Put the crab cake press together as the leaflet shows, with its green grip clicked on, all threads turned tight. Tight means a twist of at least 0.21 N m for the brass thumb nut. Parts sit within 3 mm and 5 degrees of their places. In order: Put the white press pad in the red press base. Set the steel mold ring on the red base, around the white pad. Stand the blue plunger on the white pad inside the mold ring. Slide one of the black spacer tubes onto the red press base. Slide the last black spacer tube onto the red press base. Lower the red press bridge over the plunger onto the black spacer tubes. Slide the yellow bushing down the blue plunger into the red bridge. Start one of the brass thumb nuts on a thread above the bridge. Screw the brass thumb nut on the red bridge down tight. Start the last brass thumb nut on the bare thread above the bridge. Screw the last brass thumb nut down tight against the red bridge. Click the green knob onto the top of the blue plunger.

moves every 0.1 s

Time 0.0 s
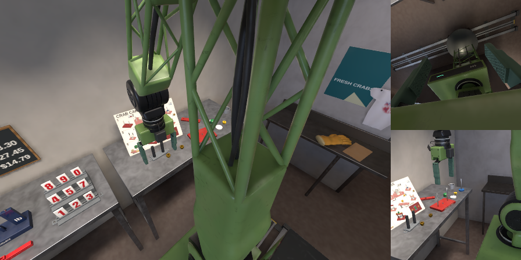C540 R469619352500600500581500558104e511467292 E458540

hold
B500497496
B500490486
B500480473
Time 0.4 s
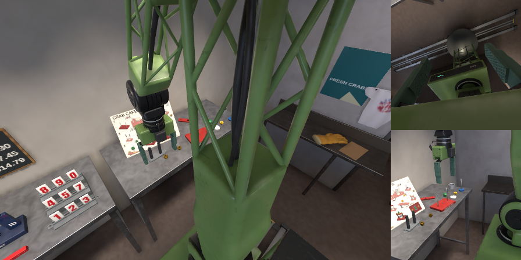C540 R470619352501600500581500558104e511467291 E458540

B500470460
B501461448
B503454439
B505449433
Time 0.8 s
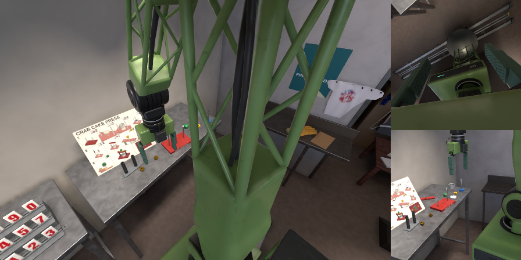C540 R470619352500600500581500558104e509467289 E458540

B508447428
B512446426
B515447428
B516451432
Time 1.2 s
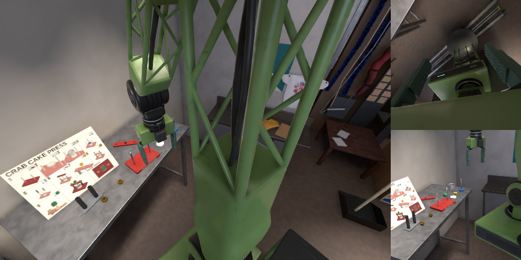C540 R469620352500600499581500558104e510467288 E458540

B517457437
B517464446
B514472457
B511481469
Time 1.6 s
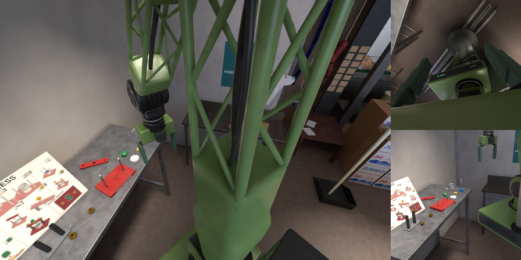C540 R469620352500600499581500558104e510467290 E458541

B507490482
hold
hold
hold
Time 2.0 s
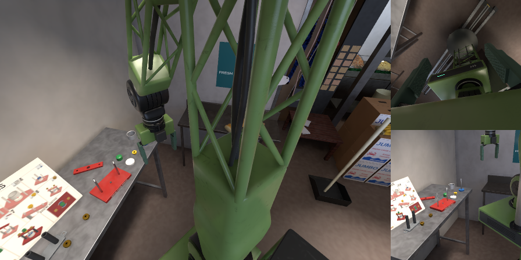C540 R469619352500600500581500558104e511467292 E458540

hold
hold
hold
hold
hold
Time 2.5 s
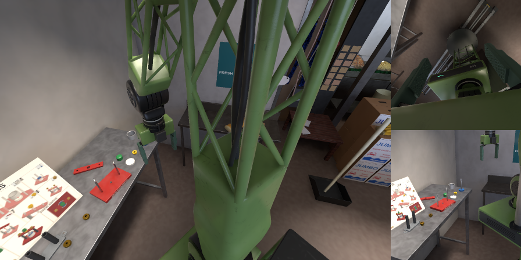C540 R469619352500600500581500558104e511467292 E458540

R500503500e500503500
R500510500e500510500
R500517500e500517500
R500523500e499520502
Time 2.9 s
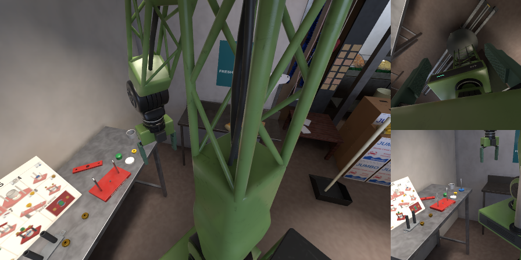C540 R469620352500600500581500558104e511467292 E458540

R500525500e497521504
R500524500e498521503
R500520500e500520500
R500519500e500520500
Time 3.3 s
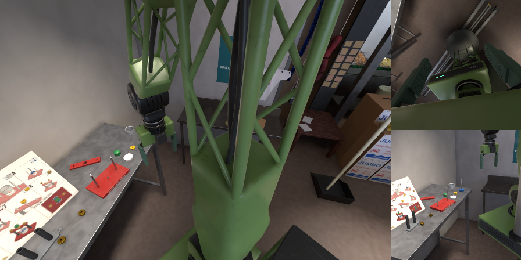C540 R469621352500600500581500558104e510467293 E458540

R500519500e500520500
R500519500e500520499
R500518500e501520499
R500515500e503520495
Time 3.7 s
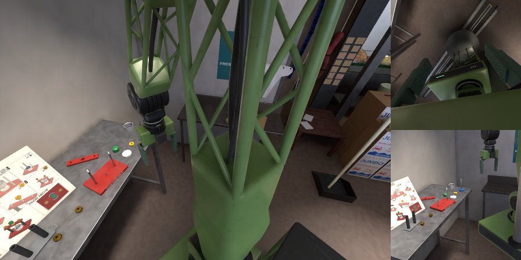C540 R469621352500600500581500558104e510467293 E458540

R500508500e504514494
hold
hold
hold
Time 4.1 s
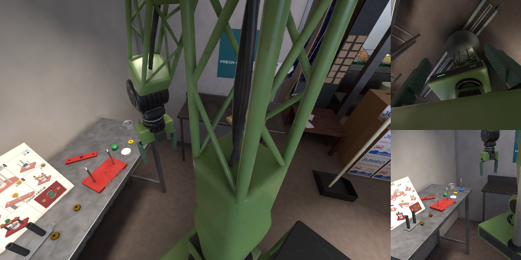C540 R469619352500600500581500558104e512467291 E458540

hold
hold
E512499
E538497
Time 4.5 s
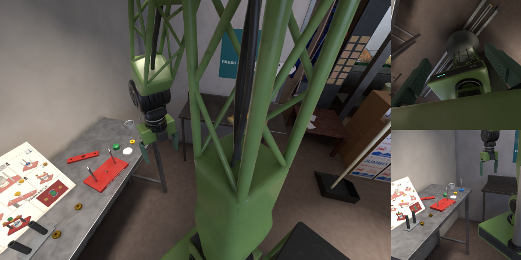C540 R473619352500600500583500556104e513467291 E460540

E570495
E593493
E598493
E582494
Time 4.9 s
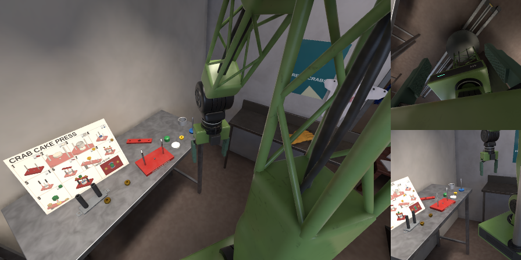C538 R520620354500600500598500522104e535467282 E481539

E551497
hold
hold
hold
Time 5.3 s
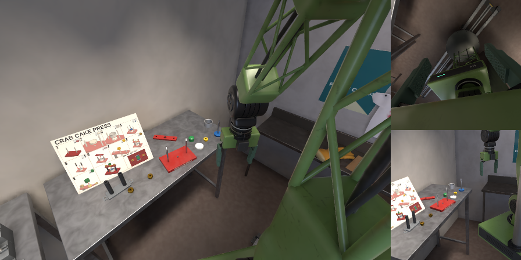C538 R536620350500600499600500509104e542468278 E488538

hold
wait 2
R498504508500500500466
R496509517
R493517527500499500500
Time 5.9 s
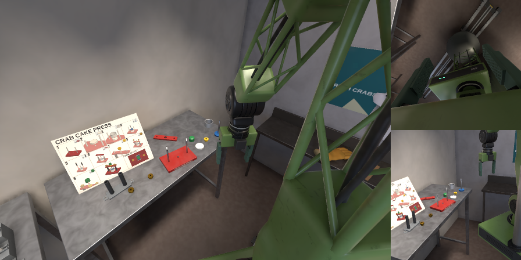C538 R535623356500600499600500509089e542468283 E489538

R491524533
R490527538500499500500
R489528541500498500500
R489528542
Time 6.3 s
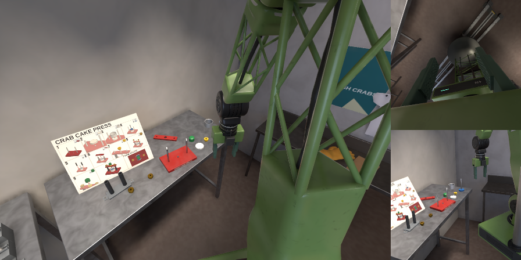C538 R530635373500600499599500512070e538473309 E489538

R489528543501499500500
R489528542
R489527541501499501500
R489527543501498501500
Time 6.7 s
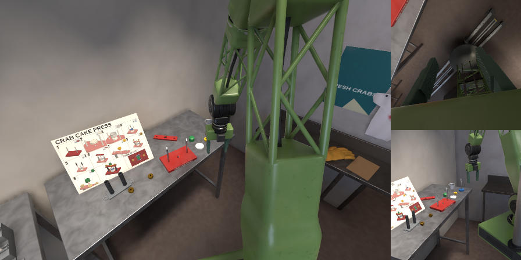C538 R526647391500600499599500513070e534481334 E489538

R489527542
R488528542
R489528542501499500500
R490528542
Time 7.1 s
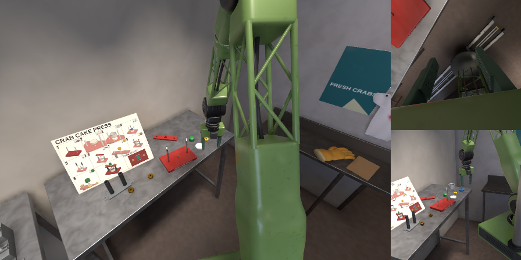C538 R521660410500600500599500515070e529492355 E489538

R489527542500499500500
R489527542500498500500
R489528542
R489528542501499500500
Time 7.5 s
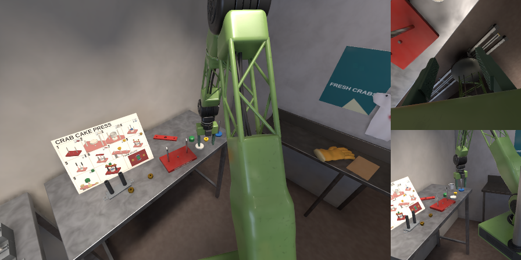C538 R516672429500600499599500517070e525505374 E489538

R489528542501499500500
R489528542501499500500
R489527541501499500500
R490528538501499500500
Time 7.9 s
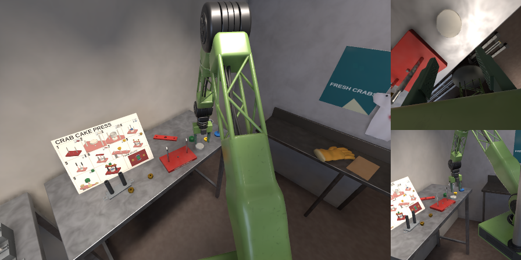C538 R511685447500600500598500518070e521519389 E489538

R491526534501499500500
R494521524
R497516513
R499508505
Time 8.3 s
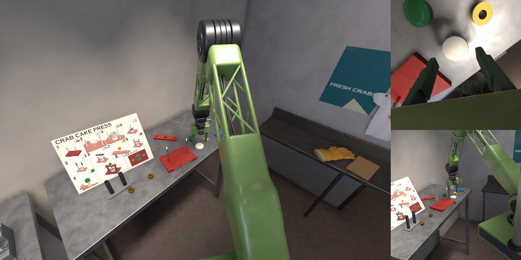C538 R509693456500600500598500519070e519530398 E489538

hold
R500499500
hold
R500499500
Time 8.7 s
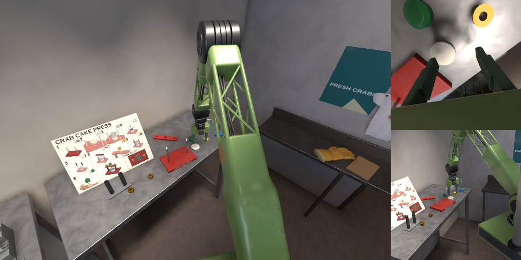C538 R509693456500600500598500519070e519530398 E489538

R499494500500505500500
R497489499500512500500
R495485498500521500500
R494484498500528500500
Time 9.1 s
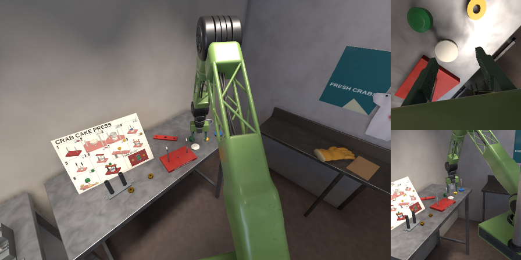C538 R507688456500600500600500495070e518527396 E489538

R493487499500532501500
R492491498500533501500
R491496498499534500500
R491501498499534500500
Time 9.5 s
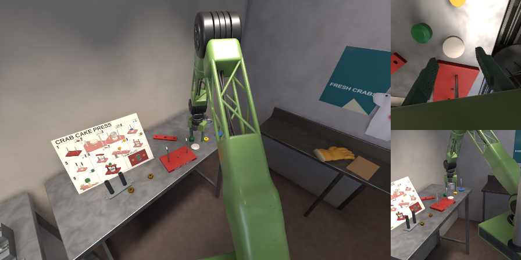C538 R503685455500600500584500446070e517525393 E489538

R493510499500532500500
R494516499500528500500
R496518499500517500500
R499517499500506500500
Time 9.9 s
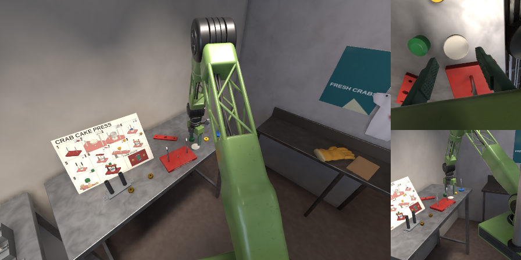C538 R501691455500600500562500422070e514528396 E489538

R500510500
hold
hold
R500500499
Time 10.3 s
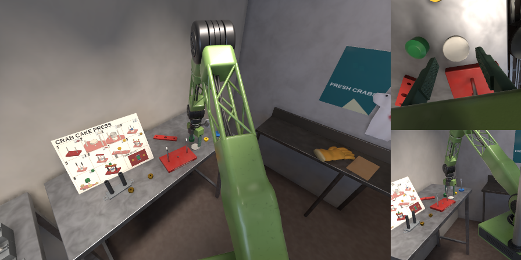C538 R501693455500600500562500421070e514530397 E489538

R500502500
R500505500
R500511500
R500517500
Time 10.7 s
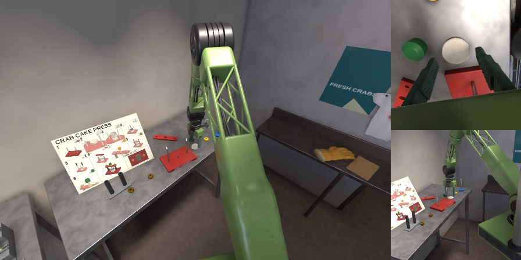C538 R501697455500600500562500421070e514532399 E489538

R500519500
R500517499
R500512500
R500506500
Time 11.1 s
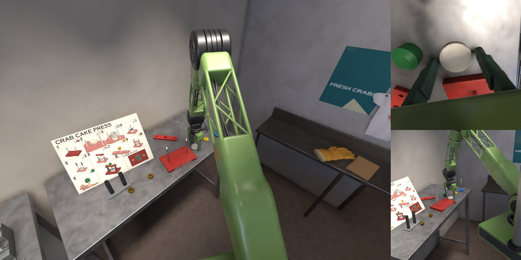C538 R501703455500600500562500421070e513537402 E489538

hold
hold
R500500500500500500483
hold
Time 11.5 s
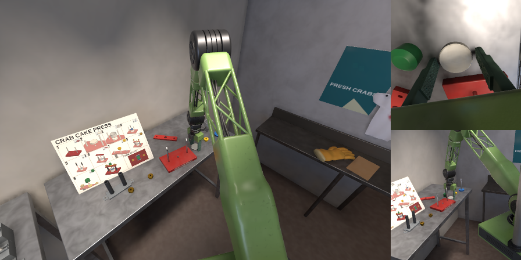C538 R501703454500600500562500421065e513537403 E489538

hold
hold
hold
hold
R500500500500500500494
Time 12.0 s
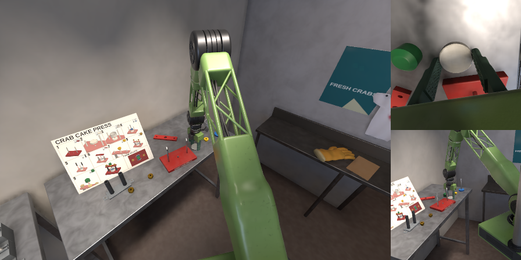C538 R501703454500600500562500421057e513537403 E489538

hold
hold
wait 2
R500490500
R500479500
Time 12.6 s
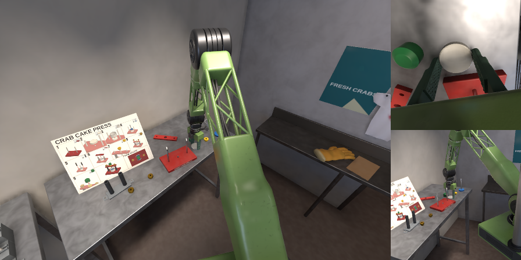C538 R501700454500600500562500421057e513536402 E489538

R499465499500498500500
R498455498500496500500
R496448495500493500500
R493446493500489500500
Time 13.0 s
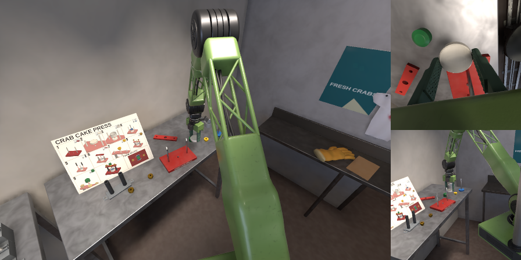C538 R500680453500600500568500427057e514523391 E489538

R488450489500481500500
R484456485500474500500
R481468482500469500500
R479480480499466500500
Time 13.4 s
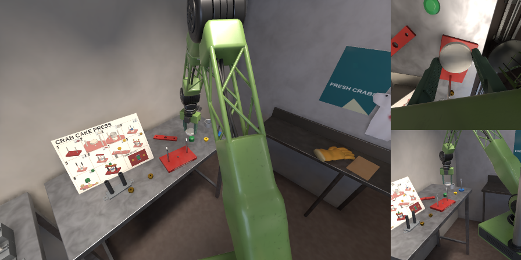C538 R492663446500600501592500461057e513510377 E489538

R478490479499464500500
R478496479500464500500
R478499479500464500500
R478500479500464500500
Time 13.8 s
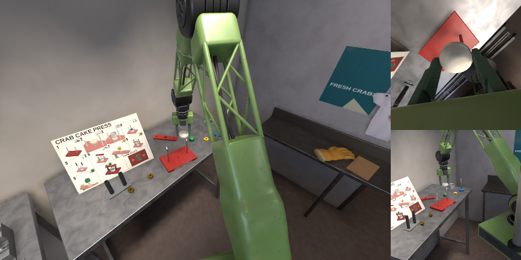C538 R483661437500600500599500516057e507506371 E489538

R478502479500464500500
R479507480500466500500
R486526487500477500500
R494544494499490500500
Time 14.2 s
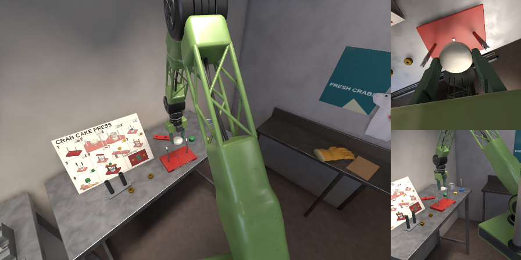C538 R475669430500600500584500555057e500507370 E489538

R498552499499497500500
R499548499
R500536499
R500524500
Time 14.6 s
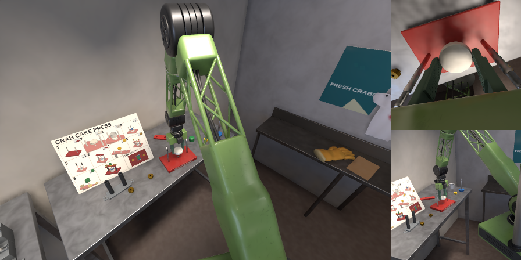C538 R475688429500600500583500556057e495520381 E489538

R501511500
R500503500
hold
hold
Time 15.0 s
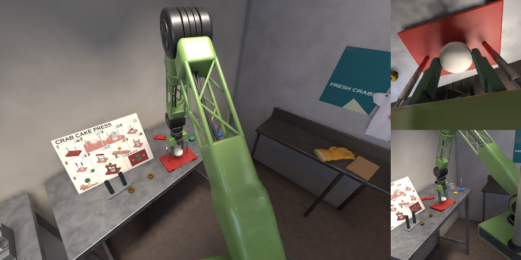C538 R475690429500600500583500556057e494522384 E489538

R500500500500499500500
hold
R500500499
R499499498
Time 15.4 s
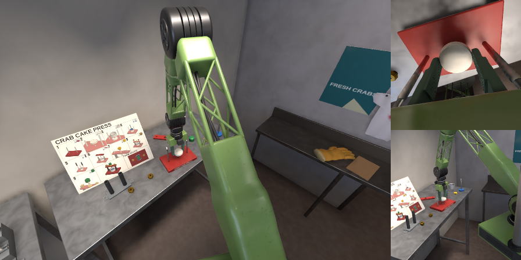C538 R475690429500600500583500556057e494522383 E489538

R498501497
R499504498
R500506500
R500505500
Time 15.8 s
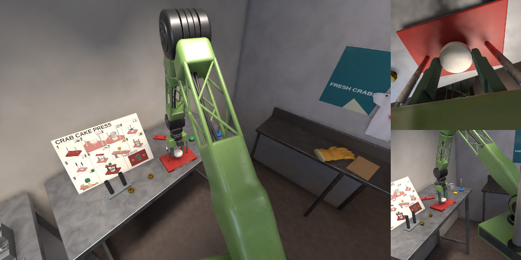C538 R475691428500600500583500556057e493523384 E489538

R500505500
R500505500
R500506500
R500506500
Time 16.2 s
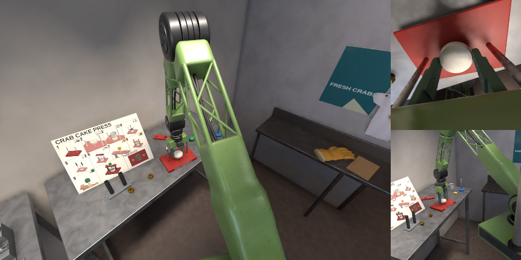C538 R474694428500600500583500556057e493524385 E489538

R500506500
R500505500
R500505500
R500505500
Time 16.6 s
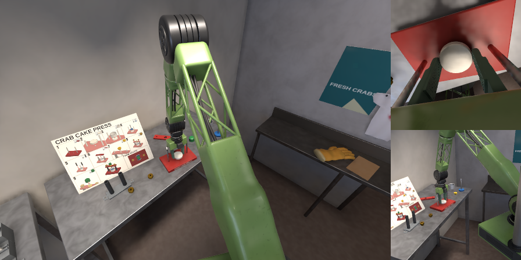C538 R475696428500600500583500556057e492526387 E489538

R500506500
R500506500
R500505501
R500503500
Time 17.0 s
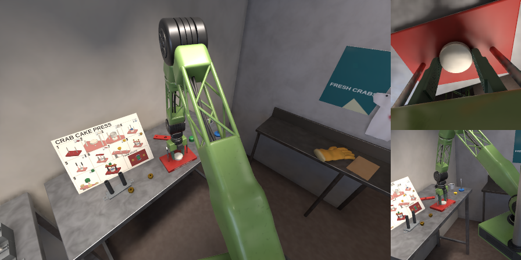C538 R475698428500600500583500556057e492528388 E489538

R500502500
hold
hold
R500500500
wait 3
R500500500500500500510
R500500500500500500509
hold
hold
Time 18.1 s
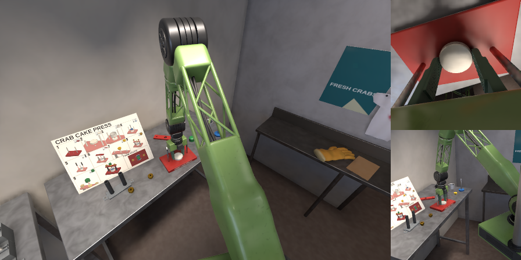C538 R474698428500600500583500556057e492528388 E489538

hold
hold
R500499500
R500492500
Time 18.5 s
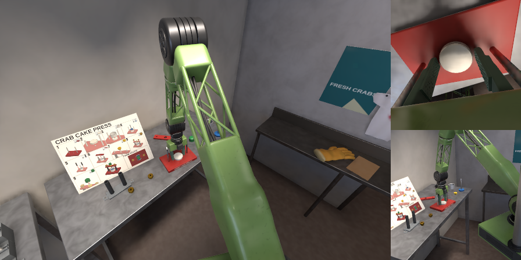C538 R475698428500600500583500556066e492528388 E489538

R500482500
R500468500
R500457500
R500451499
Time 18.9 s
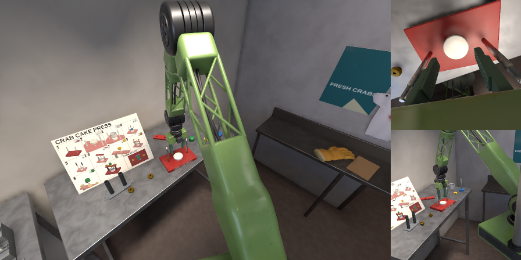C538 R474682428500600500583500556066e495519380 E489538

R500449500
R502449503
R506454509500500500519
R514474524
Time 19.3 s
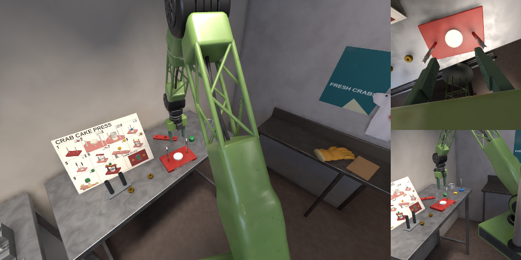C538 R476661432500600500583500556072e501506368 E489538

R522495538
R526509545
R527511544
R527512544
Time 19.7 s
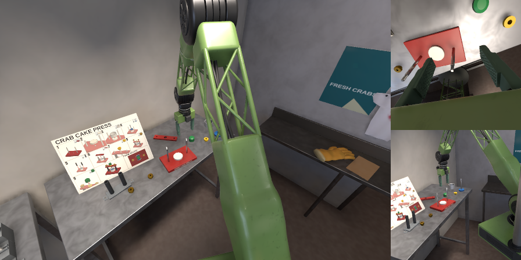C538 R488664450500600500583500556085e508512378 E489538

R526513545
R526513544
R526512544
R527512545
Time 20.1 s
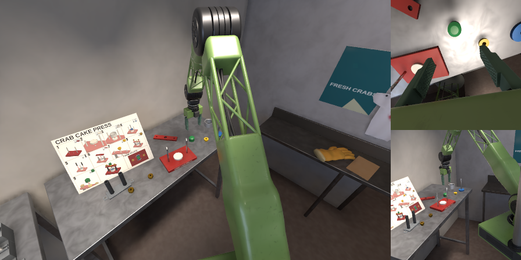C538 R499670470500600499583501556085e515522390 E489538

R526512544
R526512543
R526512544
R527512544
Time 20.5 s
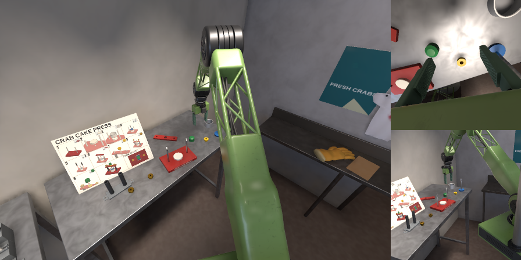C538 R511675490500600499583501556085e523534402 E489538

R527512544
R526512544
R525512544
R524512541
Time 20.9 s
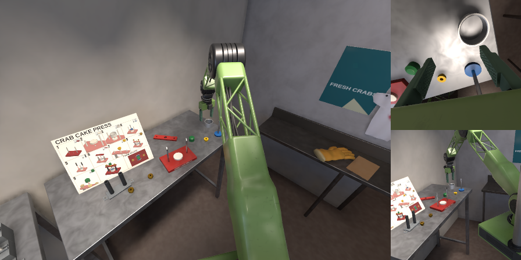C538 R523680509500600499583501556085e530549413 E489538

R522512537
R515513525
R507513512
R502508504
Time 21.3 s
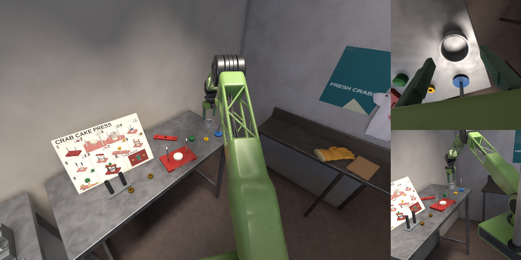C538 R528685518500600500583500556085e534561420 E489538

R501503501
hold
hold
R499508499
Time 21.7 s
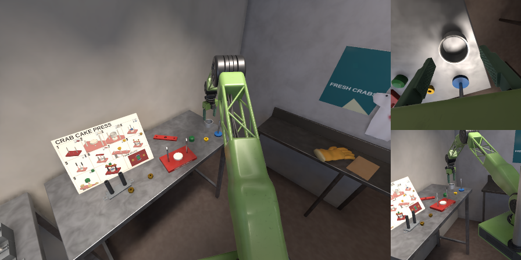C538 R528686519500600500583500556085e534561421 E489538

R498516498
R498521498
R499521499
R500520499
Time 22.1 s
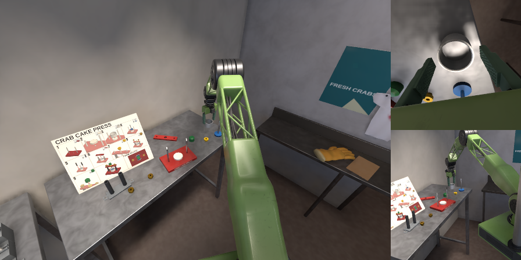C538 R528695518500600500583500556085e533565423 E489538

R500516500
R500508500
hold
hold
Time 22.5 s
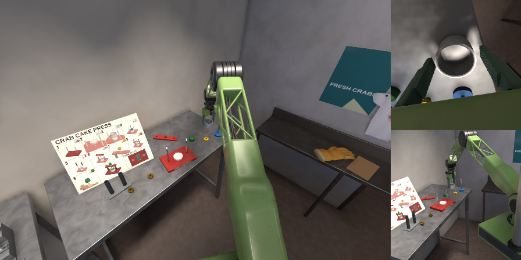C538 R528698518500600500583500556085e533568424 E489538

R500500500500500500477
hold
hold
hold
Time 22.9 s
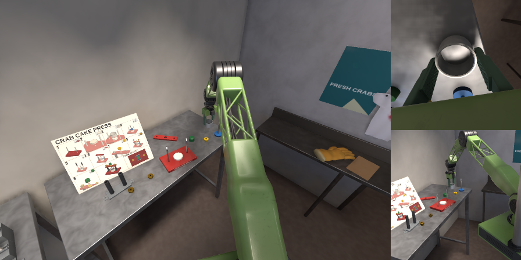C538 R528698518500600500583500556066e533568424 E489538

hold
hold
R500500500500500500494
hold
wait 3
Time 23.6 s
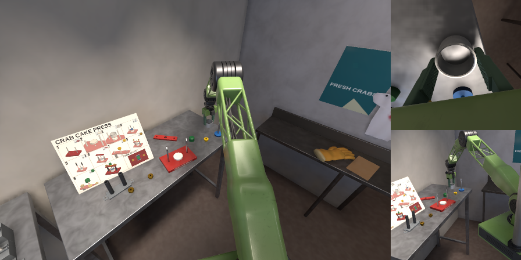C538 R528698518500600500583500556066e533568424 E489538

R499491498
R497482495
R491473485
R485470475
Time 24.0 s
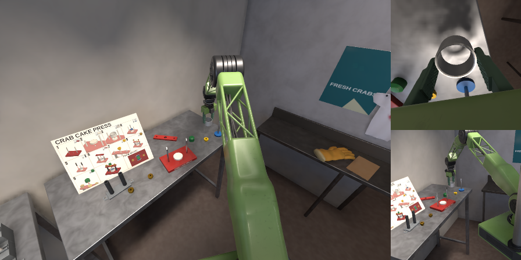C538 R525690513500600500583500556066e532561420 E489538

R479470466
R477473462
R476477460
R476478459
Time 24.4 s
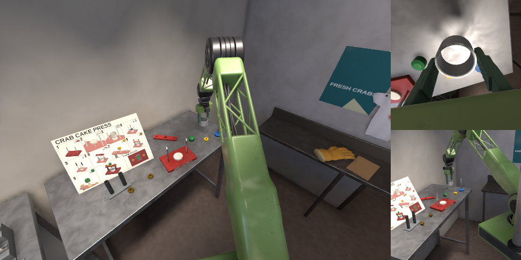C538 R515679496500600501583500556066e526543409 E489538

R476478459
R476479459
R475479459
R475478459
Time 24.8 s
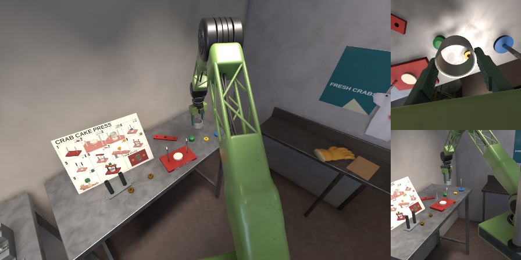C538 R504670478500600501583500556066e520528397 E489538

R475478459
R475479459
R475480458
R475482458
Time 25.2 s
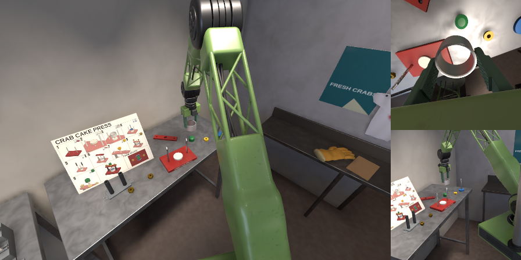C538 R493661459500600501583500556066e514516383 E489538

R475484458
R474487457
R474491456
R474497456
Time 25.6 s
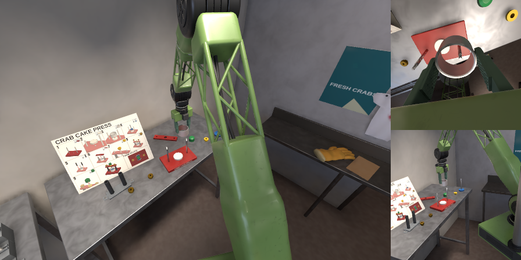C538 R482657440500600501583500556066e508506371 E489538

R476509461
R480522468
R488536482
R496545492
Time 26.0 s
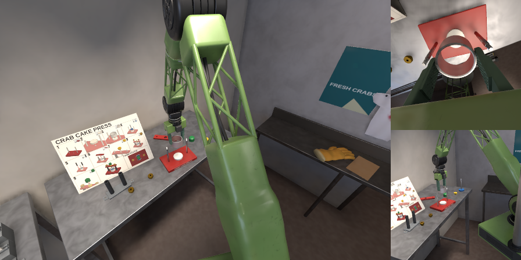C538 R474669429500600500583500556066e500507369 E489538

R500548498
R500544500
R500532500
R500521500
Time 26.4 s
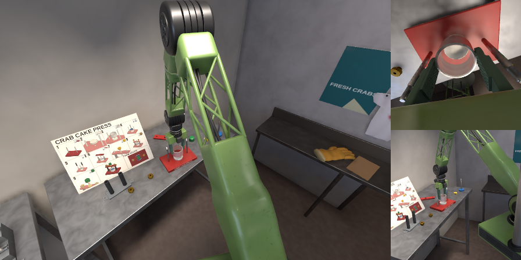C538 R474686428500600500583500556066e495518380 E489538

R500509499
R500502500
hold
hold
hold
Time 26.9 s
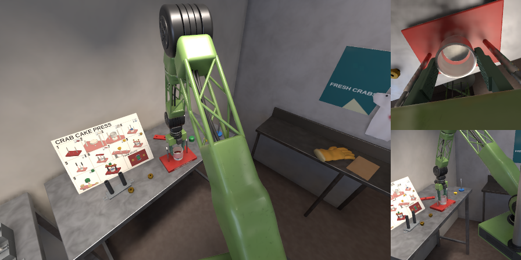C538 R474688428500600500583500556066e494520382 E489538

R500501500
R501503500
R500505500
R500505499
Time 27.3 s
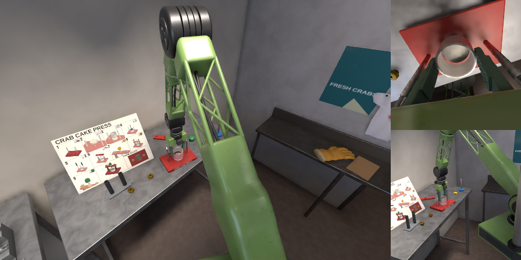C538 R474689428500600500583500556066e494521383 E489538

R500505499
R500504500
R500504501
R500505500
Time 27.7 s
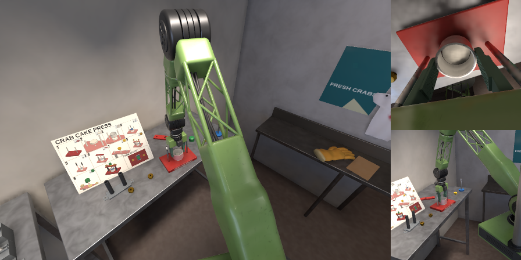C538 R474692428500600500583500556066e493523384 E489538

R500505500
R500505500
R500503500
R500501500
hold
hold
R500499500
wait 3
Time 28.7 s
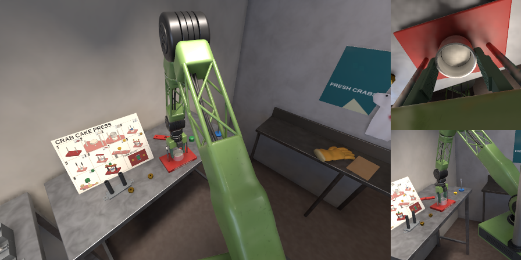C538 R474693428500600500583500556066e493524385 E489538

R500500500500500500510
R500500500500500500509
hold
hold
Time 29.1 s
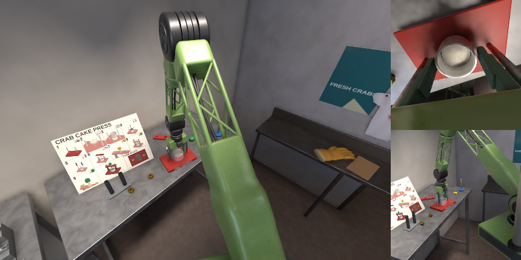C538 R474693428500600500583500556075e493524385 E489538

R500499500
R500493500
R500483500
R500469500
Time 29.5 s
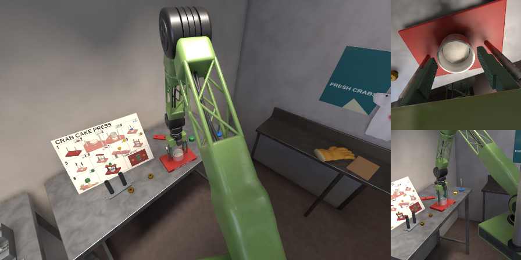C538 R474688428500600500583500556075e494522383 E489538

R500457500
R500450499
R502449501500500500460
R511459509500500500460
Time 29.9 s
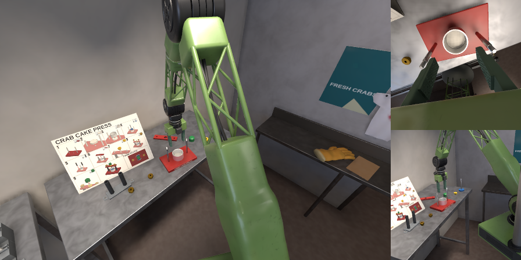C538 R475667429500600500583500556066e499509371 E489538

R522473519500500500460
R532487529499500500471
R538496534
R540501535
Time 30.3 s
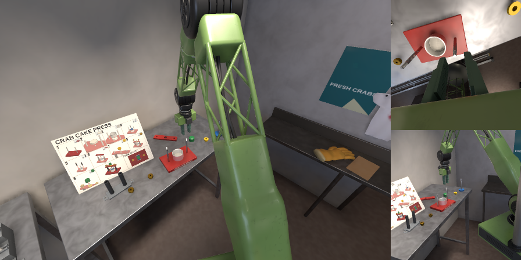C538 R490662442500600499583501556030e509507372 E489538

R540501535
R540500535
R541501535
R540501535
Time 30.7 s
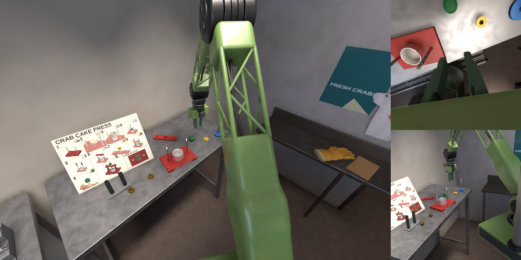C538 R508662457500600499583501556030e521512381 E489538

R540501535
R540502535
R541502535
R540501535
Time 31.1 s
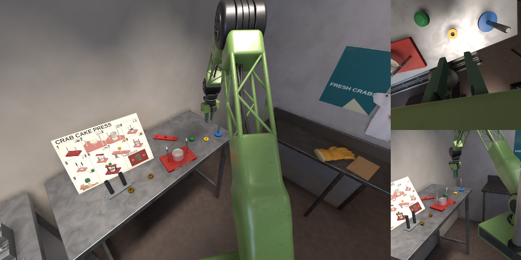C538 R526662473500600499583501556030e531518389 E489538

R540501535
R538501533
R535502530
R524506522
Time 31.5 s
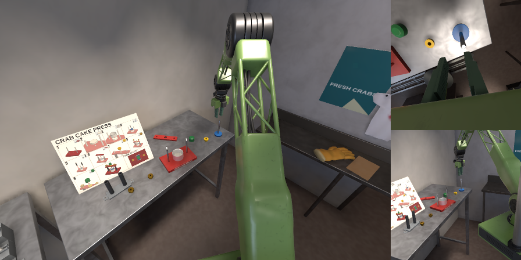C538 R542663487500600499583501556030e541526397 E489538

R514511512
R505508504
hold
R500500500
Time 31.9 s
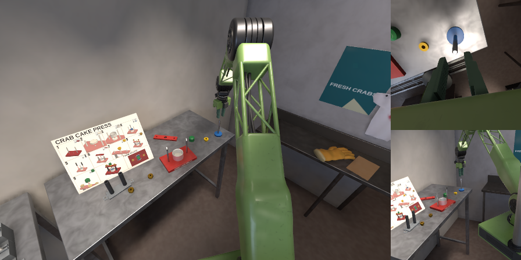C538 R544666489500600500583500556030e544529400 E489538

hold
R500501500
R499508499
R499517500
R499524500
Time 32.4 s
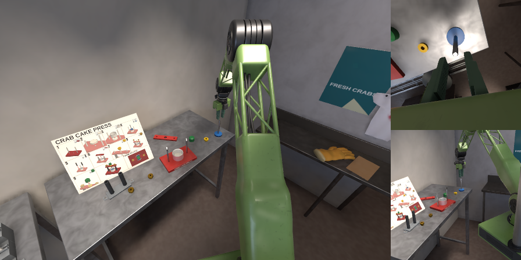C538 R544670489500600500583500556030e543531401 E489538

R499525500
R500526500
R500527500
R500523500
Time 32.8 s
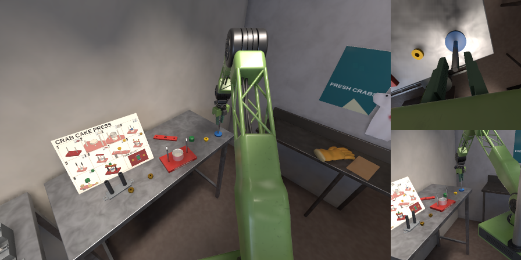C538 R544681488500600500583500556030e543537406 E489538

R500519500
R500511500
R500504500
hold
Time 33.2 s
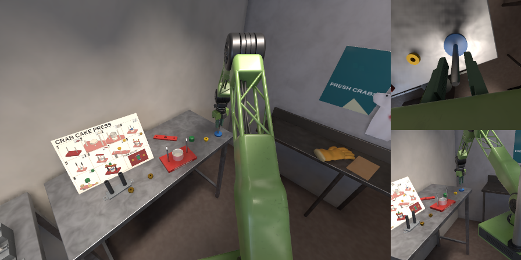C538 R544686489500600500583500556030e543540408 E489538

R500500500500500500478
hold
hold
hold
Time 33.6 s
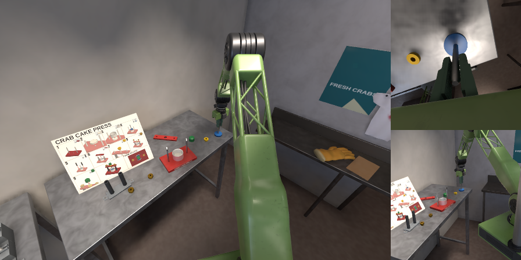C538 R544686489500600500583500556012e543540408 E489538

hold
hold
R500500500500500500496
hold
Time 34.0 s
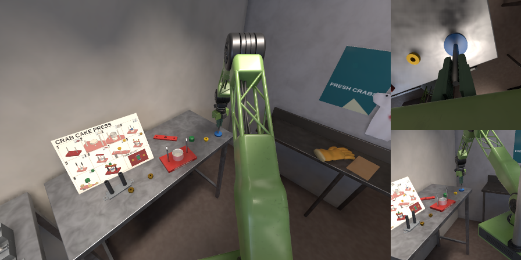C538 R544686488500600500583500556011e543540408 E489538

hold
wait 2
R499491499
R497481497
R489471490
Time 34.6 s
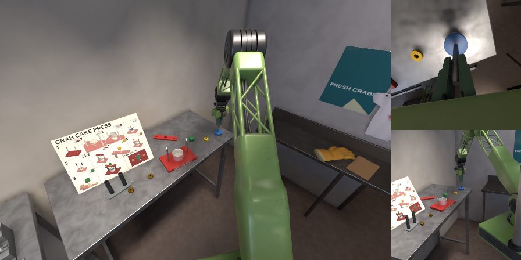C538 R542681487500600500583500556011e543537406 E489538

R479467482
R471468475
R467471471
R465474470
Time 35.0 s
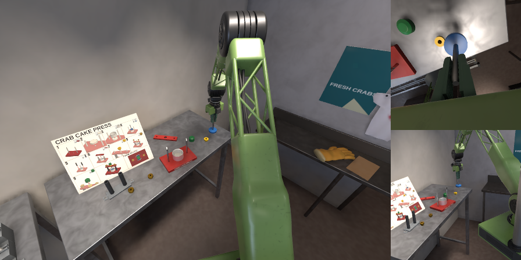C538 R529668476500600500583500556011e536525395 E489538

R464474469
R464474469
R465474469
R465474469
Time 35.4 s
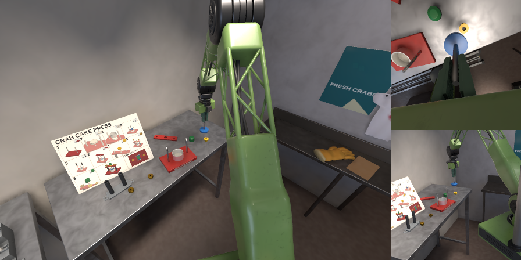C538 R514656462500600500583500556011e527513383 E489538

R465475469
R464476469
R464477469
R463482467
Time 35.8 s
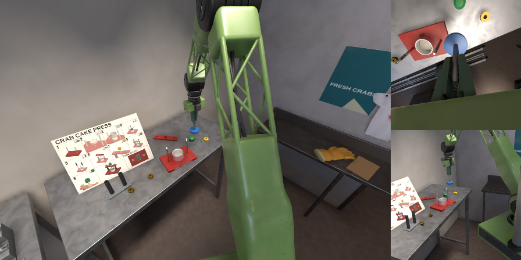C538 R498646449500600500583500556011e519503370 E489538

R461489467
R460498466
R462505467
R468521473
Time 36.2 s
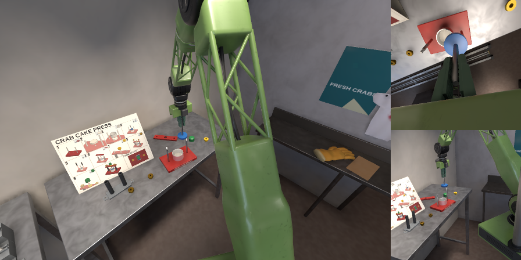C538 R481646434500600500583500556011e509498361 E489538

R476536480
R485544487
R492542492
R496534496
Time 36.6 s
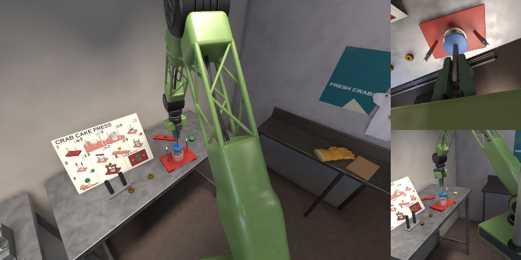C538 R475665429500600500583500556011e501505367 E489538

R498522499
R500510499
hold
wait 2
R500500500
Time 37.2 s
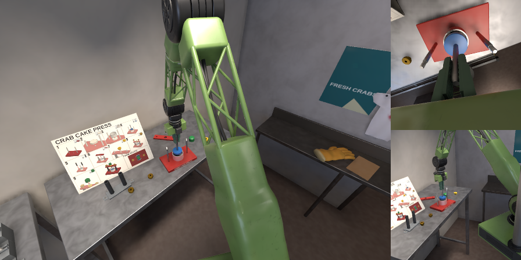C538 R474669428500600500583500556011e499509371 E489538

R500502500
R500504500
R500505500
R500505500
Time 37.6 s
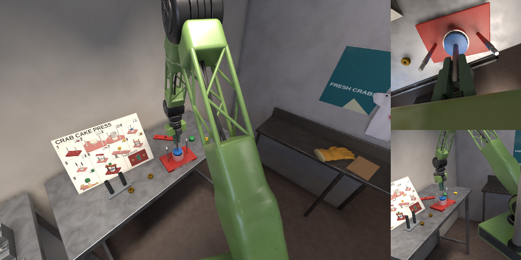C538 R474671428500600500583500556011e499510372 E489538

R500505500
R500505500
R500505500
R500505501
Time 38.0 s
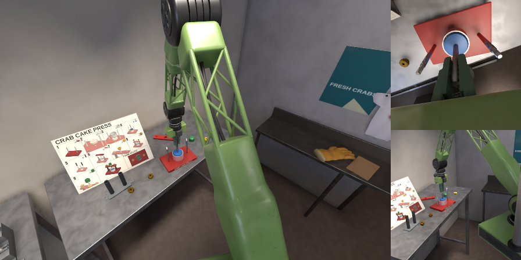C538 R474674428500600500583500556011e498511373 E489538

R500505501
R500505500
R500505499
R500505500
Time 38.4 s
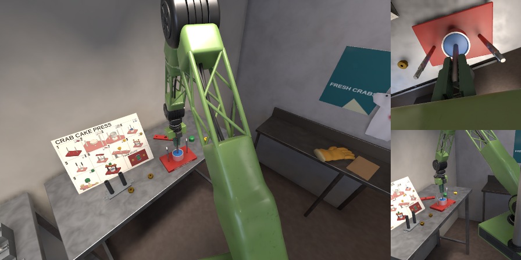C538 R474676428500600500583500556011e497513375 E489538

R500506500
R500506500
R500505500
R500503500
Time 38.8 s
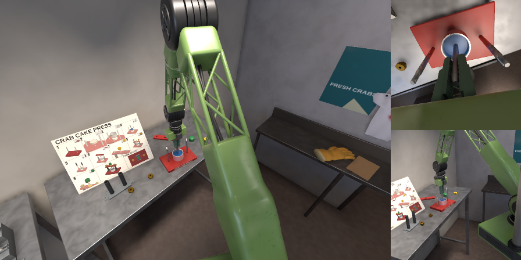C538 R474678428500600500583500556011e497514376 E489538

hold
hold
R500500500
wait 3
R500500500500500500510
R500500500500500500509
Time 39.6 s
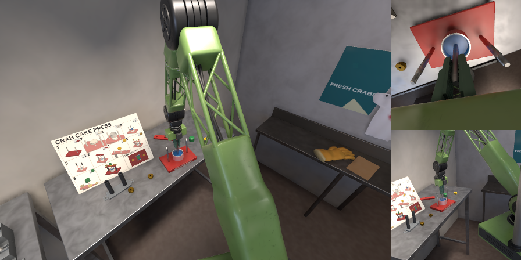C538 R474678428500600500583500556013e497514376 E489538

hold
hold
R500499500
R500493500
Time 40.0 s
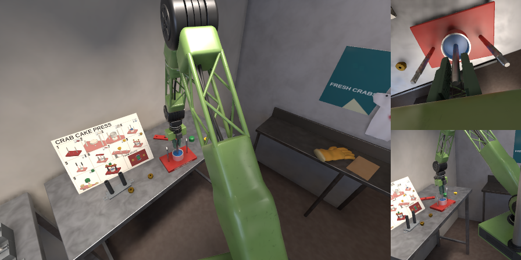C538 R474678428500600500583500556020e497514376 E489538

R500484500
R500472500
R500465500
R500465500
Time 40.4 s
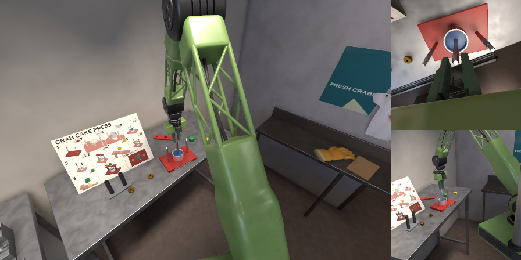C538 R474665429500600500583500556020e499508370 E489538

R500471500
R500484500
hold
hold
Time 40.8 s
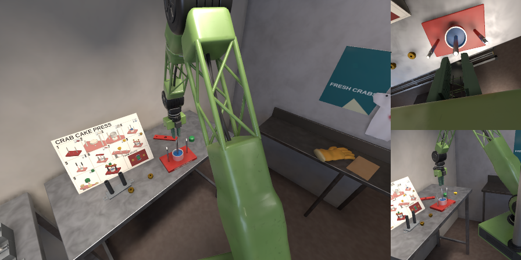C538 R474659428500600500583500556020e502503365 E489538

hold
hold
B498503502
B492511506
B485523513
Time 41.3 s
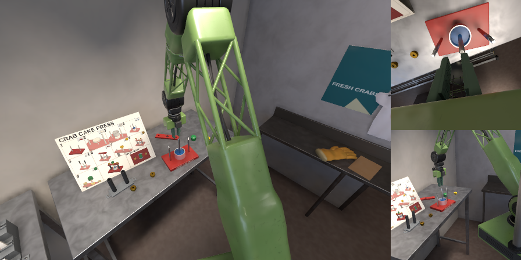C538 R474659428500600499583501556020e503504366 E489538

B478535519
B473543524
B470548526
B470550527
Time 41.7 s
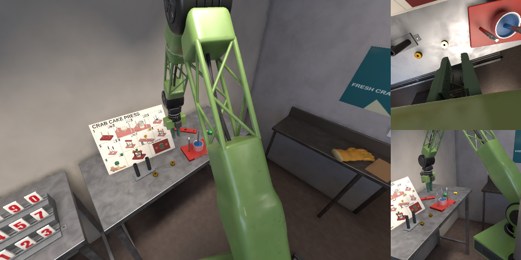C538 R474659428500600500583500556020e505504367 E489538

B473550527
B477545524
B482536519
B488525513
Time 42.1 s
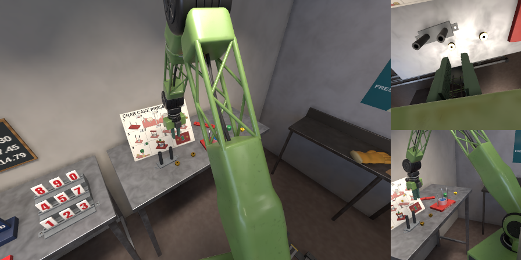C538 R474659429500600500583500556020e503504366 E489538

B494513507
hold
hold
hold
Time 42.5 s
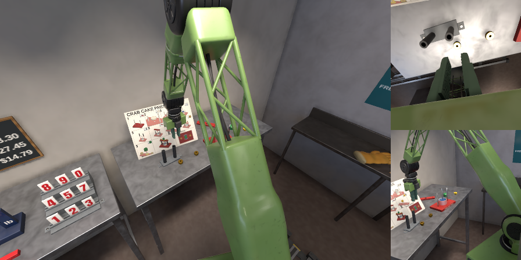C538 R474659428500600500583500556020e501504364 E489538

hold
hold
hold
R497506502500503500519
R493513504500506500500
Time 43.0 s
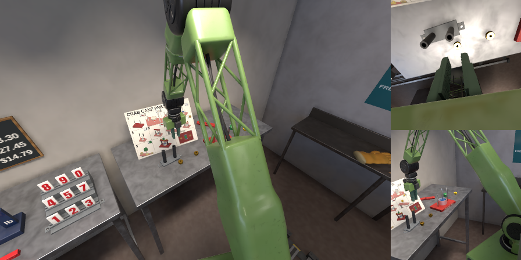C538 R474660429500600500584500555021e501504366 E489538

R490521506500508500500
R489524506500510500500
R491522505500508500500
R495516503500504500500
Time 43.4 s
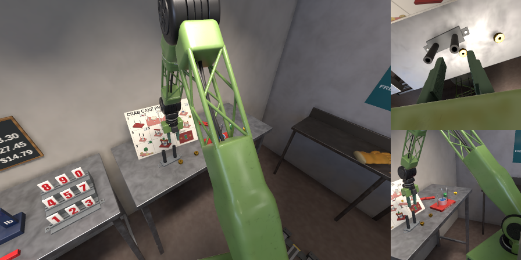C538 R470670431500600500590500544039e496511372 E489538

R499508501
hold
hold
hold
R499509499
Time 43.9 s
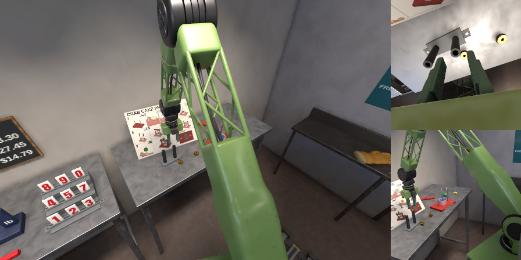C538 R469672432500600500590500543039e495512373 E489538

R499519498
R499525499
R500525499
R500522500
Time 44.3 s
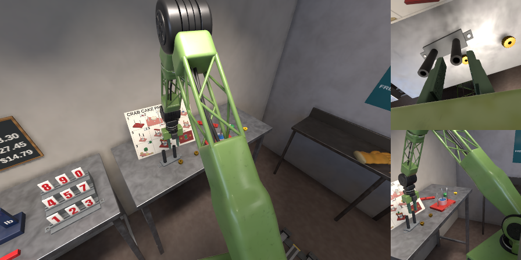C538 R469682431500600500590500543039e493518379 E489538

R500519500
R500510500
R500503500
hold
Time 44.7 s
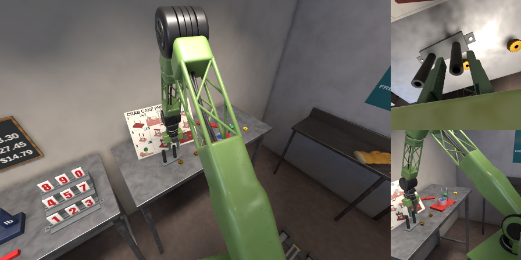C538 R469687431500600500590500543039e491521382 E489538

R500500500500501500476
hold
hold
hold
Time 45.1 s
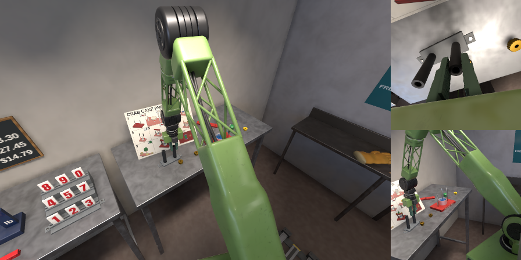C538 R469687431500600500591500542020e491521382 E489538

hold
hold
R500500500500500500495
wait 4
R500491500
R501481500
R505473502
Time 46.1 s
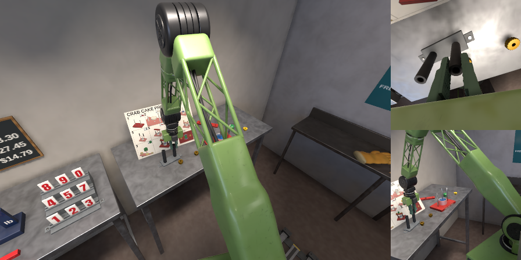C538 R469683431500600500591500542020e492519379 E489538

R510470506
R522468510
R533469515
R540473519
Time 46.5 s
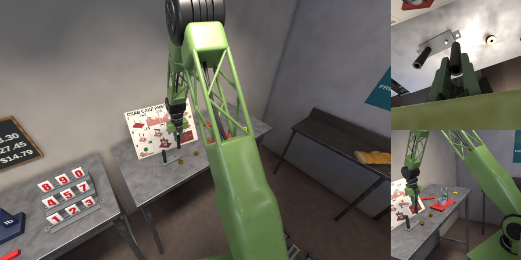C538 R478669436500600500591500542020e502511374 E489538

R542477520
R543479520
R543480521
R543480521
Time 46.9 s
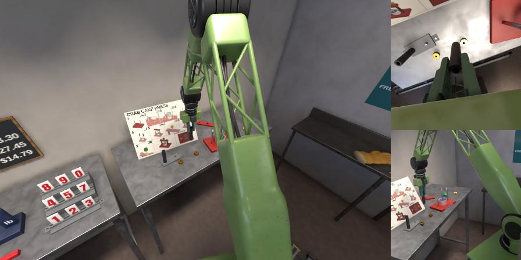C538 R497659444500600499591501542020e516507374 E489538

R543479521
R544480520
R544481521
R544481521
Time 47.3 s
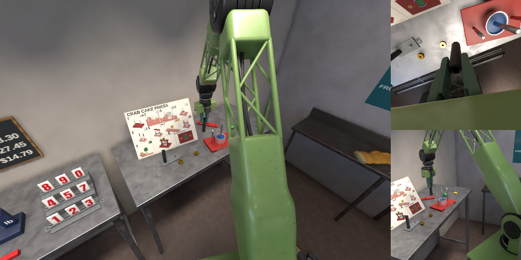C538 R517650454500600499591501542020e528505374 E489538

R544482521
R545486521
R546490522
R546495522
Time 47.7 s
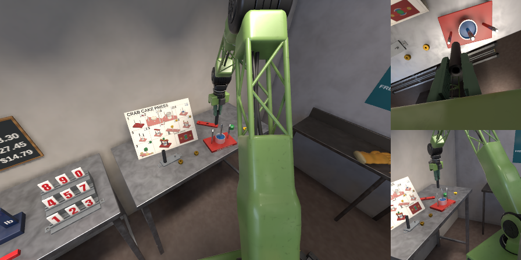C538 R537644463500600499591501542020e540505375 E489538

R546499522
R543506521
R537512518
R524516511
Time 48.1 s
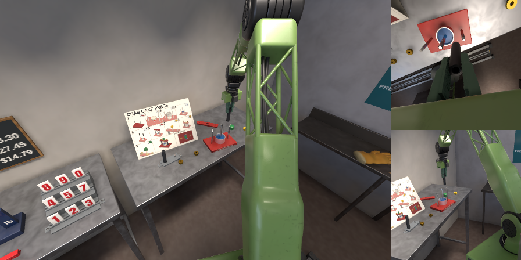C538 R555646472500600499591501542020e550511382 E489538

R512515506
R504509502
hold
hold
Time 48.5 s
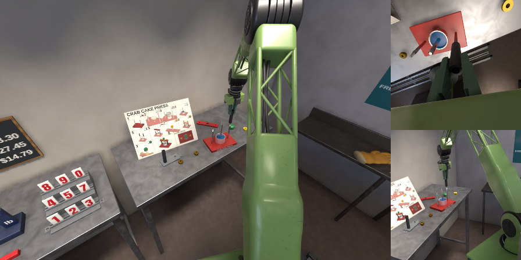C538 R559650474500600499591500542020e552514385 E489538

hold
R500502499
R500504499
R500507500
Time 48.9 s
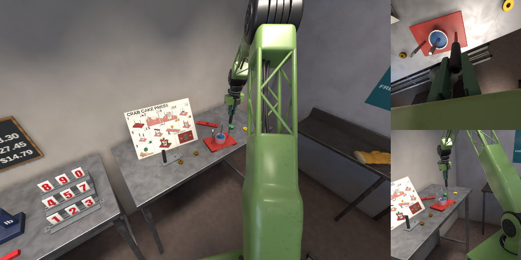C538 R559651473500600500591500542020e552514385 E489538

R500510500
R500512500
R500513500
R500518500
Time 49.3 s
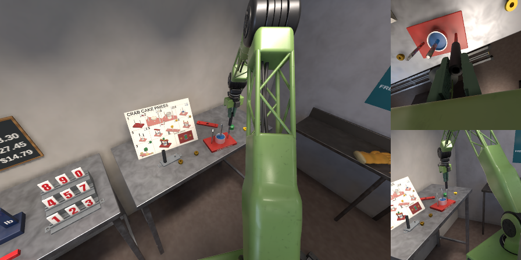C538 R559656473500600500591500542020e552516387 E489538

R500524500
R500531500
R500535500
R500536500
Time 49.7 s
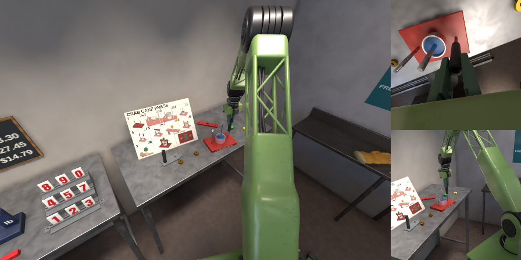C538 R559669473500600499591500542020e552523394 E489538

R500535500
R500529500
R500521500
R500513500
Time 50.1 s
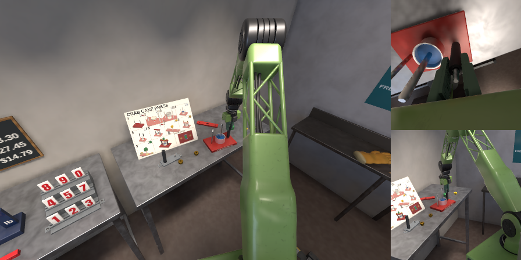C538 R559682473500600499591500542020e553530400 E489538

R499509500
hold
R500501500
hold
hold
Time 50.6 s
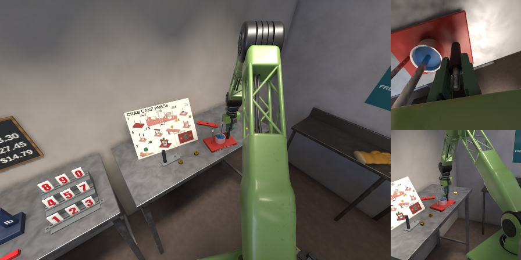C538 R559684473500600500591500542020e553531401 E489538

R500501500500500500510
hold
hold
hold
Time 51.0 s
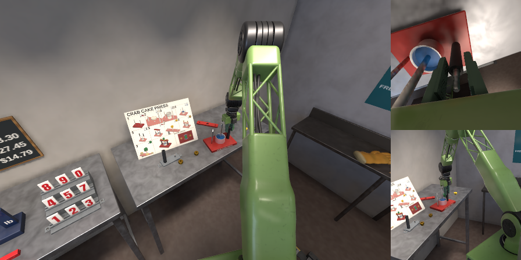C538 R558685473500600499591500542030e553531401 E489538

R500494500
R500485500
R500473500
R499460500
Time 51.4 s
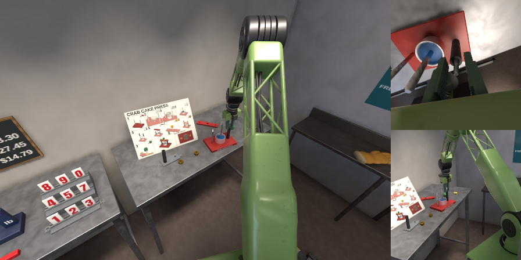C538 R558676473500600500591500542030e553527398 E489538

R494455497500500500509
R485457492
R473469487
R461485480
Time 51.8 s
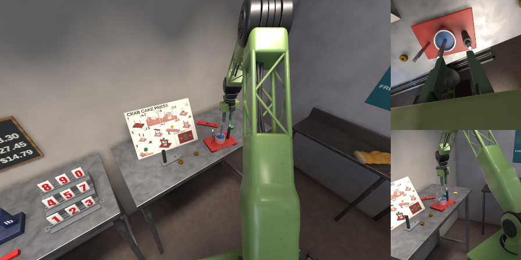C538 R550660469500600500591500542039e548516388 E489538

R453496476
R451501476
R451502476
R451504476
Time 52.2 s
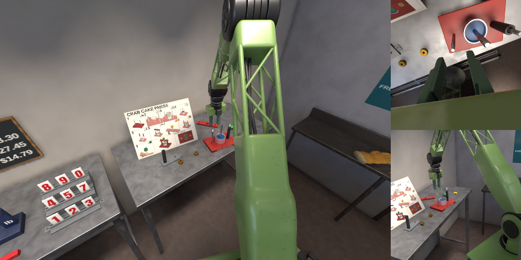C538 R528660458500600500591500542039e535511382 E489538

R452504476
R452505475
R452506476
R452506476
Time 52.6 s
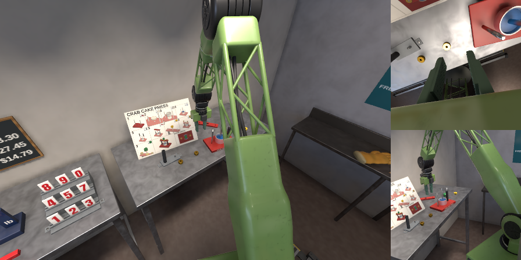C538 R507663447500600500591500542039e522509377 E489538

R452506476
R452506476
R452506475
R452505476
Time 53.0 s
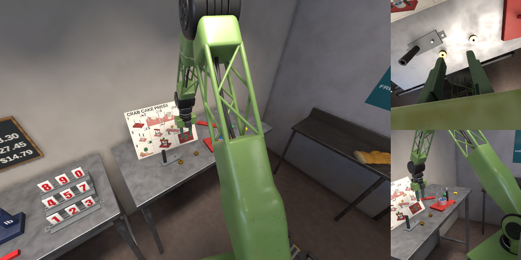C538 R485665436500600500591500542039e509508373 E489538

R451505476
R451506476
R453507476
R456508478
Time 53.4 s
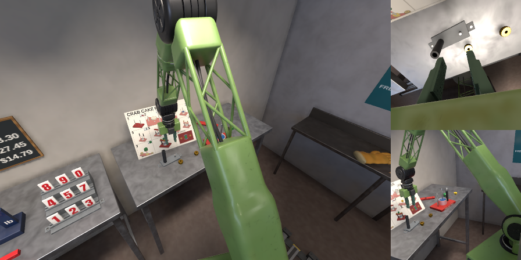C538 R464668426500600500591500542039e494509368 E489538

R464509482
R477511488
R489509494
R496504498
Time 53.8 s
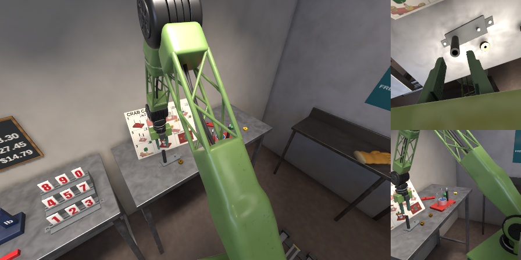C538 R455672421500600500591500542039e486511367 E489538

hold
R500499500
hold
hold
hold
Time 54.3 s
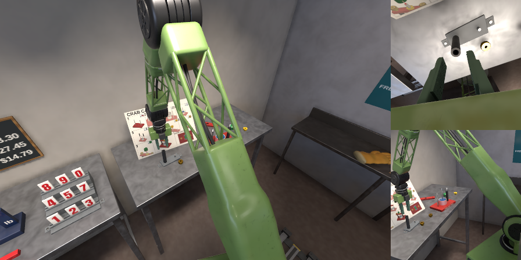C538 R455672421500600500591500542039e486511367 E489538

R501500500
hold
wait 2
R500509500
R499519499
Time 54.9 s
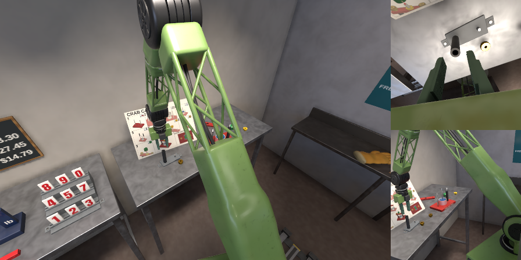C538 R455673421500600500591500542039e485512368 E489538

R499525500
R500525500
R500523500
R500519500
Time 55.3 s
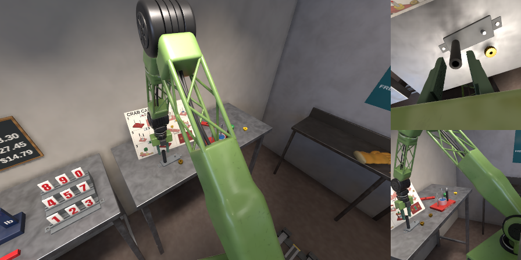C538 R455684421500600500591500542039e482519374 E489538

R500510500
R500503500
hold
R500500500500500500477
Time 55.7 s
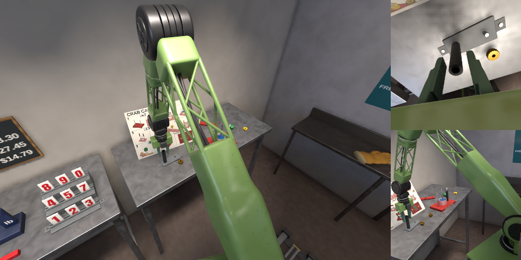C538 R455687421500600500591500542039e481520375 E489538

hold
hold
hold
hold
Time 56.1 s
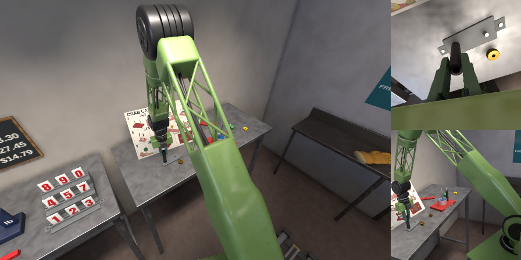C538 R455687421500600500591500542020e481520375 E489538

hold
R500500500500500500494
hold
hold
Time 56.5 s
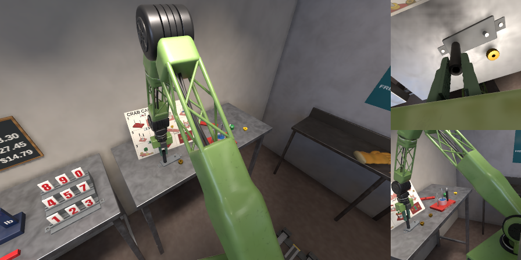C538 R455687421500600500591500542020e481520375 E489538

R500491500
R501481500
R506472502
R513468507
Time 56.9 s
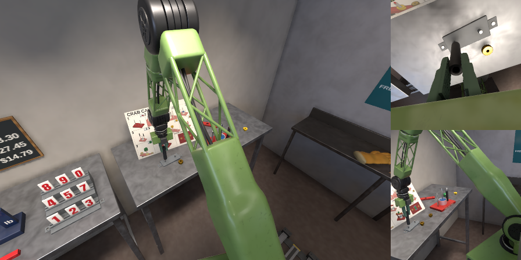C538 R457677422500600500591500542020e484515372 E489538

R525469514
R536472519
R543477522
R545480523
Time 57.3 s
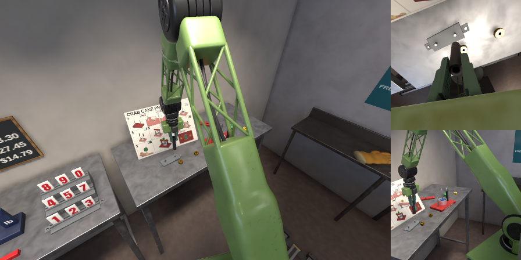C538 R473666430500600499591500542020e497508369 E489538

R546482524
R546483524
R546483523
R545483524
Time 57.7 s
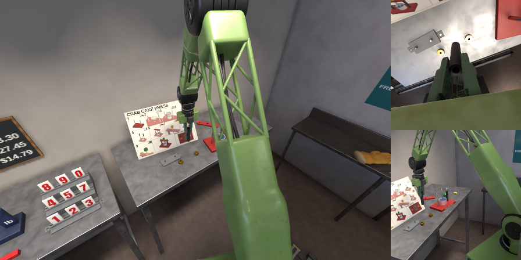C538 R493658441500600500591501542020e512505371 E489538

R545483524
R546483524
R546483524
R545485524
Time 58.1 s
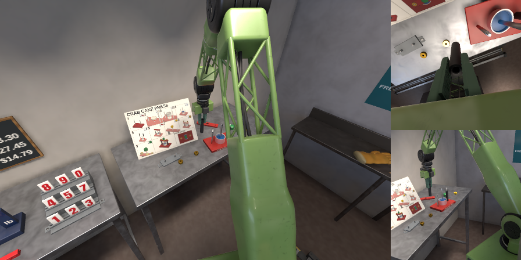C538 R514650451500600499591501542020e525504372 E489538

R543488523
R540492521
R528501515
R515509508
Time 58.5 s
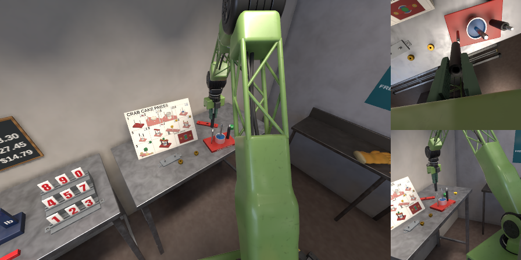C538 R528649459500600500591500542020e534506375 E489538

R506508503
hold
hold
hold
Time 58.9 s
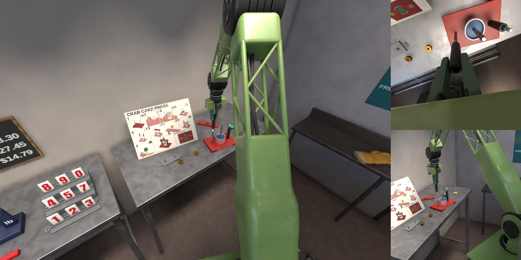C538 R529650460500600500591500542020e535507377 E489538

hold
hold
R500502501
R500505501
R500508501
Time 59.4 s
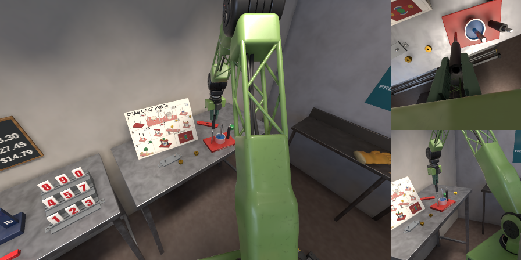C538 R529651460500600500591500542020e535507377 E489538

R500510500
R500511500
R500513500
R500518499
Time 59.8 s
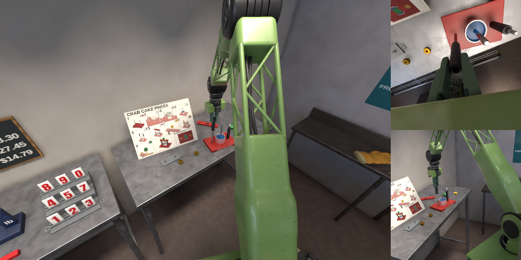C538 R529656460500600500591500542020e535510380 E489538

R500525500
R500531500
R500535500
R500536500
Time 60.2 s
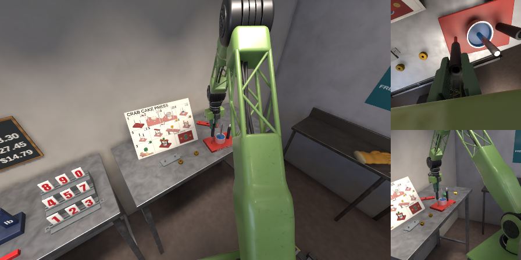C538 R529669460500600500591500542020e534516387 E489538

R500534500
R500528500
R500521500
R500513500
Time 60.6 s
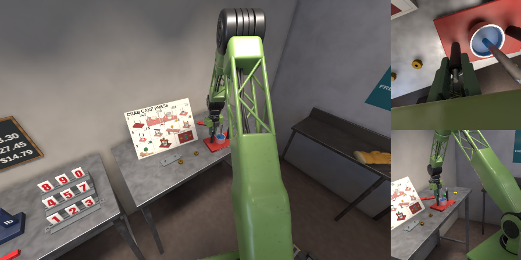C538 R529682460500600500591500542020e534523394 E489538

R500508500
R500504500
R500502500
hold
hold
R500500500
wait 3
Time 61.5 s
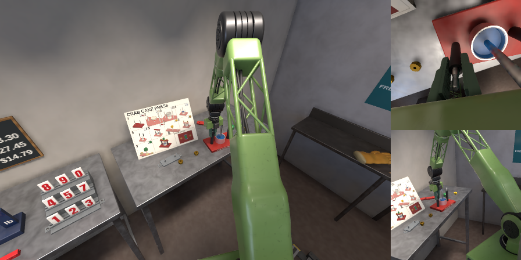C538 R529684460500600500591500542020e534525396 E489538

R500500500500500500510
hold
hold
hold
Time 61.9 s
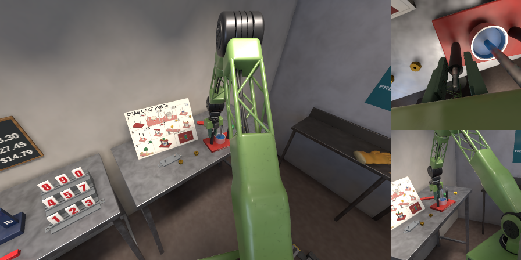C538 R529684460500600500591500542030e534525396 E489538

R500497500
R500490501
R500480501
R500467500
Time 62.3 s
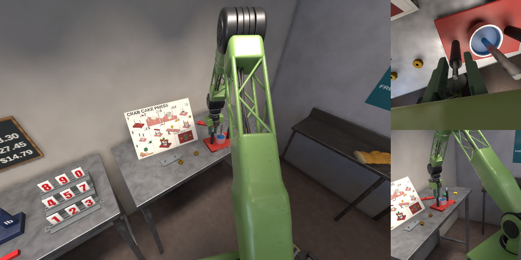C538 R529678460500600500591500542030e534522393 E489538

R500457501500499500520
R500453504500498500500
R500463513500495500500
R498486530500488500500
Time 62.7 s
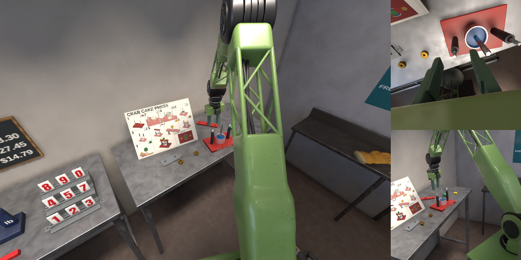C538 R529660465500600500588500548050e535513385 E489538

R497509543500483500500
R497522546500482500500
R498525543500483500500
R497527543500483500500
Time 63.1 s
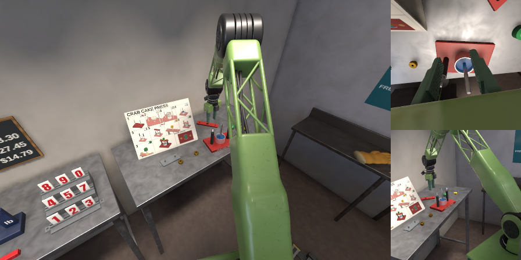C538 R528669484500600499572501569050e534526397 E489538

R497529544501483500500
R497527543501483500500
R497527543501483500500
R497529543501483500500
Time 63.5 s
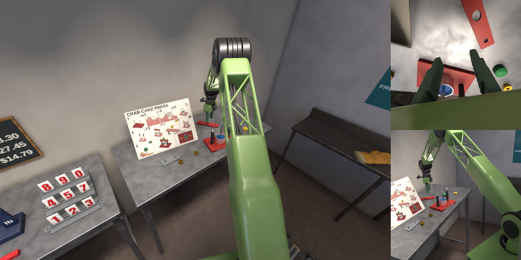C538 R527681503500600499551500586050e533544410 E489538

R498528541501483500500
R498527537501485500500
R498525531500488500500
R499520521500492500500
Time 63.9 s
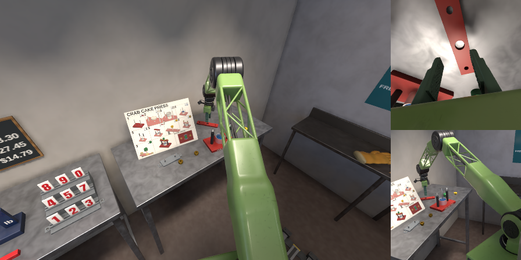C538 R526692518500600499532501595050e532563421 E489538

R499513511501495500500
R499506504
hold
hold
R500505500
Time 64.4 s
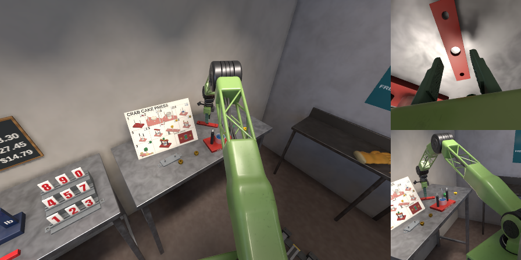C538 R525695520500600500530500596050e532567424 E489538

R500511500
R499517500
R499519500
R500517500
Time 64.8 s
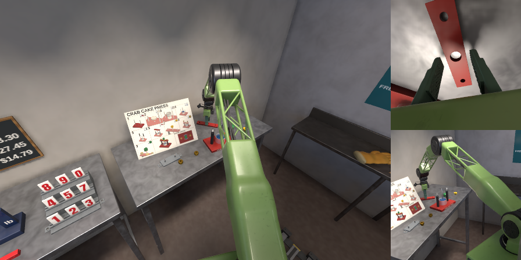C538 R525701520500600500530500596050e532571425 E489538

R500513500
hold
R500502500
R500500500500500500483
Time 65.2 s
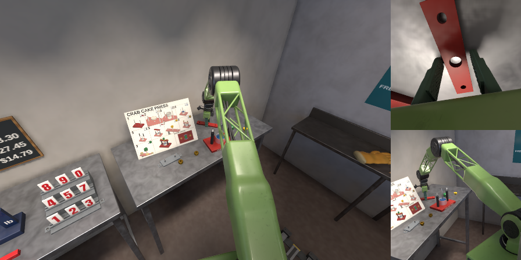C538 R525705520500600500530500596050e532573426 E489538

hold
hold
hold
hold
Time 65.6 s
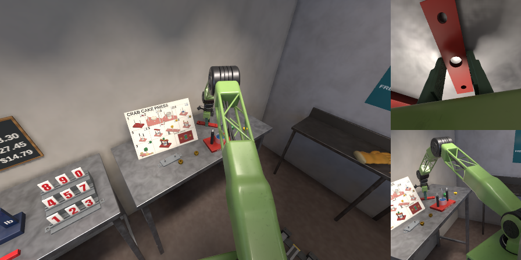C538 R525705520500600500530500596038e532573426 E489538

hold
R500500500500500500493
R500500500500500500504
hold
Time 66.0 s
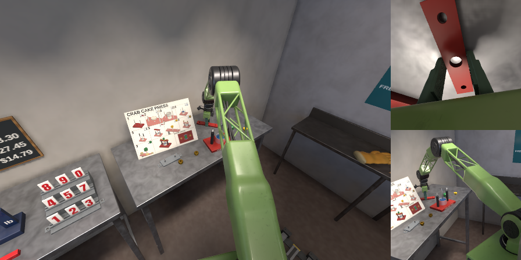C538 R525705520500600500530500596038e532573426 E489538

hold
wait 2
R501491498500499500500
R502480495500498500500
R505468486500495500500
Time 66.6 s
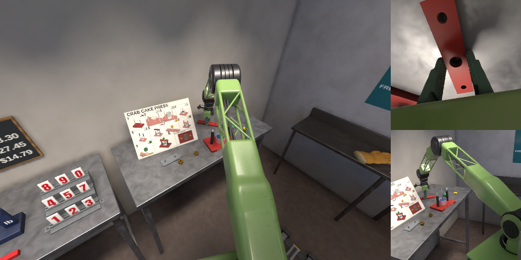C538 R526701519500600500528500596038e532570425 E489538

R508462477500491500500
R511459469500488500500
R513460465499486500500
R514462463499485500500
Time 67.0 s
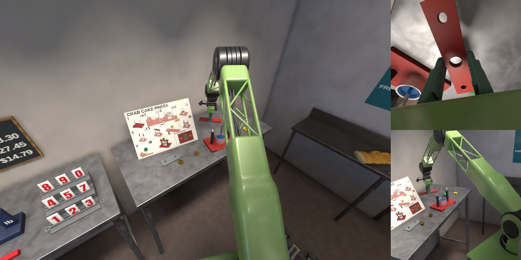C538 R530684506500600501511499599038e535550414 E489538

R514463462499485500500
R514463461500485500500
R514465461500485500500
R514465460499485500500
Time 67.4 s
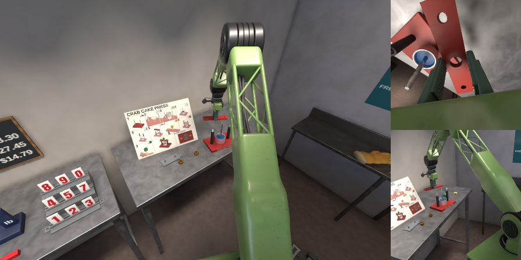C538 R536668489500600501488499599038e539530400 E489538

R514467460499484500500
R515479458499483500500
R515493459499483500500
R511505471499488500500
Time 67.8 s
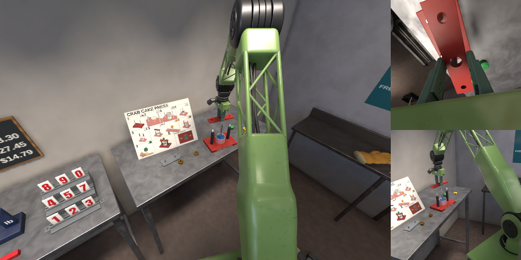C538 R543659471500600500463500593038e543516387 E489538

R506510484500494500500
R502508494
R501502498500499500500
hold
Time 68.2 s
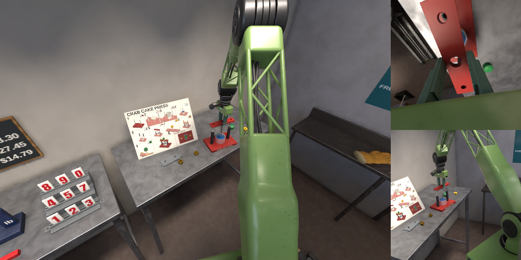C538 R544662466500600500458500591038e544515387 E489538

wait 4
R499499500
hold
hold
hold
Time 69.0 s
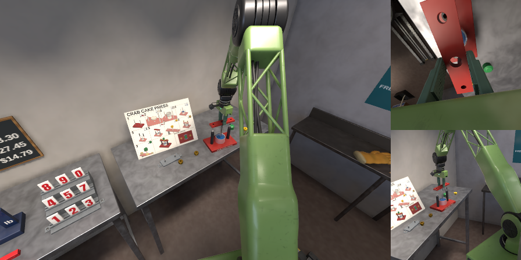C538 R544662466500600500458500591038e544515386 E489538

R500501500
R500503500
R500504500
R500504500
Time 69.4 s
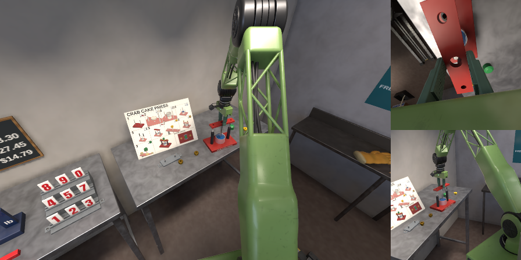C538 R544663467500600500458500591038e544516387 E489538

R500505500
R500506500
R500505500
R500505500
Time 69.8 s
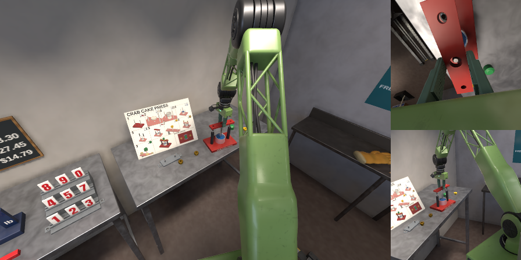C538 R544666467500600500458500591038e544517388 E489538

R500505500
R500505500
R500505500
R500505500
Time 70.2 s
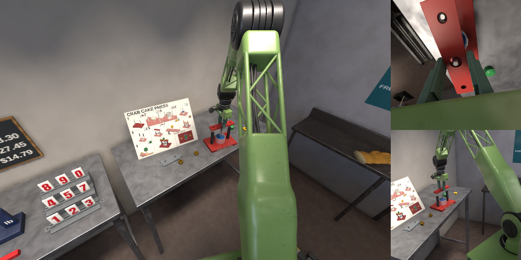C538 R544669467500600500458500591038e544518390 E489538

R500505500
R500504499
R500505499
R500505500
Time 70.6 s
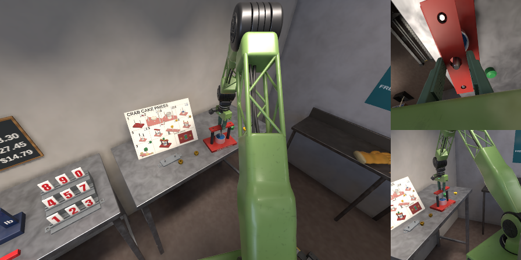C538 R544671466500600500458500591038e544520391 E489538

R500505501
R500505500
R500505500
R500505500
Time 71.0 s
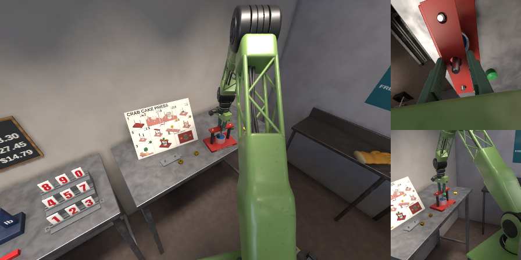C538 R544673467500600500458500591038e544521392 E489538

R500505500
R500505500500500500500
R500505500
R500504500
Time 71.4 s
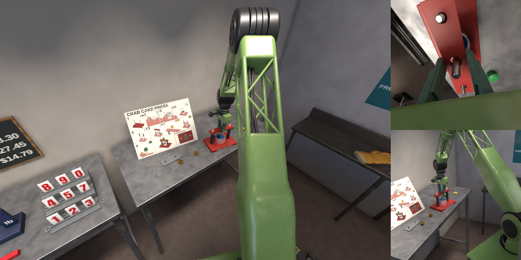C538 R544676466500600500458500591038e544522394 E489538

R500502500
hold
hold
R500500500
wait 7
R500499500500500500510
R500500500500500500508
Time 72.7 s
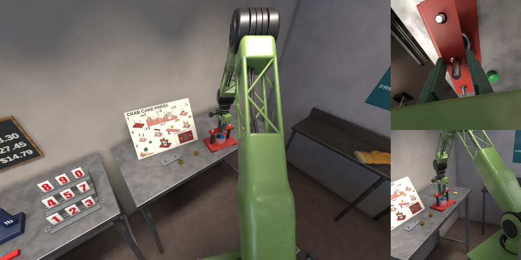C538 R544676466500600500458500591039e544522394 E489538

hold
hold
hold
R500496500
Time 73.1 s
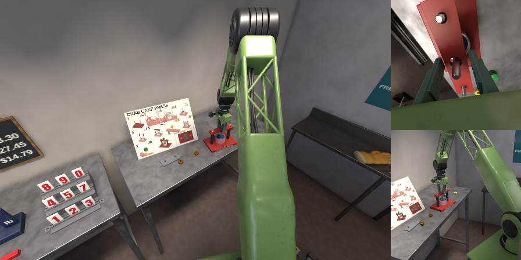C538 R544676466500600500458500591046e544522394 E489538

R500490500
R500480500
R500470500
R500467500
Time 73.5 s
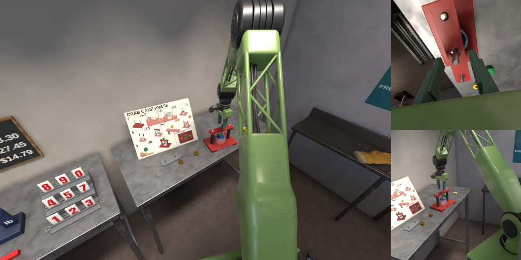C538 R544665467500600500458500591046e544518389 E489538

R500469500
R500480500
hold
hold
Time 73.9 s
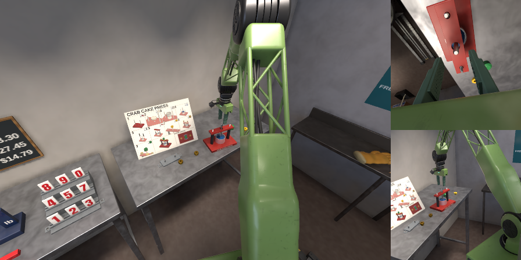C538 R544658467500600500458500591046e544513385 E489538

hold
hold
B500500498
R500500500 B500500487
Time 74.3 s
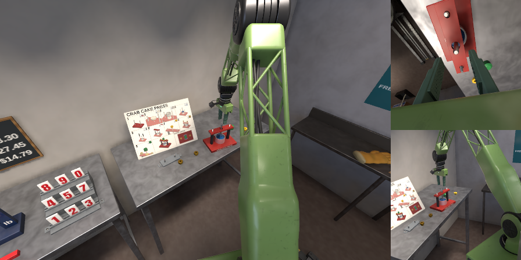C538 R544659466500600500458500591046e543513385 E489538

B500500471
B500500460
R501500500 B500500461
B500500474
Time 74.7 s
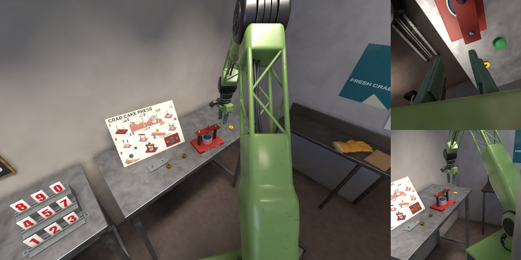C538 R544658466500600500458500591046e542513385 E488538

hold
hold
hold
hold
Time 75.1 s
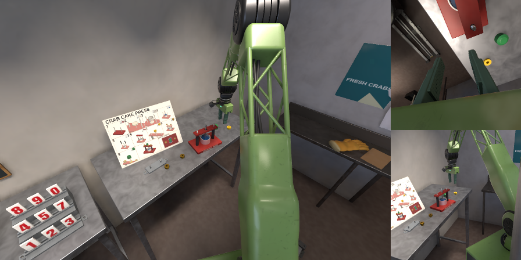C538 R544658466500600500458500591046e544513385 E489538

hold
R503504506500506500504
R507510512500513500500
R511517520500521500500
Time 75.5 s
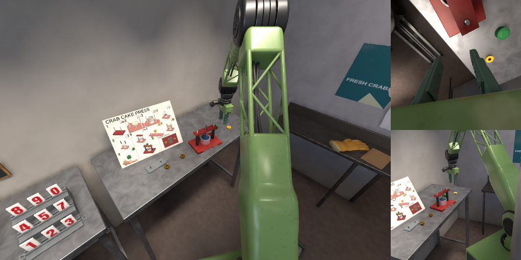C538 R546661470500600500471500596050e544516387 E489538

R514521526500528500500
R517524531500532500500
R518526533500533500500
R518525533500534500500
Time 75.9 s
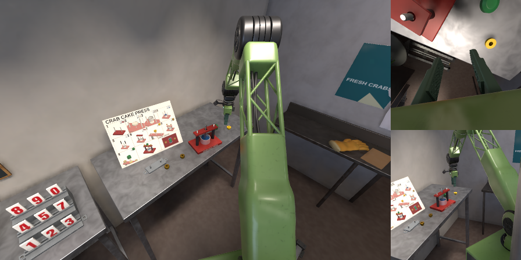C538 R554672484500600499519501598050e549528398 E489538

R518526533500535500500
R518526533501535500500
R518527532501534500500
R517527530500532500500
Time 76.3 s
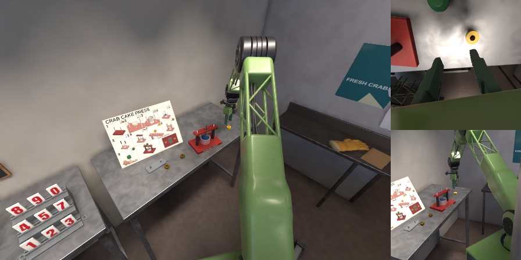C538 R561684498499600499566501575050e554543410 E489538

R516526528500529500500
R511522520501521499500
R506516512501513499500
R502508505501506500500
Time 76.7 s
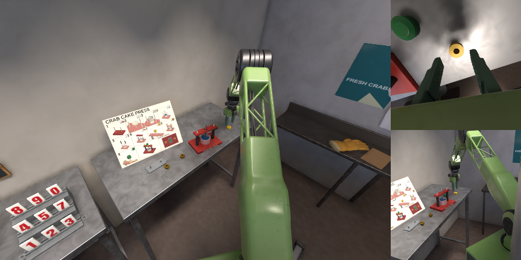C538 R566692506500600500585500553050e557555417 E489538

hold
hold
hold
R500506500
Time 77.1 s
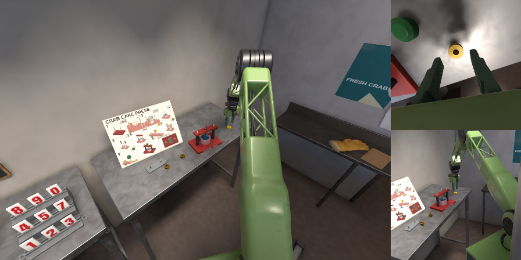C538 R566693506500600500585500553050e557555417 E489538

R500511500
R499516500
R499518500
R500516500
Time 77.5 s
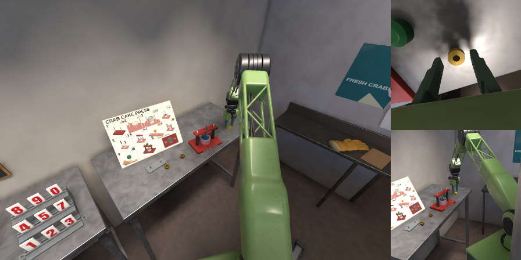C538 R566700506500600500585500553050e557559419 E489538

R500512500
R500506500
hold
hold
R500500500500500500471
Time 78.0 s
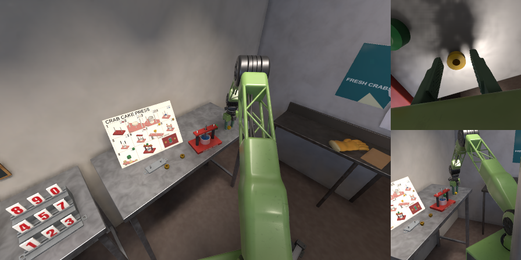C538 R566702506500600500585500553050e557561420 E489538

R500500500
hold
hold
hold
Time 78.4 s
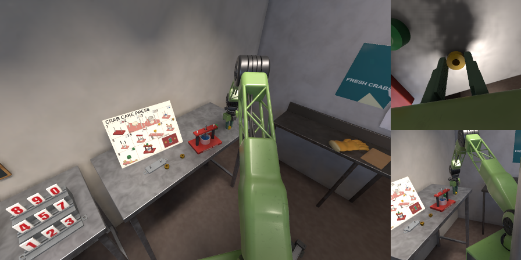C538 R566702506500600500585500553030e557561420 E489538

hold
hold
hold
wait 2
R499492499
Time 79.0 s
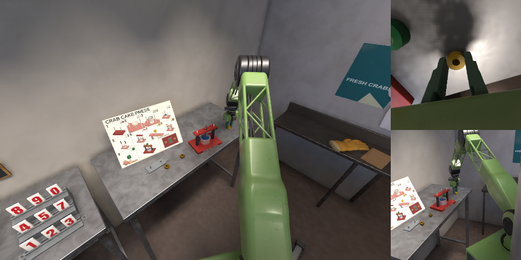C538 R565702506500600500585500553030e557561420 E489538

R497482497
R491471492
R484466486
R478462481
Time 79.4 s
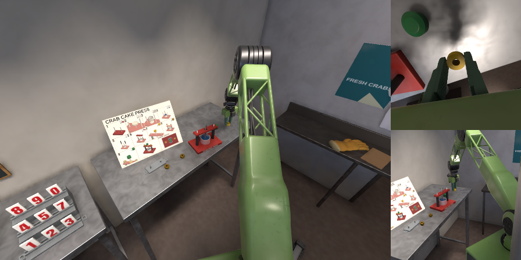C538 R560689501500600501585500553030e555551415 E489538

R475462478
R473464476
R471465475
R471465475
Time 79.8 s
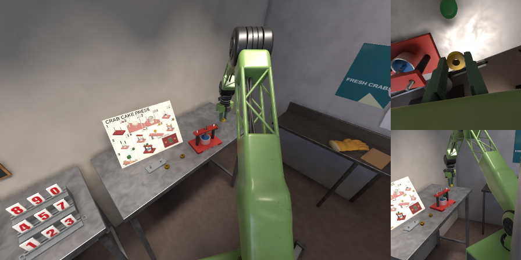C538 R548673491500600501585500553030e547535405 E489538

R472466475
R470469474
R468473472
R466479470
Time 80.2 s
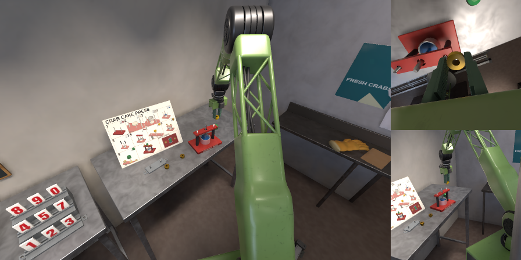C538 R535660479500600501585500553030e539521393 E489538

R465485469
R464492470
R468498473
R479506481
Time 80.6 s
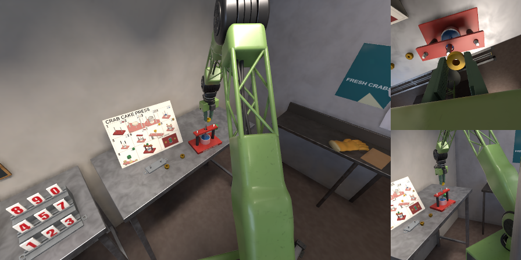C538 R520657466500600501585500553030e530513384 E489538

R489510490
R496508497
R499503500
R500500500
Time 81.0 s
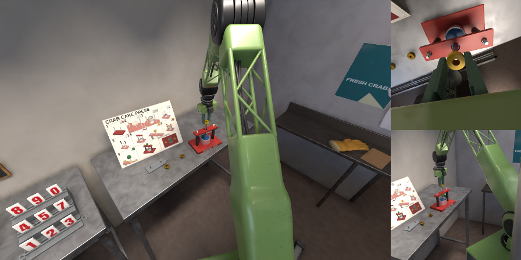C538 R518660465500600500585500553030e528514384 E489538

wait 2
R500502501
R499504501
R499505501
R500505500
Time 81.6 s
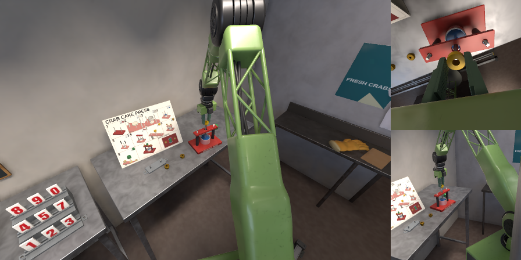C538 R518661465500600500585500553030e528515385 E489538

R500505500
R500506500
R500506500
R500506500
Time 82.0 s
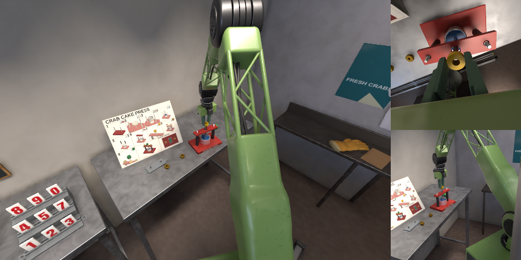C538 R518664465500600500585500553030e528516386 E489538

R500505500
R500505500
R500506500
R500506500
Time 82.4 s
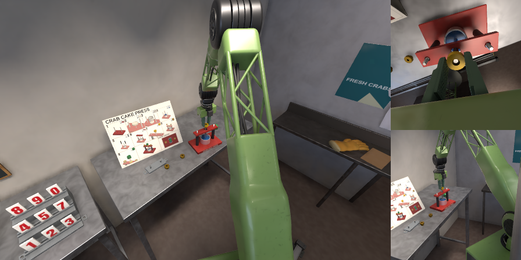C538 R518666465500600500585500553030e528517388 E489538

R500506500
R500505500
R500505500
R500505500
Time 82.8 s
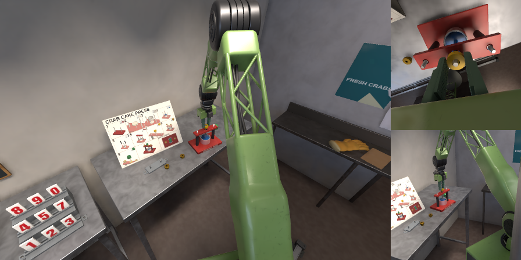C538 R518669465500600500585500553030e528518389 E489538

R500506500
R500506500
R500505500
R500505500
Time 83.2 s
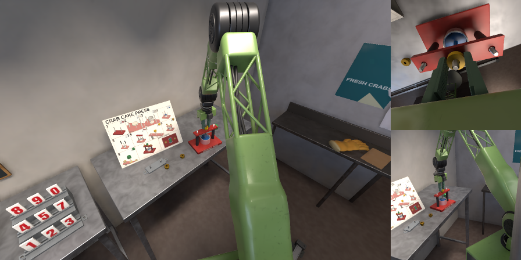C538 R518671465500600500585500553030e527520390 E489538

R500506500
R500507500
R500509500
R500509500
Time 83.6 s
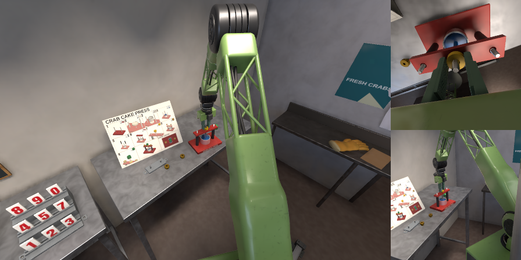C538 R518672465500600501585500553030e527520391 E489538

R500512500
R500513500
R500514500
R500514499
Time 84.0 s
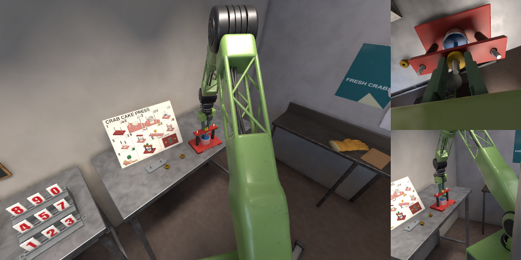C538 R518673466500600501585500553030e527521392 E489538

hold
R500513500
hold
hold
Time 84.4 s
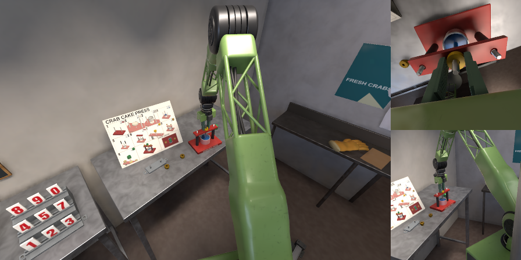C538 R518673466500600501585500553030e527521392 E489538

R500509499
R500504499499500500510
R500501499499500500508
R500501500
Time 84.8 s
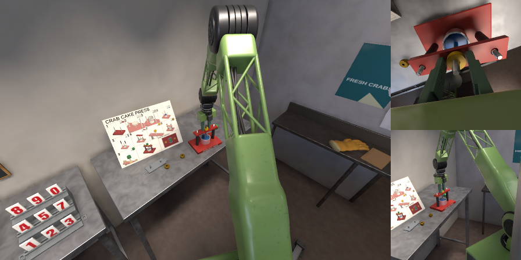C538 R518673465500600500585500553038e527521391 E489538

hold
hold
R500494500
R500485500
R497474497
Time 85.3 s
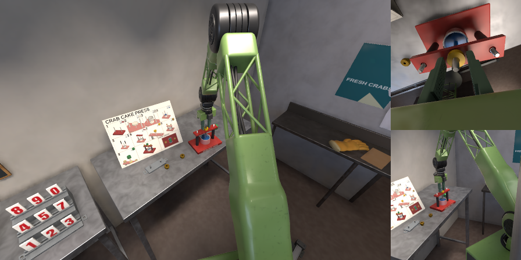C538 R518670465500600500585500553038e528519390 E489538

R492465493500500500509
R481470483500499500500
R469487472
R461502466500499500500
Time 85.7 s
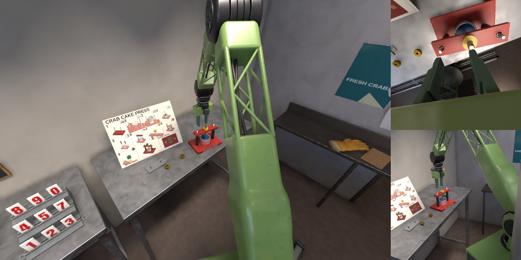C538 R510659458500600500584500554047e523511380 E489538

R460508465500498500500
R463516467
R466526470499499500500
R471535474
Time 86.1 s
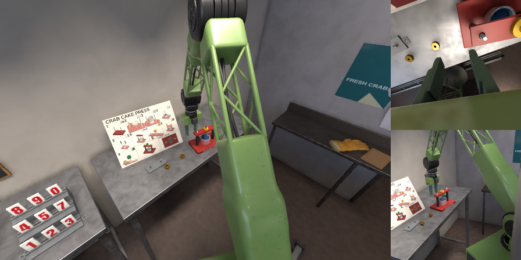C538 R493667443500600500583500555047e512510377 E489538

R476541478500499500500
R479543481
R481542483500499500500
R485535487
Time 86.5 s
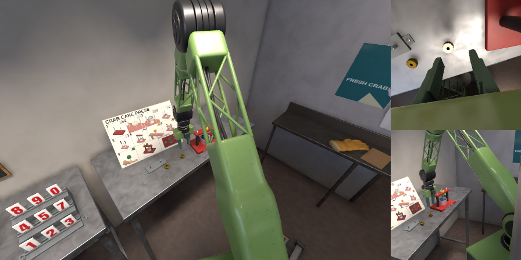C538 R484685434500600500583500557047e501519383 E489538

R492525493
R497514497
R499505499
hold
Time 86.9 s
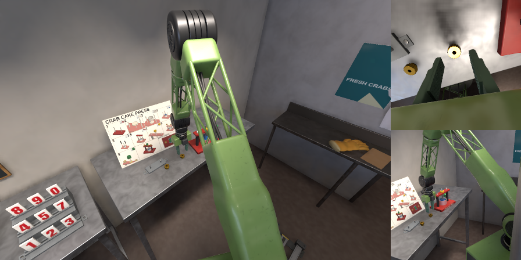C538 R481692432500600500582500557047e498524387 E489538

hold
R500501500
R500507499
R499514498
R499519499
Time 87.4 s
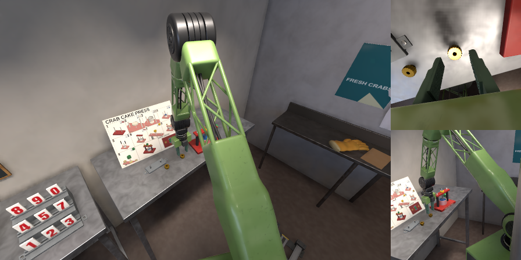C538 R481695432500600500582500557047e497526389 E489538

R499521499
R499519500
R500515500
R500507500
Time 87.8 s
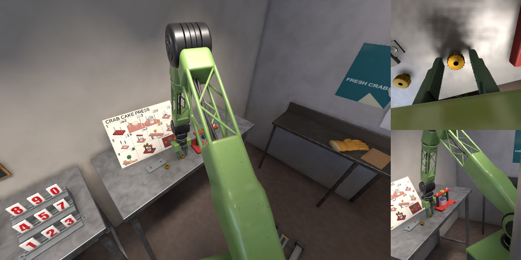C538 R481703432500600500582500557047e495532393 E489538

hold
hold
R500500500500500500477
hold
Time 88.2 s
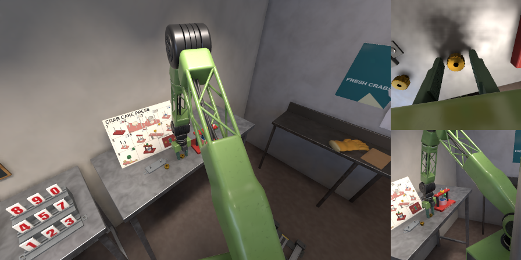C538 R481704432500600500582500557043e495532393 E489538

hold
hold
hold
hold
R500500500500500500493
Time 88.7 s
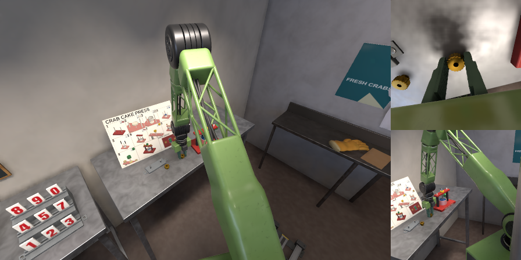C538 R481704432500600500582500557029e495532393 E489538

hold
R500500500500500500504
hold
hold
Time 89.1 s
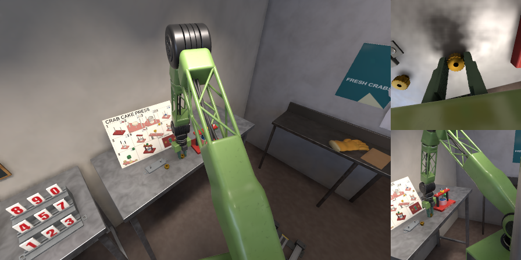C538 R481704432500600500582500557029e495532393 E489538

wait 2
R501492500
R502482501
R506470505500499500500
R510461509
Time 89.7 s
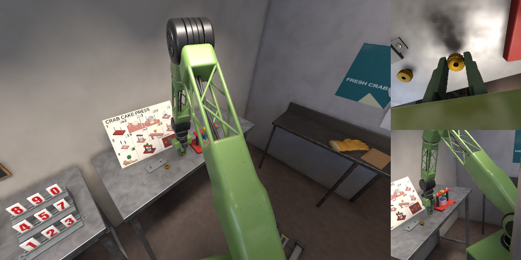C538 R482696433500600500582500557029e498527390 E489538

R515457512500498500500
R519456514500498500500
R521457517500498500500
R521457518500497500500
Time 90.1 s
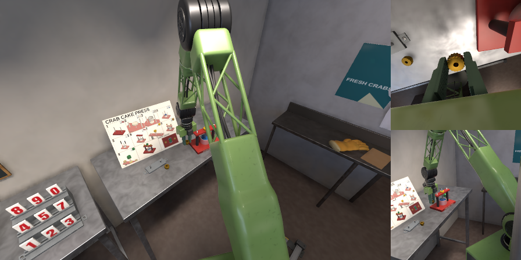C538 R490677439500600500580500560029e507515381 E489538

R523460519500497500500
R526464521500497500500
R532473526500497500500
R536481529500496500500
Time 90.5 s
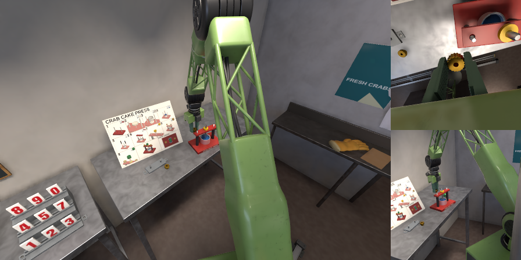C538 R502661448500600500577500563029e518509377 E489538

R538489532500496500500
R538493532500496500500
R539497532500496499500
R539501532500495499500
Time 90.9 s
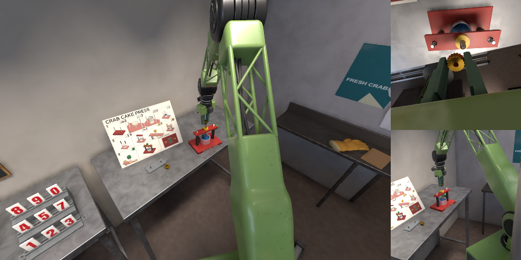C538 R519658462500600499573501568029e529512382 E489538

R535507529501496500500
R530513525501497500500
R519515516
R508515507500499500500
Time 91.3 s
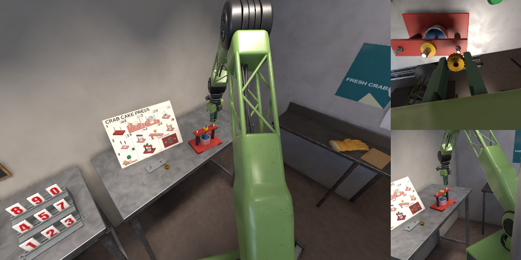C538 R531663473500600500570501572029e536519390 E489538

R502509502
hold
hold
hold
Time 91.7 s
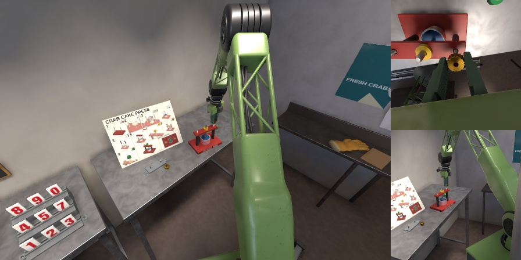C538 R532665473500600500569500572029e536520391 E489538

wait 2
R500501500
R500503500
R500505500
R500506500
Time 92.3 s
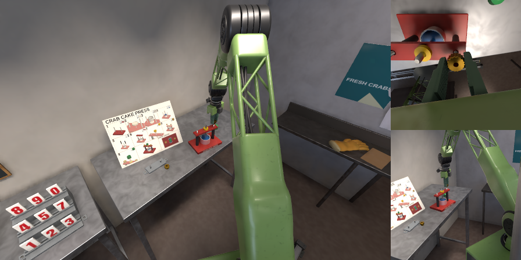C538 R532667473500600500569500572029e536521392 E489538

R500506500
R500505500
R500505500
R500505500
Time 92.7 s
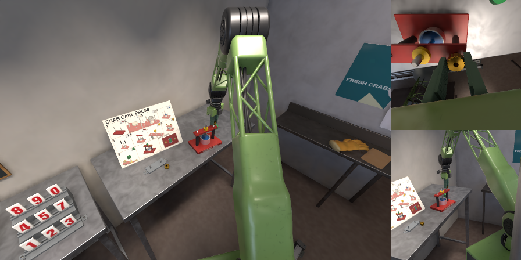C538 R532669473500600500569500572029e536522393 E489538

R500505500
R500505500
R500504500
hold
hold
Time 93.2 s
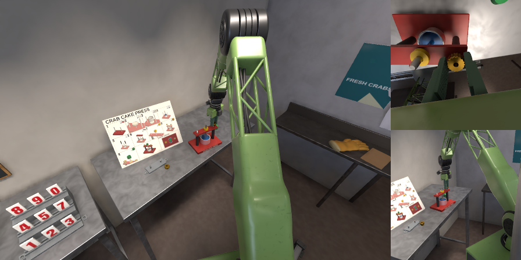C538 R532671473500600500569500572029e536523394 E489538

R500501500500517500500
R500501500500534500500
R500501500500540500500
R500501500500541500500
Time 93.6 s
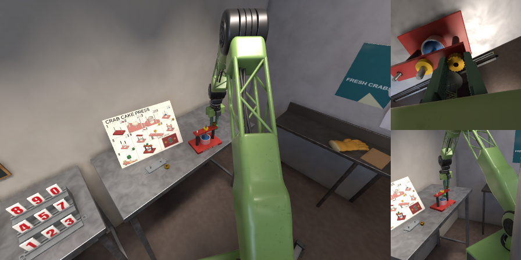C538 R532671473500600500592500539029e536523394 E489538

R500501500500541500500
R500501500500540500500
R500501500500540500500
R500501500500541500500
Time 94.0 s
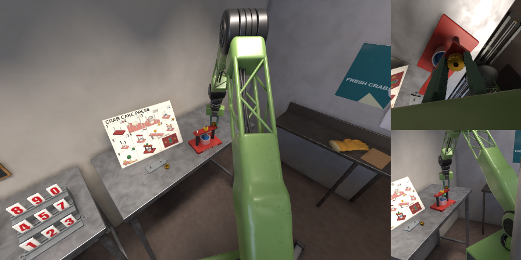C538 R532671473500600500597500478029e536523394 E489538

R500501500500541500500
R500502500500540500500
R500502500500540500500
R500502500500541500500
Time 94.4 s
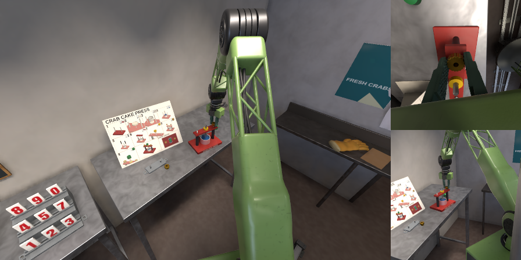C538 R532671473500600500566500425029e536523394 E489538

R500502500500541500500
R500502500500540500500
R500502500500540500500
R499502500500540501500
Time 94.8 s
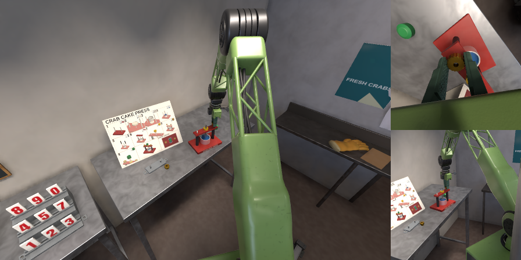C538 R532671473500600500510500401029e536523394 E489538

R499502500500541501500
R500502500500541500500
R500502500500540500500
R499502500500540500500
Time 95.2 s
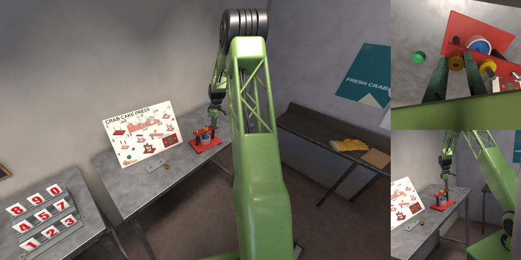C538 R532671473500600500450500413029e536523394 E489538

R499502500500541500500
R499502500500541500500
R500502501500540500500
R500502501500529500500
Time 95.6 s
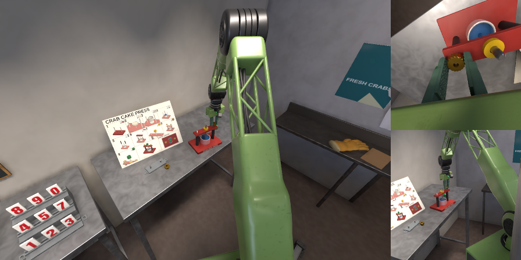C538 R532671473500600500409500458029e536523394 E489538

R500502501500513500510
R499502501500493500509
R500501500500473500500
R500499499500463500500
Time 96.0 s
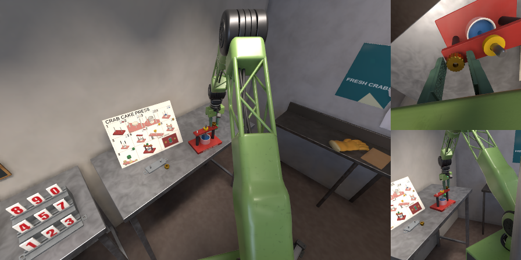C538 R532672473500600500413500452038e536523395 E489538

R500500500500460500500
R500500500500460500500
R500500500500460500500
R500500500500460500500
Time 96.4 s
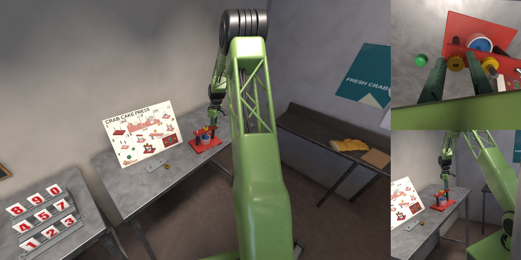C538 R532671473500600500456500410038e536523395 E489538

R500500500500461500500
R500500500500461500500
R500500500500460500500
R500500500500460500500
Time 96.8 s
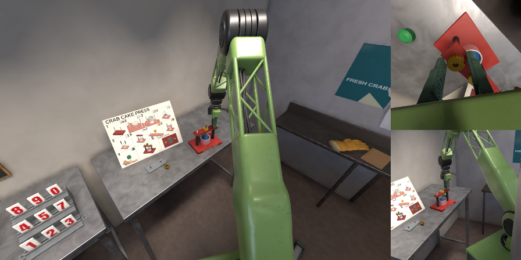C538 R532671473500600500516500401038e536523394 E489538

R500500500500461500500
R500500500500461500500
R500501500500460500500
R500500500500460500500
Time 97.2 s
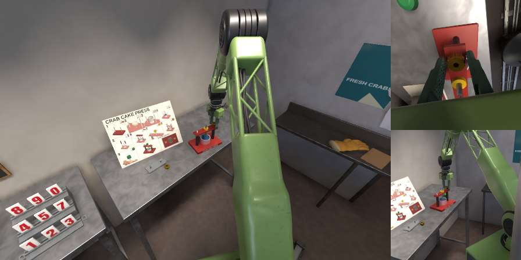C538 R532672473500600500569500428038e536523394 E489538

R500499500500461500500
R500500500500461500500
R500500500500460500500
R500500500500460500500
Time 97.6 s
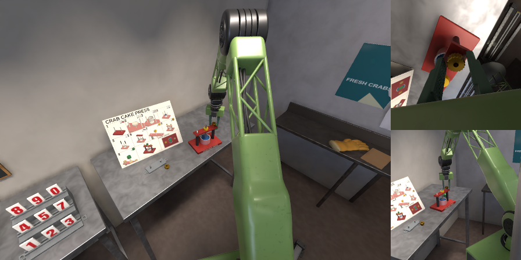C538 R532671473500600500598500481038e536523394 E489538

R500500500500461500500
R500500500500461500500
R500500500500460500500
R500500500500460500500
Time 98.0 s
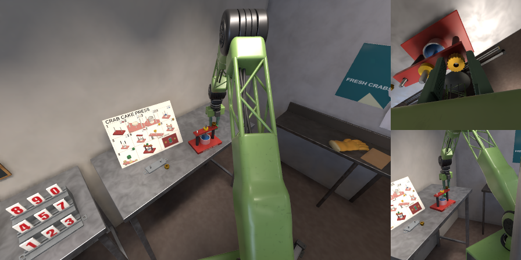C538 R532671473500600500592500540038e536523394 E489538

R500500500500461500500
R500500500500461500500
R500500500500460500500
R500500500500460500500
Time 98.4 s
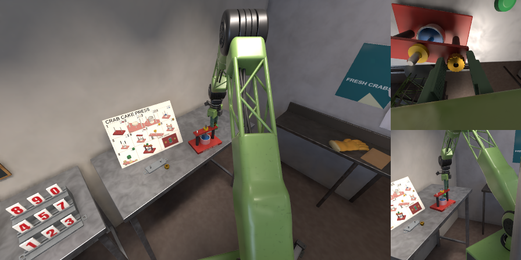C538 R532671473499600500552500585038e536523395 E489538

R500500500500460500500
R500500500500460500500
R500501500501461500500
R500501500501461500500
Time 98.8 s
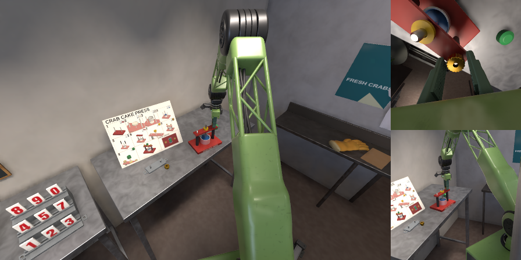C538 R532672473499600500494500600038e536523395 E489538

R500500500500460500500
R500499500500460500500
R500500500500461500500
R500500500500461499500
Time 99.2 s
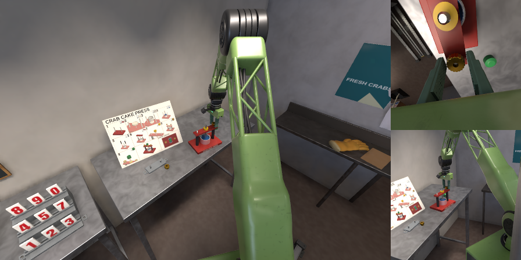C538 R532671473499600500438500578038e536523395 E489538

R500500500500460500500
R500500500500460500500
R501500500500462500500
R500500500500474500500
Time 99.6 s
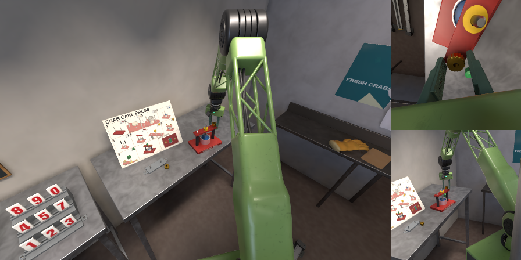C538 R532671473500600500404500529038e536524395 E489538

R500500500
hold
hold
R500500500500501500488
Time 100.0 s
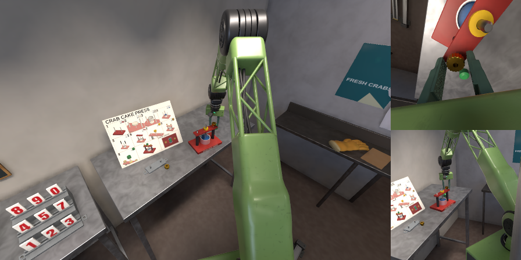C538 R532671473500600500402500521038e536524395 E489538

R500500500500505500500
R500500500500518500500
R500500500500532500500
R500500500500539500500
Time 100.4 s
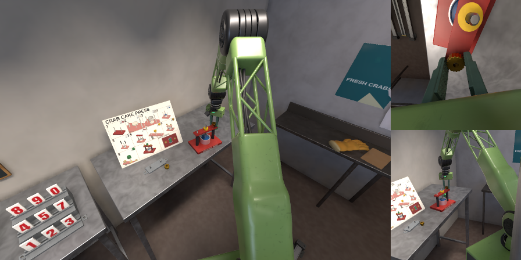C538 R532672473500600500415500553029e536524395 E489538

R500500500500540500496
R500500500500540500500
R499500500500539500500
R499500500500539500500
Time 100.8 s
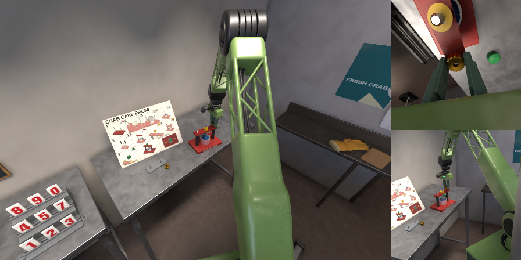C538 R532672473500600500460500592029e536524395 E489538

R499500500500540500500
R500500500500540500500
R500500500500539500500
R499500500500539500500
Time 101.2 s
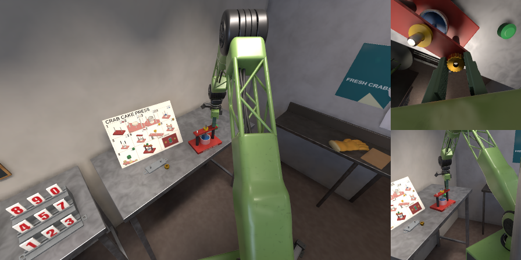C538 R532672473500600500520500598029e536523395 E489538

R499500500500540500500
R499500500500540500500
R500500500500539500500
R500500500500539500500
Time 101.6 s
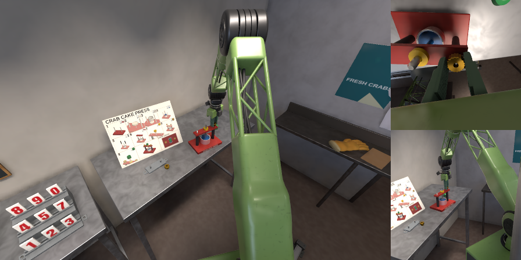C538 R532672473500600500572500569029e536524395 E489538

R500500500500540500500
R500500500500540500500
R500500500500539500500
R500500500500539500500
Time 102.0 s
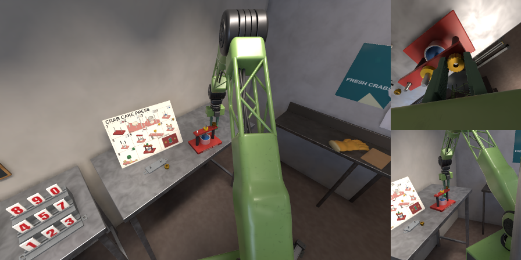C538 R532672473500600500599500515029e536524395 E489538

R500500500500540500500
R500500500500540500500
R500500500500539500500
R500500500500539500500
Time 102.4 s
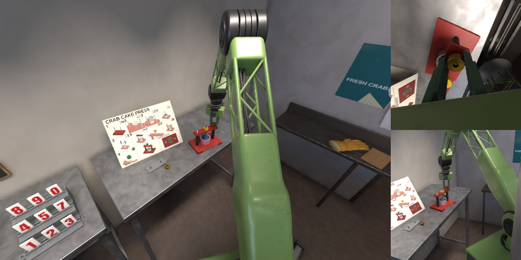C538 R532672473500600500590500456029e536524395 E489538

R500500500500540500500
R500500500500540500500
R500500500500539500500
R500500500500539500500
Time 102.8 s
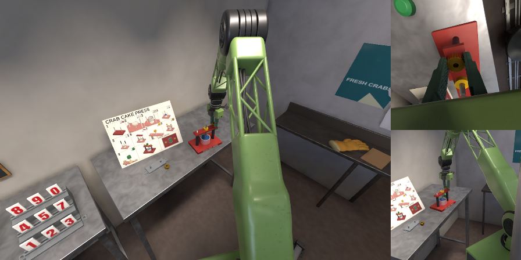C538 R532672473500600500549500413029e536524395 E489538

R500500500500540500500
R499500500500540500500
R499500500500539500500
R500500500500539500500
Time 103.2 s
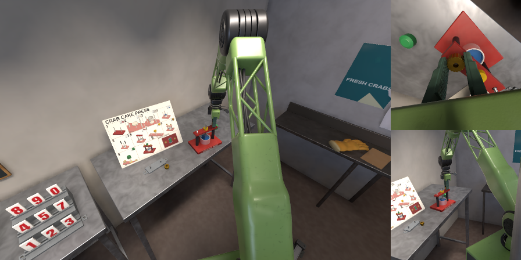C538 R532672473500600500491500400029e536524395 E489538

R500500500500540500500
R500500500500540500500
R499500500500539500500
R499500500500539500500
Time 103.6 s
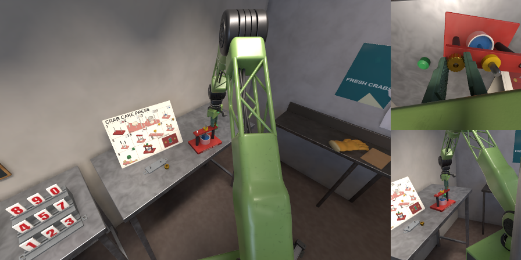C538 R532672473500600500435500424029e536524395 E489538

R500500500500540500500
R500500500500540500500
R500500500500534500500
R499500500500519500500
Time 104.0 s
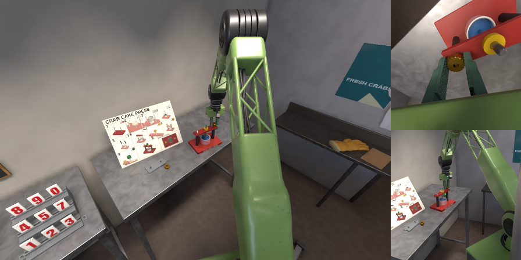C538 R532672473500600500406500467029e536524395 E489538

R500500500500501500510
R500500500500481500509
R500500500500466500500
R500500500500461500500
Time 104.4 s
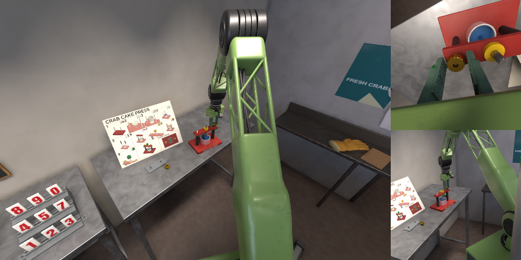C538 R532672473500600500422500438038e536524395 E489538

R500500500500460500500
R500500500500460500500
R500500500500460500500
R500500500500460500500
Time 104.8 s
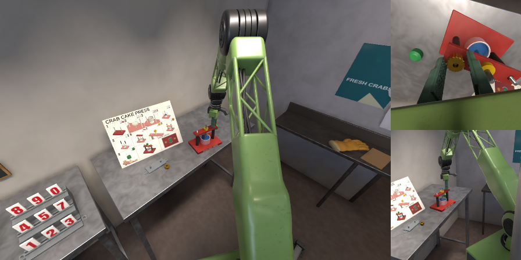C538 R532672473500600500472500404038e536523395 E489538

R500500500500461500500
R500500500500461500500
R500500500500460500500
R500500500500460500500
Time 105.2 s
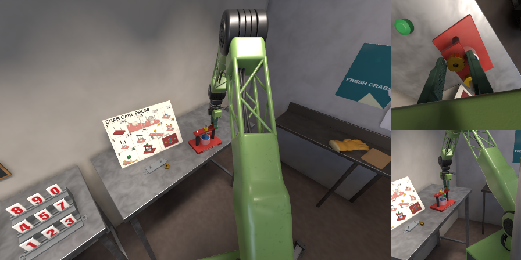C538 R532672473500600500532500405038e536523395 E489538

R500500500500461500500
R500500500500461500500
R500500500500460500500
R500500500500460500500
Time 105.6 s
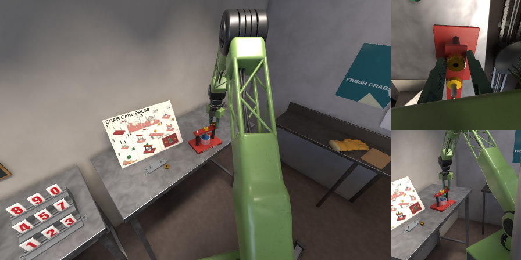C538 R532672473500600500580500441038e536523395 E489538

R500500500500461500500
R500500500500461500500
R500500500500460500500
R500500500500460500500
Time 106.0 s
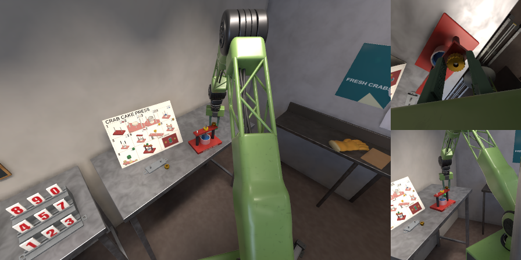C538 R532672473500600500600500497038e536523395 E489538

R500500500500461500500
R500500500500461500500
R500500500500460500500
R500500500500460500500
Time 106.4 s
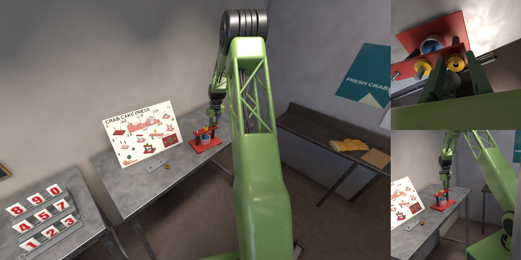C538 R532672473499600500584501555038e536524395 E489538

R500500500500460500500
R500500500500460500500
R500500500500461500500
R500500500500461500500
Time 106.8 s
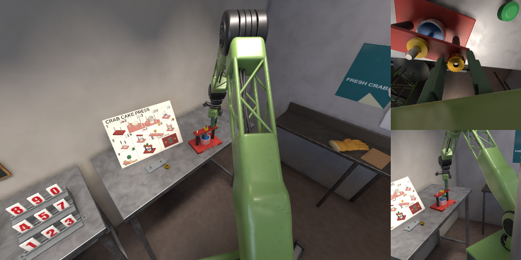C538 R532672473500600500537501593038e536524395 E489538

R500500500501460500500
R500500500501460500500
R500500500500461500500
R500500500500461500500
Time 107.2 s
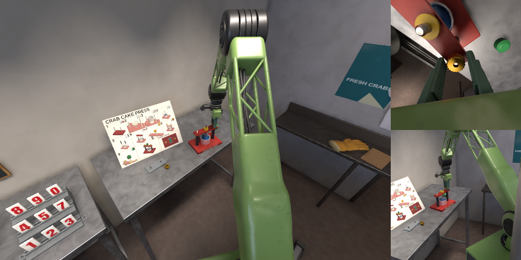C538 R532672473499600500478500597038e536524395 E489538

R500500500500460500500
R500500500500460500500
R500501500500461500500
R500500500500461500500
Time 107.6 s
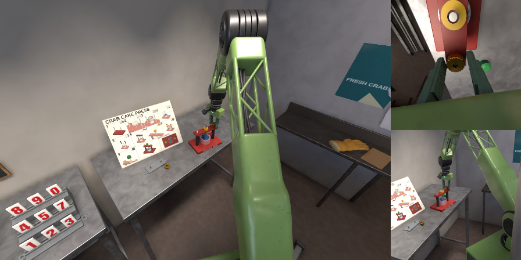C538 R532672473500600500426500567038e536524395 E489538

R500499500500460500500
R500500500501460500500
R500501500501468500500
R500500500500484500500
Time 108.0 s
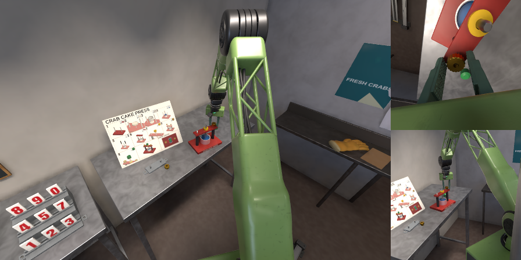C538 R532672473500600500402500522038e536524395 E489538

hold
hold
R500500500500502500488
R500500500500505500500
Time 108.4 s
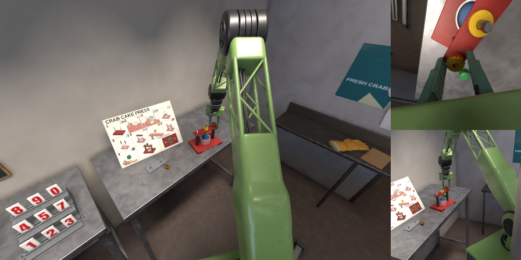C538 R532672473500600500403500523035e536524395 E489538

R500500500500518500500
R500500500500532500500
R500500500500539500500
R500500500500540500500
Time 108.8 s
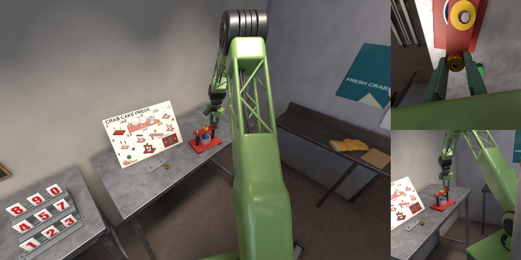C538 R532672473500600500424500565029e536524395 E489538

R500500500500540500500
R500500500500539500500
R500500500500539500500
R500500500500540500500
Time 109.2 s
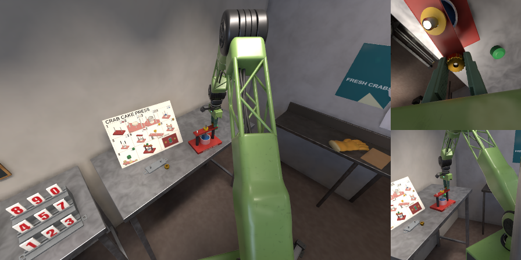C538 R532672473500600500475500597029e536524395 E489538

R500500500500540500500
R500500500500539500500
R500500500500539500500
R500500500500540500500
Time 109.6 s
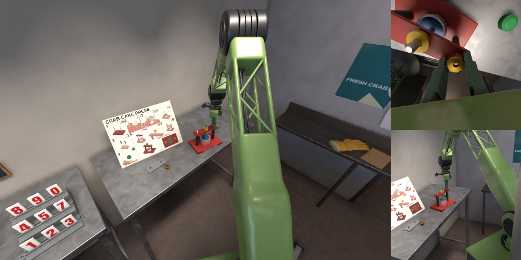C538 R532672473500600500535500594029e536524395 E489538

R500500500500540500500
R500500500500539500500
R500500500500539500500
R500500500500540500500
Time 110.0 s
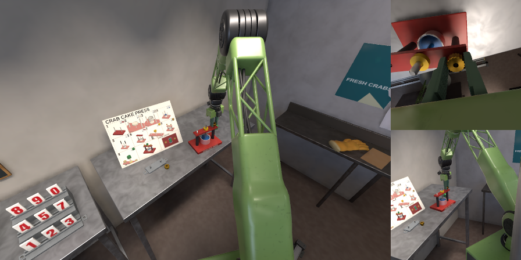C538 R532672473500600500582500557029e536524395 E489538

R500500500500540501500
R500500500500540501500
R500500500500539500500
R500500500500539500500
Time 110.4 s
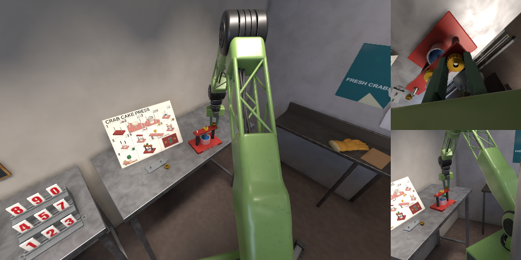C538 R532672473500600500600500500029e536524395 E489538

R500500500500540500500
R500500500500540500500
R500500500500539500500
R500500500500539500500
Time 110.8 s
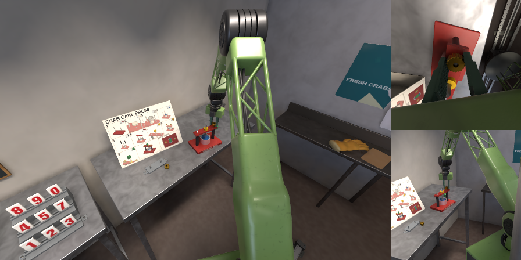C538 R532672473500600500582500443029e536524395 E489538

R500500500500540500500
R500500500500540500500
R500500500500539500500
R500500500500539500500
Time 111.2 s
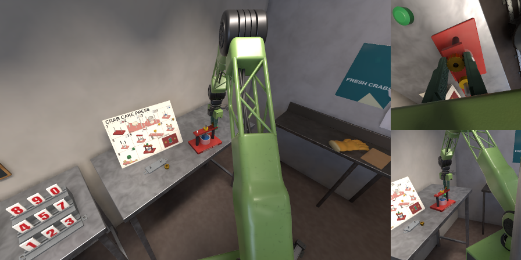C538 R532672473500600500535500406029e536524395 E489538

R500500500500540500500
R500500500500540500500
R500500500500539500500
R500500500500539500500
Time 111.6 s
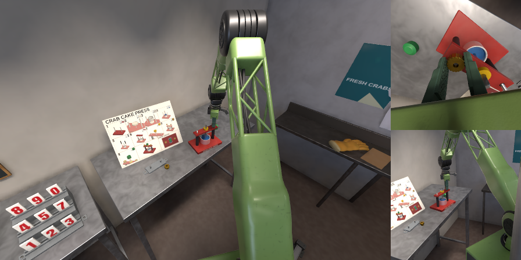C538 R532672473500600500476500403029e536524395 E489538

R500500500500540500500
R500500500500540500500
R500500500500539500500
R500500500500539500500
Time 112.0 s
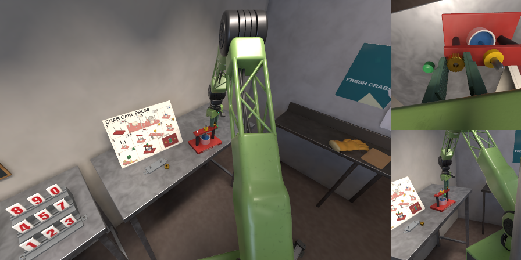C538 R532672473500600500425500434029e536524395 E489538

R500500500500540500500
R500500500500535500500
R500500500500519500500
R500500500500501500510
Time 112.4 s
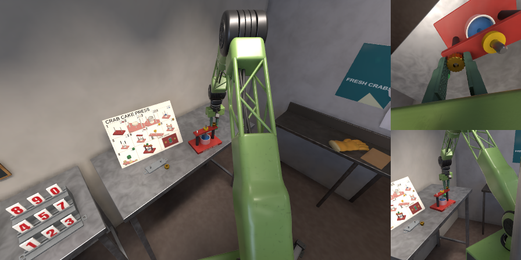C538 R532672473500600500405500468029e536524395 E489538

R500500500500481500509
R500500500500466500500
R500500500500460500500
R500500500500460500500
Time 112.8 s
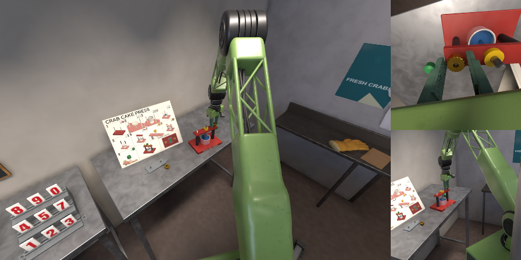C538 R532672473500600500432500426038e536524395 E489538

R500500500500461500500
R500500500500461500500
R500500500500460500500
R500500500500460500500
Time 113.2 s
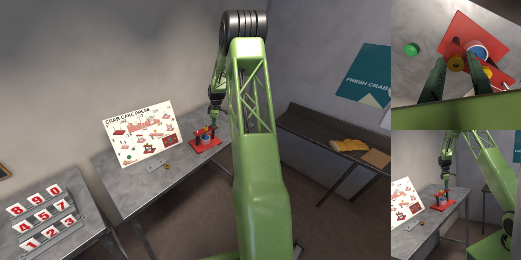C538 R532672473500600500487500401038e536524395 E489538

R500500500500460500500
R500500500500461500500
R500500500500461500500
R500500500500460500500
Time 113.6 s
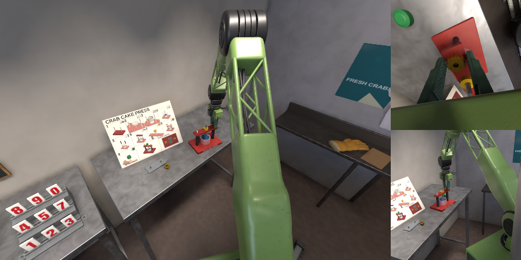C538 R532672473500600500546500411038e536524395 E489538

R500500500500460500500
R500500500500461500500
R500500500500461500500
R500500500500460500500
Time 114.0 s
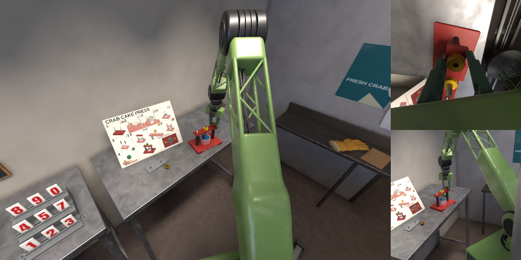C538 R532672473500600500588500453038e536524395 E489538

R500500500500460500500
R500500500500461500500
R500500500500461500500
R500500500500460500500
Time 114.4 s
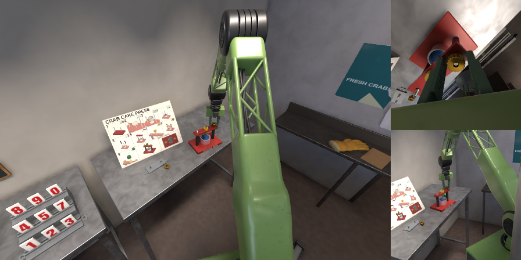C538 R532672473500600500599500512038e536524395 E489538

R500500500500460500500
R500500500500460500500
R500500500500461500500
R500500500500461500500
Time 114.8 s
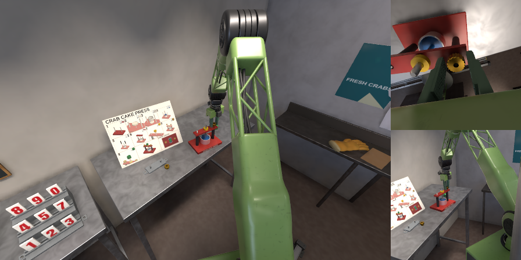C538 R532672473500600500575500567038e536524395 E489538

R500500500500460500500
R500500500500460500500
R500500500500461500500
R500500500500461499500
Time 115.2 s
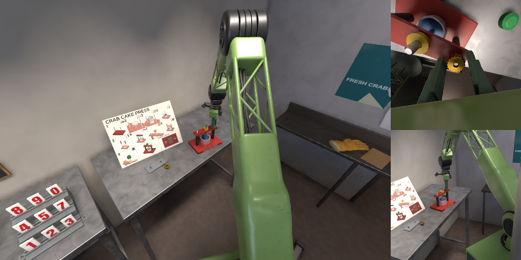C538 R532672473500600500523500597038e536524395 E489538

R500500500500460499500
R500500500500460500500
R500500500500461500500
R500500500500461500500
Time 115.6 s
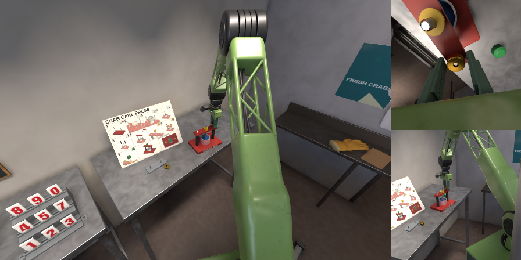C538 R532672473500600500463500593038e536524395 E489538

R500500500500460500500
R500500500500460500500
R500500500500460500500
R500500500500461500500
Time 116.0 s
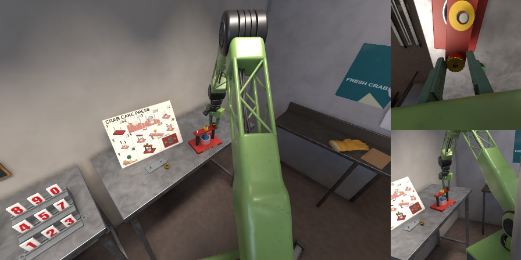C538 R532672473500600500416500555038e536524395 E489538

R500500500500461500500
R500500500500468500500
R500500500500484500500
hold
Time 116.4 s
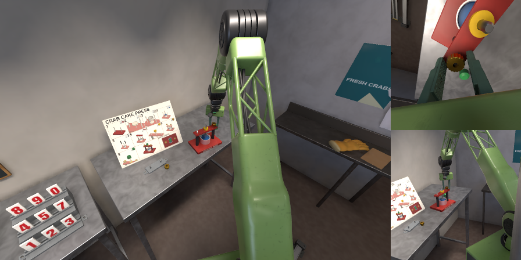C538 R532672473500600500402500521038e536524395 E489538

hold
R500500500500501500488
R500500500500505500500
R500500500500518500500
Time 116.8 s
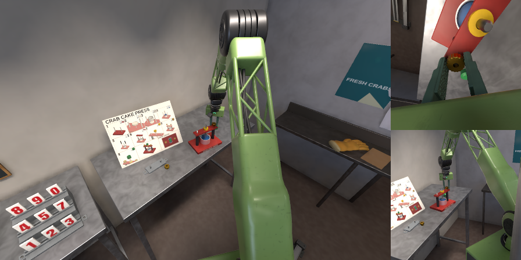C538 R532672473500600500404500528029e536524395 E489538

R500500500500532500500
R500500500500539500500
R500500500500540500500
R500500500500540500500
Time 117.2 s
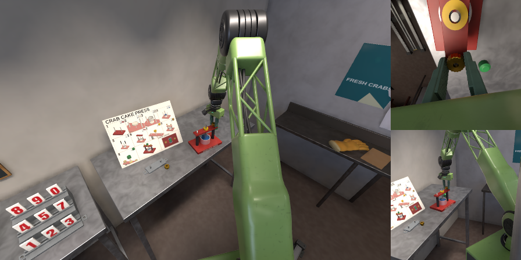C538 R532672473500600500435500576029e536524395 E489538

R500500500500539500500
R500500500500539500500
R500500500500540500500
R500500500500540500500
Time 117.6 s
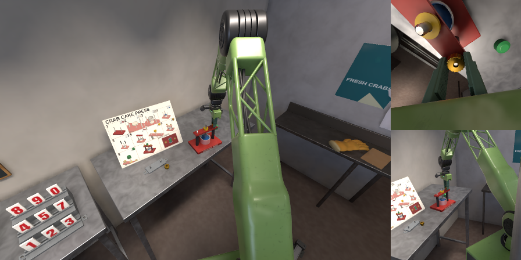C538 R532672473500600500490500600029e536524395 E489538

R500500500500539500500
R500500500500539500500
R500500500500540500500
R500500500500540500500
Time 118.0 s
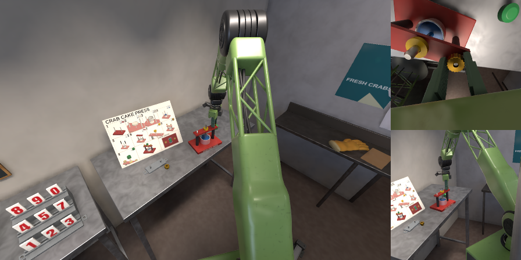C538 R532672473500600500549500587029e536524395 E489538

R500500500500539500500
R500500500500539500500
R500500500500540500500
R500500500500540500500
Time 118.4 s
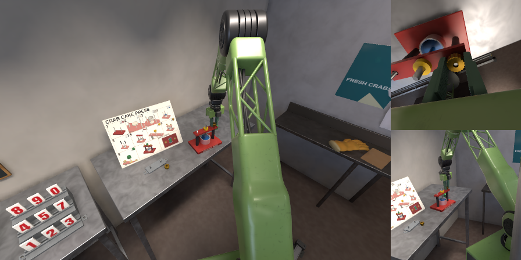C538 R532672473500600500590500544029e536524395 E489538

R500500500500539500500
R500500500500539500500
R500500500500540500500
R500500500500540500500
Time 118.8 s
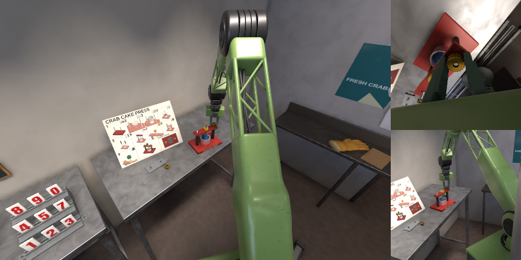C538 R532672473500600500599500485029e536524395 E489538

R500500500500539500500
R500500500500539500500
R500500500500540500500
R500500500500540500500
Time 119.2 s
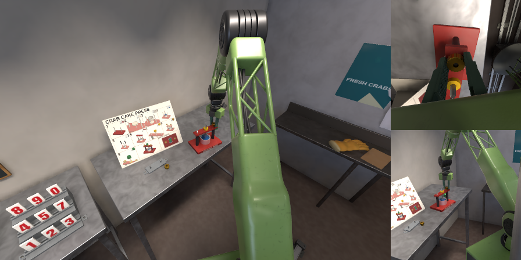C538 R532672473500600500572500431029e536524395 E489538

R500500500500539500500
R500500500500539500500
R500500500500540500500
R500500500500540500500
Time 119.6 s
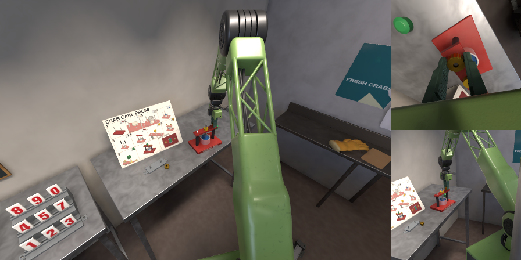C538 R532672473500600500520500402029e536524395 E489538

R500500500500539500500
R500500500500539500500
R500500500500540500500
R500500500500540500500
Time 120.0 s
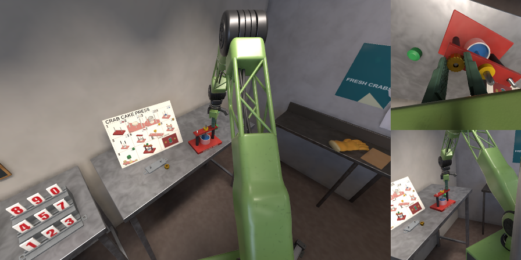C538 R532672473500600500461500408029e536524395 E489538

R500500500500540500500
R500500500500539500500
R500500500500539500500
R500500500500540500500
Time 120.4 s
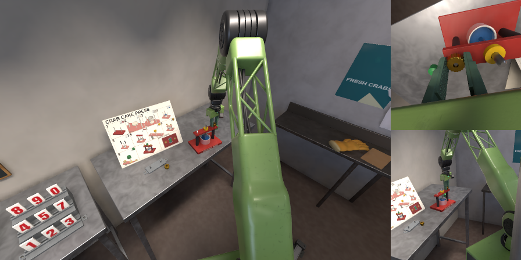C538 R532672473500600500415500447029e536524395 E489538

R500500500500535500500
R500500500500519500500
R500500500500501500510
R500500500500481500509
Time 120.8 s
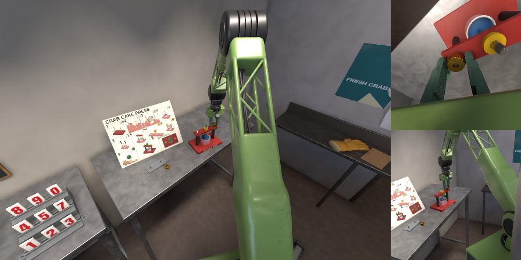C538 R532672473500600500407500463038e536524395 E489538

R500500500500466500500
R500500500500460500500
R500500500500460500500
R500500500500461500500
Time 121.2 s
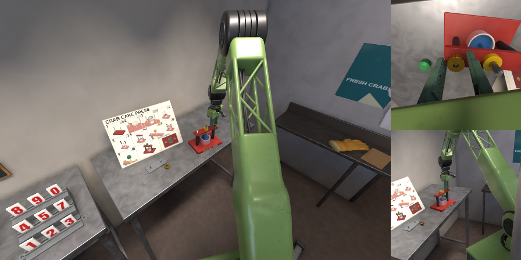C538 R532672473500600500444500417038e536524395 E489538

R500500500500460500500
R500500500500460500500
R500500500500461500500
R500500500500461500500
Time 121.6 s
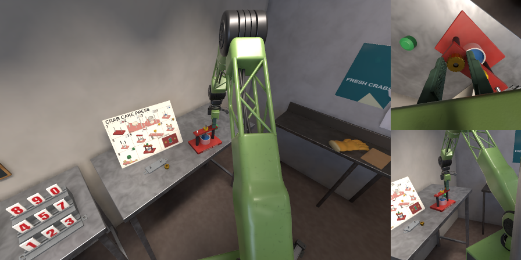C538 R532672473500600500501500400038e536524395 E489538

R500500500500460500500
R500500500500460500500
R500500500500461500500
R500500500500461500500
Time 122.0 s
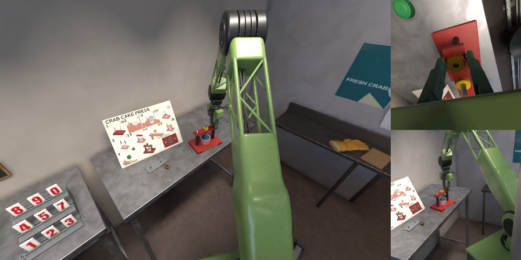C538 R532672473500600500558500419038e536524395 E489538

R500500500500460500500
R500500500500460500500
R500500500500460500500
R500500500500461500500
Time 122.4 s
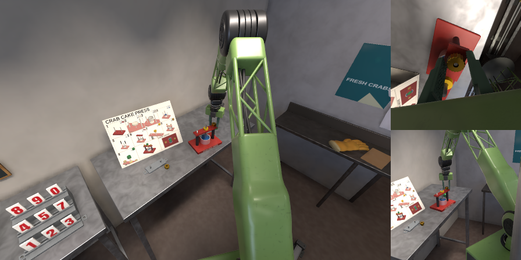C538 R532672473500600500594500467038e536524395 E489538

R500500500500461500500
R500500500500460500500
R500500500500460500500
R500500500500461500500
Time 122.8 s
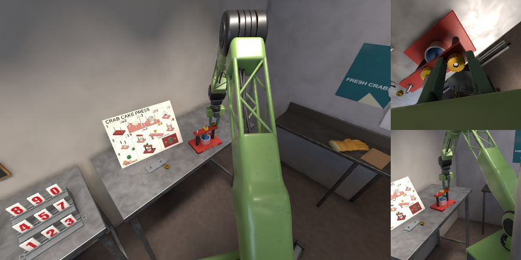C538 R532672473500600500596500527038e536524395 E489538

R500500500500461500500
R500500500500460500500
R500500500500460500500
R500500500500460500500
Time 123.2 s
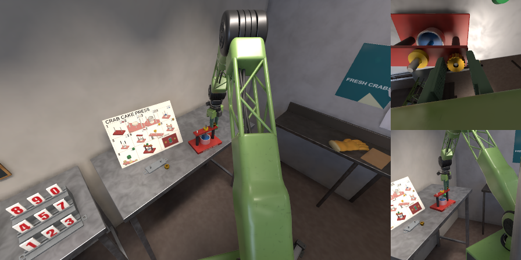C538 R532672473500600500563500577038e536524395 E489538

R500500500500461500500
R500501500500461500500
R500501500500460500500
R500500500500460500500
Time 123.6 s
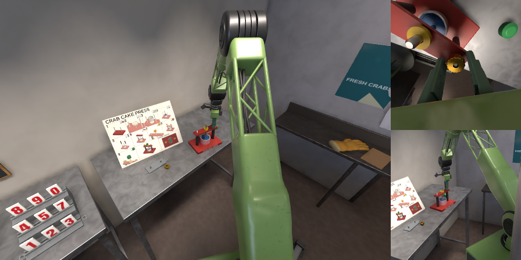C538 R532673473500600500508500600038e536524395 E489538

R500499500500461500500
R500500500501461500500
R500500500501460500500
R500500500500460500500
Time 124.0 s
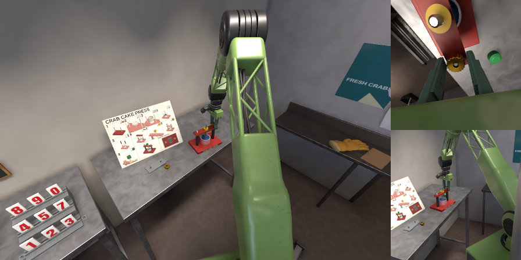C538 R532672473500600500449500586038e536524395 E489538

R500500500500461500500
R500500500500461500500
R500500500500460500500
R500500500500460500500
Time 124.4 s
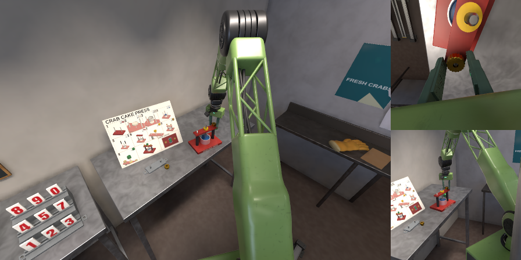C538 R532673473500600500409500542038e536524395 E489538

R500500500500468500500
R500500500500484500500
hold
hold
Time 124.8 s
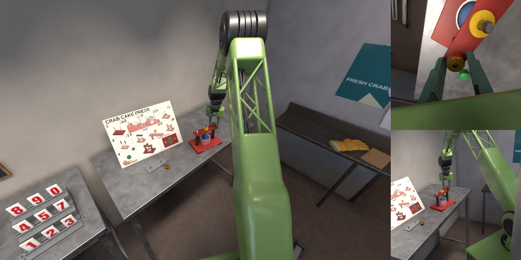C538 R532673473500600500402500521038e536524395 E489538

hold
R500500500500502500480
R500500500500506500500
R500500500500519500500
R500500500500533500500
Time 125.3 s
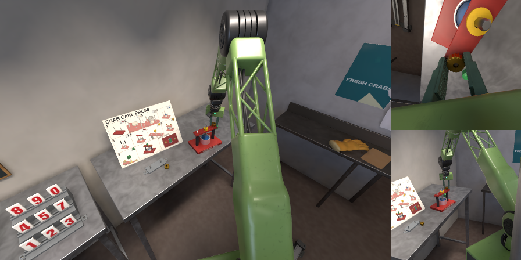C538 R532673473500600500406500534029e536524395 E489538

R500500500500540500500
R500500500500541500500
R500500500500540500500
R500500500500540500500
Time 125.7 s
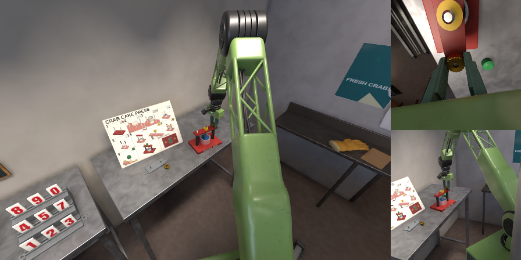C538 R532673473500600500443500582028e536524395 E489538

R500500500500541500500
R500500500500541500500
R500500500500540500500
R500500500500540500500
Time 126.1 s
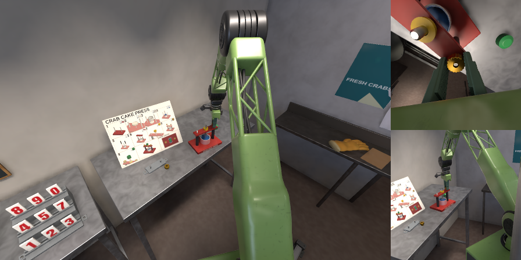C538 R532673473500600500502500600028e536524395 E489538

R500500500500541500500
R500500500500541500500
R500500500500540500500
R500500500500540500500
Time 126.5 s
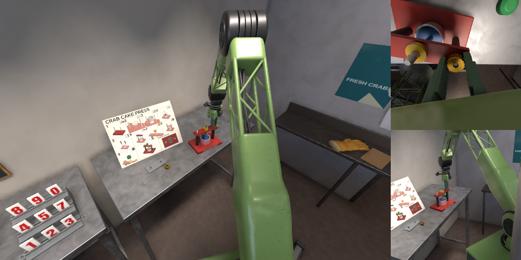C538 R532673473500600500560500580028e536524395 E489538

R500500500500541500500
R500500500500541500500
R500500500500541500500
R500500500500540500500
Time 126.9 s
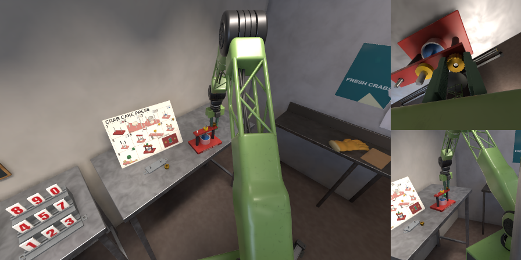C538 R532673473500600500595500530028e536524395 E489538

R500500500500540500500
R500500500500541500500
R500500500500541500500
R500500500500540500500
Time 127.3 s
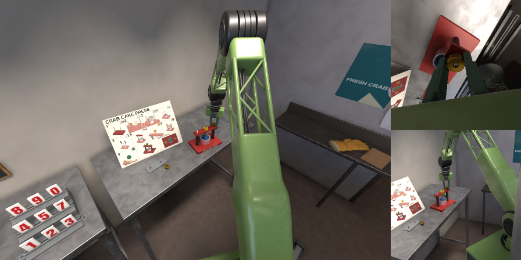C538 R532673473500600500595500469028e536524395 E489538

R500500500500540500500
R500500500500541500500
R500500500500539500500
R500500500500529500500
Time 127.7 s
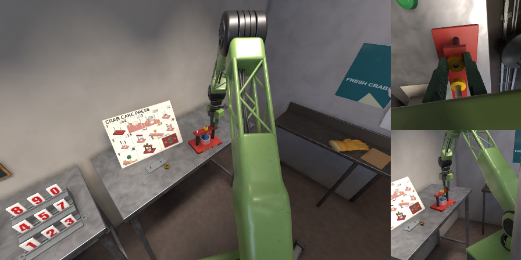C538 R532673473500600500560500420028e536524395 E489538

R500500500500518500500
R500500500500513500500
R500500500500513500500
R500500500500513500500
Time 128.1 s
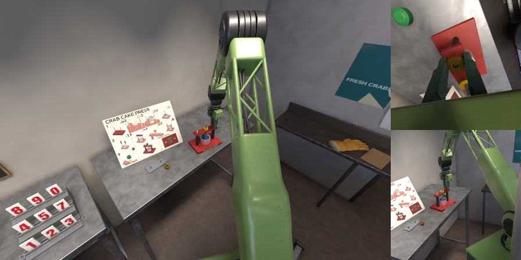C538 R532673473500600500539500408028e536524395 E489538

R500500500500513500500
R500500500500513500500
R500500500500513500500
R500500500500513500500
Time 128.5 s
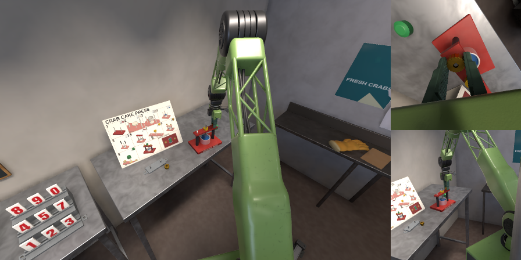C538 R532673473500600500520500402028e536524395 E489538

R500500500500513500500
R500500500500513500500
R500500500500513500500
R500500500500513500500
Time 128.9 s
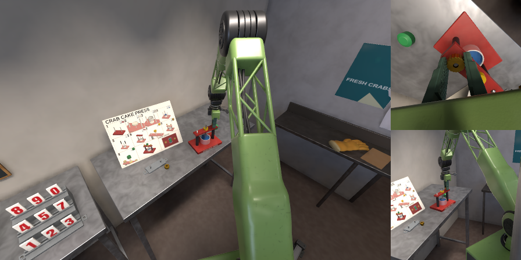C538 R532673473500600500500500400028e536524395 E489538

R500500500500514500500
R500500500500514500500
R500500500500513500500
R500500500500510500500
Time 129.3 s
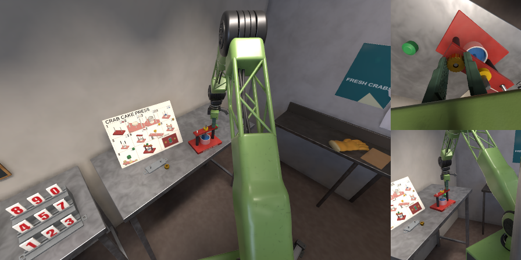C538 R532673473500600500482500402028e536524395 E489538

R500500500500496500500
hold
hold
hold
hold
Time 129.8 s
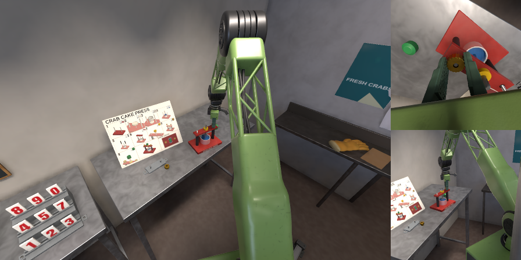C538 R532673473500600500484500401028e536524395 E489538

R500500500500505500500
R500500500500511500500
R500500500500515500500
R500500500500515500500
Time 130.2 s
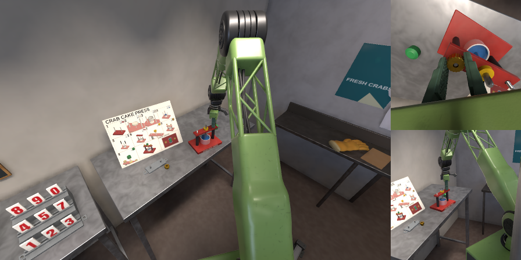C538 R532673473500600500471500404029e536524395 E489538

R500500500500511500500
hold
hold
R500500500500507500500
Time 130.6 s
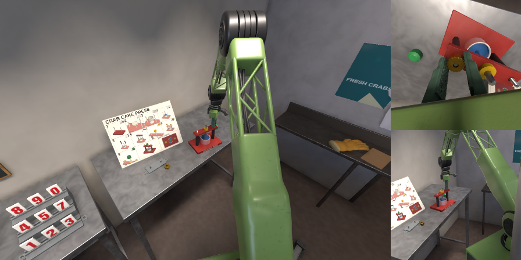C538 R532673473500600500464500407029e536524395 E489538

R500500500500513500500
R500500500500516500500
R500500500500515500500
R500500500500510500500
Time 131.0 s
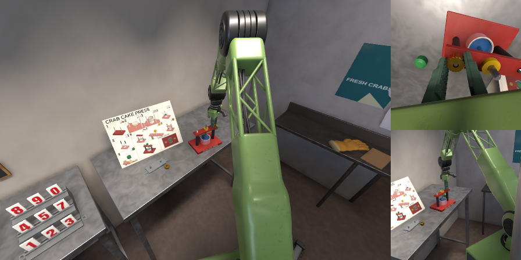C538 R532673473500600500446500416029e536524395 E489538

hold
hold
R500500500500484500510
R500500500500467500509
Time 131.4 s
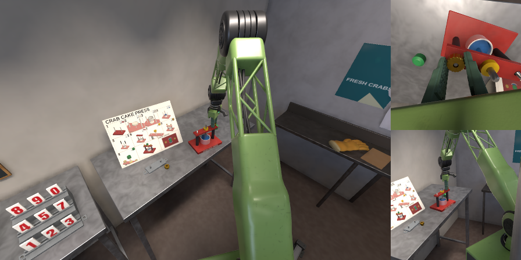C538 R532673473500600500460500409033e536524395 E489538

R500500500500460500500
R500500500500460500500
R500500500500461500500
R500500500500461500500
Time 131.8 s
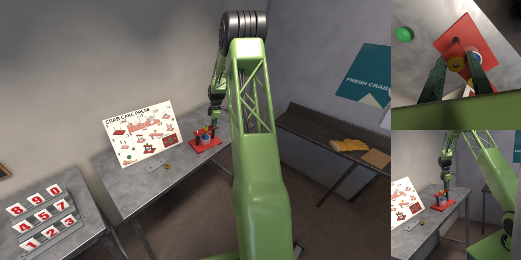C538 R532673473500600500519500402038e536524395 E489538

R501500500500464500500
R501500500500479500500
R500500500500493500500
hold
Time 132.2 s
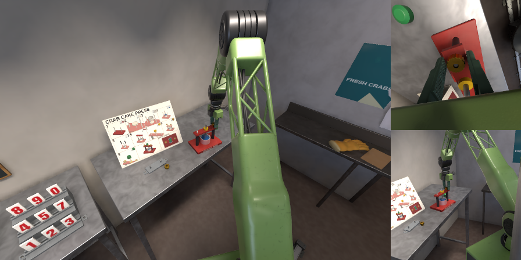C538 R532673473500600500545500411038e536524395 E489538

hold
R500500500500502500480
R500500500500504500500
R500500500500508500500
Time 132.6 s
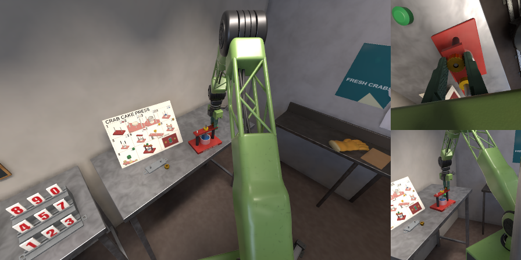C538 R532673473500600500541500409029e536524395 E489538

R500500500500512500500
R500500500500513500500
R500500500500513500500
R500500500500514500500
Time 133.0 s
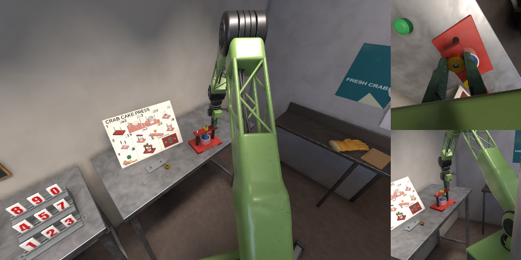C538 R532673473500600500524500403029e536524395 E489538

R500500500500498500500
R500500500500492500500
hold
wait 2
R500500500500505500500
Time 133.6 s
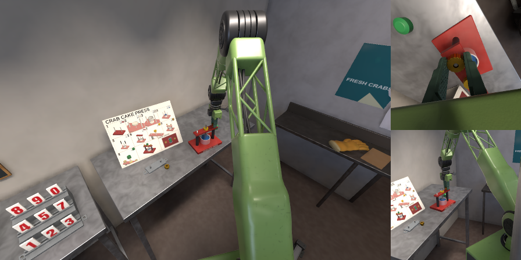C538 R532673473500600500527500404028e536524395 E489538

R500500500500511500500
R500500500500516500500
R500500500500516500500
R500500500500510500500
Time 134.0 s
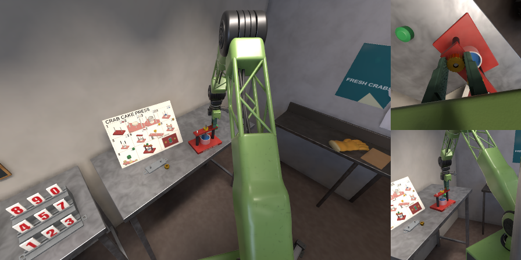C538 R532673473500600500510500401029e536524395 E489538

hold
hold
R500500500500502500510
R500500500500502500508
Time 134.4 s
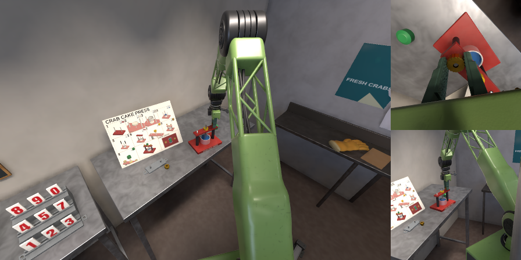C538 R532673473500600500507500400032e536524395 E489538

R500500500500501500500
hold
R500499500
R500491500
R499481499500499500500
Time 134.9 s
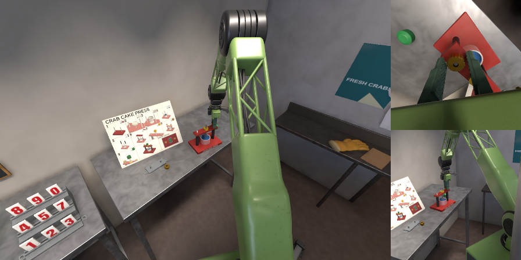C538 R532671473500600500506500400037e536523394 E489538

R492471493500493500500
R483468485500486500510
R472477475500477500500
R463490468500470500500
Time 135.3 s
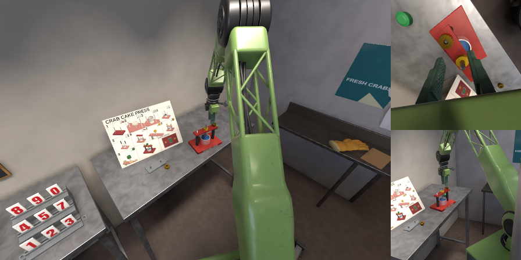C538 R525660467500600500527500404046e532514386 E489538

R460500466500468500500
R460505465499467500500
R460511466499467500500
R461516467500468500500
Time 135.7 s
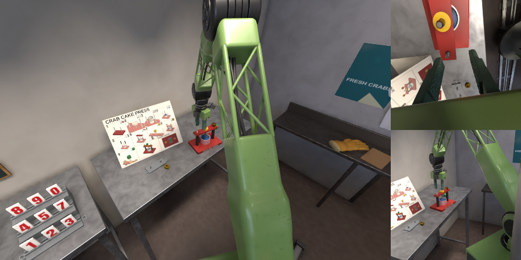C538 R507662451500600500571500429047e521510378 E489538

R462519467500469500500
R463521467499470500500
R463522468499470500500
R463522469500470501500
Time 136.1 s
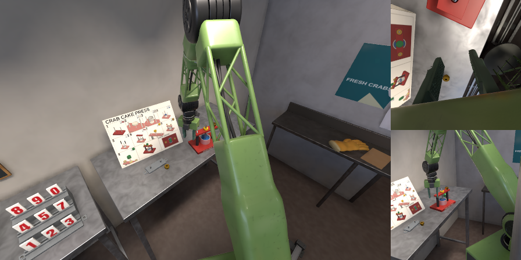C538 R490671437501600500595499469047e509511376 E489538

R463522468500470501500
R464522468500470500500
R463522468499470500500
R463522468499470500500
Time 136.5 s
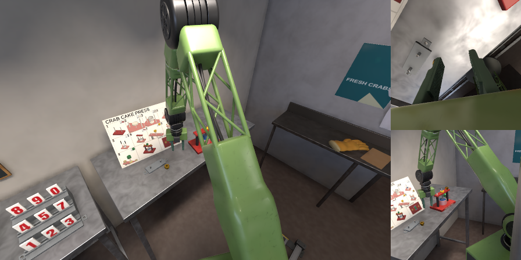C538 R474681423500600500599500516047e495514375 E489538

R465522470500471500500
R469521473500474500500
R479519482500483501500
R489516491500491501500
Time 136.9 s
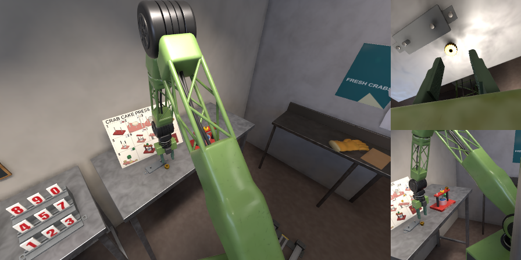C538 R461690412500600500586500550047e482519374 E489538

R497508496
hold
hold
hold
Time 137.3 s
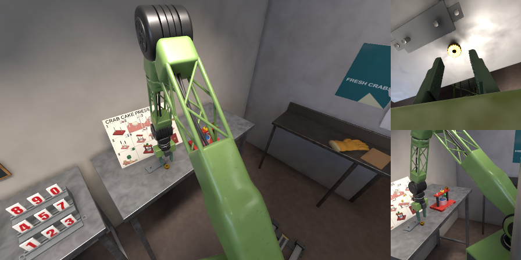C538 R460692411500600500585500553047e480520375 E489538

R499507500
R498515500
R498520501
R499521501
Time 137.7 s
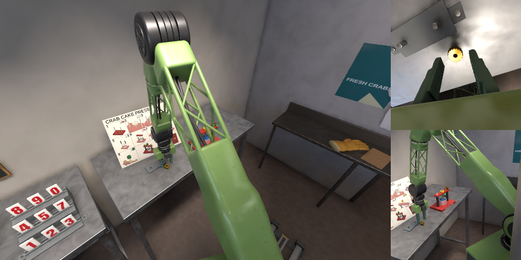C538 R459698411500600500585500553047e478525378 E489538

R499519500
R499515500
R500507499
R501502500
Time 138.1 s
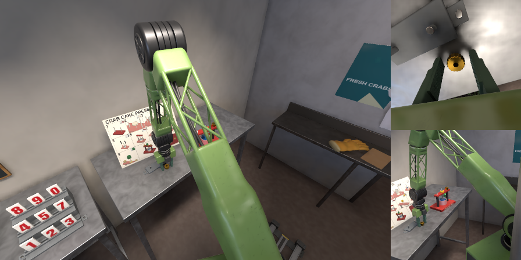C538 R459704411500600500585500553047e476530382 E489538

hold
R500500500499500499477
hold
R500500500500500500500
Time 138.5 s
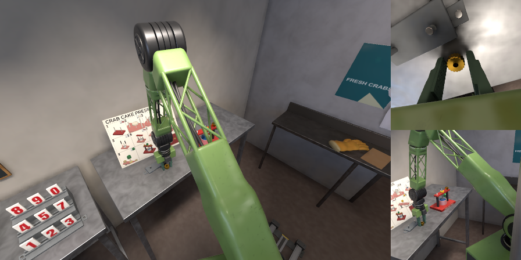C538 R459704411501600499585500553031e476530382 E489538

hold
hold
hold
R500499500500500500493
hold
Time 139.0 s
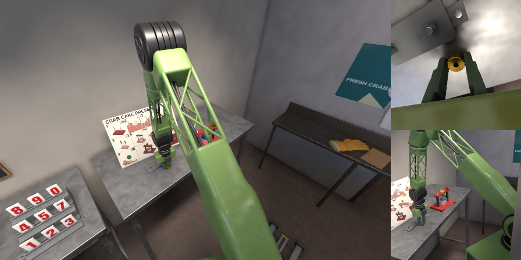C538 R459704411500600500585500553029e476530382 E489538

R500500500
R500500500500500500504
hold
hold
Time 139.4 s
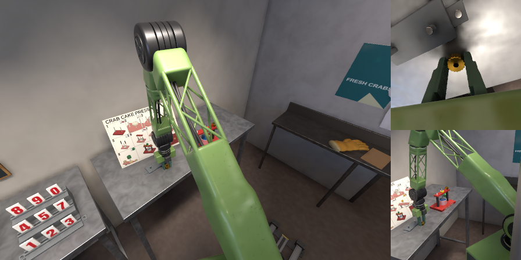C538 R459704411500600500585500553029e476530382 E489538

hold
R501492501
R503483503500499500500
R510475509500497500500
R516470517500496500500
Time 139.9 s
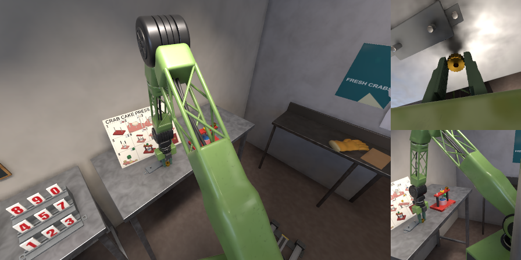C538 R461697413500600500584500555029e480525380 E489538

R522468523500494500500
R526469527500493500500
R529472529500493500500
R530473530500493500500
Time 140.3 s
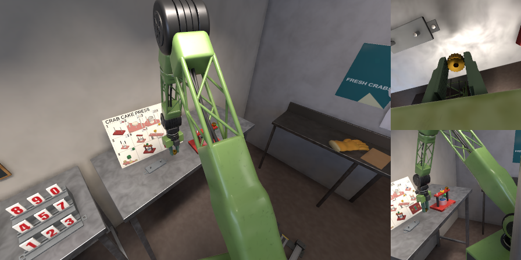C538 R472684424500600500578500563029e493517377 E489538

R529474529500493500500
R529474530501493500500
R530474530501493500500
R530475530500493500500
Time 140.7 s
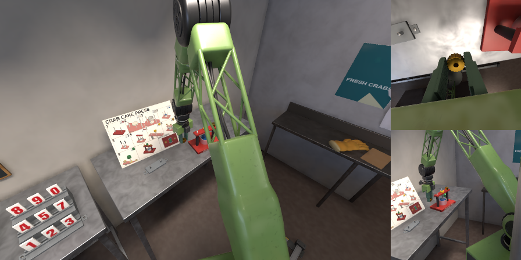C538 R485672437500600500571500571029e506512377 E489538

R530477531500492499500
R530478531500492499500
R529483529500493500500
R527492527500494500500
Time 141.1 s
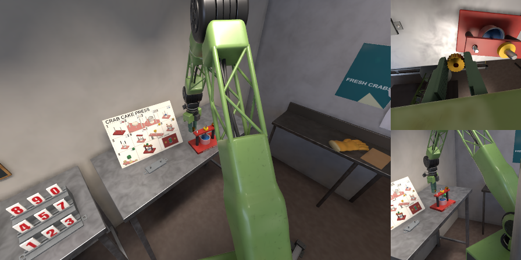C538 R499663451500600499562501579029e516511379 E489538

R519502519501495500500
R510509510
R503508503
R500503501
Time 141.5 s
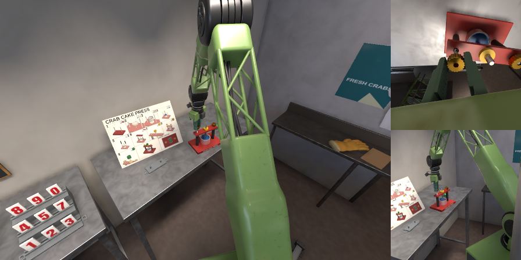C538 R504665456500600500558500581029e519514382 E489538

hold
hold
hold
R501502500
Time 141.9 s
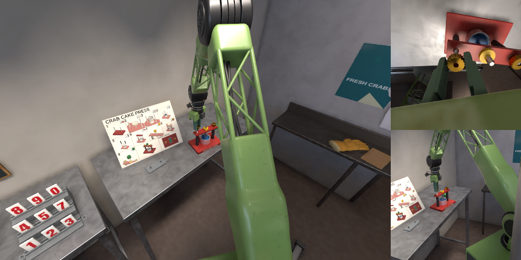C538 R504665456500600500558500581029e519513382 E489538

R501504500
R500505500
R500505499
R500505499
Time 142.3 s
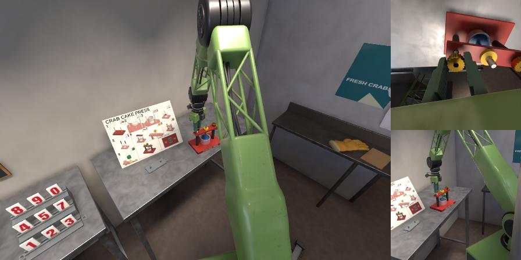C538 R504667456500600500558500581029e519515384 E489538

R500505500
R500505500
R500506500
R500506500
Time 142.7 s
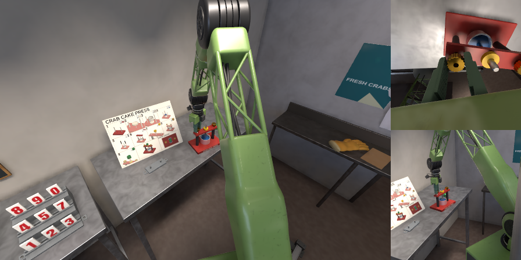C538 R504670456500600500558500581029e519516385 E489538

R500505500
R500504500
hold
R500500500
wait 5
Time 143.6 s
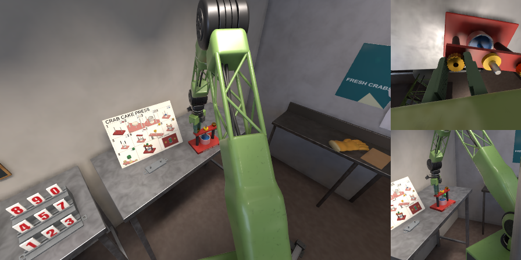C538 R504671456500600500558500581029e519517386 E489538

R500500500500517500500
R500500500500534500500
R500500500500540500500
R500500500500540500500
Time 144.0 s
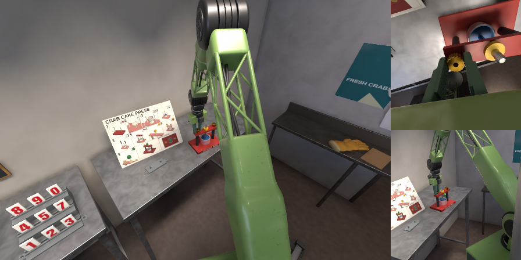C538 R504671456500600500586500551029e519517386 E489538

R500500500500540500500
R500500500500541500500
R500500500500541500500
R500500500500540500500
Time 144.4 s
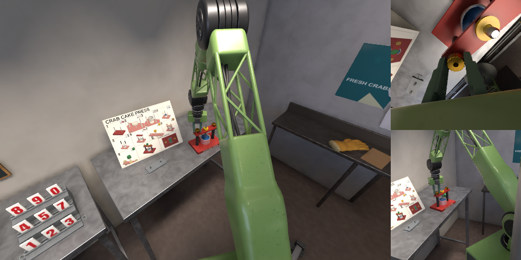C538 R504671456500600500600500492029e518517386 E489538

R500500500500540500500
R500500500500540500500
R500500500500541500500
R500500500500541500500
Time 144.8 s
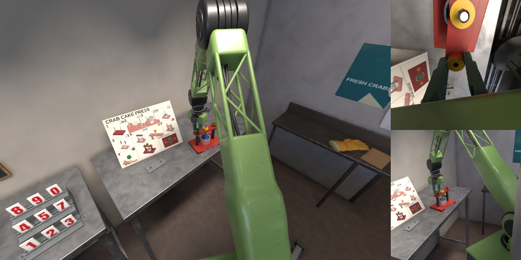C538 R504671456500600500576500435029e518517386 E489538

R500500500500540500500
R500500500500540500500
R500500501500541500500
R500500501500541500500
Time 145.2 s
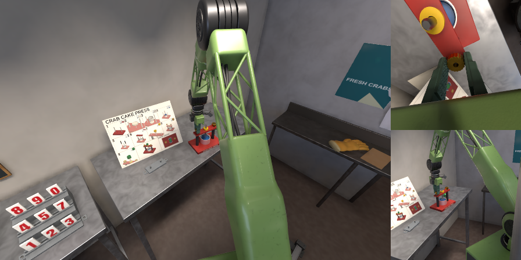C538 R504671456500600500524499403029e518517386 E489538

R500500501500540500500
R500500501500540500500
R500500501500541500500
R500500501500541500500
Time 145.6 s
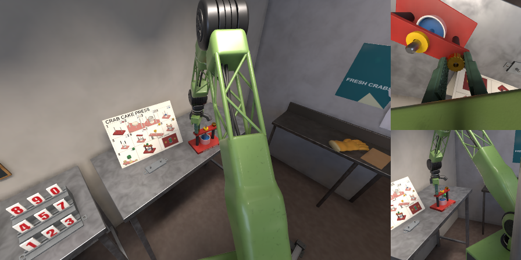C538 R504671456500600499463500407029e519517386 E489538

R500500501500540500500
R500500501500540500500
R500500501500540500500
R500500501500530500500
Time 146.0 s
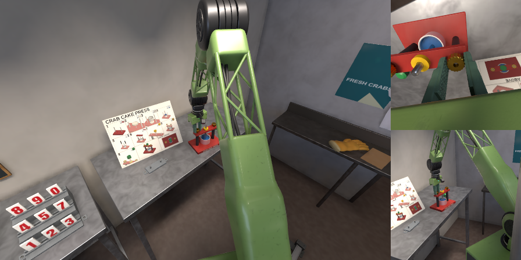C538 R504671456500600499416500445029e519517386 E489538

R500500501500513500510
R500500501500493500509
R500500501500473500500
R500500500500463500500
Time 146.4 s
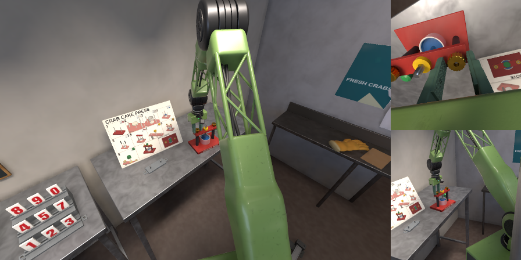C538 R504671456500600499420500439038e519517386 E489538

R500500500500460500500
R500500500500460500500
R500500500500460500500
R500500500500461500500
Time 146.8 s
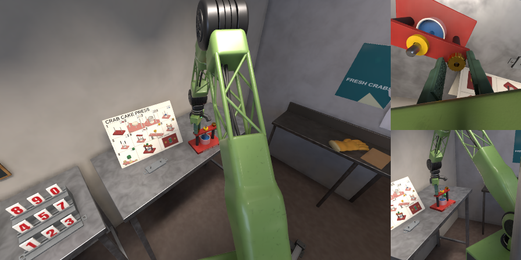C538 R504671456500600500470500405038e518517386 E489538

R500500500500461500500
R500500500500460500500
R500500500500460500500
R500500500500461500500
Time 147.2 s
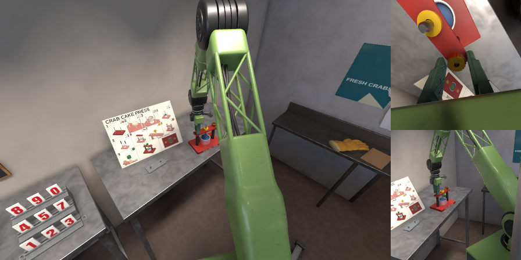C538 R504671456501600500530500404038e518517386 E489538

R500500500500461500500
R500500500500460500500
R500500500500460500500
R500500500500460500500
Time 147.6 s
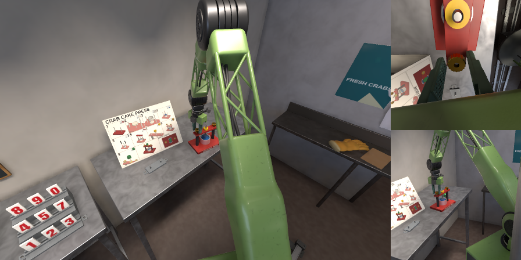C538 R504671456500600500579500439038e518517386 E489538

R500500500499461500500
R500500500499461500500
R500500500500460500500
R500500500500460500500
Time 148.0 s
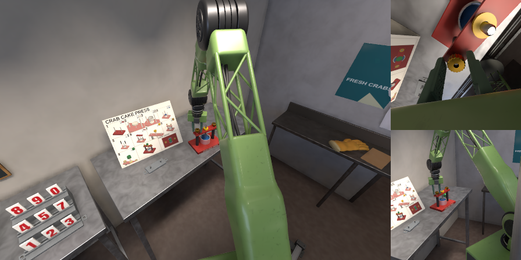C538 R504671456500600500600500495038e518517386 E489538

R500500500500461500500
R500500500500461500500
R500500499500460500500
R500500500500460500500
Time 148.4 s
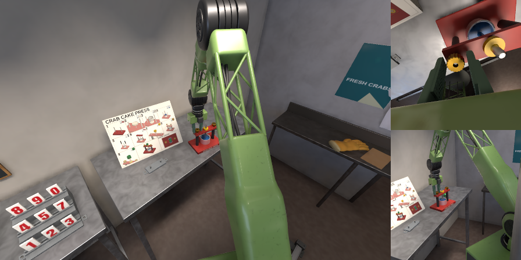C538 R504671456500600500585500553038e518517386 E489538

R500500500500461500500
R500500500500461500500
R500500500500460500500
R500500500500460500500
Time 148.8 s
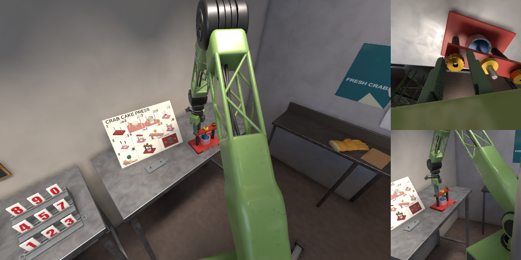C538 R504671456500600500539500592038e519517386 E489538

R500500500500460500500
R500500500500461500500
R500500500500461500500
R500500500500460500500
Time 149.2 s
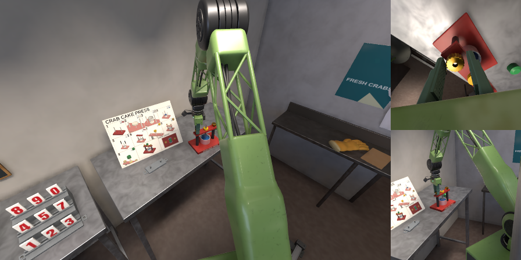C538 R504671456500600500480500598038e519517386 E489538

R500500500500460500500
R500501500500461500500
R500500500500461500500
R500500500500460500500
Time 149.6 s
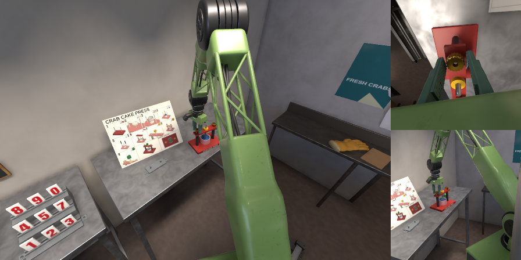C538 R504671456500600500427500569038e519517386 E489538

R500500500500460500500
R500500500500461500500
R500500500500462500500
R500500500500474500500
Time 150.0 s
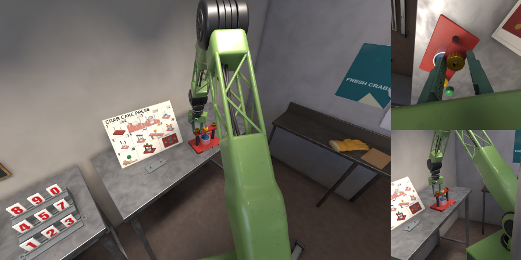C538 R504671456500600500401500516038e519517386 E489538

R500500500500490500500
hold
R500500500500500500500
R500500500500500500488
R500500500500501500500
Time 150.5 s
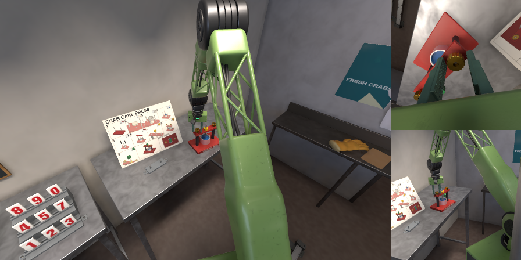C538 R504671456500600500400500506038e519517386 E489538

R500500500500503500500
R500500500500515500500
R500500500500530500500
R500500500500538500500
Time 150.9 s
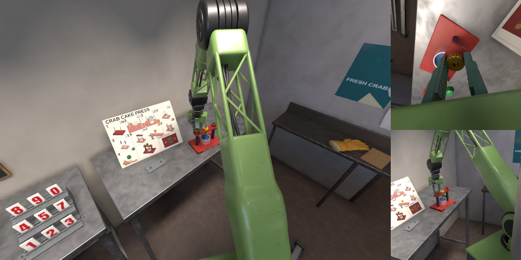C538 R504671456500600500405500530029e519517386 E489538

R500500500500540500496
R500500500500540500500
R500500500500540500500
R500500500500539500500
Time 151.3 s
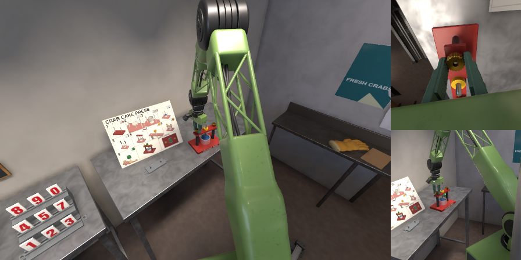C538 R504671456500600500439500579029e519517386 E489538

R499500500500539500500
R499500500500540500500
R499500501500540500500
R499500501500539500500
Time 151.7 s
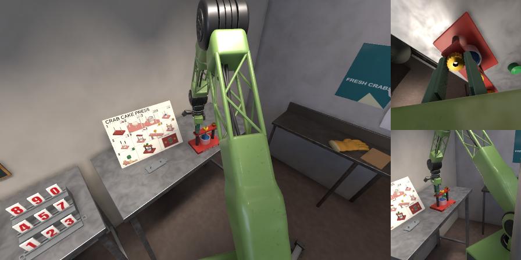C538 R504671456500600500495500600029e519517386 E489538

R499500501500539500500
R499500501500540500500
R499500501500540500500
R499500502500539500500
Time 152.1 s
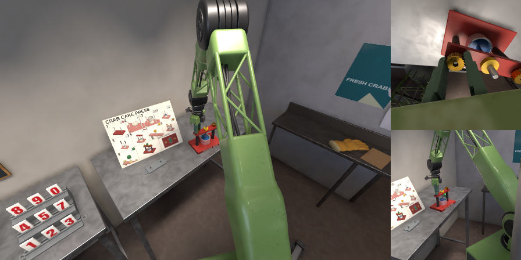C538 R505671456500600500553500585029e519517386 E489538

R499500502500539500500
R499500502501540500500
R500500502501540500500
R500500502500539500500
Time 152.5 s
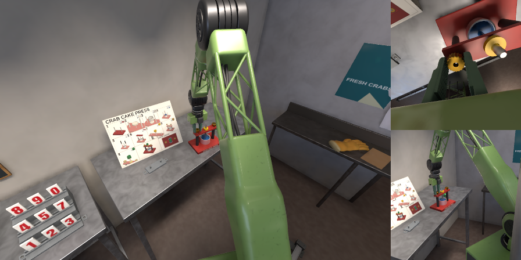C538 R504672456500600500592500539029e519517386 E489538

R500500502500539500500
R500500501501540500500
R500500501501540500500
R500500501500539500500
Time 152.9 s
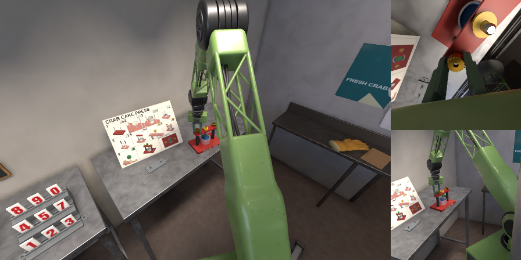C538 R504672456500600500598500480029e518517386 E489538

R500500501500539500500
R500500501500540500500
R500500501500540500500
R500500501500539500500
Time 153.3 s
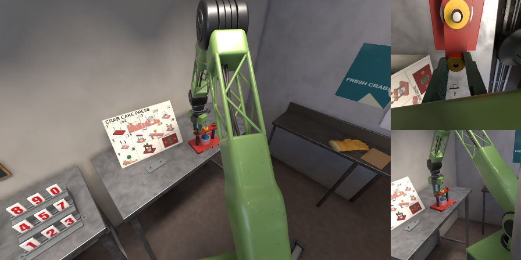C538 R504672456500600500569500427029e519517386 E489538

R500500501500539500500
R500500501500540500500
R500500501500540500500
R500500501500540499500
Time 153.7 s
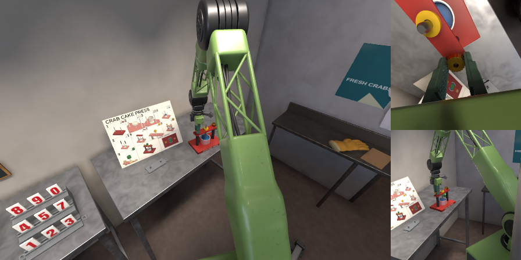C538 R504672456500600500515500401029e519517386 E489538

R500500501500539499500
R500500501500539500500
R500500501500540500500
R500500501500540500500
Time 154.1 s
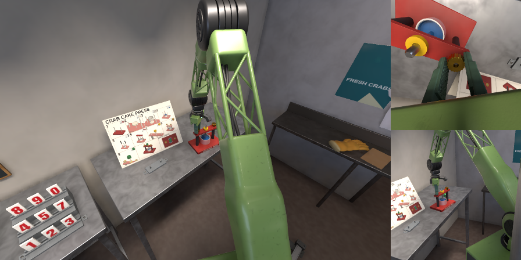C538 R504672456500600499456500410029e519517386 E489538

R500500501500539500500
R500500501500539500500
R500500501500537500500
R500500501500523500500
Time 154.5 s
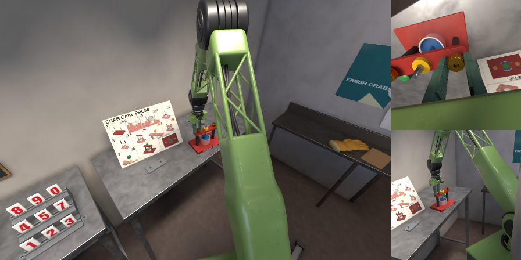C538 R504672456500600499414500450029e519517386 E489538

R500500501500505500510
R500500502500484500509
R500500501500468500500
R500500500500461500500
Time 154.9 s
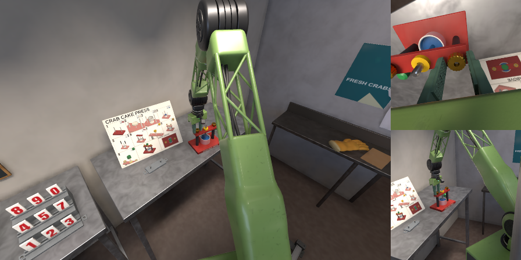C538 R504672456500600499424500435038e519517386 E489538

R500500500500460500500
R500500500500460500500
R500500500500460500500
R500500500500461500500
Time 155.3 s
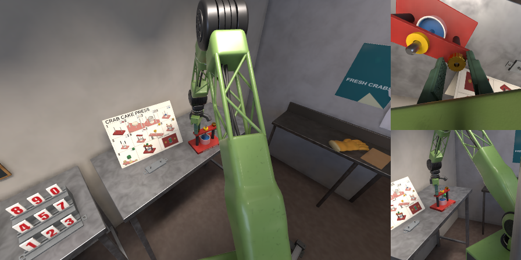C538 R504672456500600500476500403038e518517387 E489538

R500500500500461500500
R500500500500460500500
R500500500500460500500
R500500500500461500500
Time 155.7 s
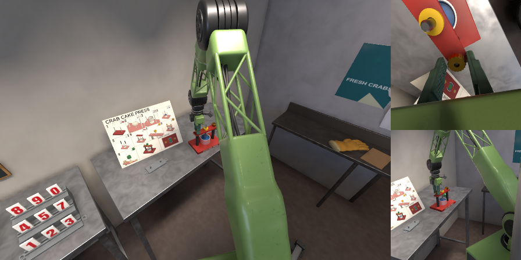C538 R504672456501600500535500406038e518517386 E489538

R500500499500461500500
R500500499500460500500
R500500500500460500500
R500500501499460500500
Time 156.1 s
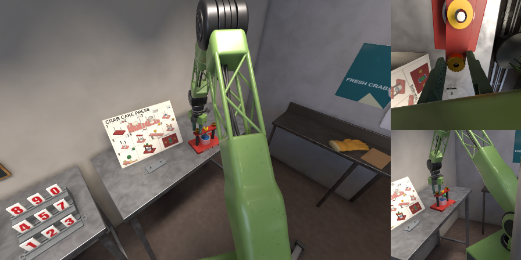C538 R504672456500600500583500444038e518517386 E489538

R500500500499461500500
R500500500500461500500
R500500500500460500500
R500500500500460500500
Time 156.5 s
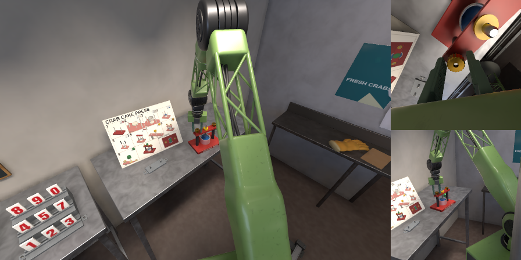C538 R504672456500600500600500501038e518517387 E489538

R500500500500461500500
R500500500500461500500
R500500500500460500500
R500500500500460500500
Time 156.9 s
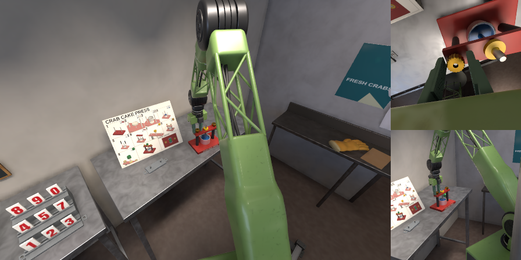C538 R504672456500600500581500558038e518517386 E489538

R500499500500461500500
R500500500500461500500
R500501500500460500500
R500500500500460500500
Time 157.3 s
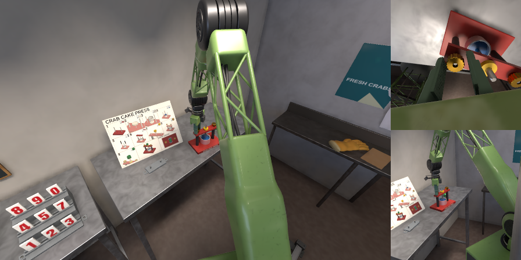C538 R504672456500600500534500594038e519517386 E489538

R500500500500460500500
R500500500500461500500
R500500500500461500500
R500500500500460500500
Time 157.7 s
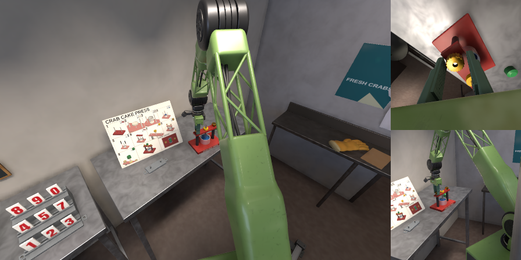C538 R504672456500600500474500597038e519517386 E489538

R500500500500460500500
R500500500500461500500
R500500500500461500500
R500500500500460500500
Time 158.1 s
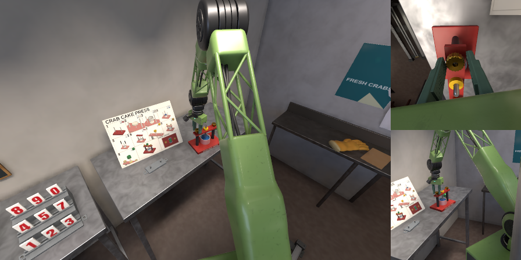C538 R504672456500600500423500564038e519517386 E489538

R500500500500460500500
R500500500500461500500
R500500500500466500500
R500500500500480500500
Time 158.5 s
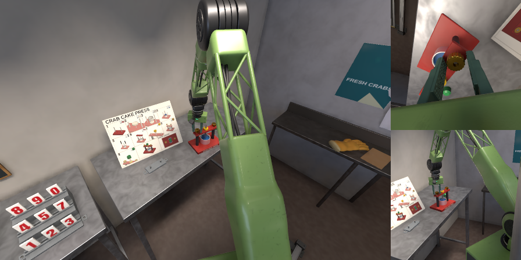C538 R504672456500600500401500512038e519517386 E489538

hold
hold
R500500500500502500488
R500500500500505500500
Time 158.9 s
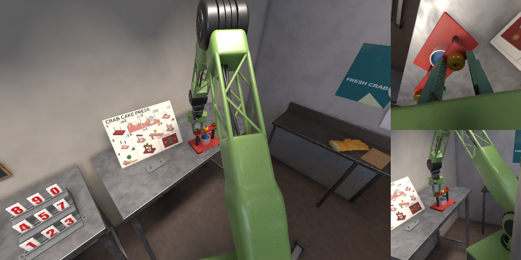C538 R504672456500600500400500507036e519517386 E489538

R500500500500518500500
R500500500500532500500
R500500500500539500500
R500500500500540500500
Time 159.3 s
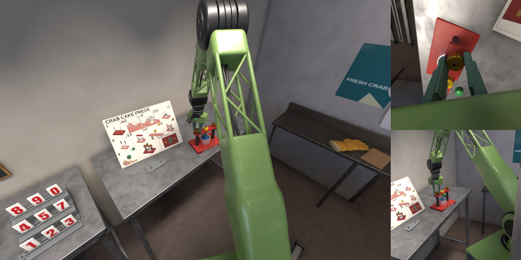C538 R504672456500600500412500547029e519517386 E489538

R500500500500540500500
R500500500500539500500
R500500500500539500500
R499500500500540500500
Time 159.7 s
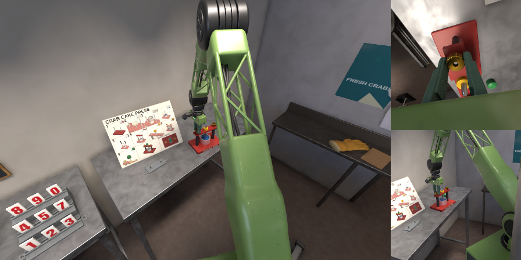C538 R505672456500600500454500589029e519517386 E489538

R499500500500540500500
R499500501500539500500
R499500501500539500500
R499500501500540500500
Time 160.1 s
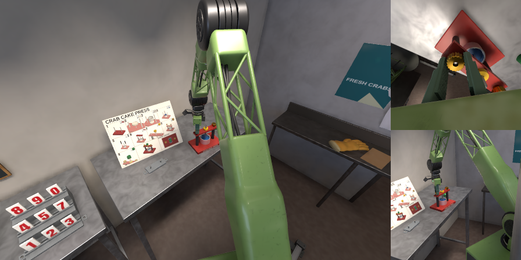C538 R505672456500600500513500599029e519517386 E489538

R499500501500540500500
R499500501500539500500
R499500502500539500500
R499500502500540500500
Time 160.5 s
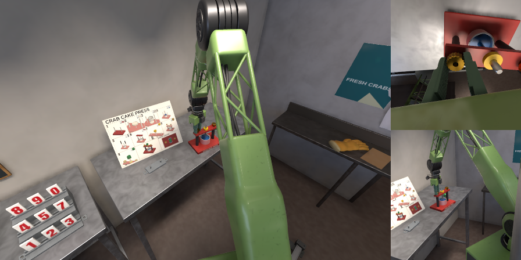C538 R505672456500600500567500574029e519517387 E489538

R499500502500540500500
R499500502501539500500
R500500502501539500500
R500500502501540500500
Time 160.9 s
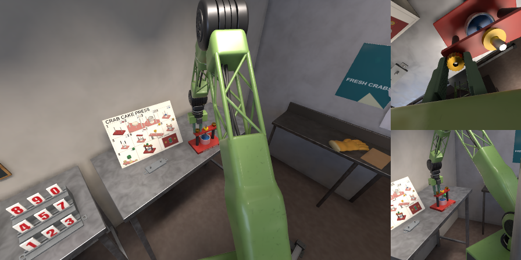C538 R504672456500600499597500522029e519517387 E489538

R500500502501540500500
R500500502500539500500
R500500502500539500500
R500500502501540500500
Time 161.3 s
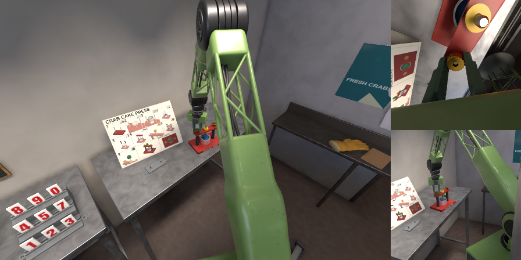C538 R504672456500600499593500463029e519517387 E489538

R501500502501540500500
R501500502500540500500
R501500502500540499500
R501500502501539499500
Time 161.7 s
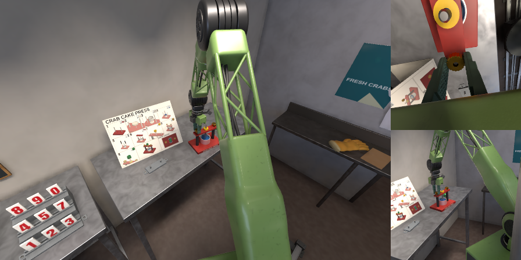C538 R504672456500600499554499416029e518517387 E489538

R501500502501539500500
R501500501500540500500
R501500501500540500500
R501500501500539500500
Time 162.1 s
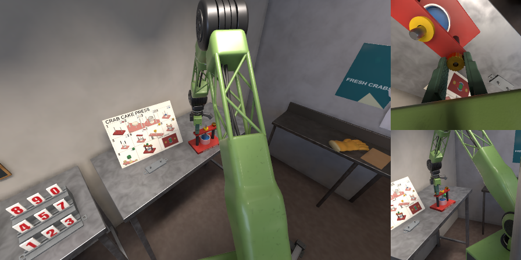C538 R504672456500600500497500400029e518517386 E489538

R502500501500539500500
R502500501500540500500
R501500501500540499500
R501500500500539499500
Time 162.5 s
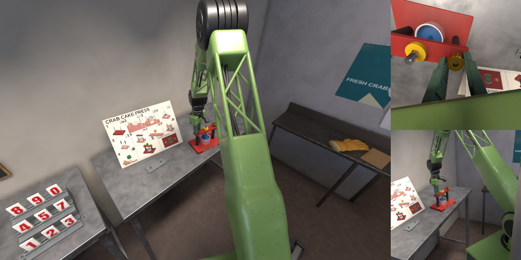C538 R504672456500600500440500420029e518518387 E489538

R501500500500539500500
R501500500500535500500
R501500500500520500500
R501500500500501500510
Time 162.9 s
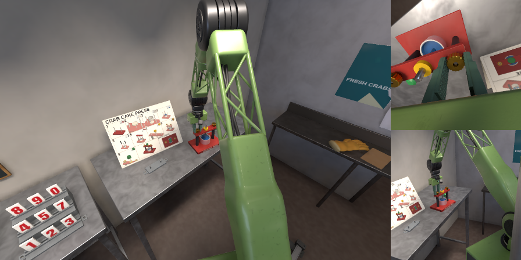C538 R504672456500600500410500456029e519518387 E489538

R501500500500480500509
R501500500500465500500
R500500500500461500500
R500500500500460500500
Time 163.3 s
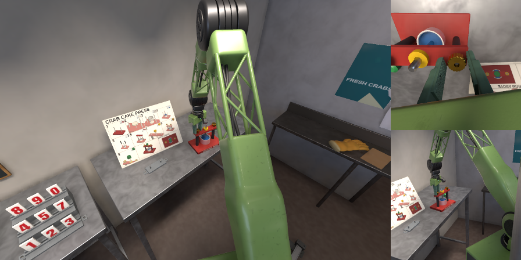C538 R504672456500600500437500422038e519518387 E489538

R500500500500460500500
R500500500500460500500
R500500500500461500500
R500500500500461500500
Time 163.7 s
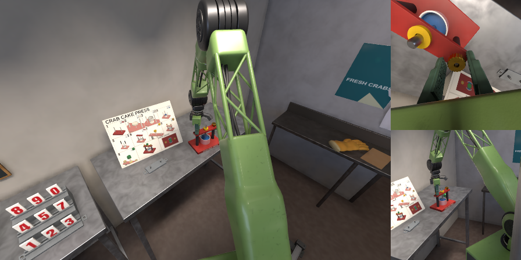C538 R505672456500600500493500400038e519518387 E489538

R500500500500460500500
R500500500500460500500
R500500500500461500500
R500500500500461500500
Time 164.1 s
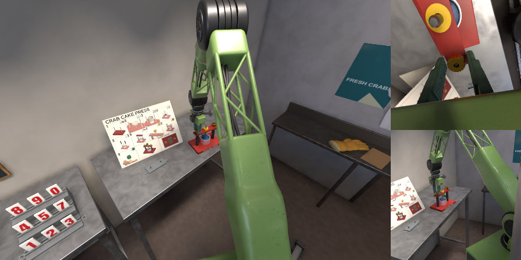C538 R505672456500600500551500414038e519517386 E489538

R500500500500460500500
R500500500500460500500
R500500500500461500500
R500500500500461500500
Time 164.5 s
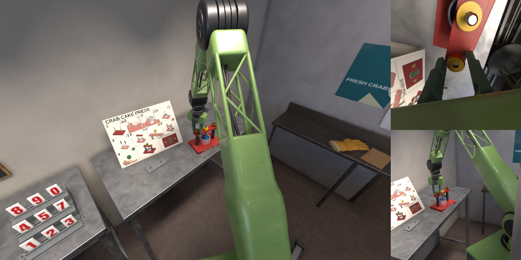C538 R504672456500600500591500459038e519517386 E489538

R500500500500460500500
R500500500500460500500
R500500500500460500500
R500500500500461500500
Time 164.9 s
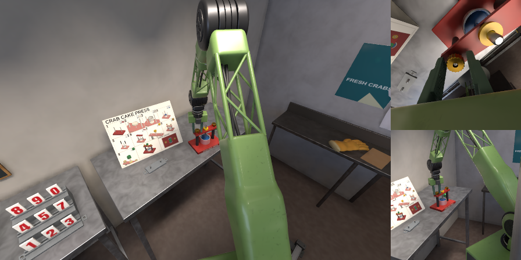C538 R505672456500600500598500519038e519517386 E489538

R500500500500461500500
R500500500500460500500
R500500500500460500500
R500500500500461499500
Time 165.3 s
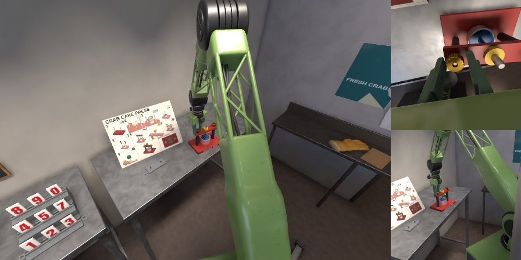C538 R505672456500600500570500572038e519517386 E489538

R500500500500461499500
R499500500500460500500
R500500500500460500500
R500500500500461500500
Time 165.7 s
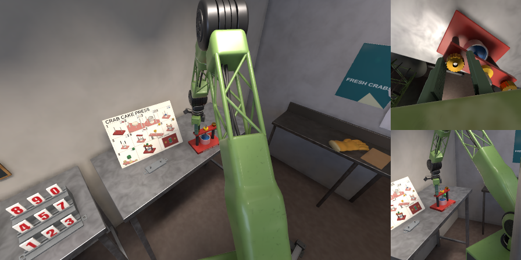C538 R504672456500600500516500599038e518517386 E489538

R500500500500461500500
R500500500500460500500
R500500500500460500500
R500500500500460500500
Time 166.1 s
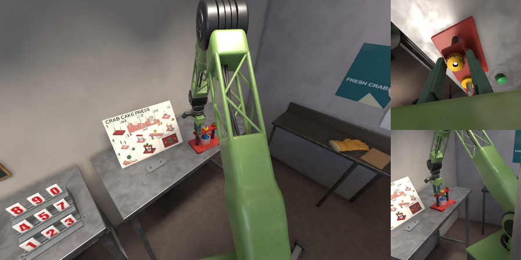C538 R504672456500600500457500590038e519517386 E489538

R500500500500461500500
R500500500500461500500
R500500500500460500500
R500500500500460500500
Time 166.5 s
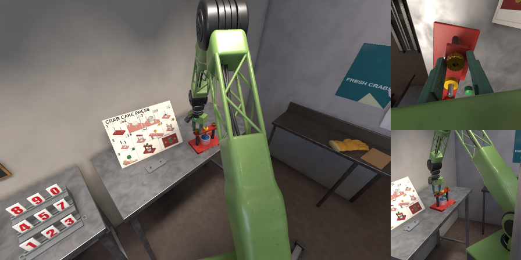C538 R504672456500600500413500549038e519517386 E489538

R500500500500461500500
R500500500500468500500
R500500500500484500500
R500500500500496500500
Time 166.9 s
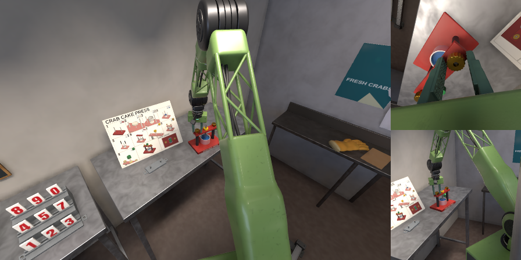C538 R504672456500600500400500507038e519517387 E489538

hold
hold
R500500500500501500488
R500500500500505500500
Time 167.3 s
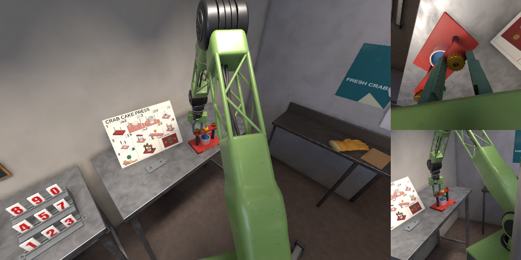C538 R504672456500600500400500508033e519517387 E489538

R500500500500519500500
R500500500500532500500
R500500500500538500500
R500500500500540500500
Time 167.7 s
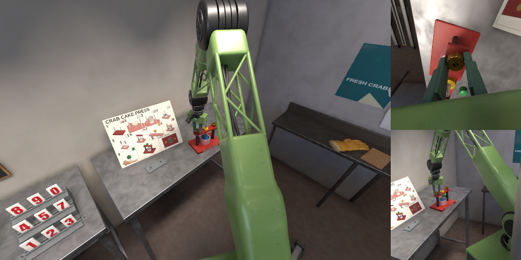C538 R504672456500600500416500554029e519517387 E489538

R500500500500540500500
R500500500500539500500
R500500500500539500500
R500500500500540500500
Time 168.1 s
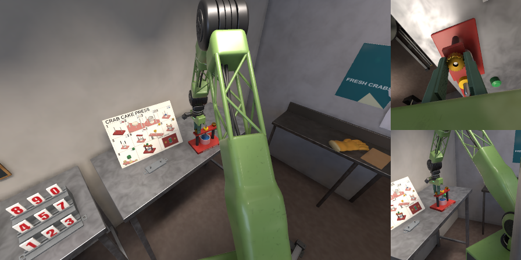C538 R505672456500600500461500592029e519517386 E489538

R499500500500540500500
R499500501500540500500
R499500501500539500500
R499500501500539500500
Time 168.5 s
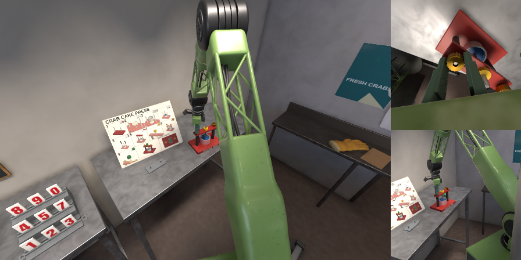C538 R504672456500600500521500598029e518517387 E489538

R499500501500540500500
R499500501500540500500
R499500502500539500500
R499500502500539500500
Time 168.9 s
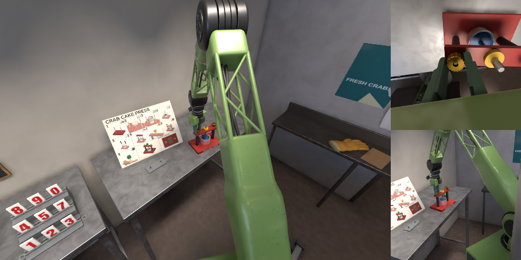C538 R504672456500600499573500569029e518518387 E489538

R500500502501540500500
R500500502501540500500
R500500502501539500500
R500500502501539500500
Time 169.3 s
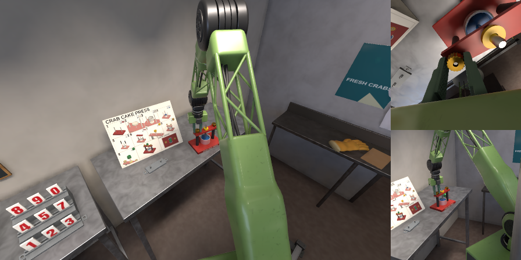C538 R504672456500600500599500515029e519518387 E489538

R500500502500540500500
R500500502500540500500
R500500502501540500500
R500500502501539499500
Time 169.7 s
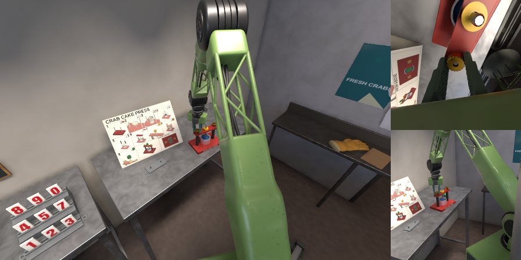C538 R504672456500600500589500455029e518518387 E489538

R501500502500539500500
R501500502500540500500
R501500502500540499500
R501500501501539499500
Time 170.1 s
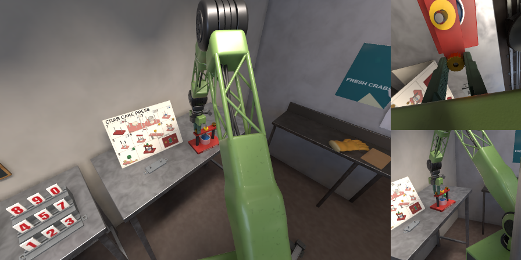C538 R504672456500600499548499412029e518518387 E489538

R501500501501539500500
R501500501500540500500
R501500501500540500500
R501500501500539500500
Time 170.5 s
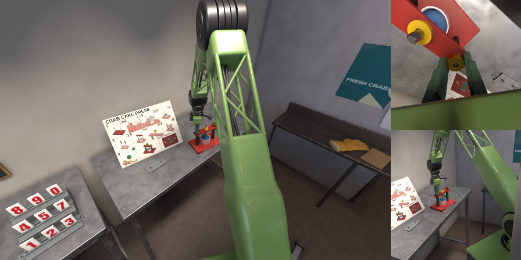C538 R504672456500600500489500401029e518518387 E489538

R501500501500539500500
R501500501500540500500
R501500501500540500500
R501500501500540499500
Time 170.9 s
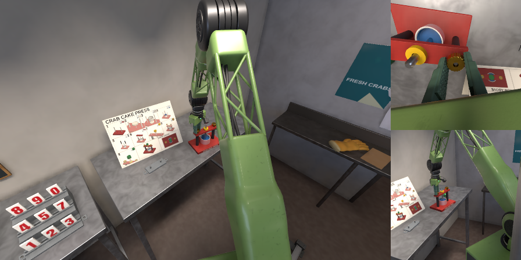C538 R504672456500600500434500425029e519518387 E489538

R501500501500539499500
R501500501500534500500
R501500501500520500500
R501500501500501500510
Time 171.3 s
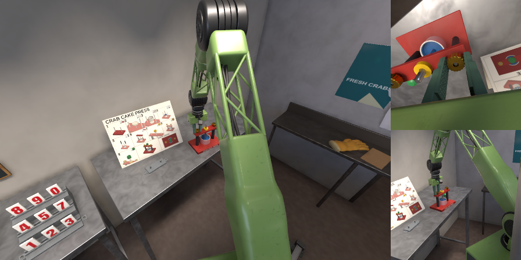C538 R504672456500600499411500455029e518518387 E489538

R501500500500480500509
R501500500500466500500
R500500500500461500500
R499500500500460500500
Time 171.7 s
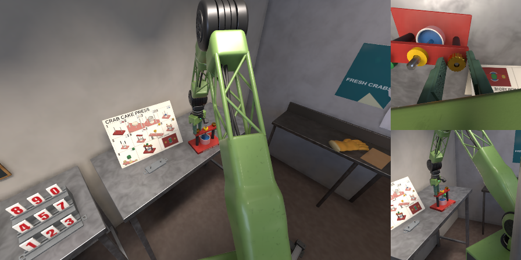C538 R504672456500600499443500418038e518518387 E489538

R500500500500460500500
R500500500500460500500
R500500500500460500500
R500500500500460500500
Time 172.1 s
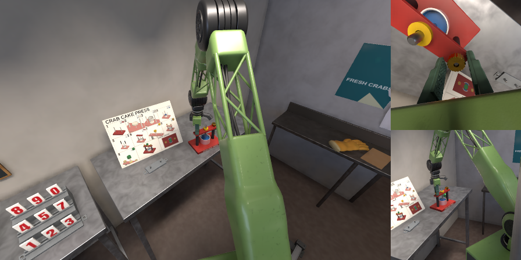C538 R504672456501600500501500400038e518518387 E489538

R500500500500461500500
R500500500500461500500
R500500500500460500500
R500500500500460500500
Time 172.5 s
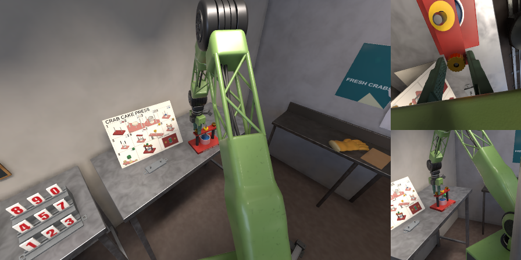C538 R504672456501600500558500419038e518518387 E489538

R500500500499461500500
R500500500499461500500
R500500500500460500500
R500500500500460500500
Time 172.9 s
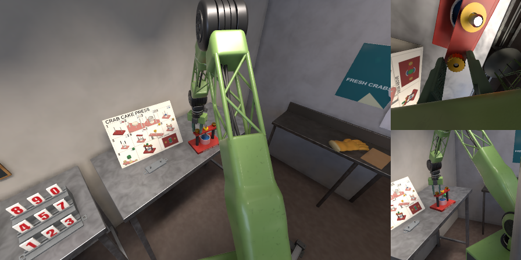C538 R504672456501600500594499466038e518518387 E489538

R500500500500460500500
R500501500500461500500
R501500500500461500500
R500500500500460500500
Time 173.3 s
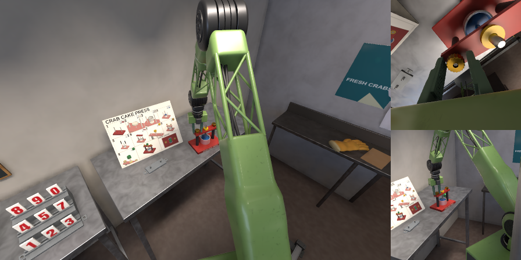C538 R505672456500600500597499526038e518518387 E489538

R500500500500460500500
R500500500500461500500
R500500500500461500500
R500500500500460500500
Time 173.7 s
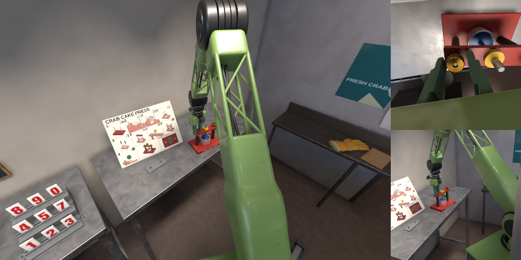C538 R504672456500600500564500577038e518518387 E489538

R500500500500460500500
R500500500500461500500
R500500500500461500500
R500500500500460500500
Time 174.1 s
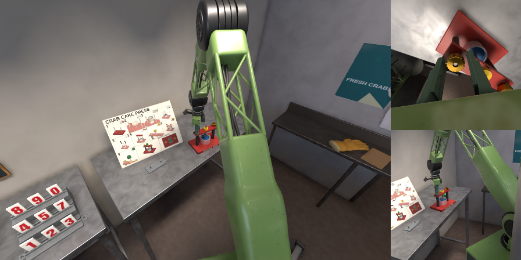C538 R504672456500600500509500600038e519518387 E489538

R500500500500460500500
R500500500500460500500
R500500500500461500500
R500500500500461500500
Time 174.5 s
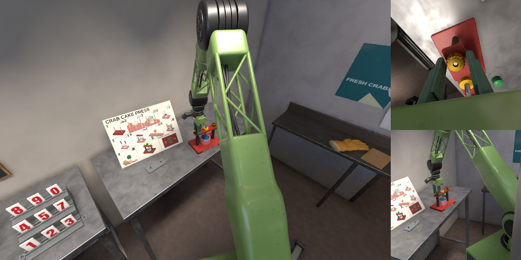C538 R504672456500600500450500587038e519518387 E489538

R500500500500460500500
R500500500500460500500
R500500500500461500500
R500500500500461500500
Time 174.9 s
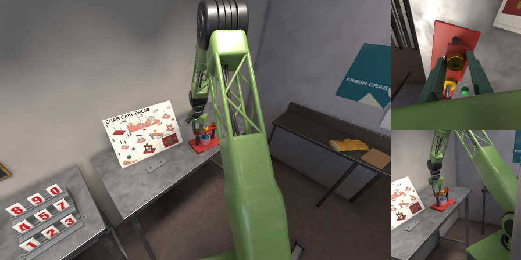C538 R504672456500600500410500543038e519518387 E489538

R500500500500460500500
R500500500500468500500
R500500500500484500500
hold
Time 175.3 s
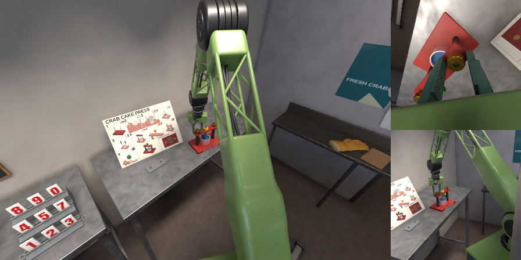C538 R504672456500600500400500507038e519518387 E489538

hold
R500500500500502500480
R500500500500506500500
R500500500500520500500
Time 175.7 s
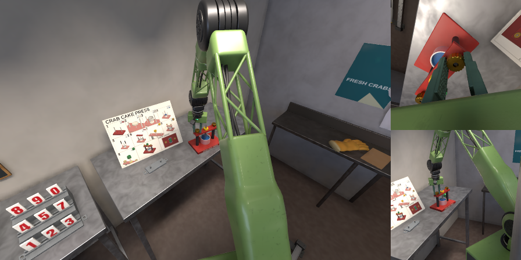C538 R504672456500600500401500515029e519518387 E489538

R500500500500533500500
R500500500500539500500
R500500500500541500500
R500500500500541500500
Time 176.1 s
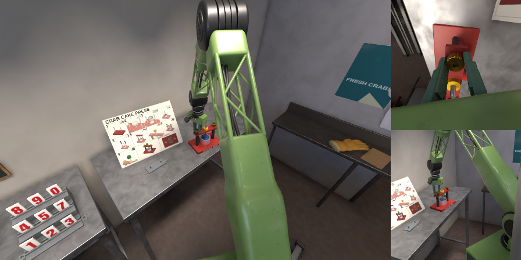C538 R504673456500600500427500568028e519518387 E489538

R500500500500540500500
R500500500500540500500
R500500501500541500500
R500500501500541500500
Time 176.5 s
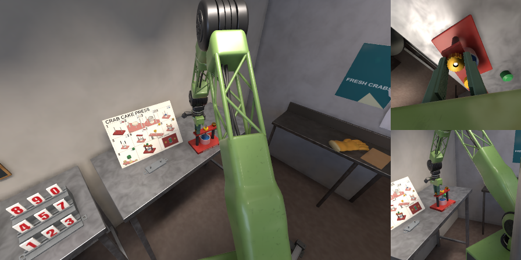C538 R505673456500600500480500598028e519518387 E489538

R500500501500540500500
R499500501500540500500
R499500501500541500500
R500500501500541500500
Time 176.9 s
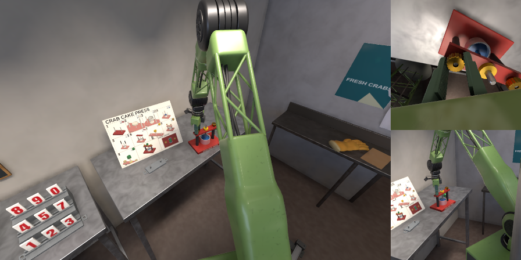C538 R504673456500600500541500591028e519518387 E489538

R500500501500540500500
R500500501500540500500
R500500501500541500500
R500500502500541500500
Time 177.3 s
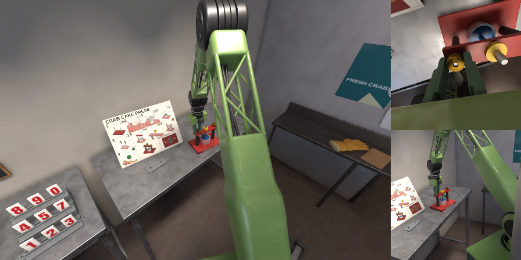C538 R505673456500600500586500551028e518518387 E489538

R500500502500540500500
R500500502500540500500
R500500502500541500500
R500500502500541500500
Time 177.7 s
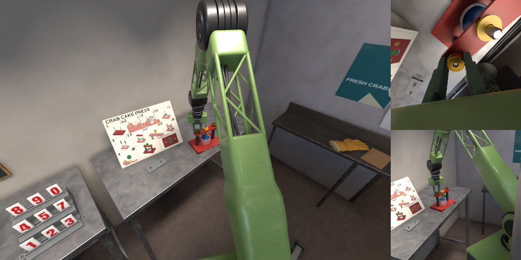C538 R504673456500600500600500491028e518518387 E489538

R500500502500540500500
R500500502500540500500
R501500502500541500500
R501500502500539500500
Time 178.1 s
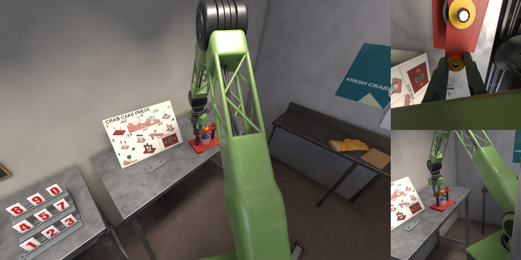C538 R504673456500600500576500435028e518518387 E489538

R501500502500529500500
R501500502500518500500
R501500502500514500500
R501500501500513500500
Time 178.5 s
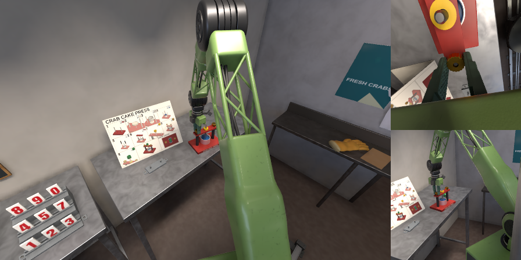C538 R504673456500600500554500416028e518518387 E489538

R501500501500512500500
R501500501500513500500
R501500501500513500500
R501500501500513500500
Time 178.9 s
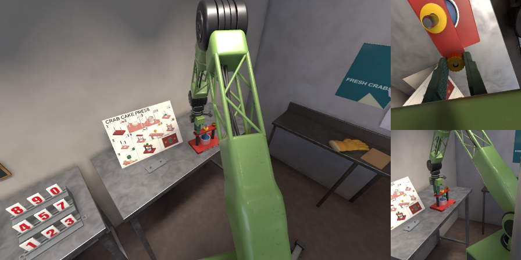C538 R504673456500600500536500407028e518518387 E489538

R501500501500513500500
R501500501500512500500
R501500501500512499500
R501500501500513499500
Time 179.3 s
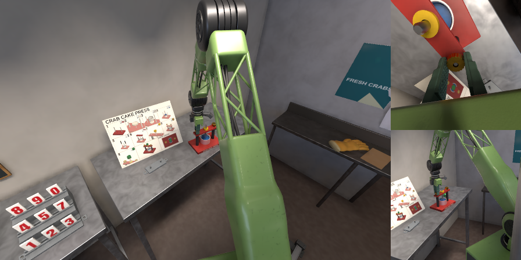C538 R504673456500600500517500402028e518518387 E489538

R501500501500513500500
R501500501500513500500
R501500501500514500500
R501500501500513500500
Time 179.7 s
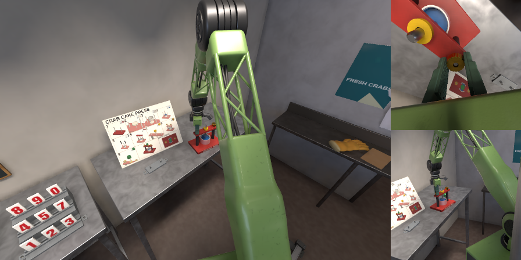C538 R504673456500600500498500400028e518518387 E489538

R501500501500510500500
R501500501500507500500
R500500500500499500500
hold
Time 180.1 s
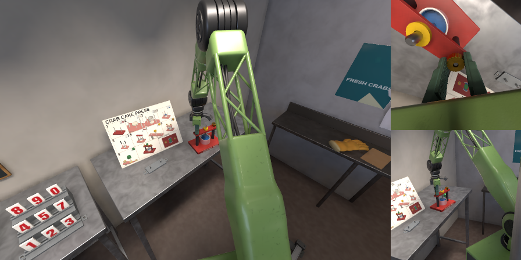C538 R504673456500600500493500400028e518518387 E489538

hold
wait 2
R500500500500505500500
R500500500500511500500
R500500500500516500500
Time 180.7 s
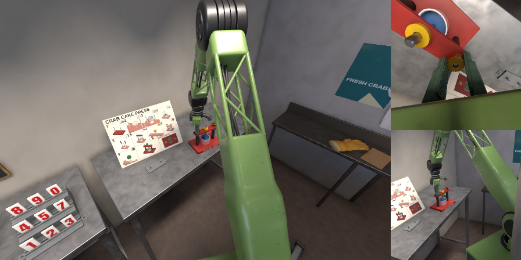C538 R504673456500600500487500401028e518518387 E489538

R500500500500516500500
R500500500500510500500
hold
hold
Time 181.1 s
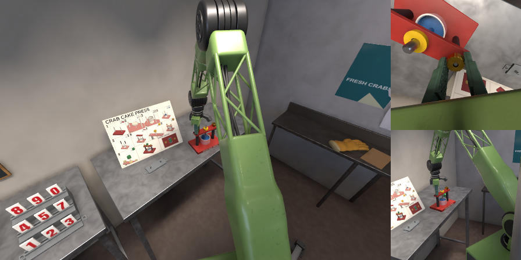C538 R504673456500600500474500403029e518518387 E489538

R500500500500502500510
R500500500500502500508
hold
hold
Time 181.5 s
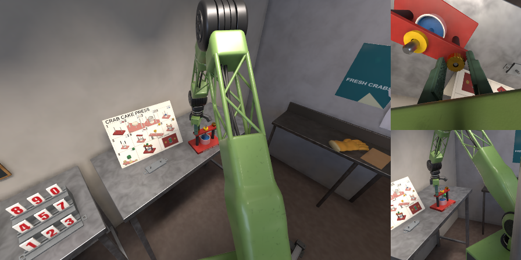C538 R504673456500600500473500404037e518518387 E489538

R500495500
R500487500
R503478503500497500500
R507471509500490500500
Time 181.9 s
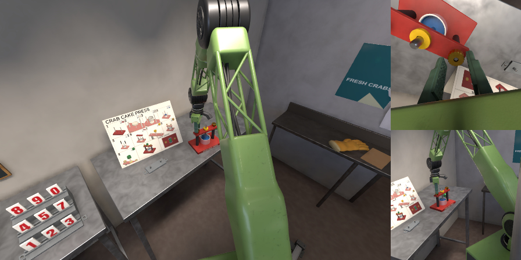C538 R505667457500600500474500403037e519515384 E489538

R512473518500482500521
R518481527500473500500
R522492533500467500500
R523498534500465500500
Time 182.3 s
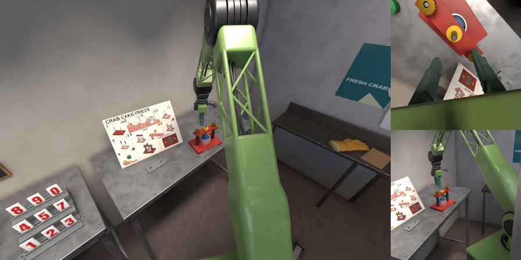C538 R512659467500600500512500401058e525515385 E489538

R522500533500466500500
R522503533500466500500
R522506534500465500500
R523510534501465500500
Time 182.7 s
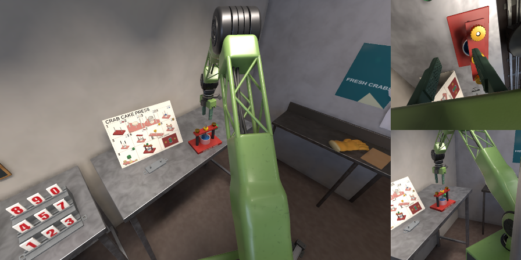C538 R522660482500600499561499421058e530523394 E489538

R522518533501466500500
R522527531500467500500
R521534531500468500500
R521537531501468500500
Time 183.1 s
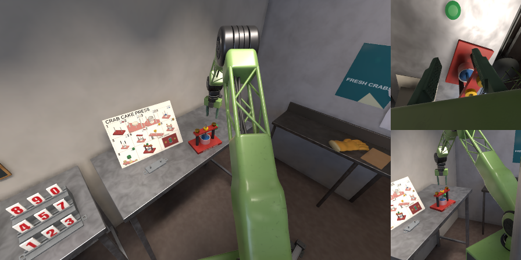C538 R531671496500600499592500461058e536537405 E489538

R520537529501469500500
R518535527501472500500
R514530522501478500500
R509523512501488500500
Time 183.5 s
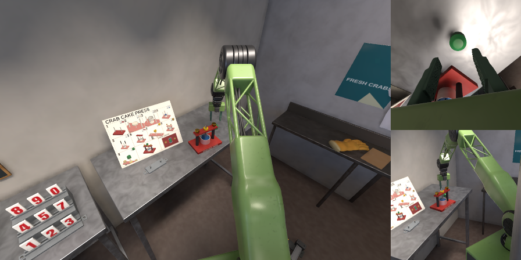C538 R539686508500600499600500502058e541552416 E489538

R503514504500495500500
R500505501
hold
hold
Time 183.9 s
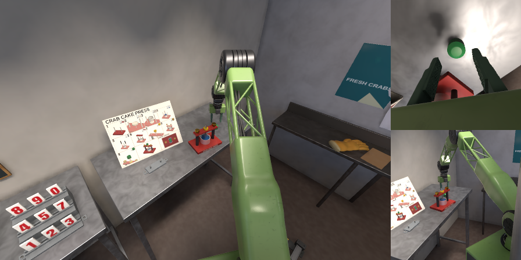C538 R540689509500600499600500506058e541556418 E489538

hold
R500509500
R501518499
R501524499
R500524500501500499500
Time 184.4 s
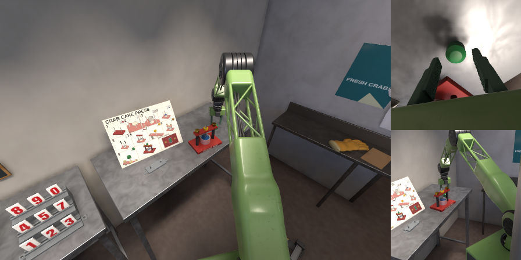C538 R540696509500600499600500506058e541559420 E489538

R500522500
R500518500
R501509500
R500503500
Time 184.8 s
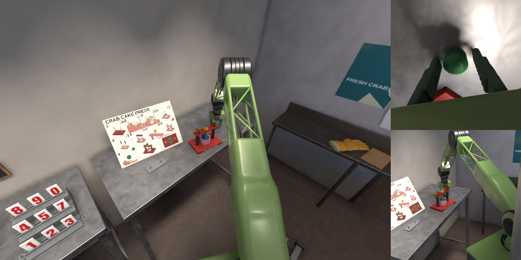C538 R541704509501600500600499506058e541564422 E489538

hold
R500500500500500500471
hold
hold
hold
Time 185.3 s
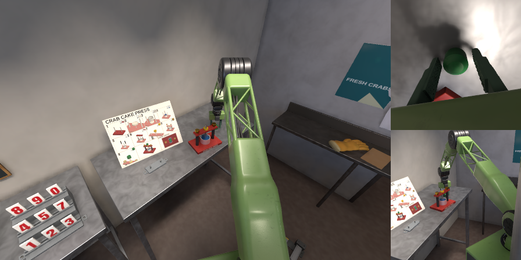C538 R540704509501600500600499506057e541564422 E489538

hold
hold
hold
hold
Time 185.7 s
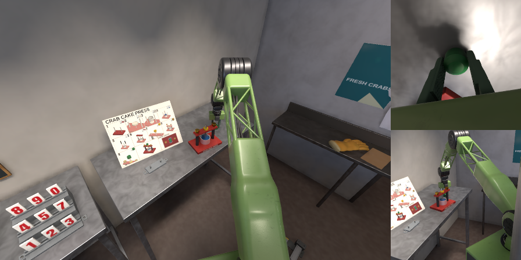C538 R540704509501600500600499506039e541564422 E489538

hold
hold
R499491499
R499480498
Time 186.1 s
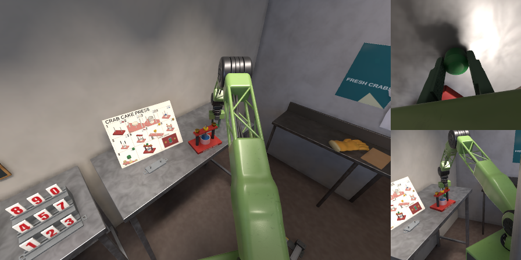C538 R540701509501600500600499506039e541563422 E489538

R497466495500498500500
R495458490500496501500
R491455482500494500500
R488456475499493500500
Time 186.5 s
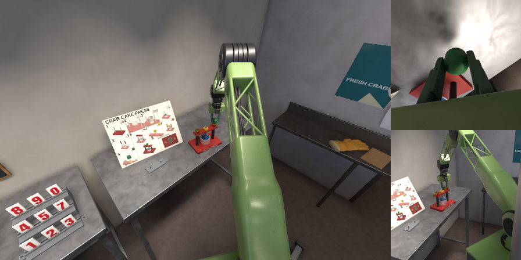C538 R537683503500600501599500513039e540549414 E489538

R486458471499491500500
R486459470499490500500
R484461468500490500500
R481465465500489500500
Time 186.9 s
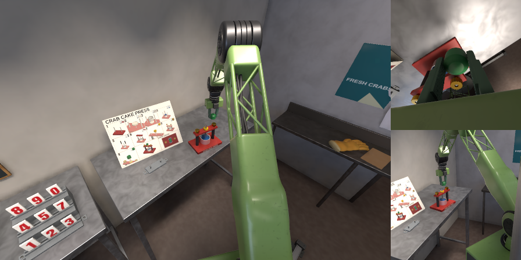C538 R530666489500600501596500528039e536531401 E489538

R480472460499488500500
R479480458499487500500
R478490458499486500500
R480497460499487500500
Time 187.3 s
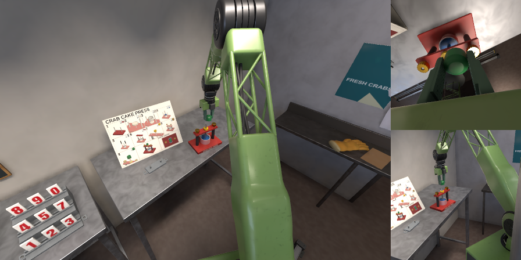C538 R521658471500600501588499547039e531517388 E489538

R486505473499491500500
R493511486500495500500
R498509495
hold
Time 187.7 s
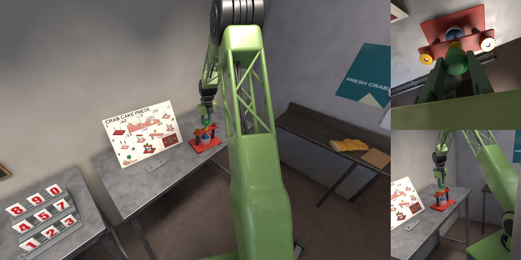C538 R518661465500600500585499553039e528514385 E489538

hold
R500501500
R500503500
R499504501
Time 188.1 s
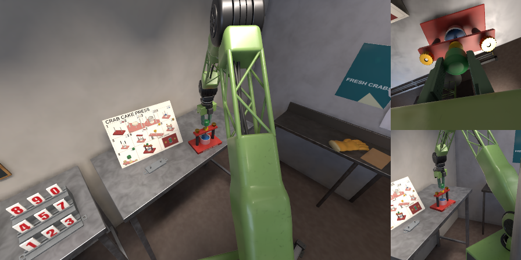C538 R518662465500600500585500553039e528515385 E489538

R499505501
R500506500
R501506499
R500506500
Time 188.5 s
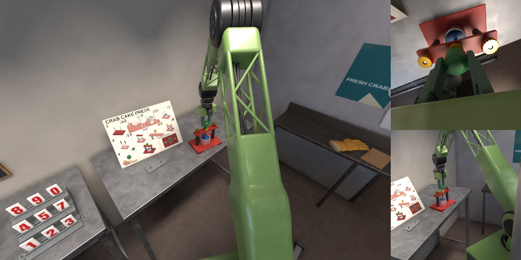C538 R518664465500600500585500553039e528516386 E489538

R500506500
R500506500
R500505500
R500505500
R500507500
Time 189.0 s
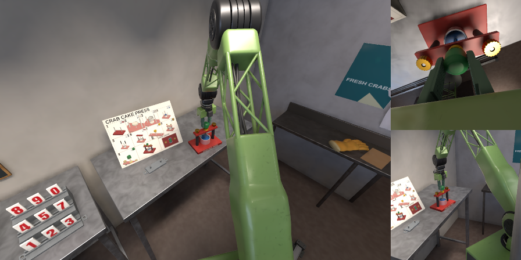C538 R518666465500600501585499553039e528517388 E489538

R500510500
R500512500
R500513499
hold
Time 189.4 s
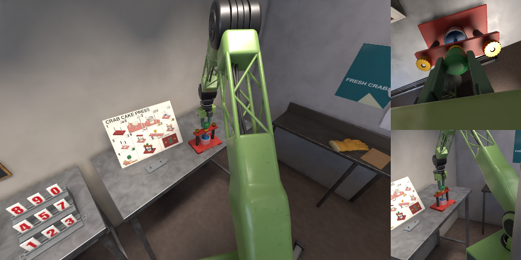C538 R518667465500600501585499553039e527517388 E489538

hold
R500507500
R500501500499500500500
R500496499
R500491499
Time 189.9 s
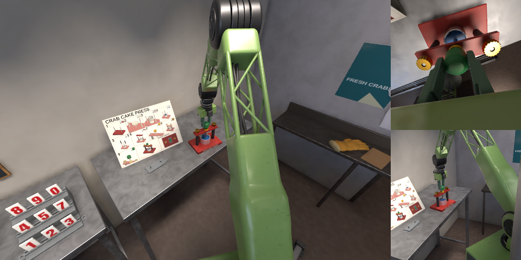C538 R518665465500600500585500553039e528517387 E489538

R500491500
R500496500
hold
hold
R500504500
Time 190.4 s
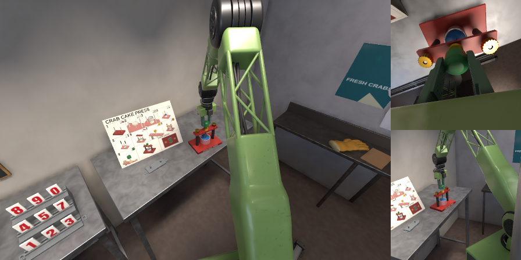C538 R518664465500600500585500553039e528516387 E489538

R500508500
R500507500
R500502500500500501510
hold
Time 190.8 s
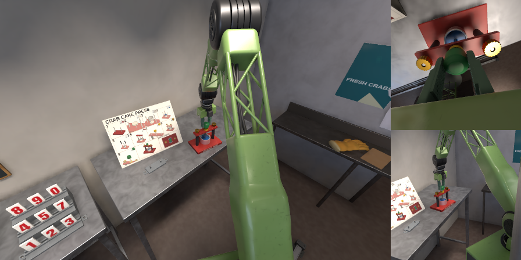C538 R518666465500600500585500553042e528517388 E489538

R500500500500500500500
hold
R500498500
R500491500
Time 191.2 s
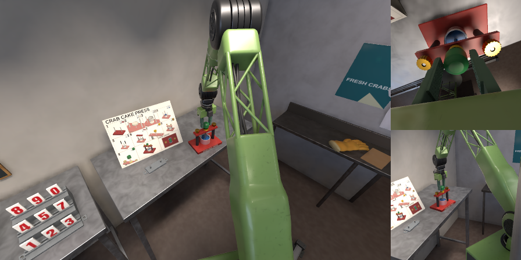C538 R518666465500600500585500553049e528517388 E489538

R500481499
R501467497
R504457494500500500540
R511458483500500500540
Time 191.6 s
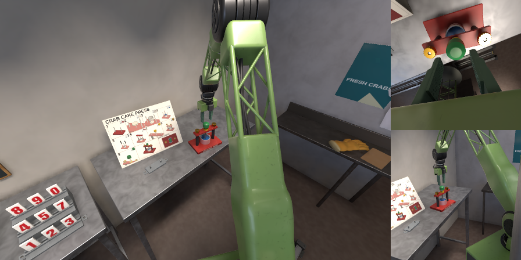C538 R519653463500600500585500553053e529510380 E489538

R519467471500500500540
R523479463500500500539
R523488462
R518494471499500500500
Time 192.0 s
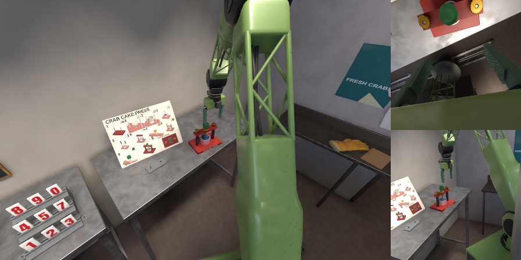C538 R528642449500600501585500553104e535498366 E489538

R513497481
R506499491
R501500497
hold
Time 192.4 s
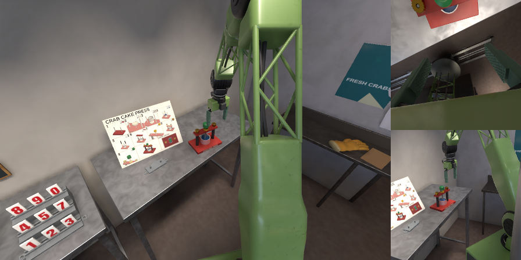C538 R531641444500600500585500553104e537496362 E489538

hold
hold
R500500500
hold
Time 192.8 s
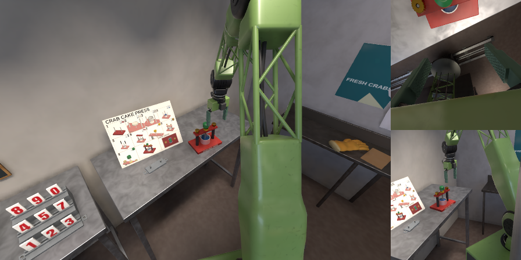C538 R531641444500600500585500553104e537496362 E489538

hold
hold
hold
hold
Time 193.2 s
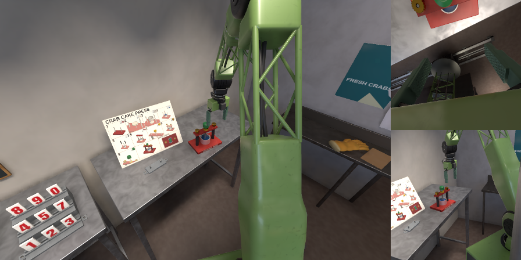C538 R531641444500600500585500553104e537496362 E489538

done
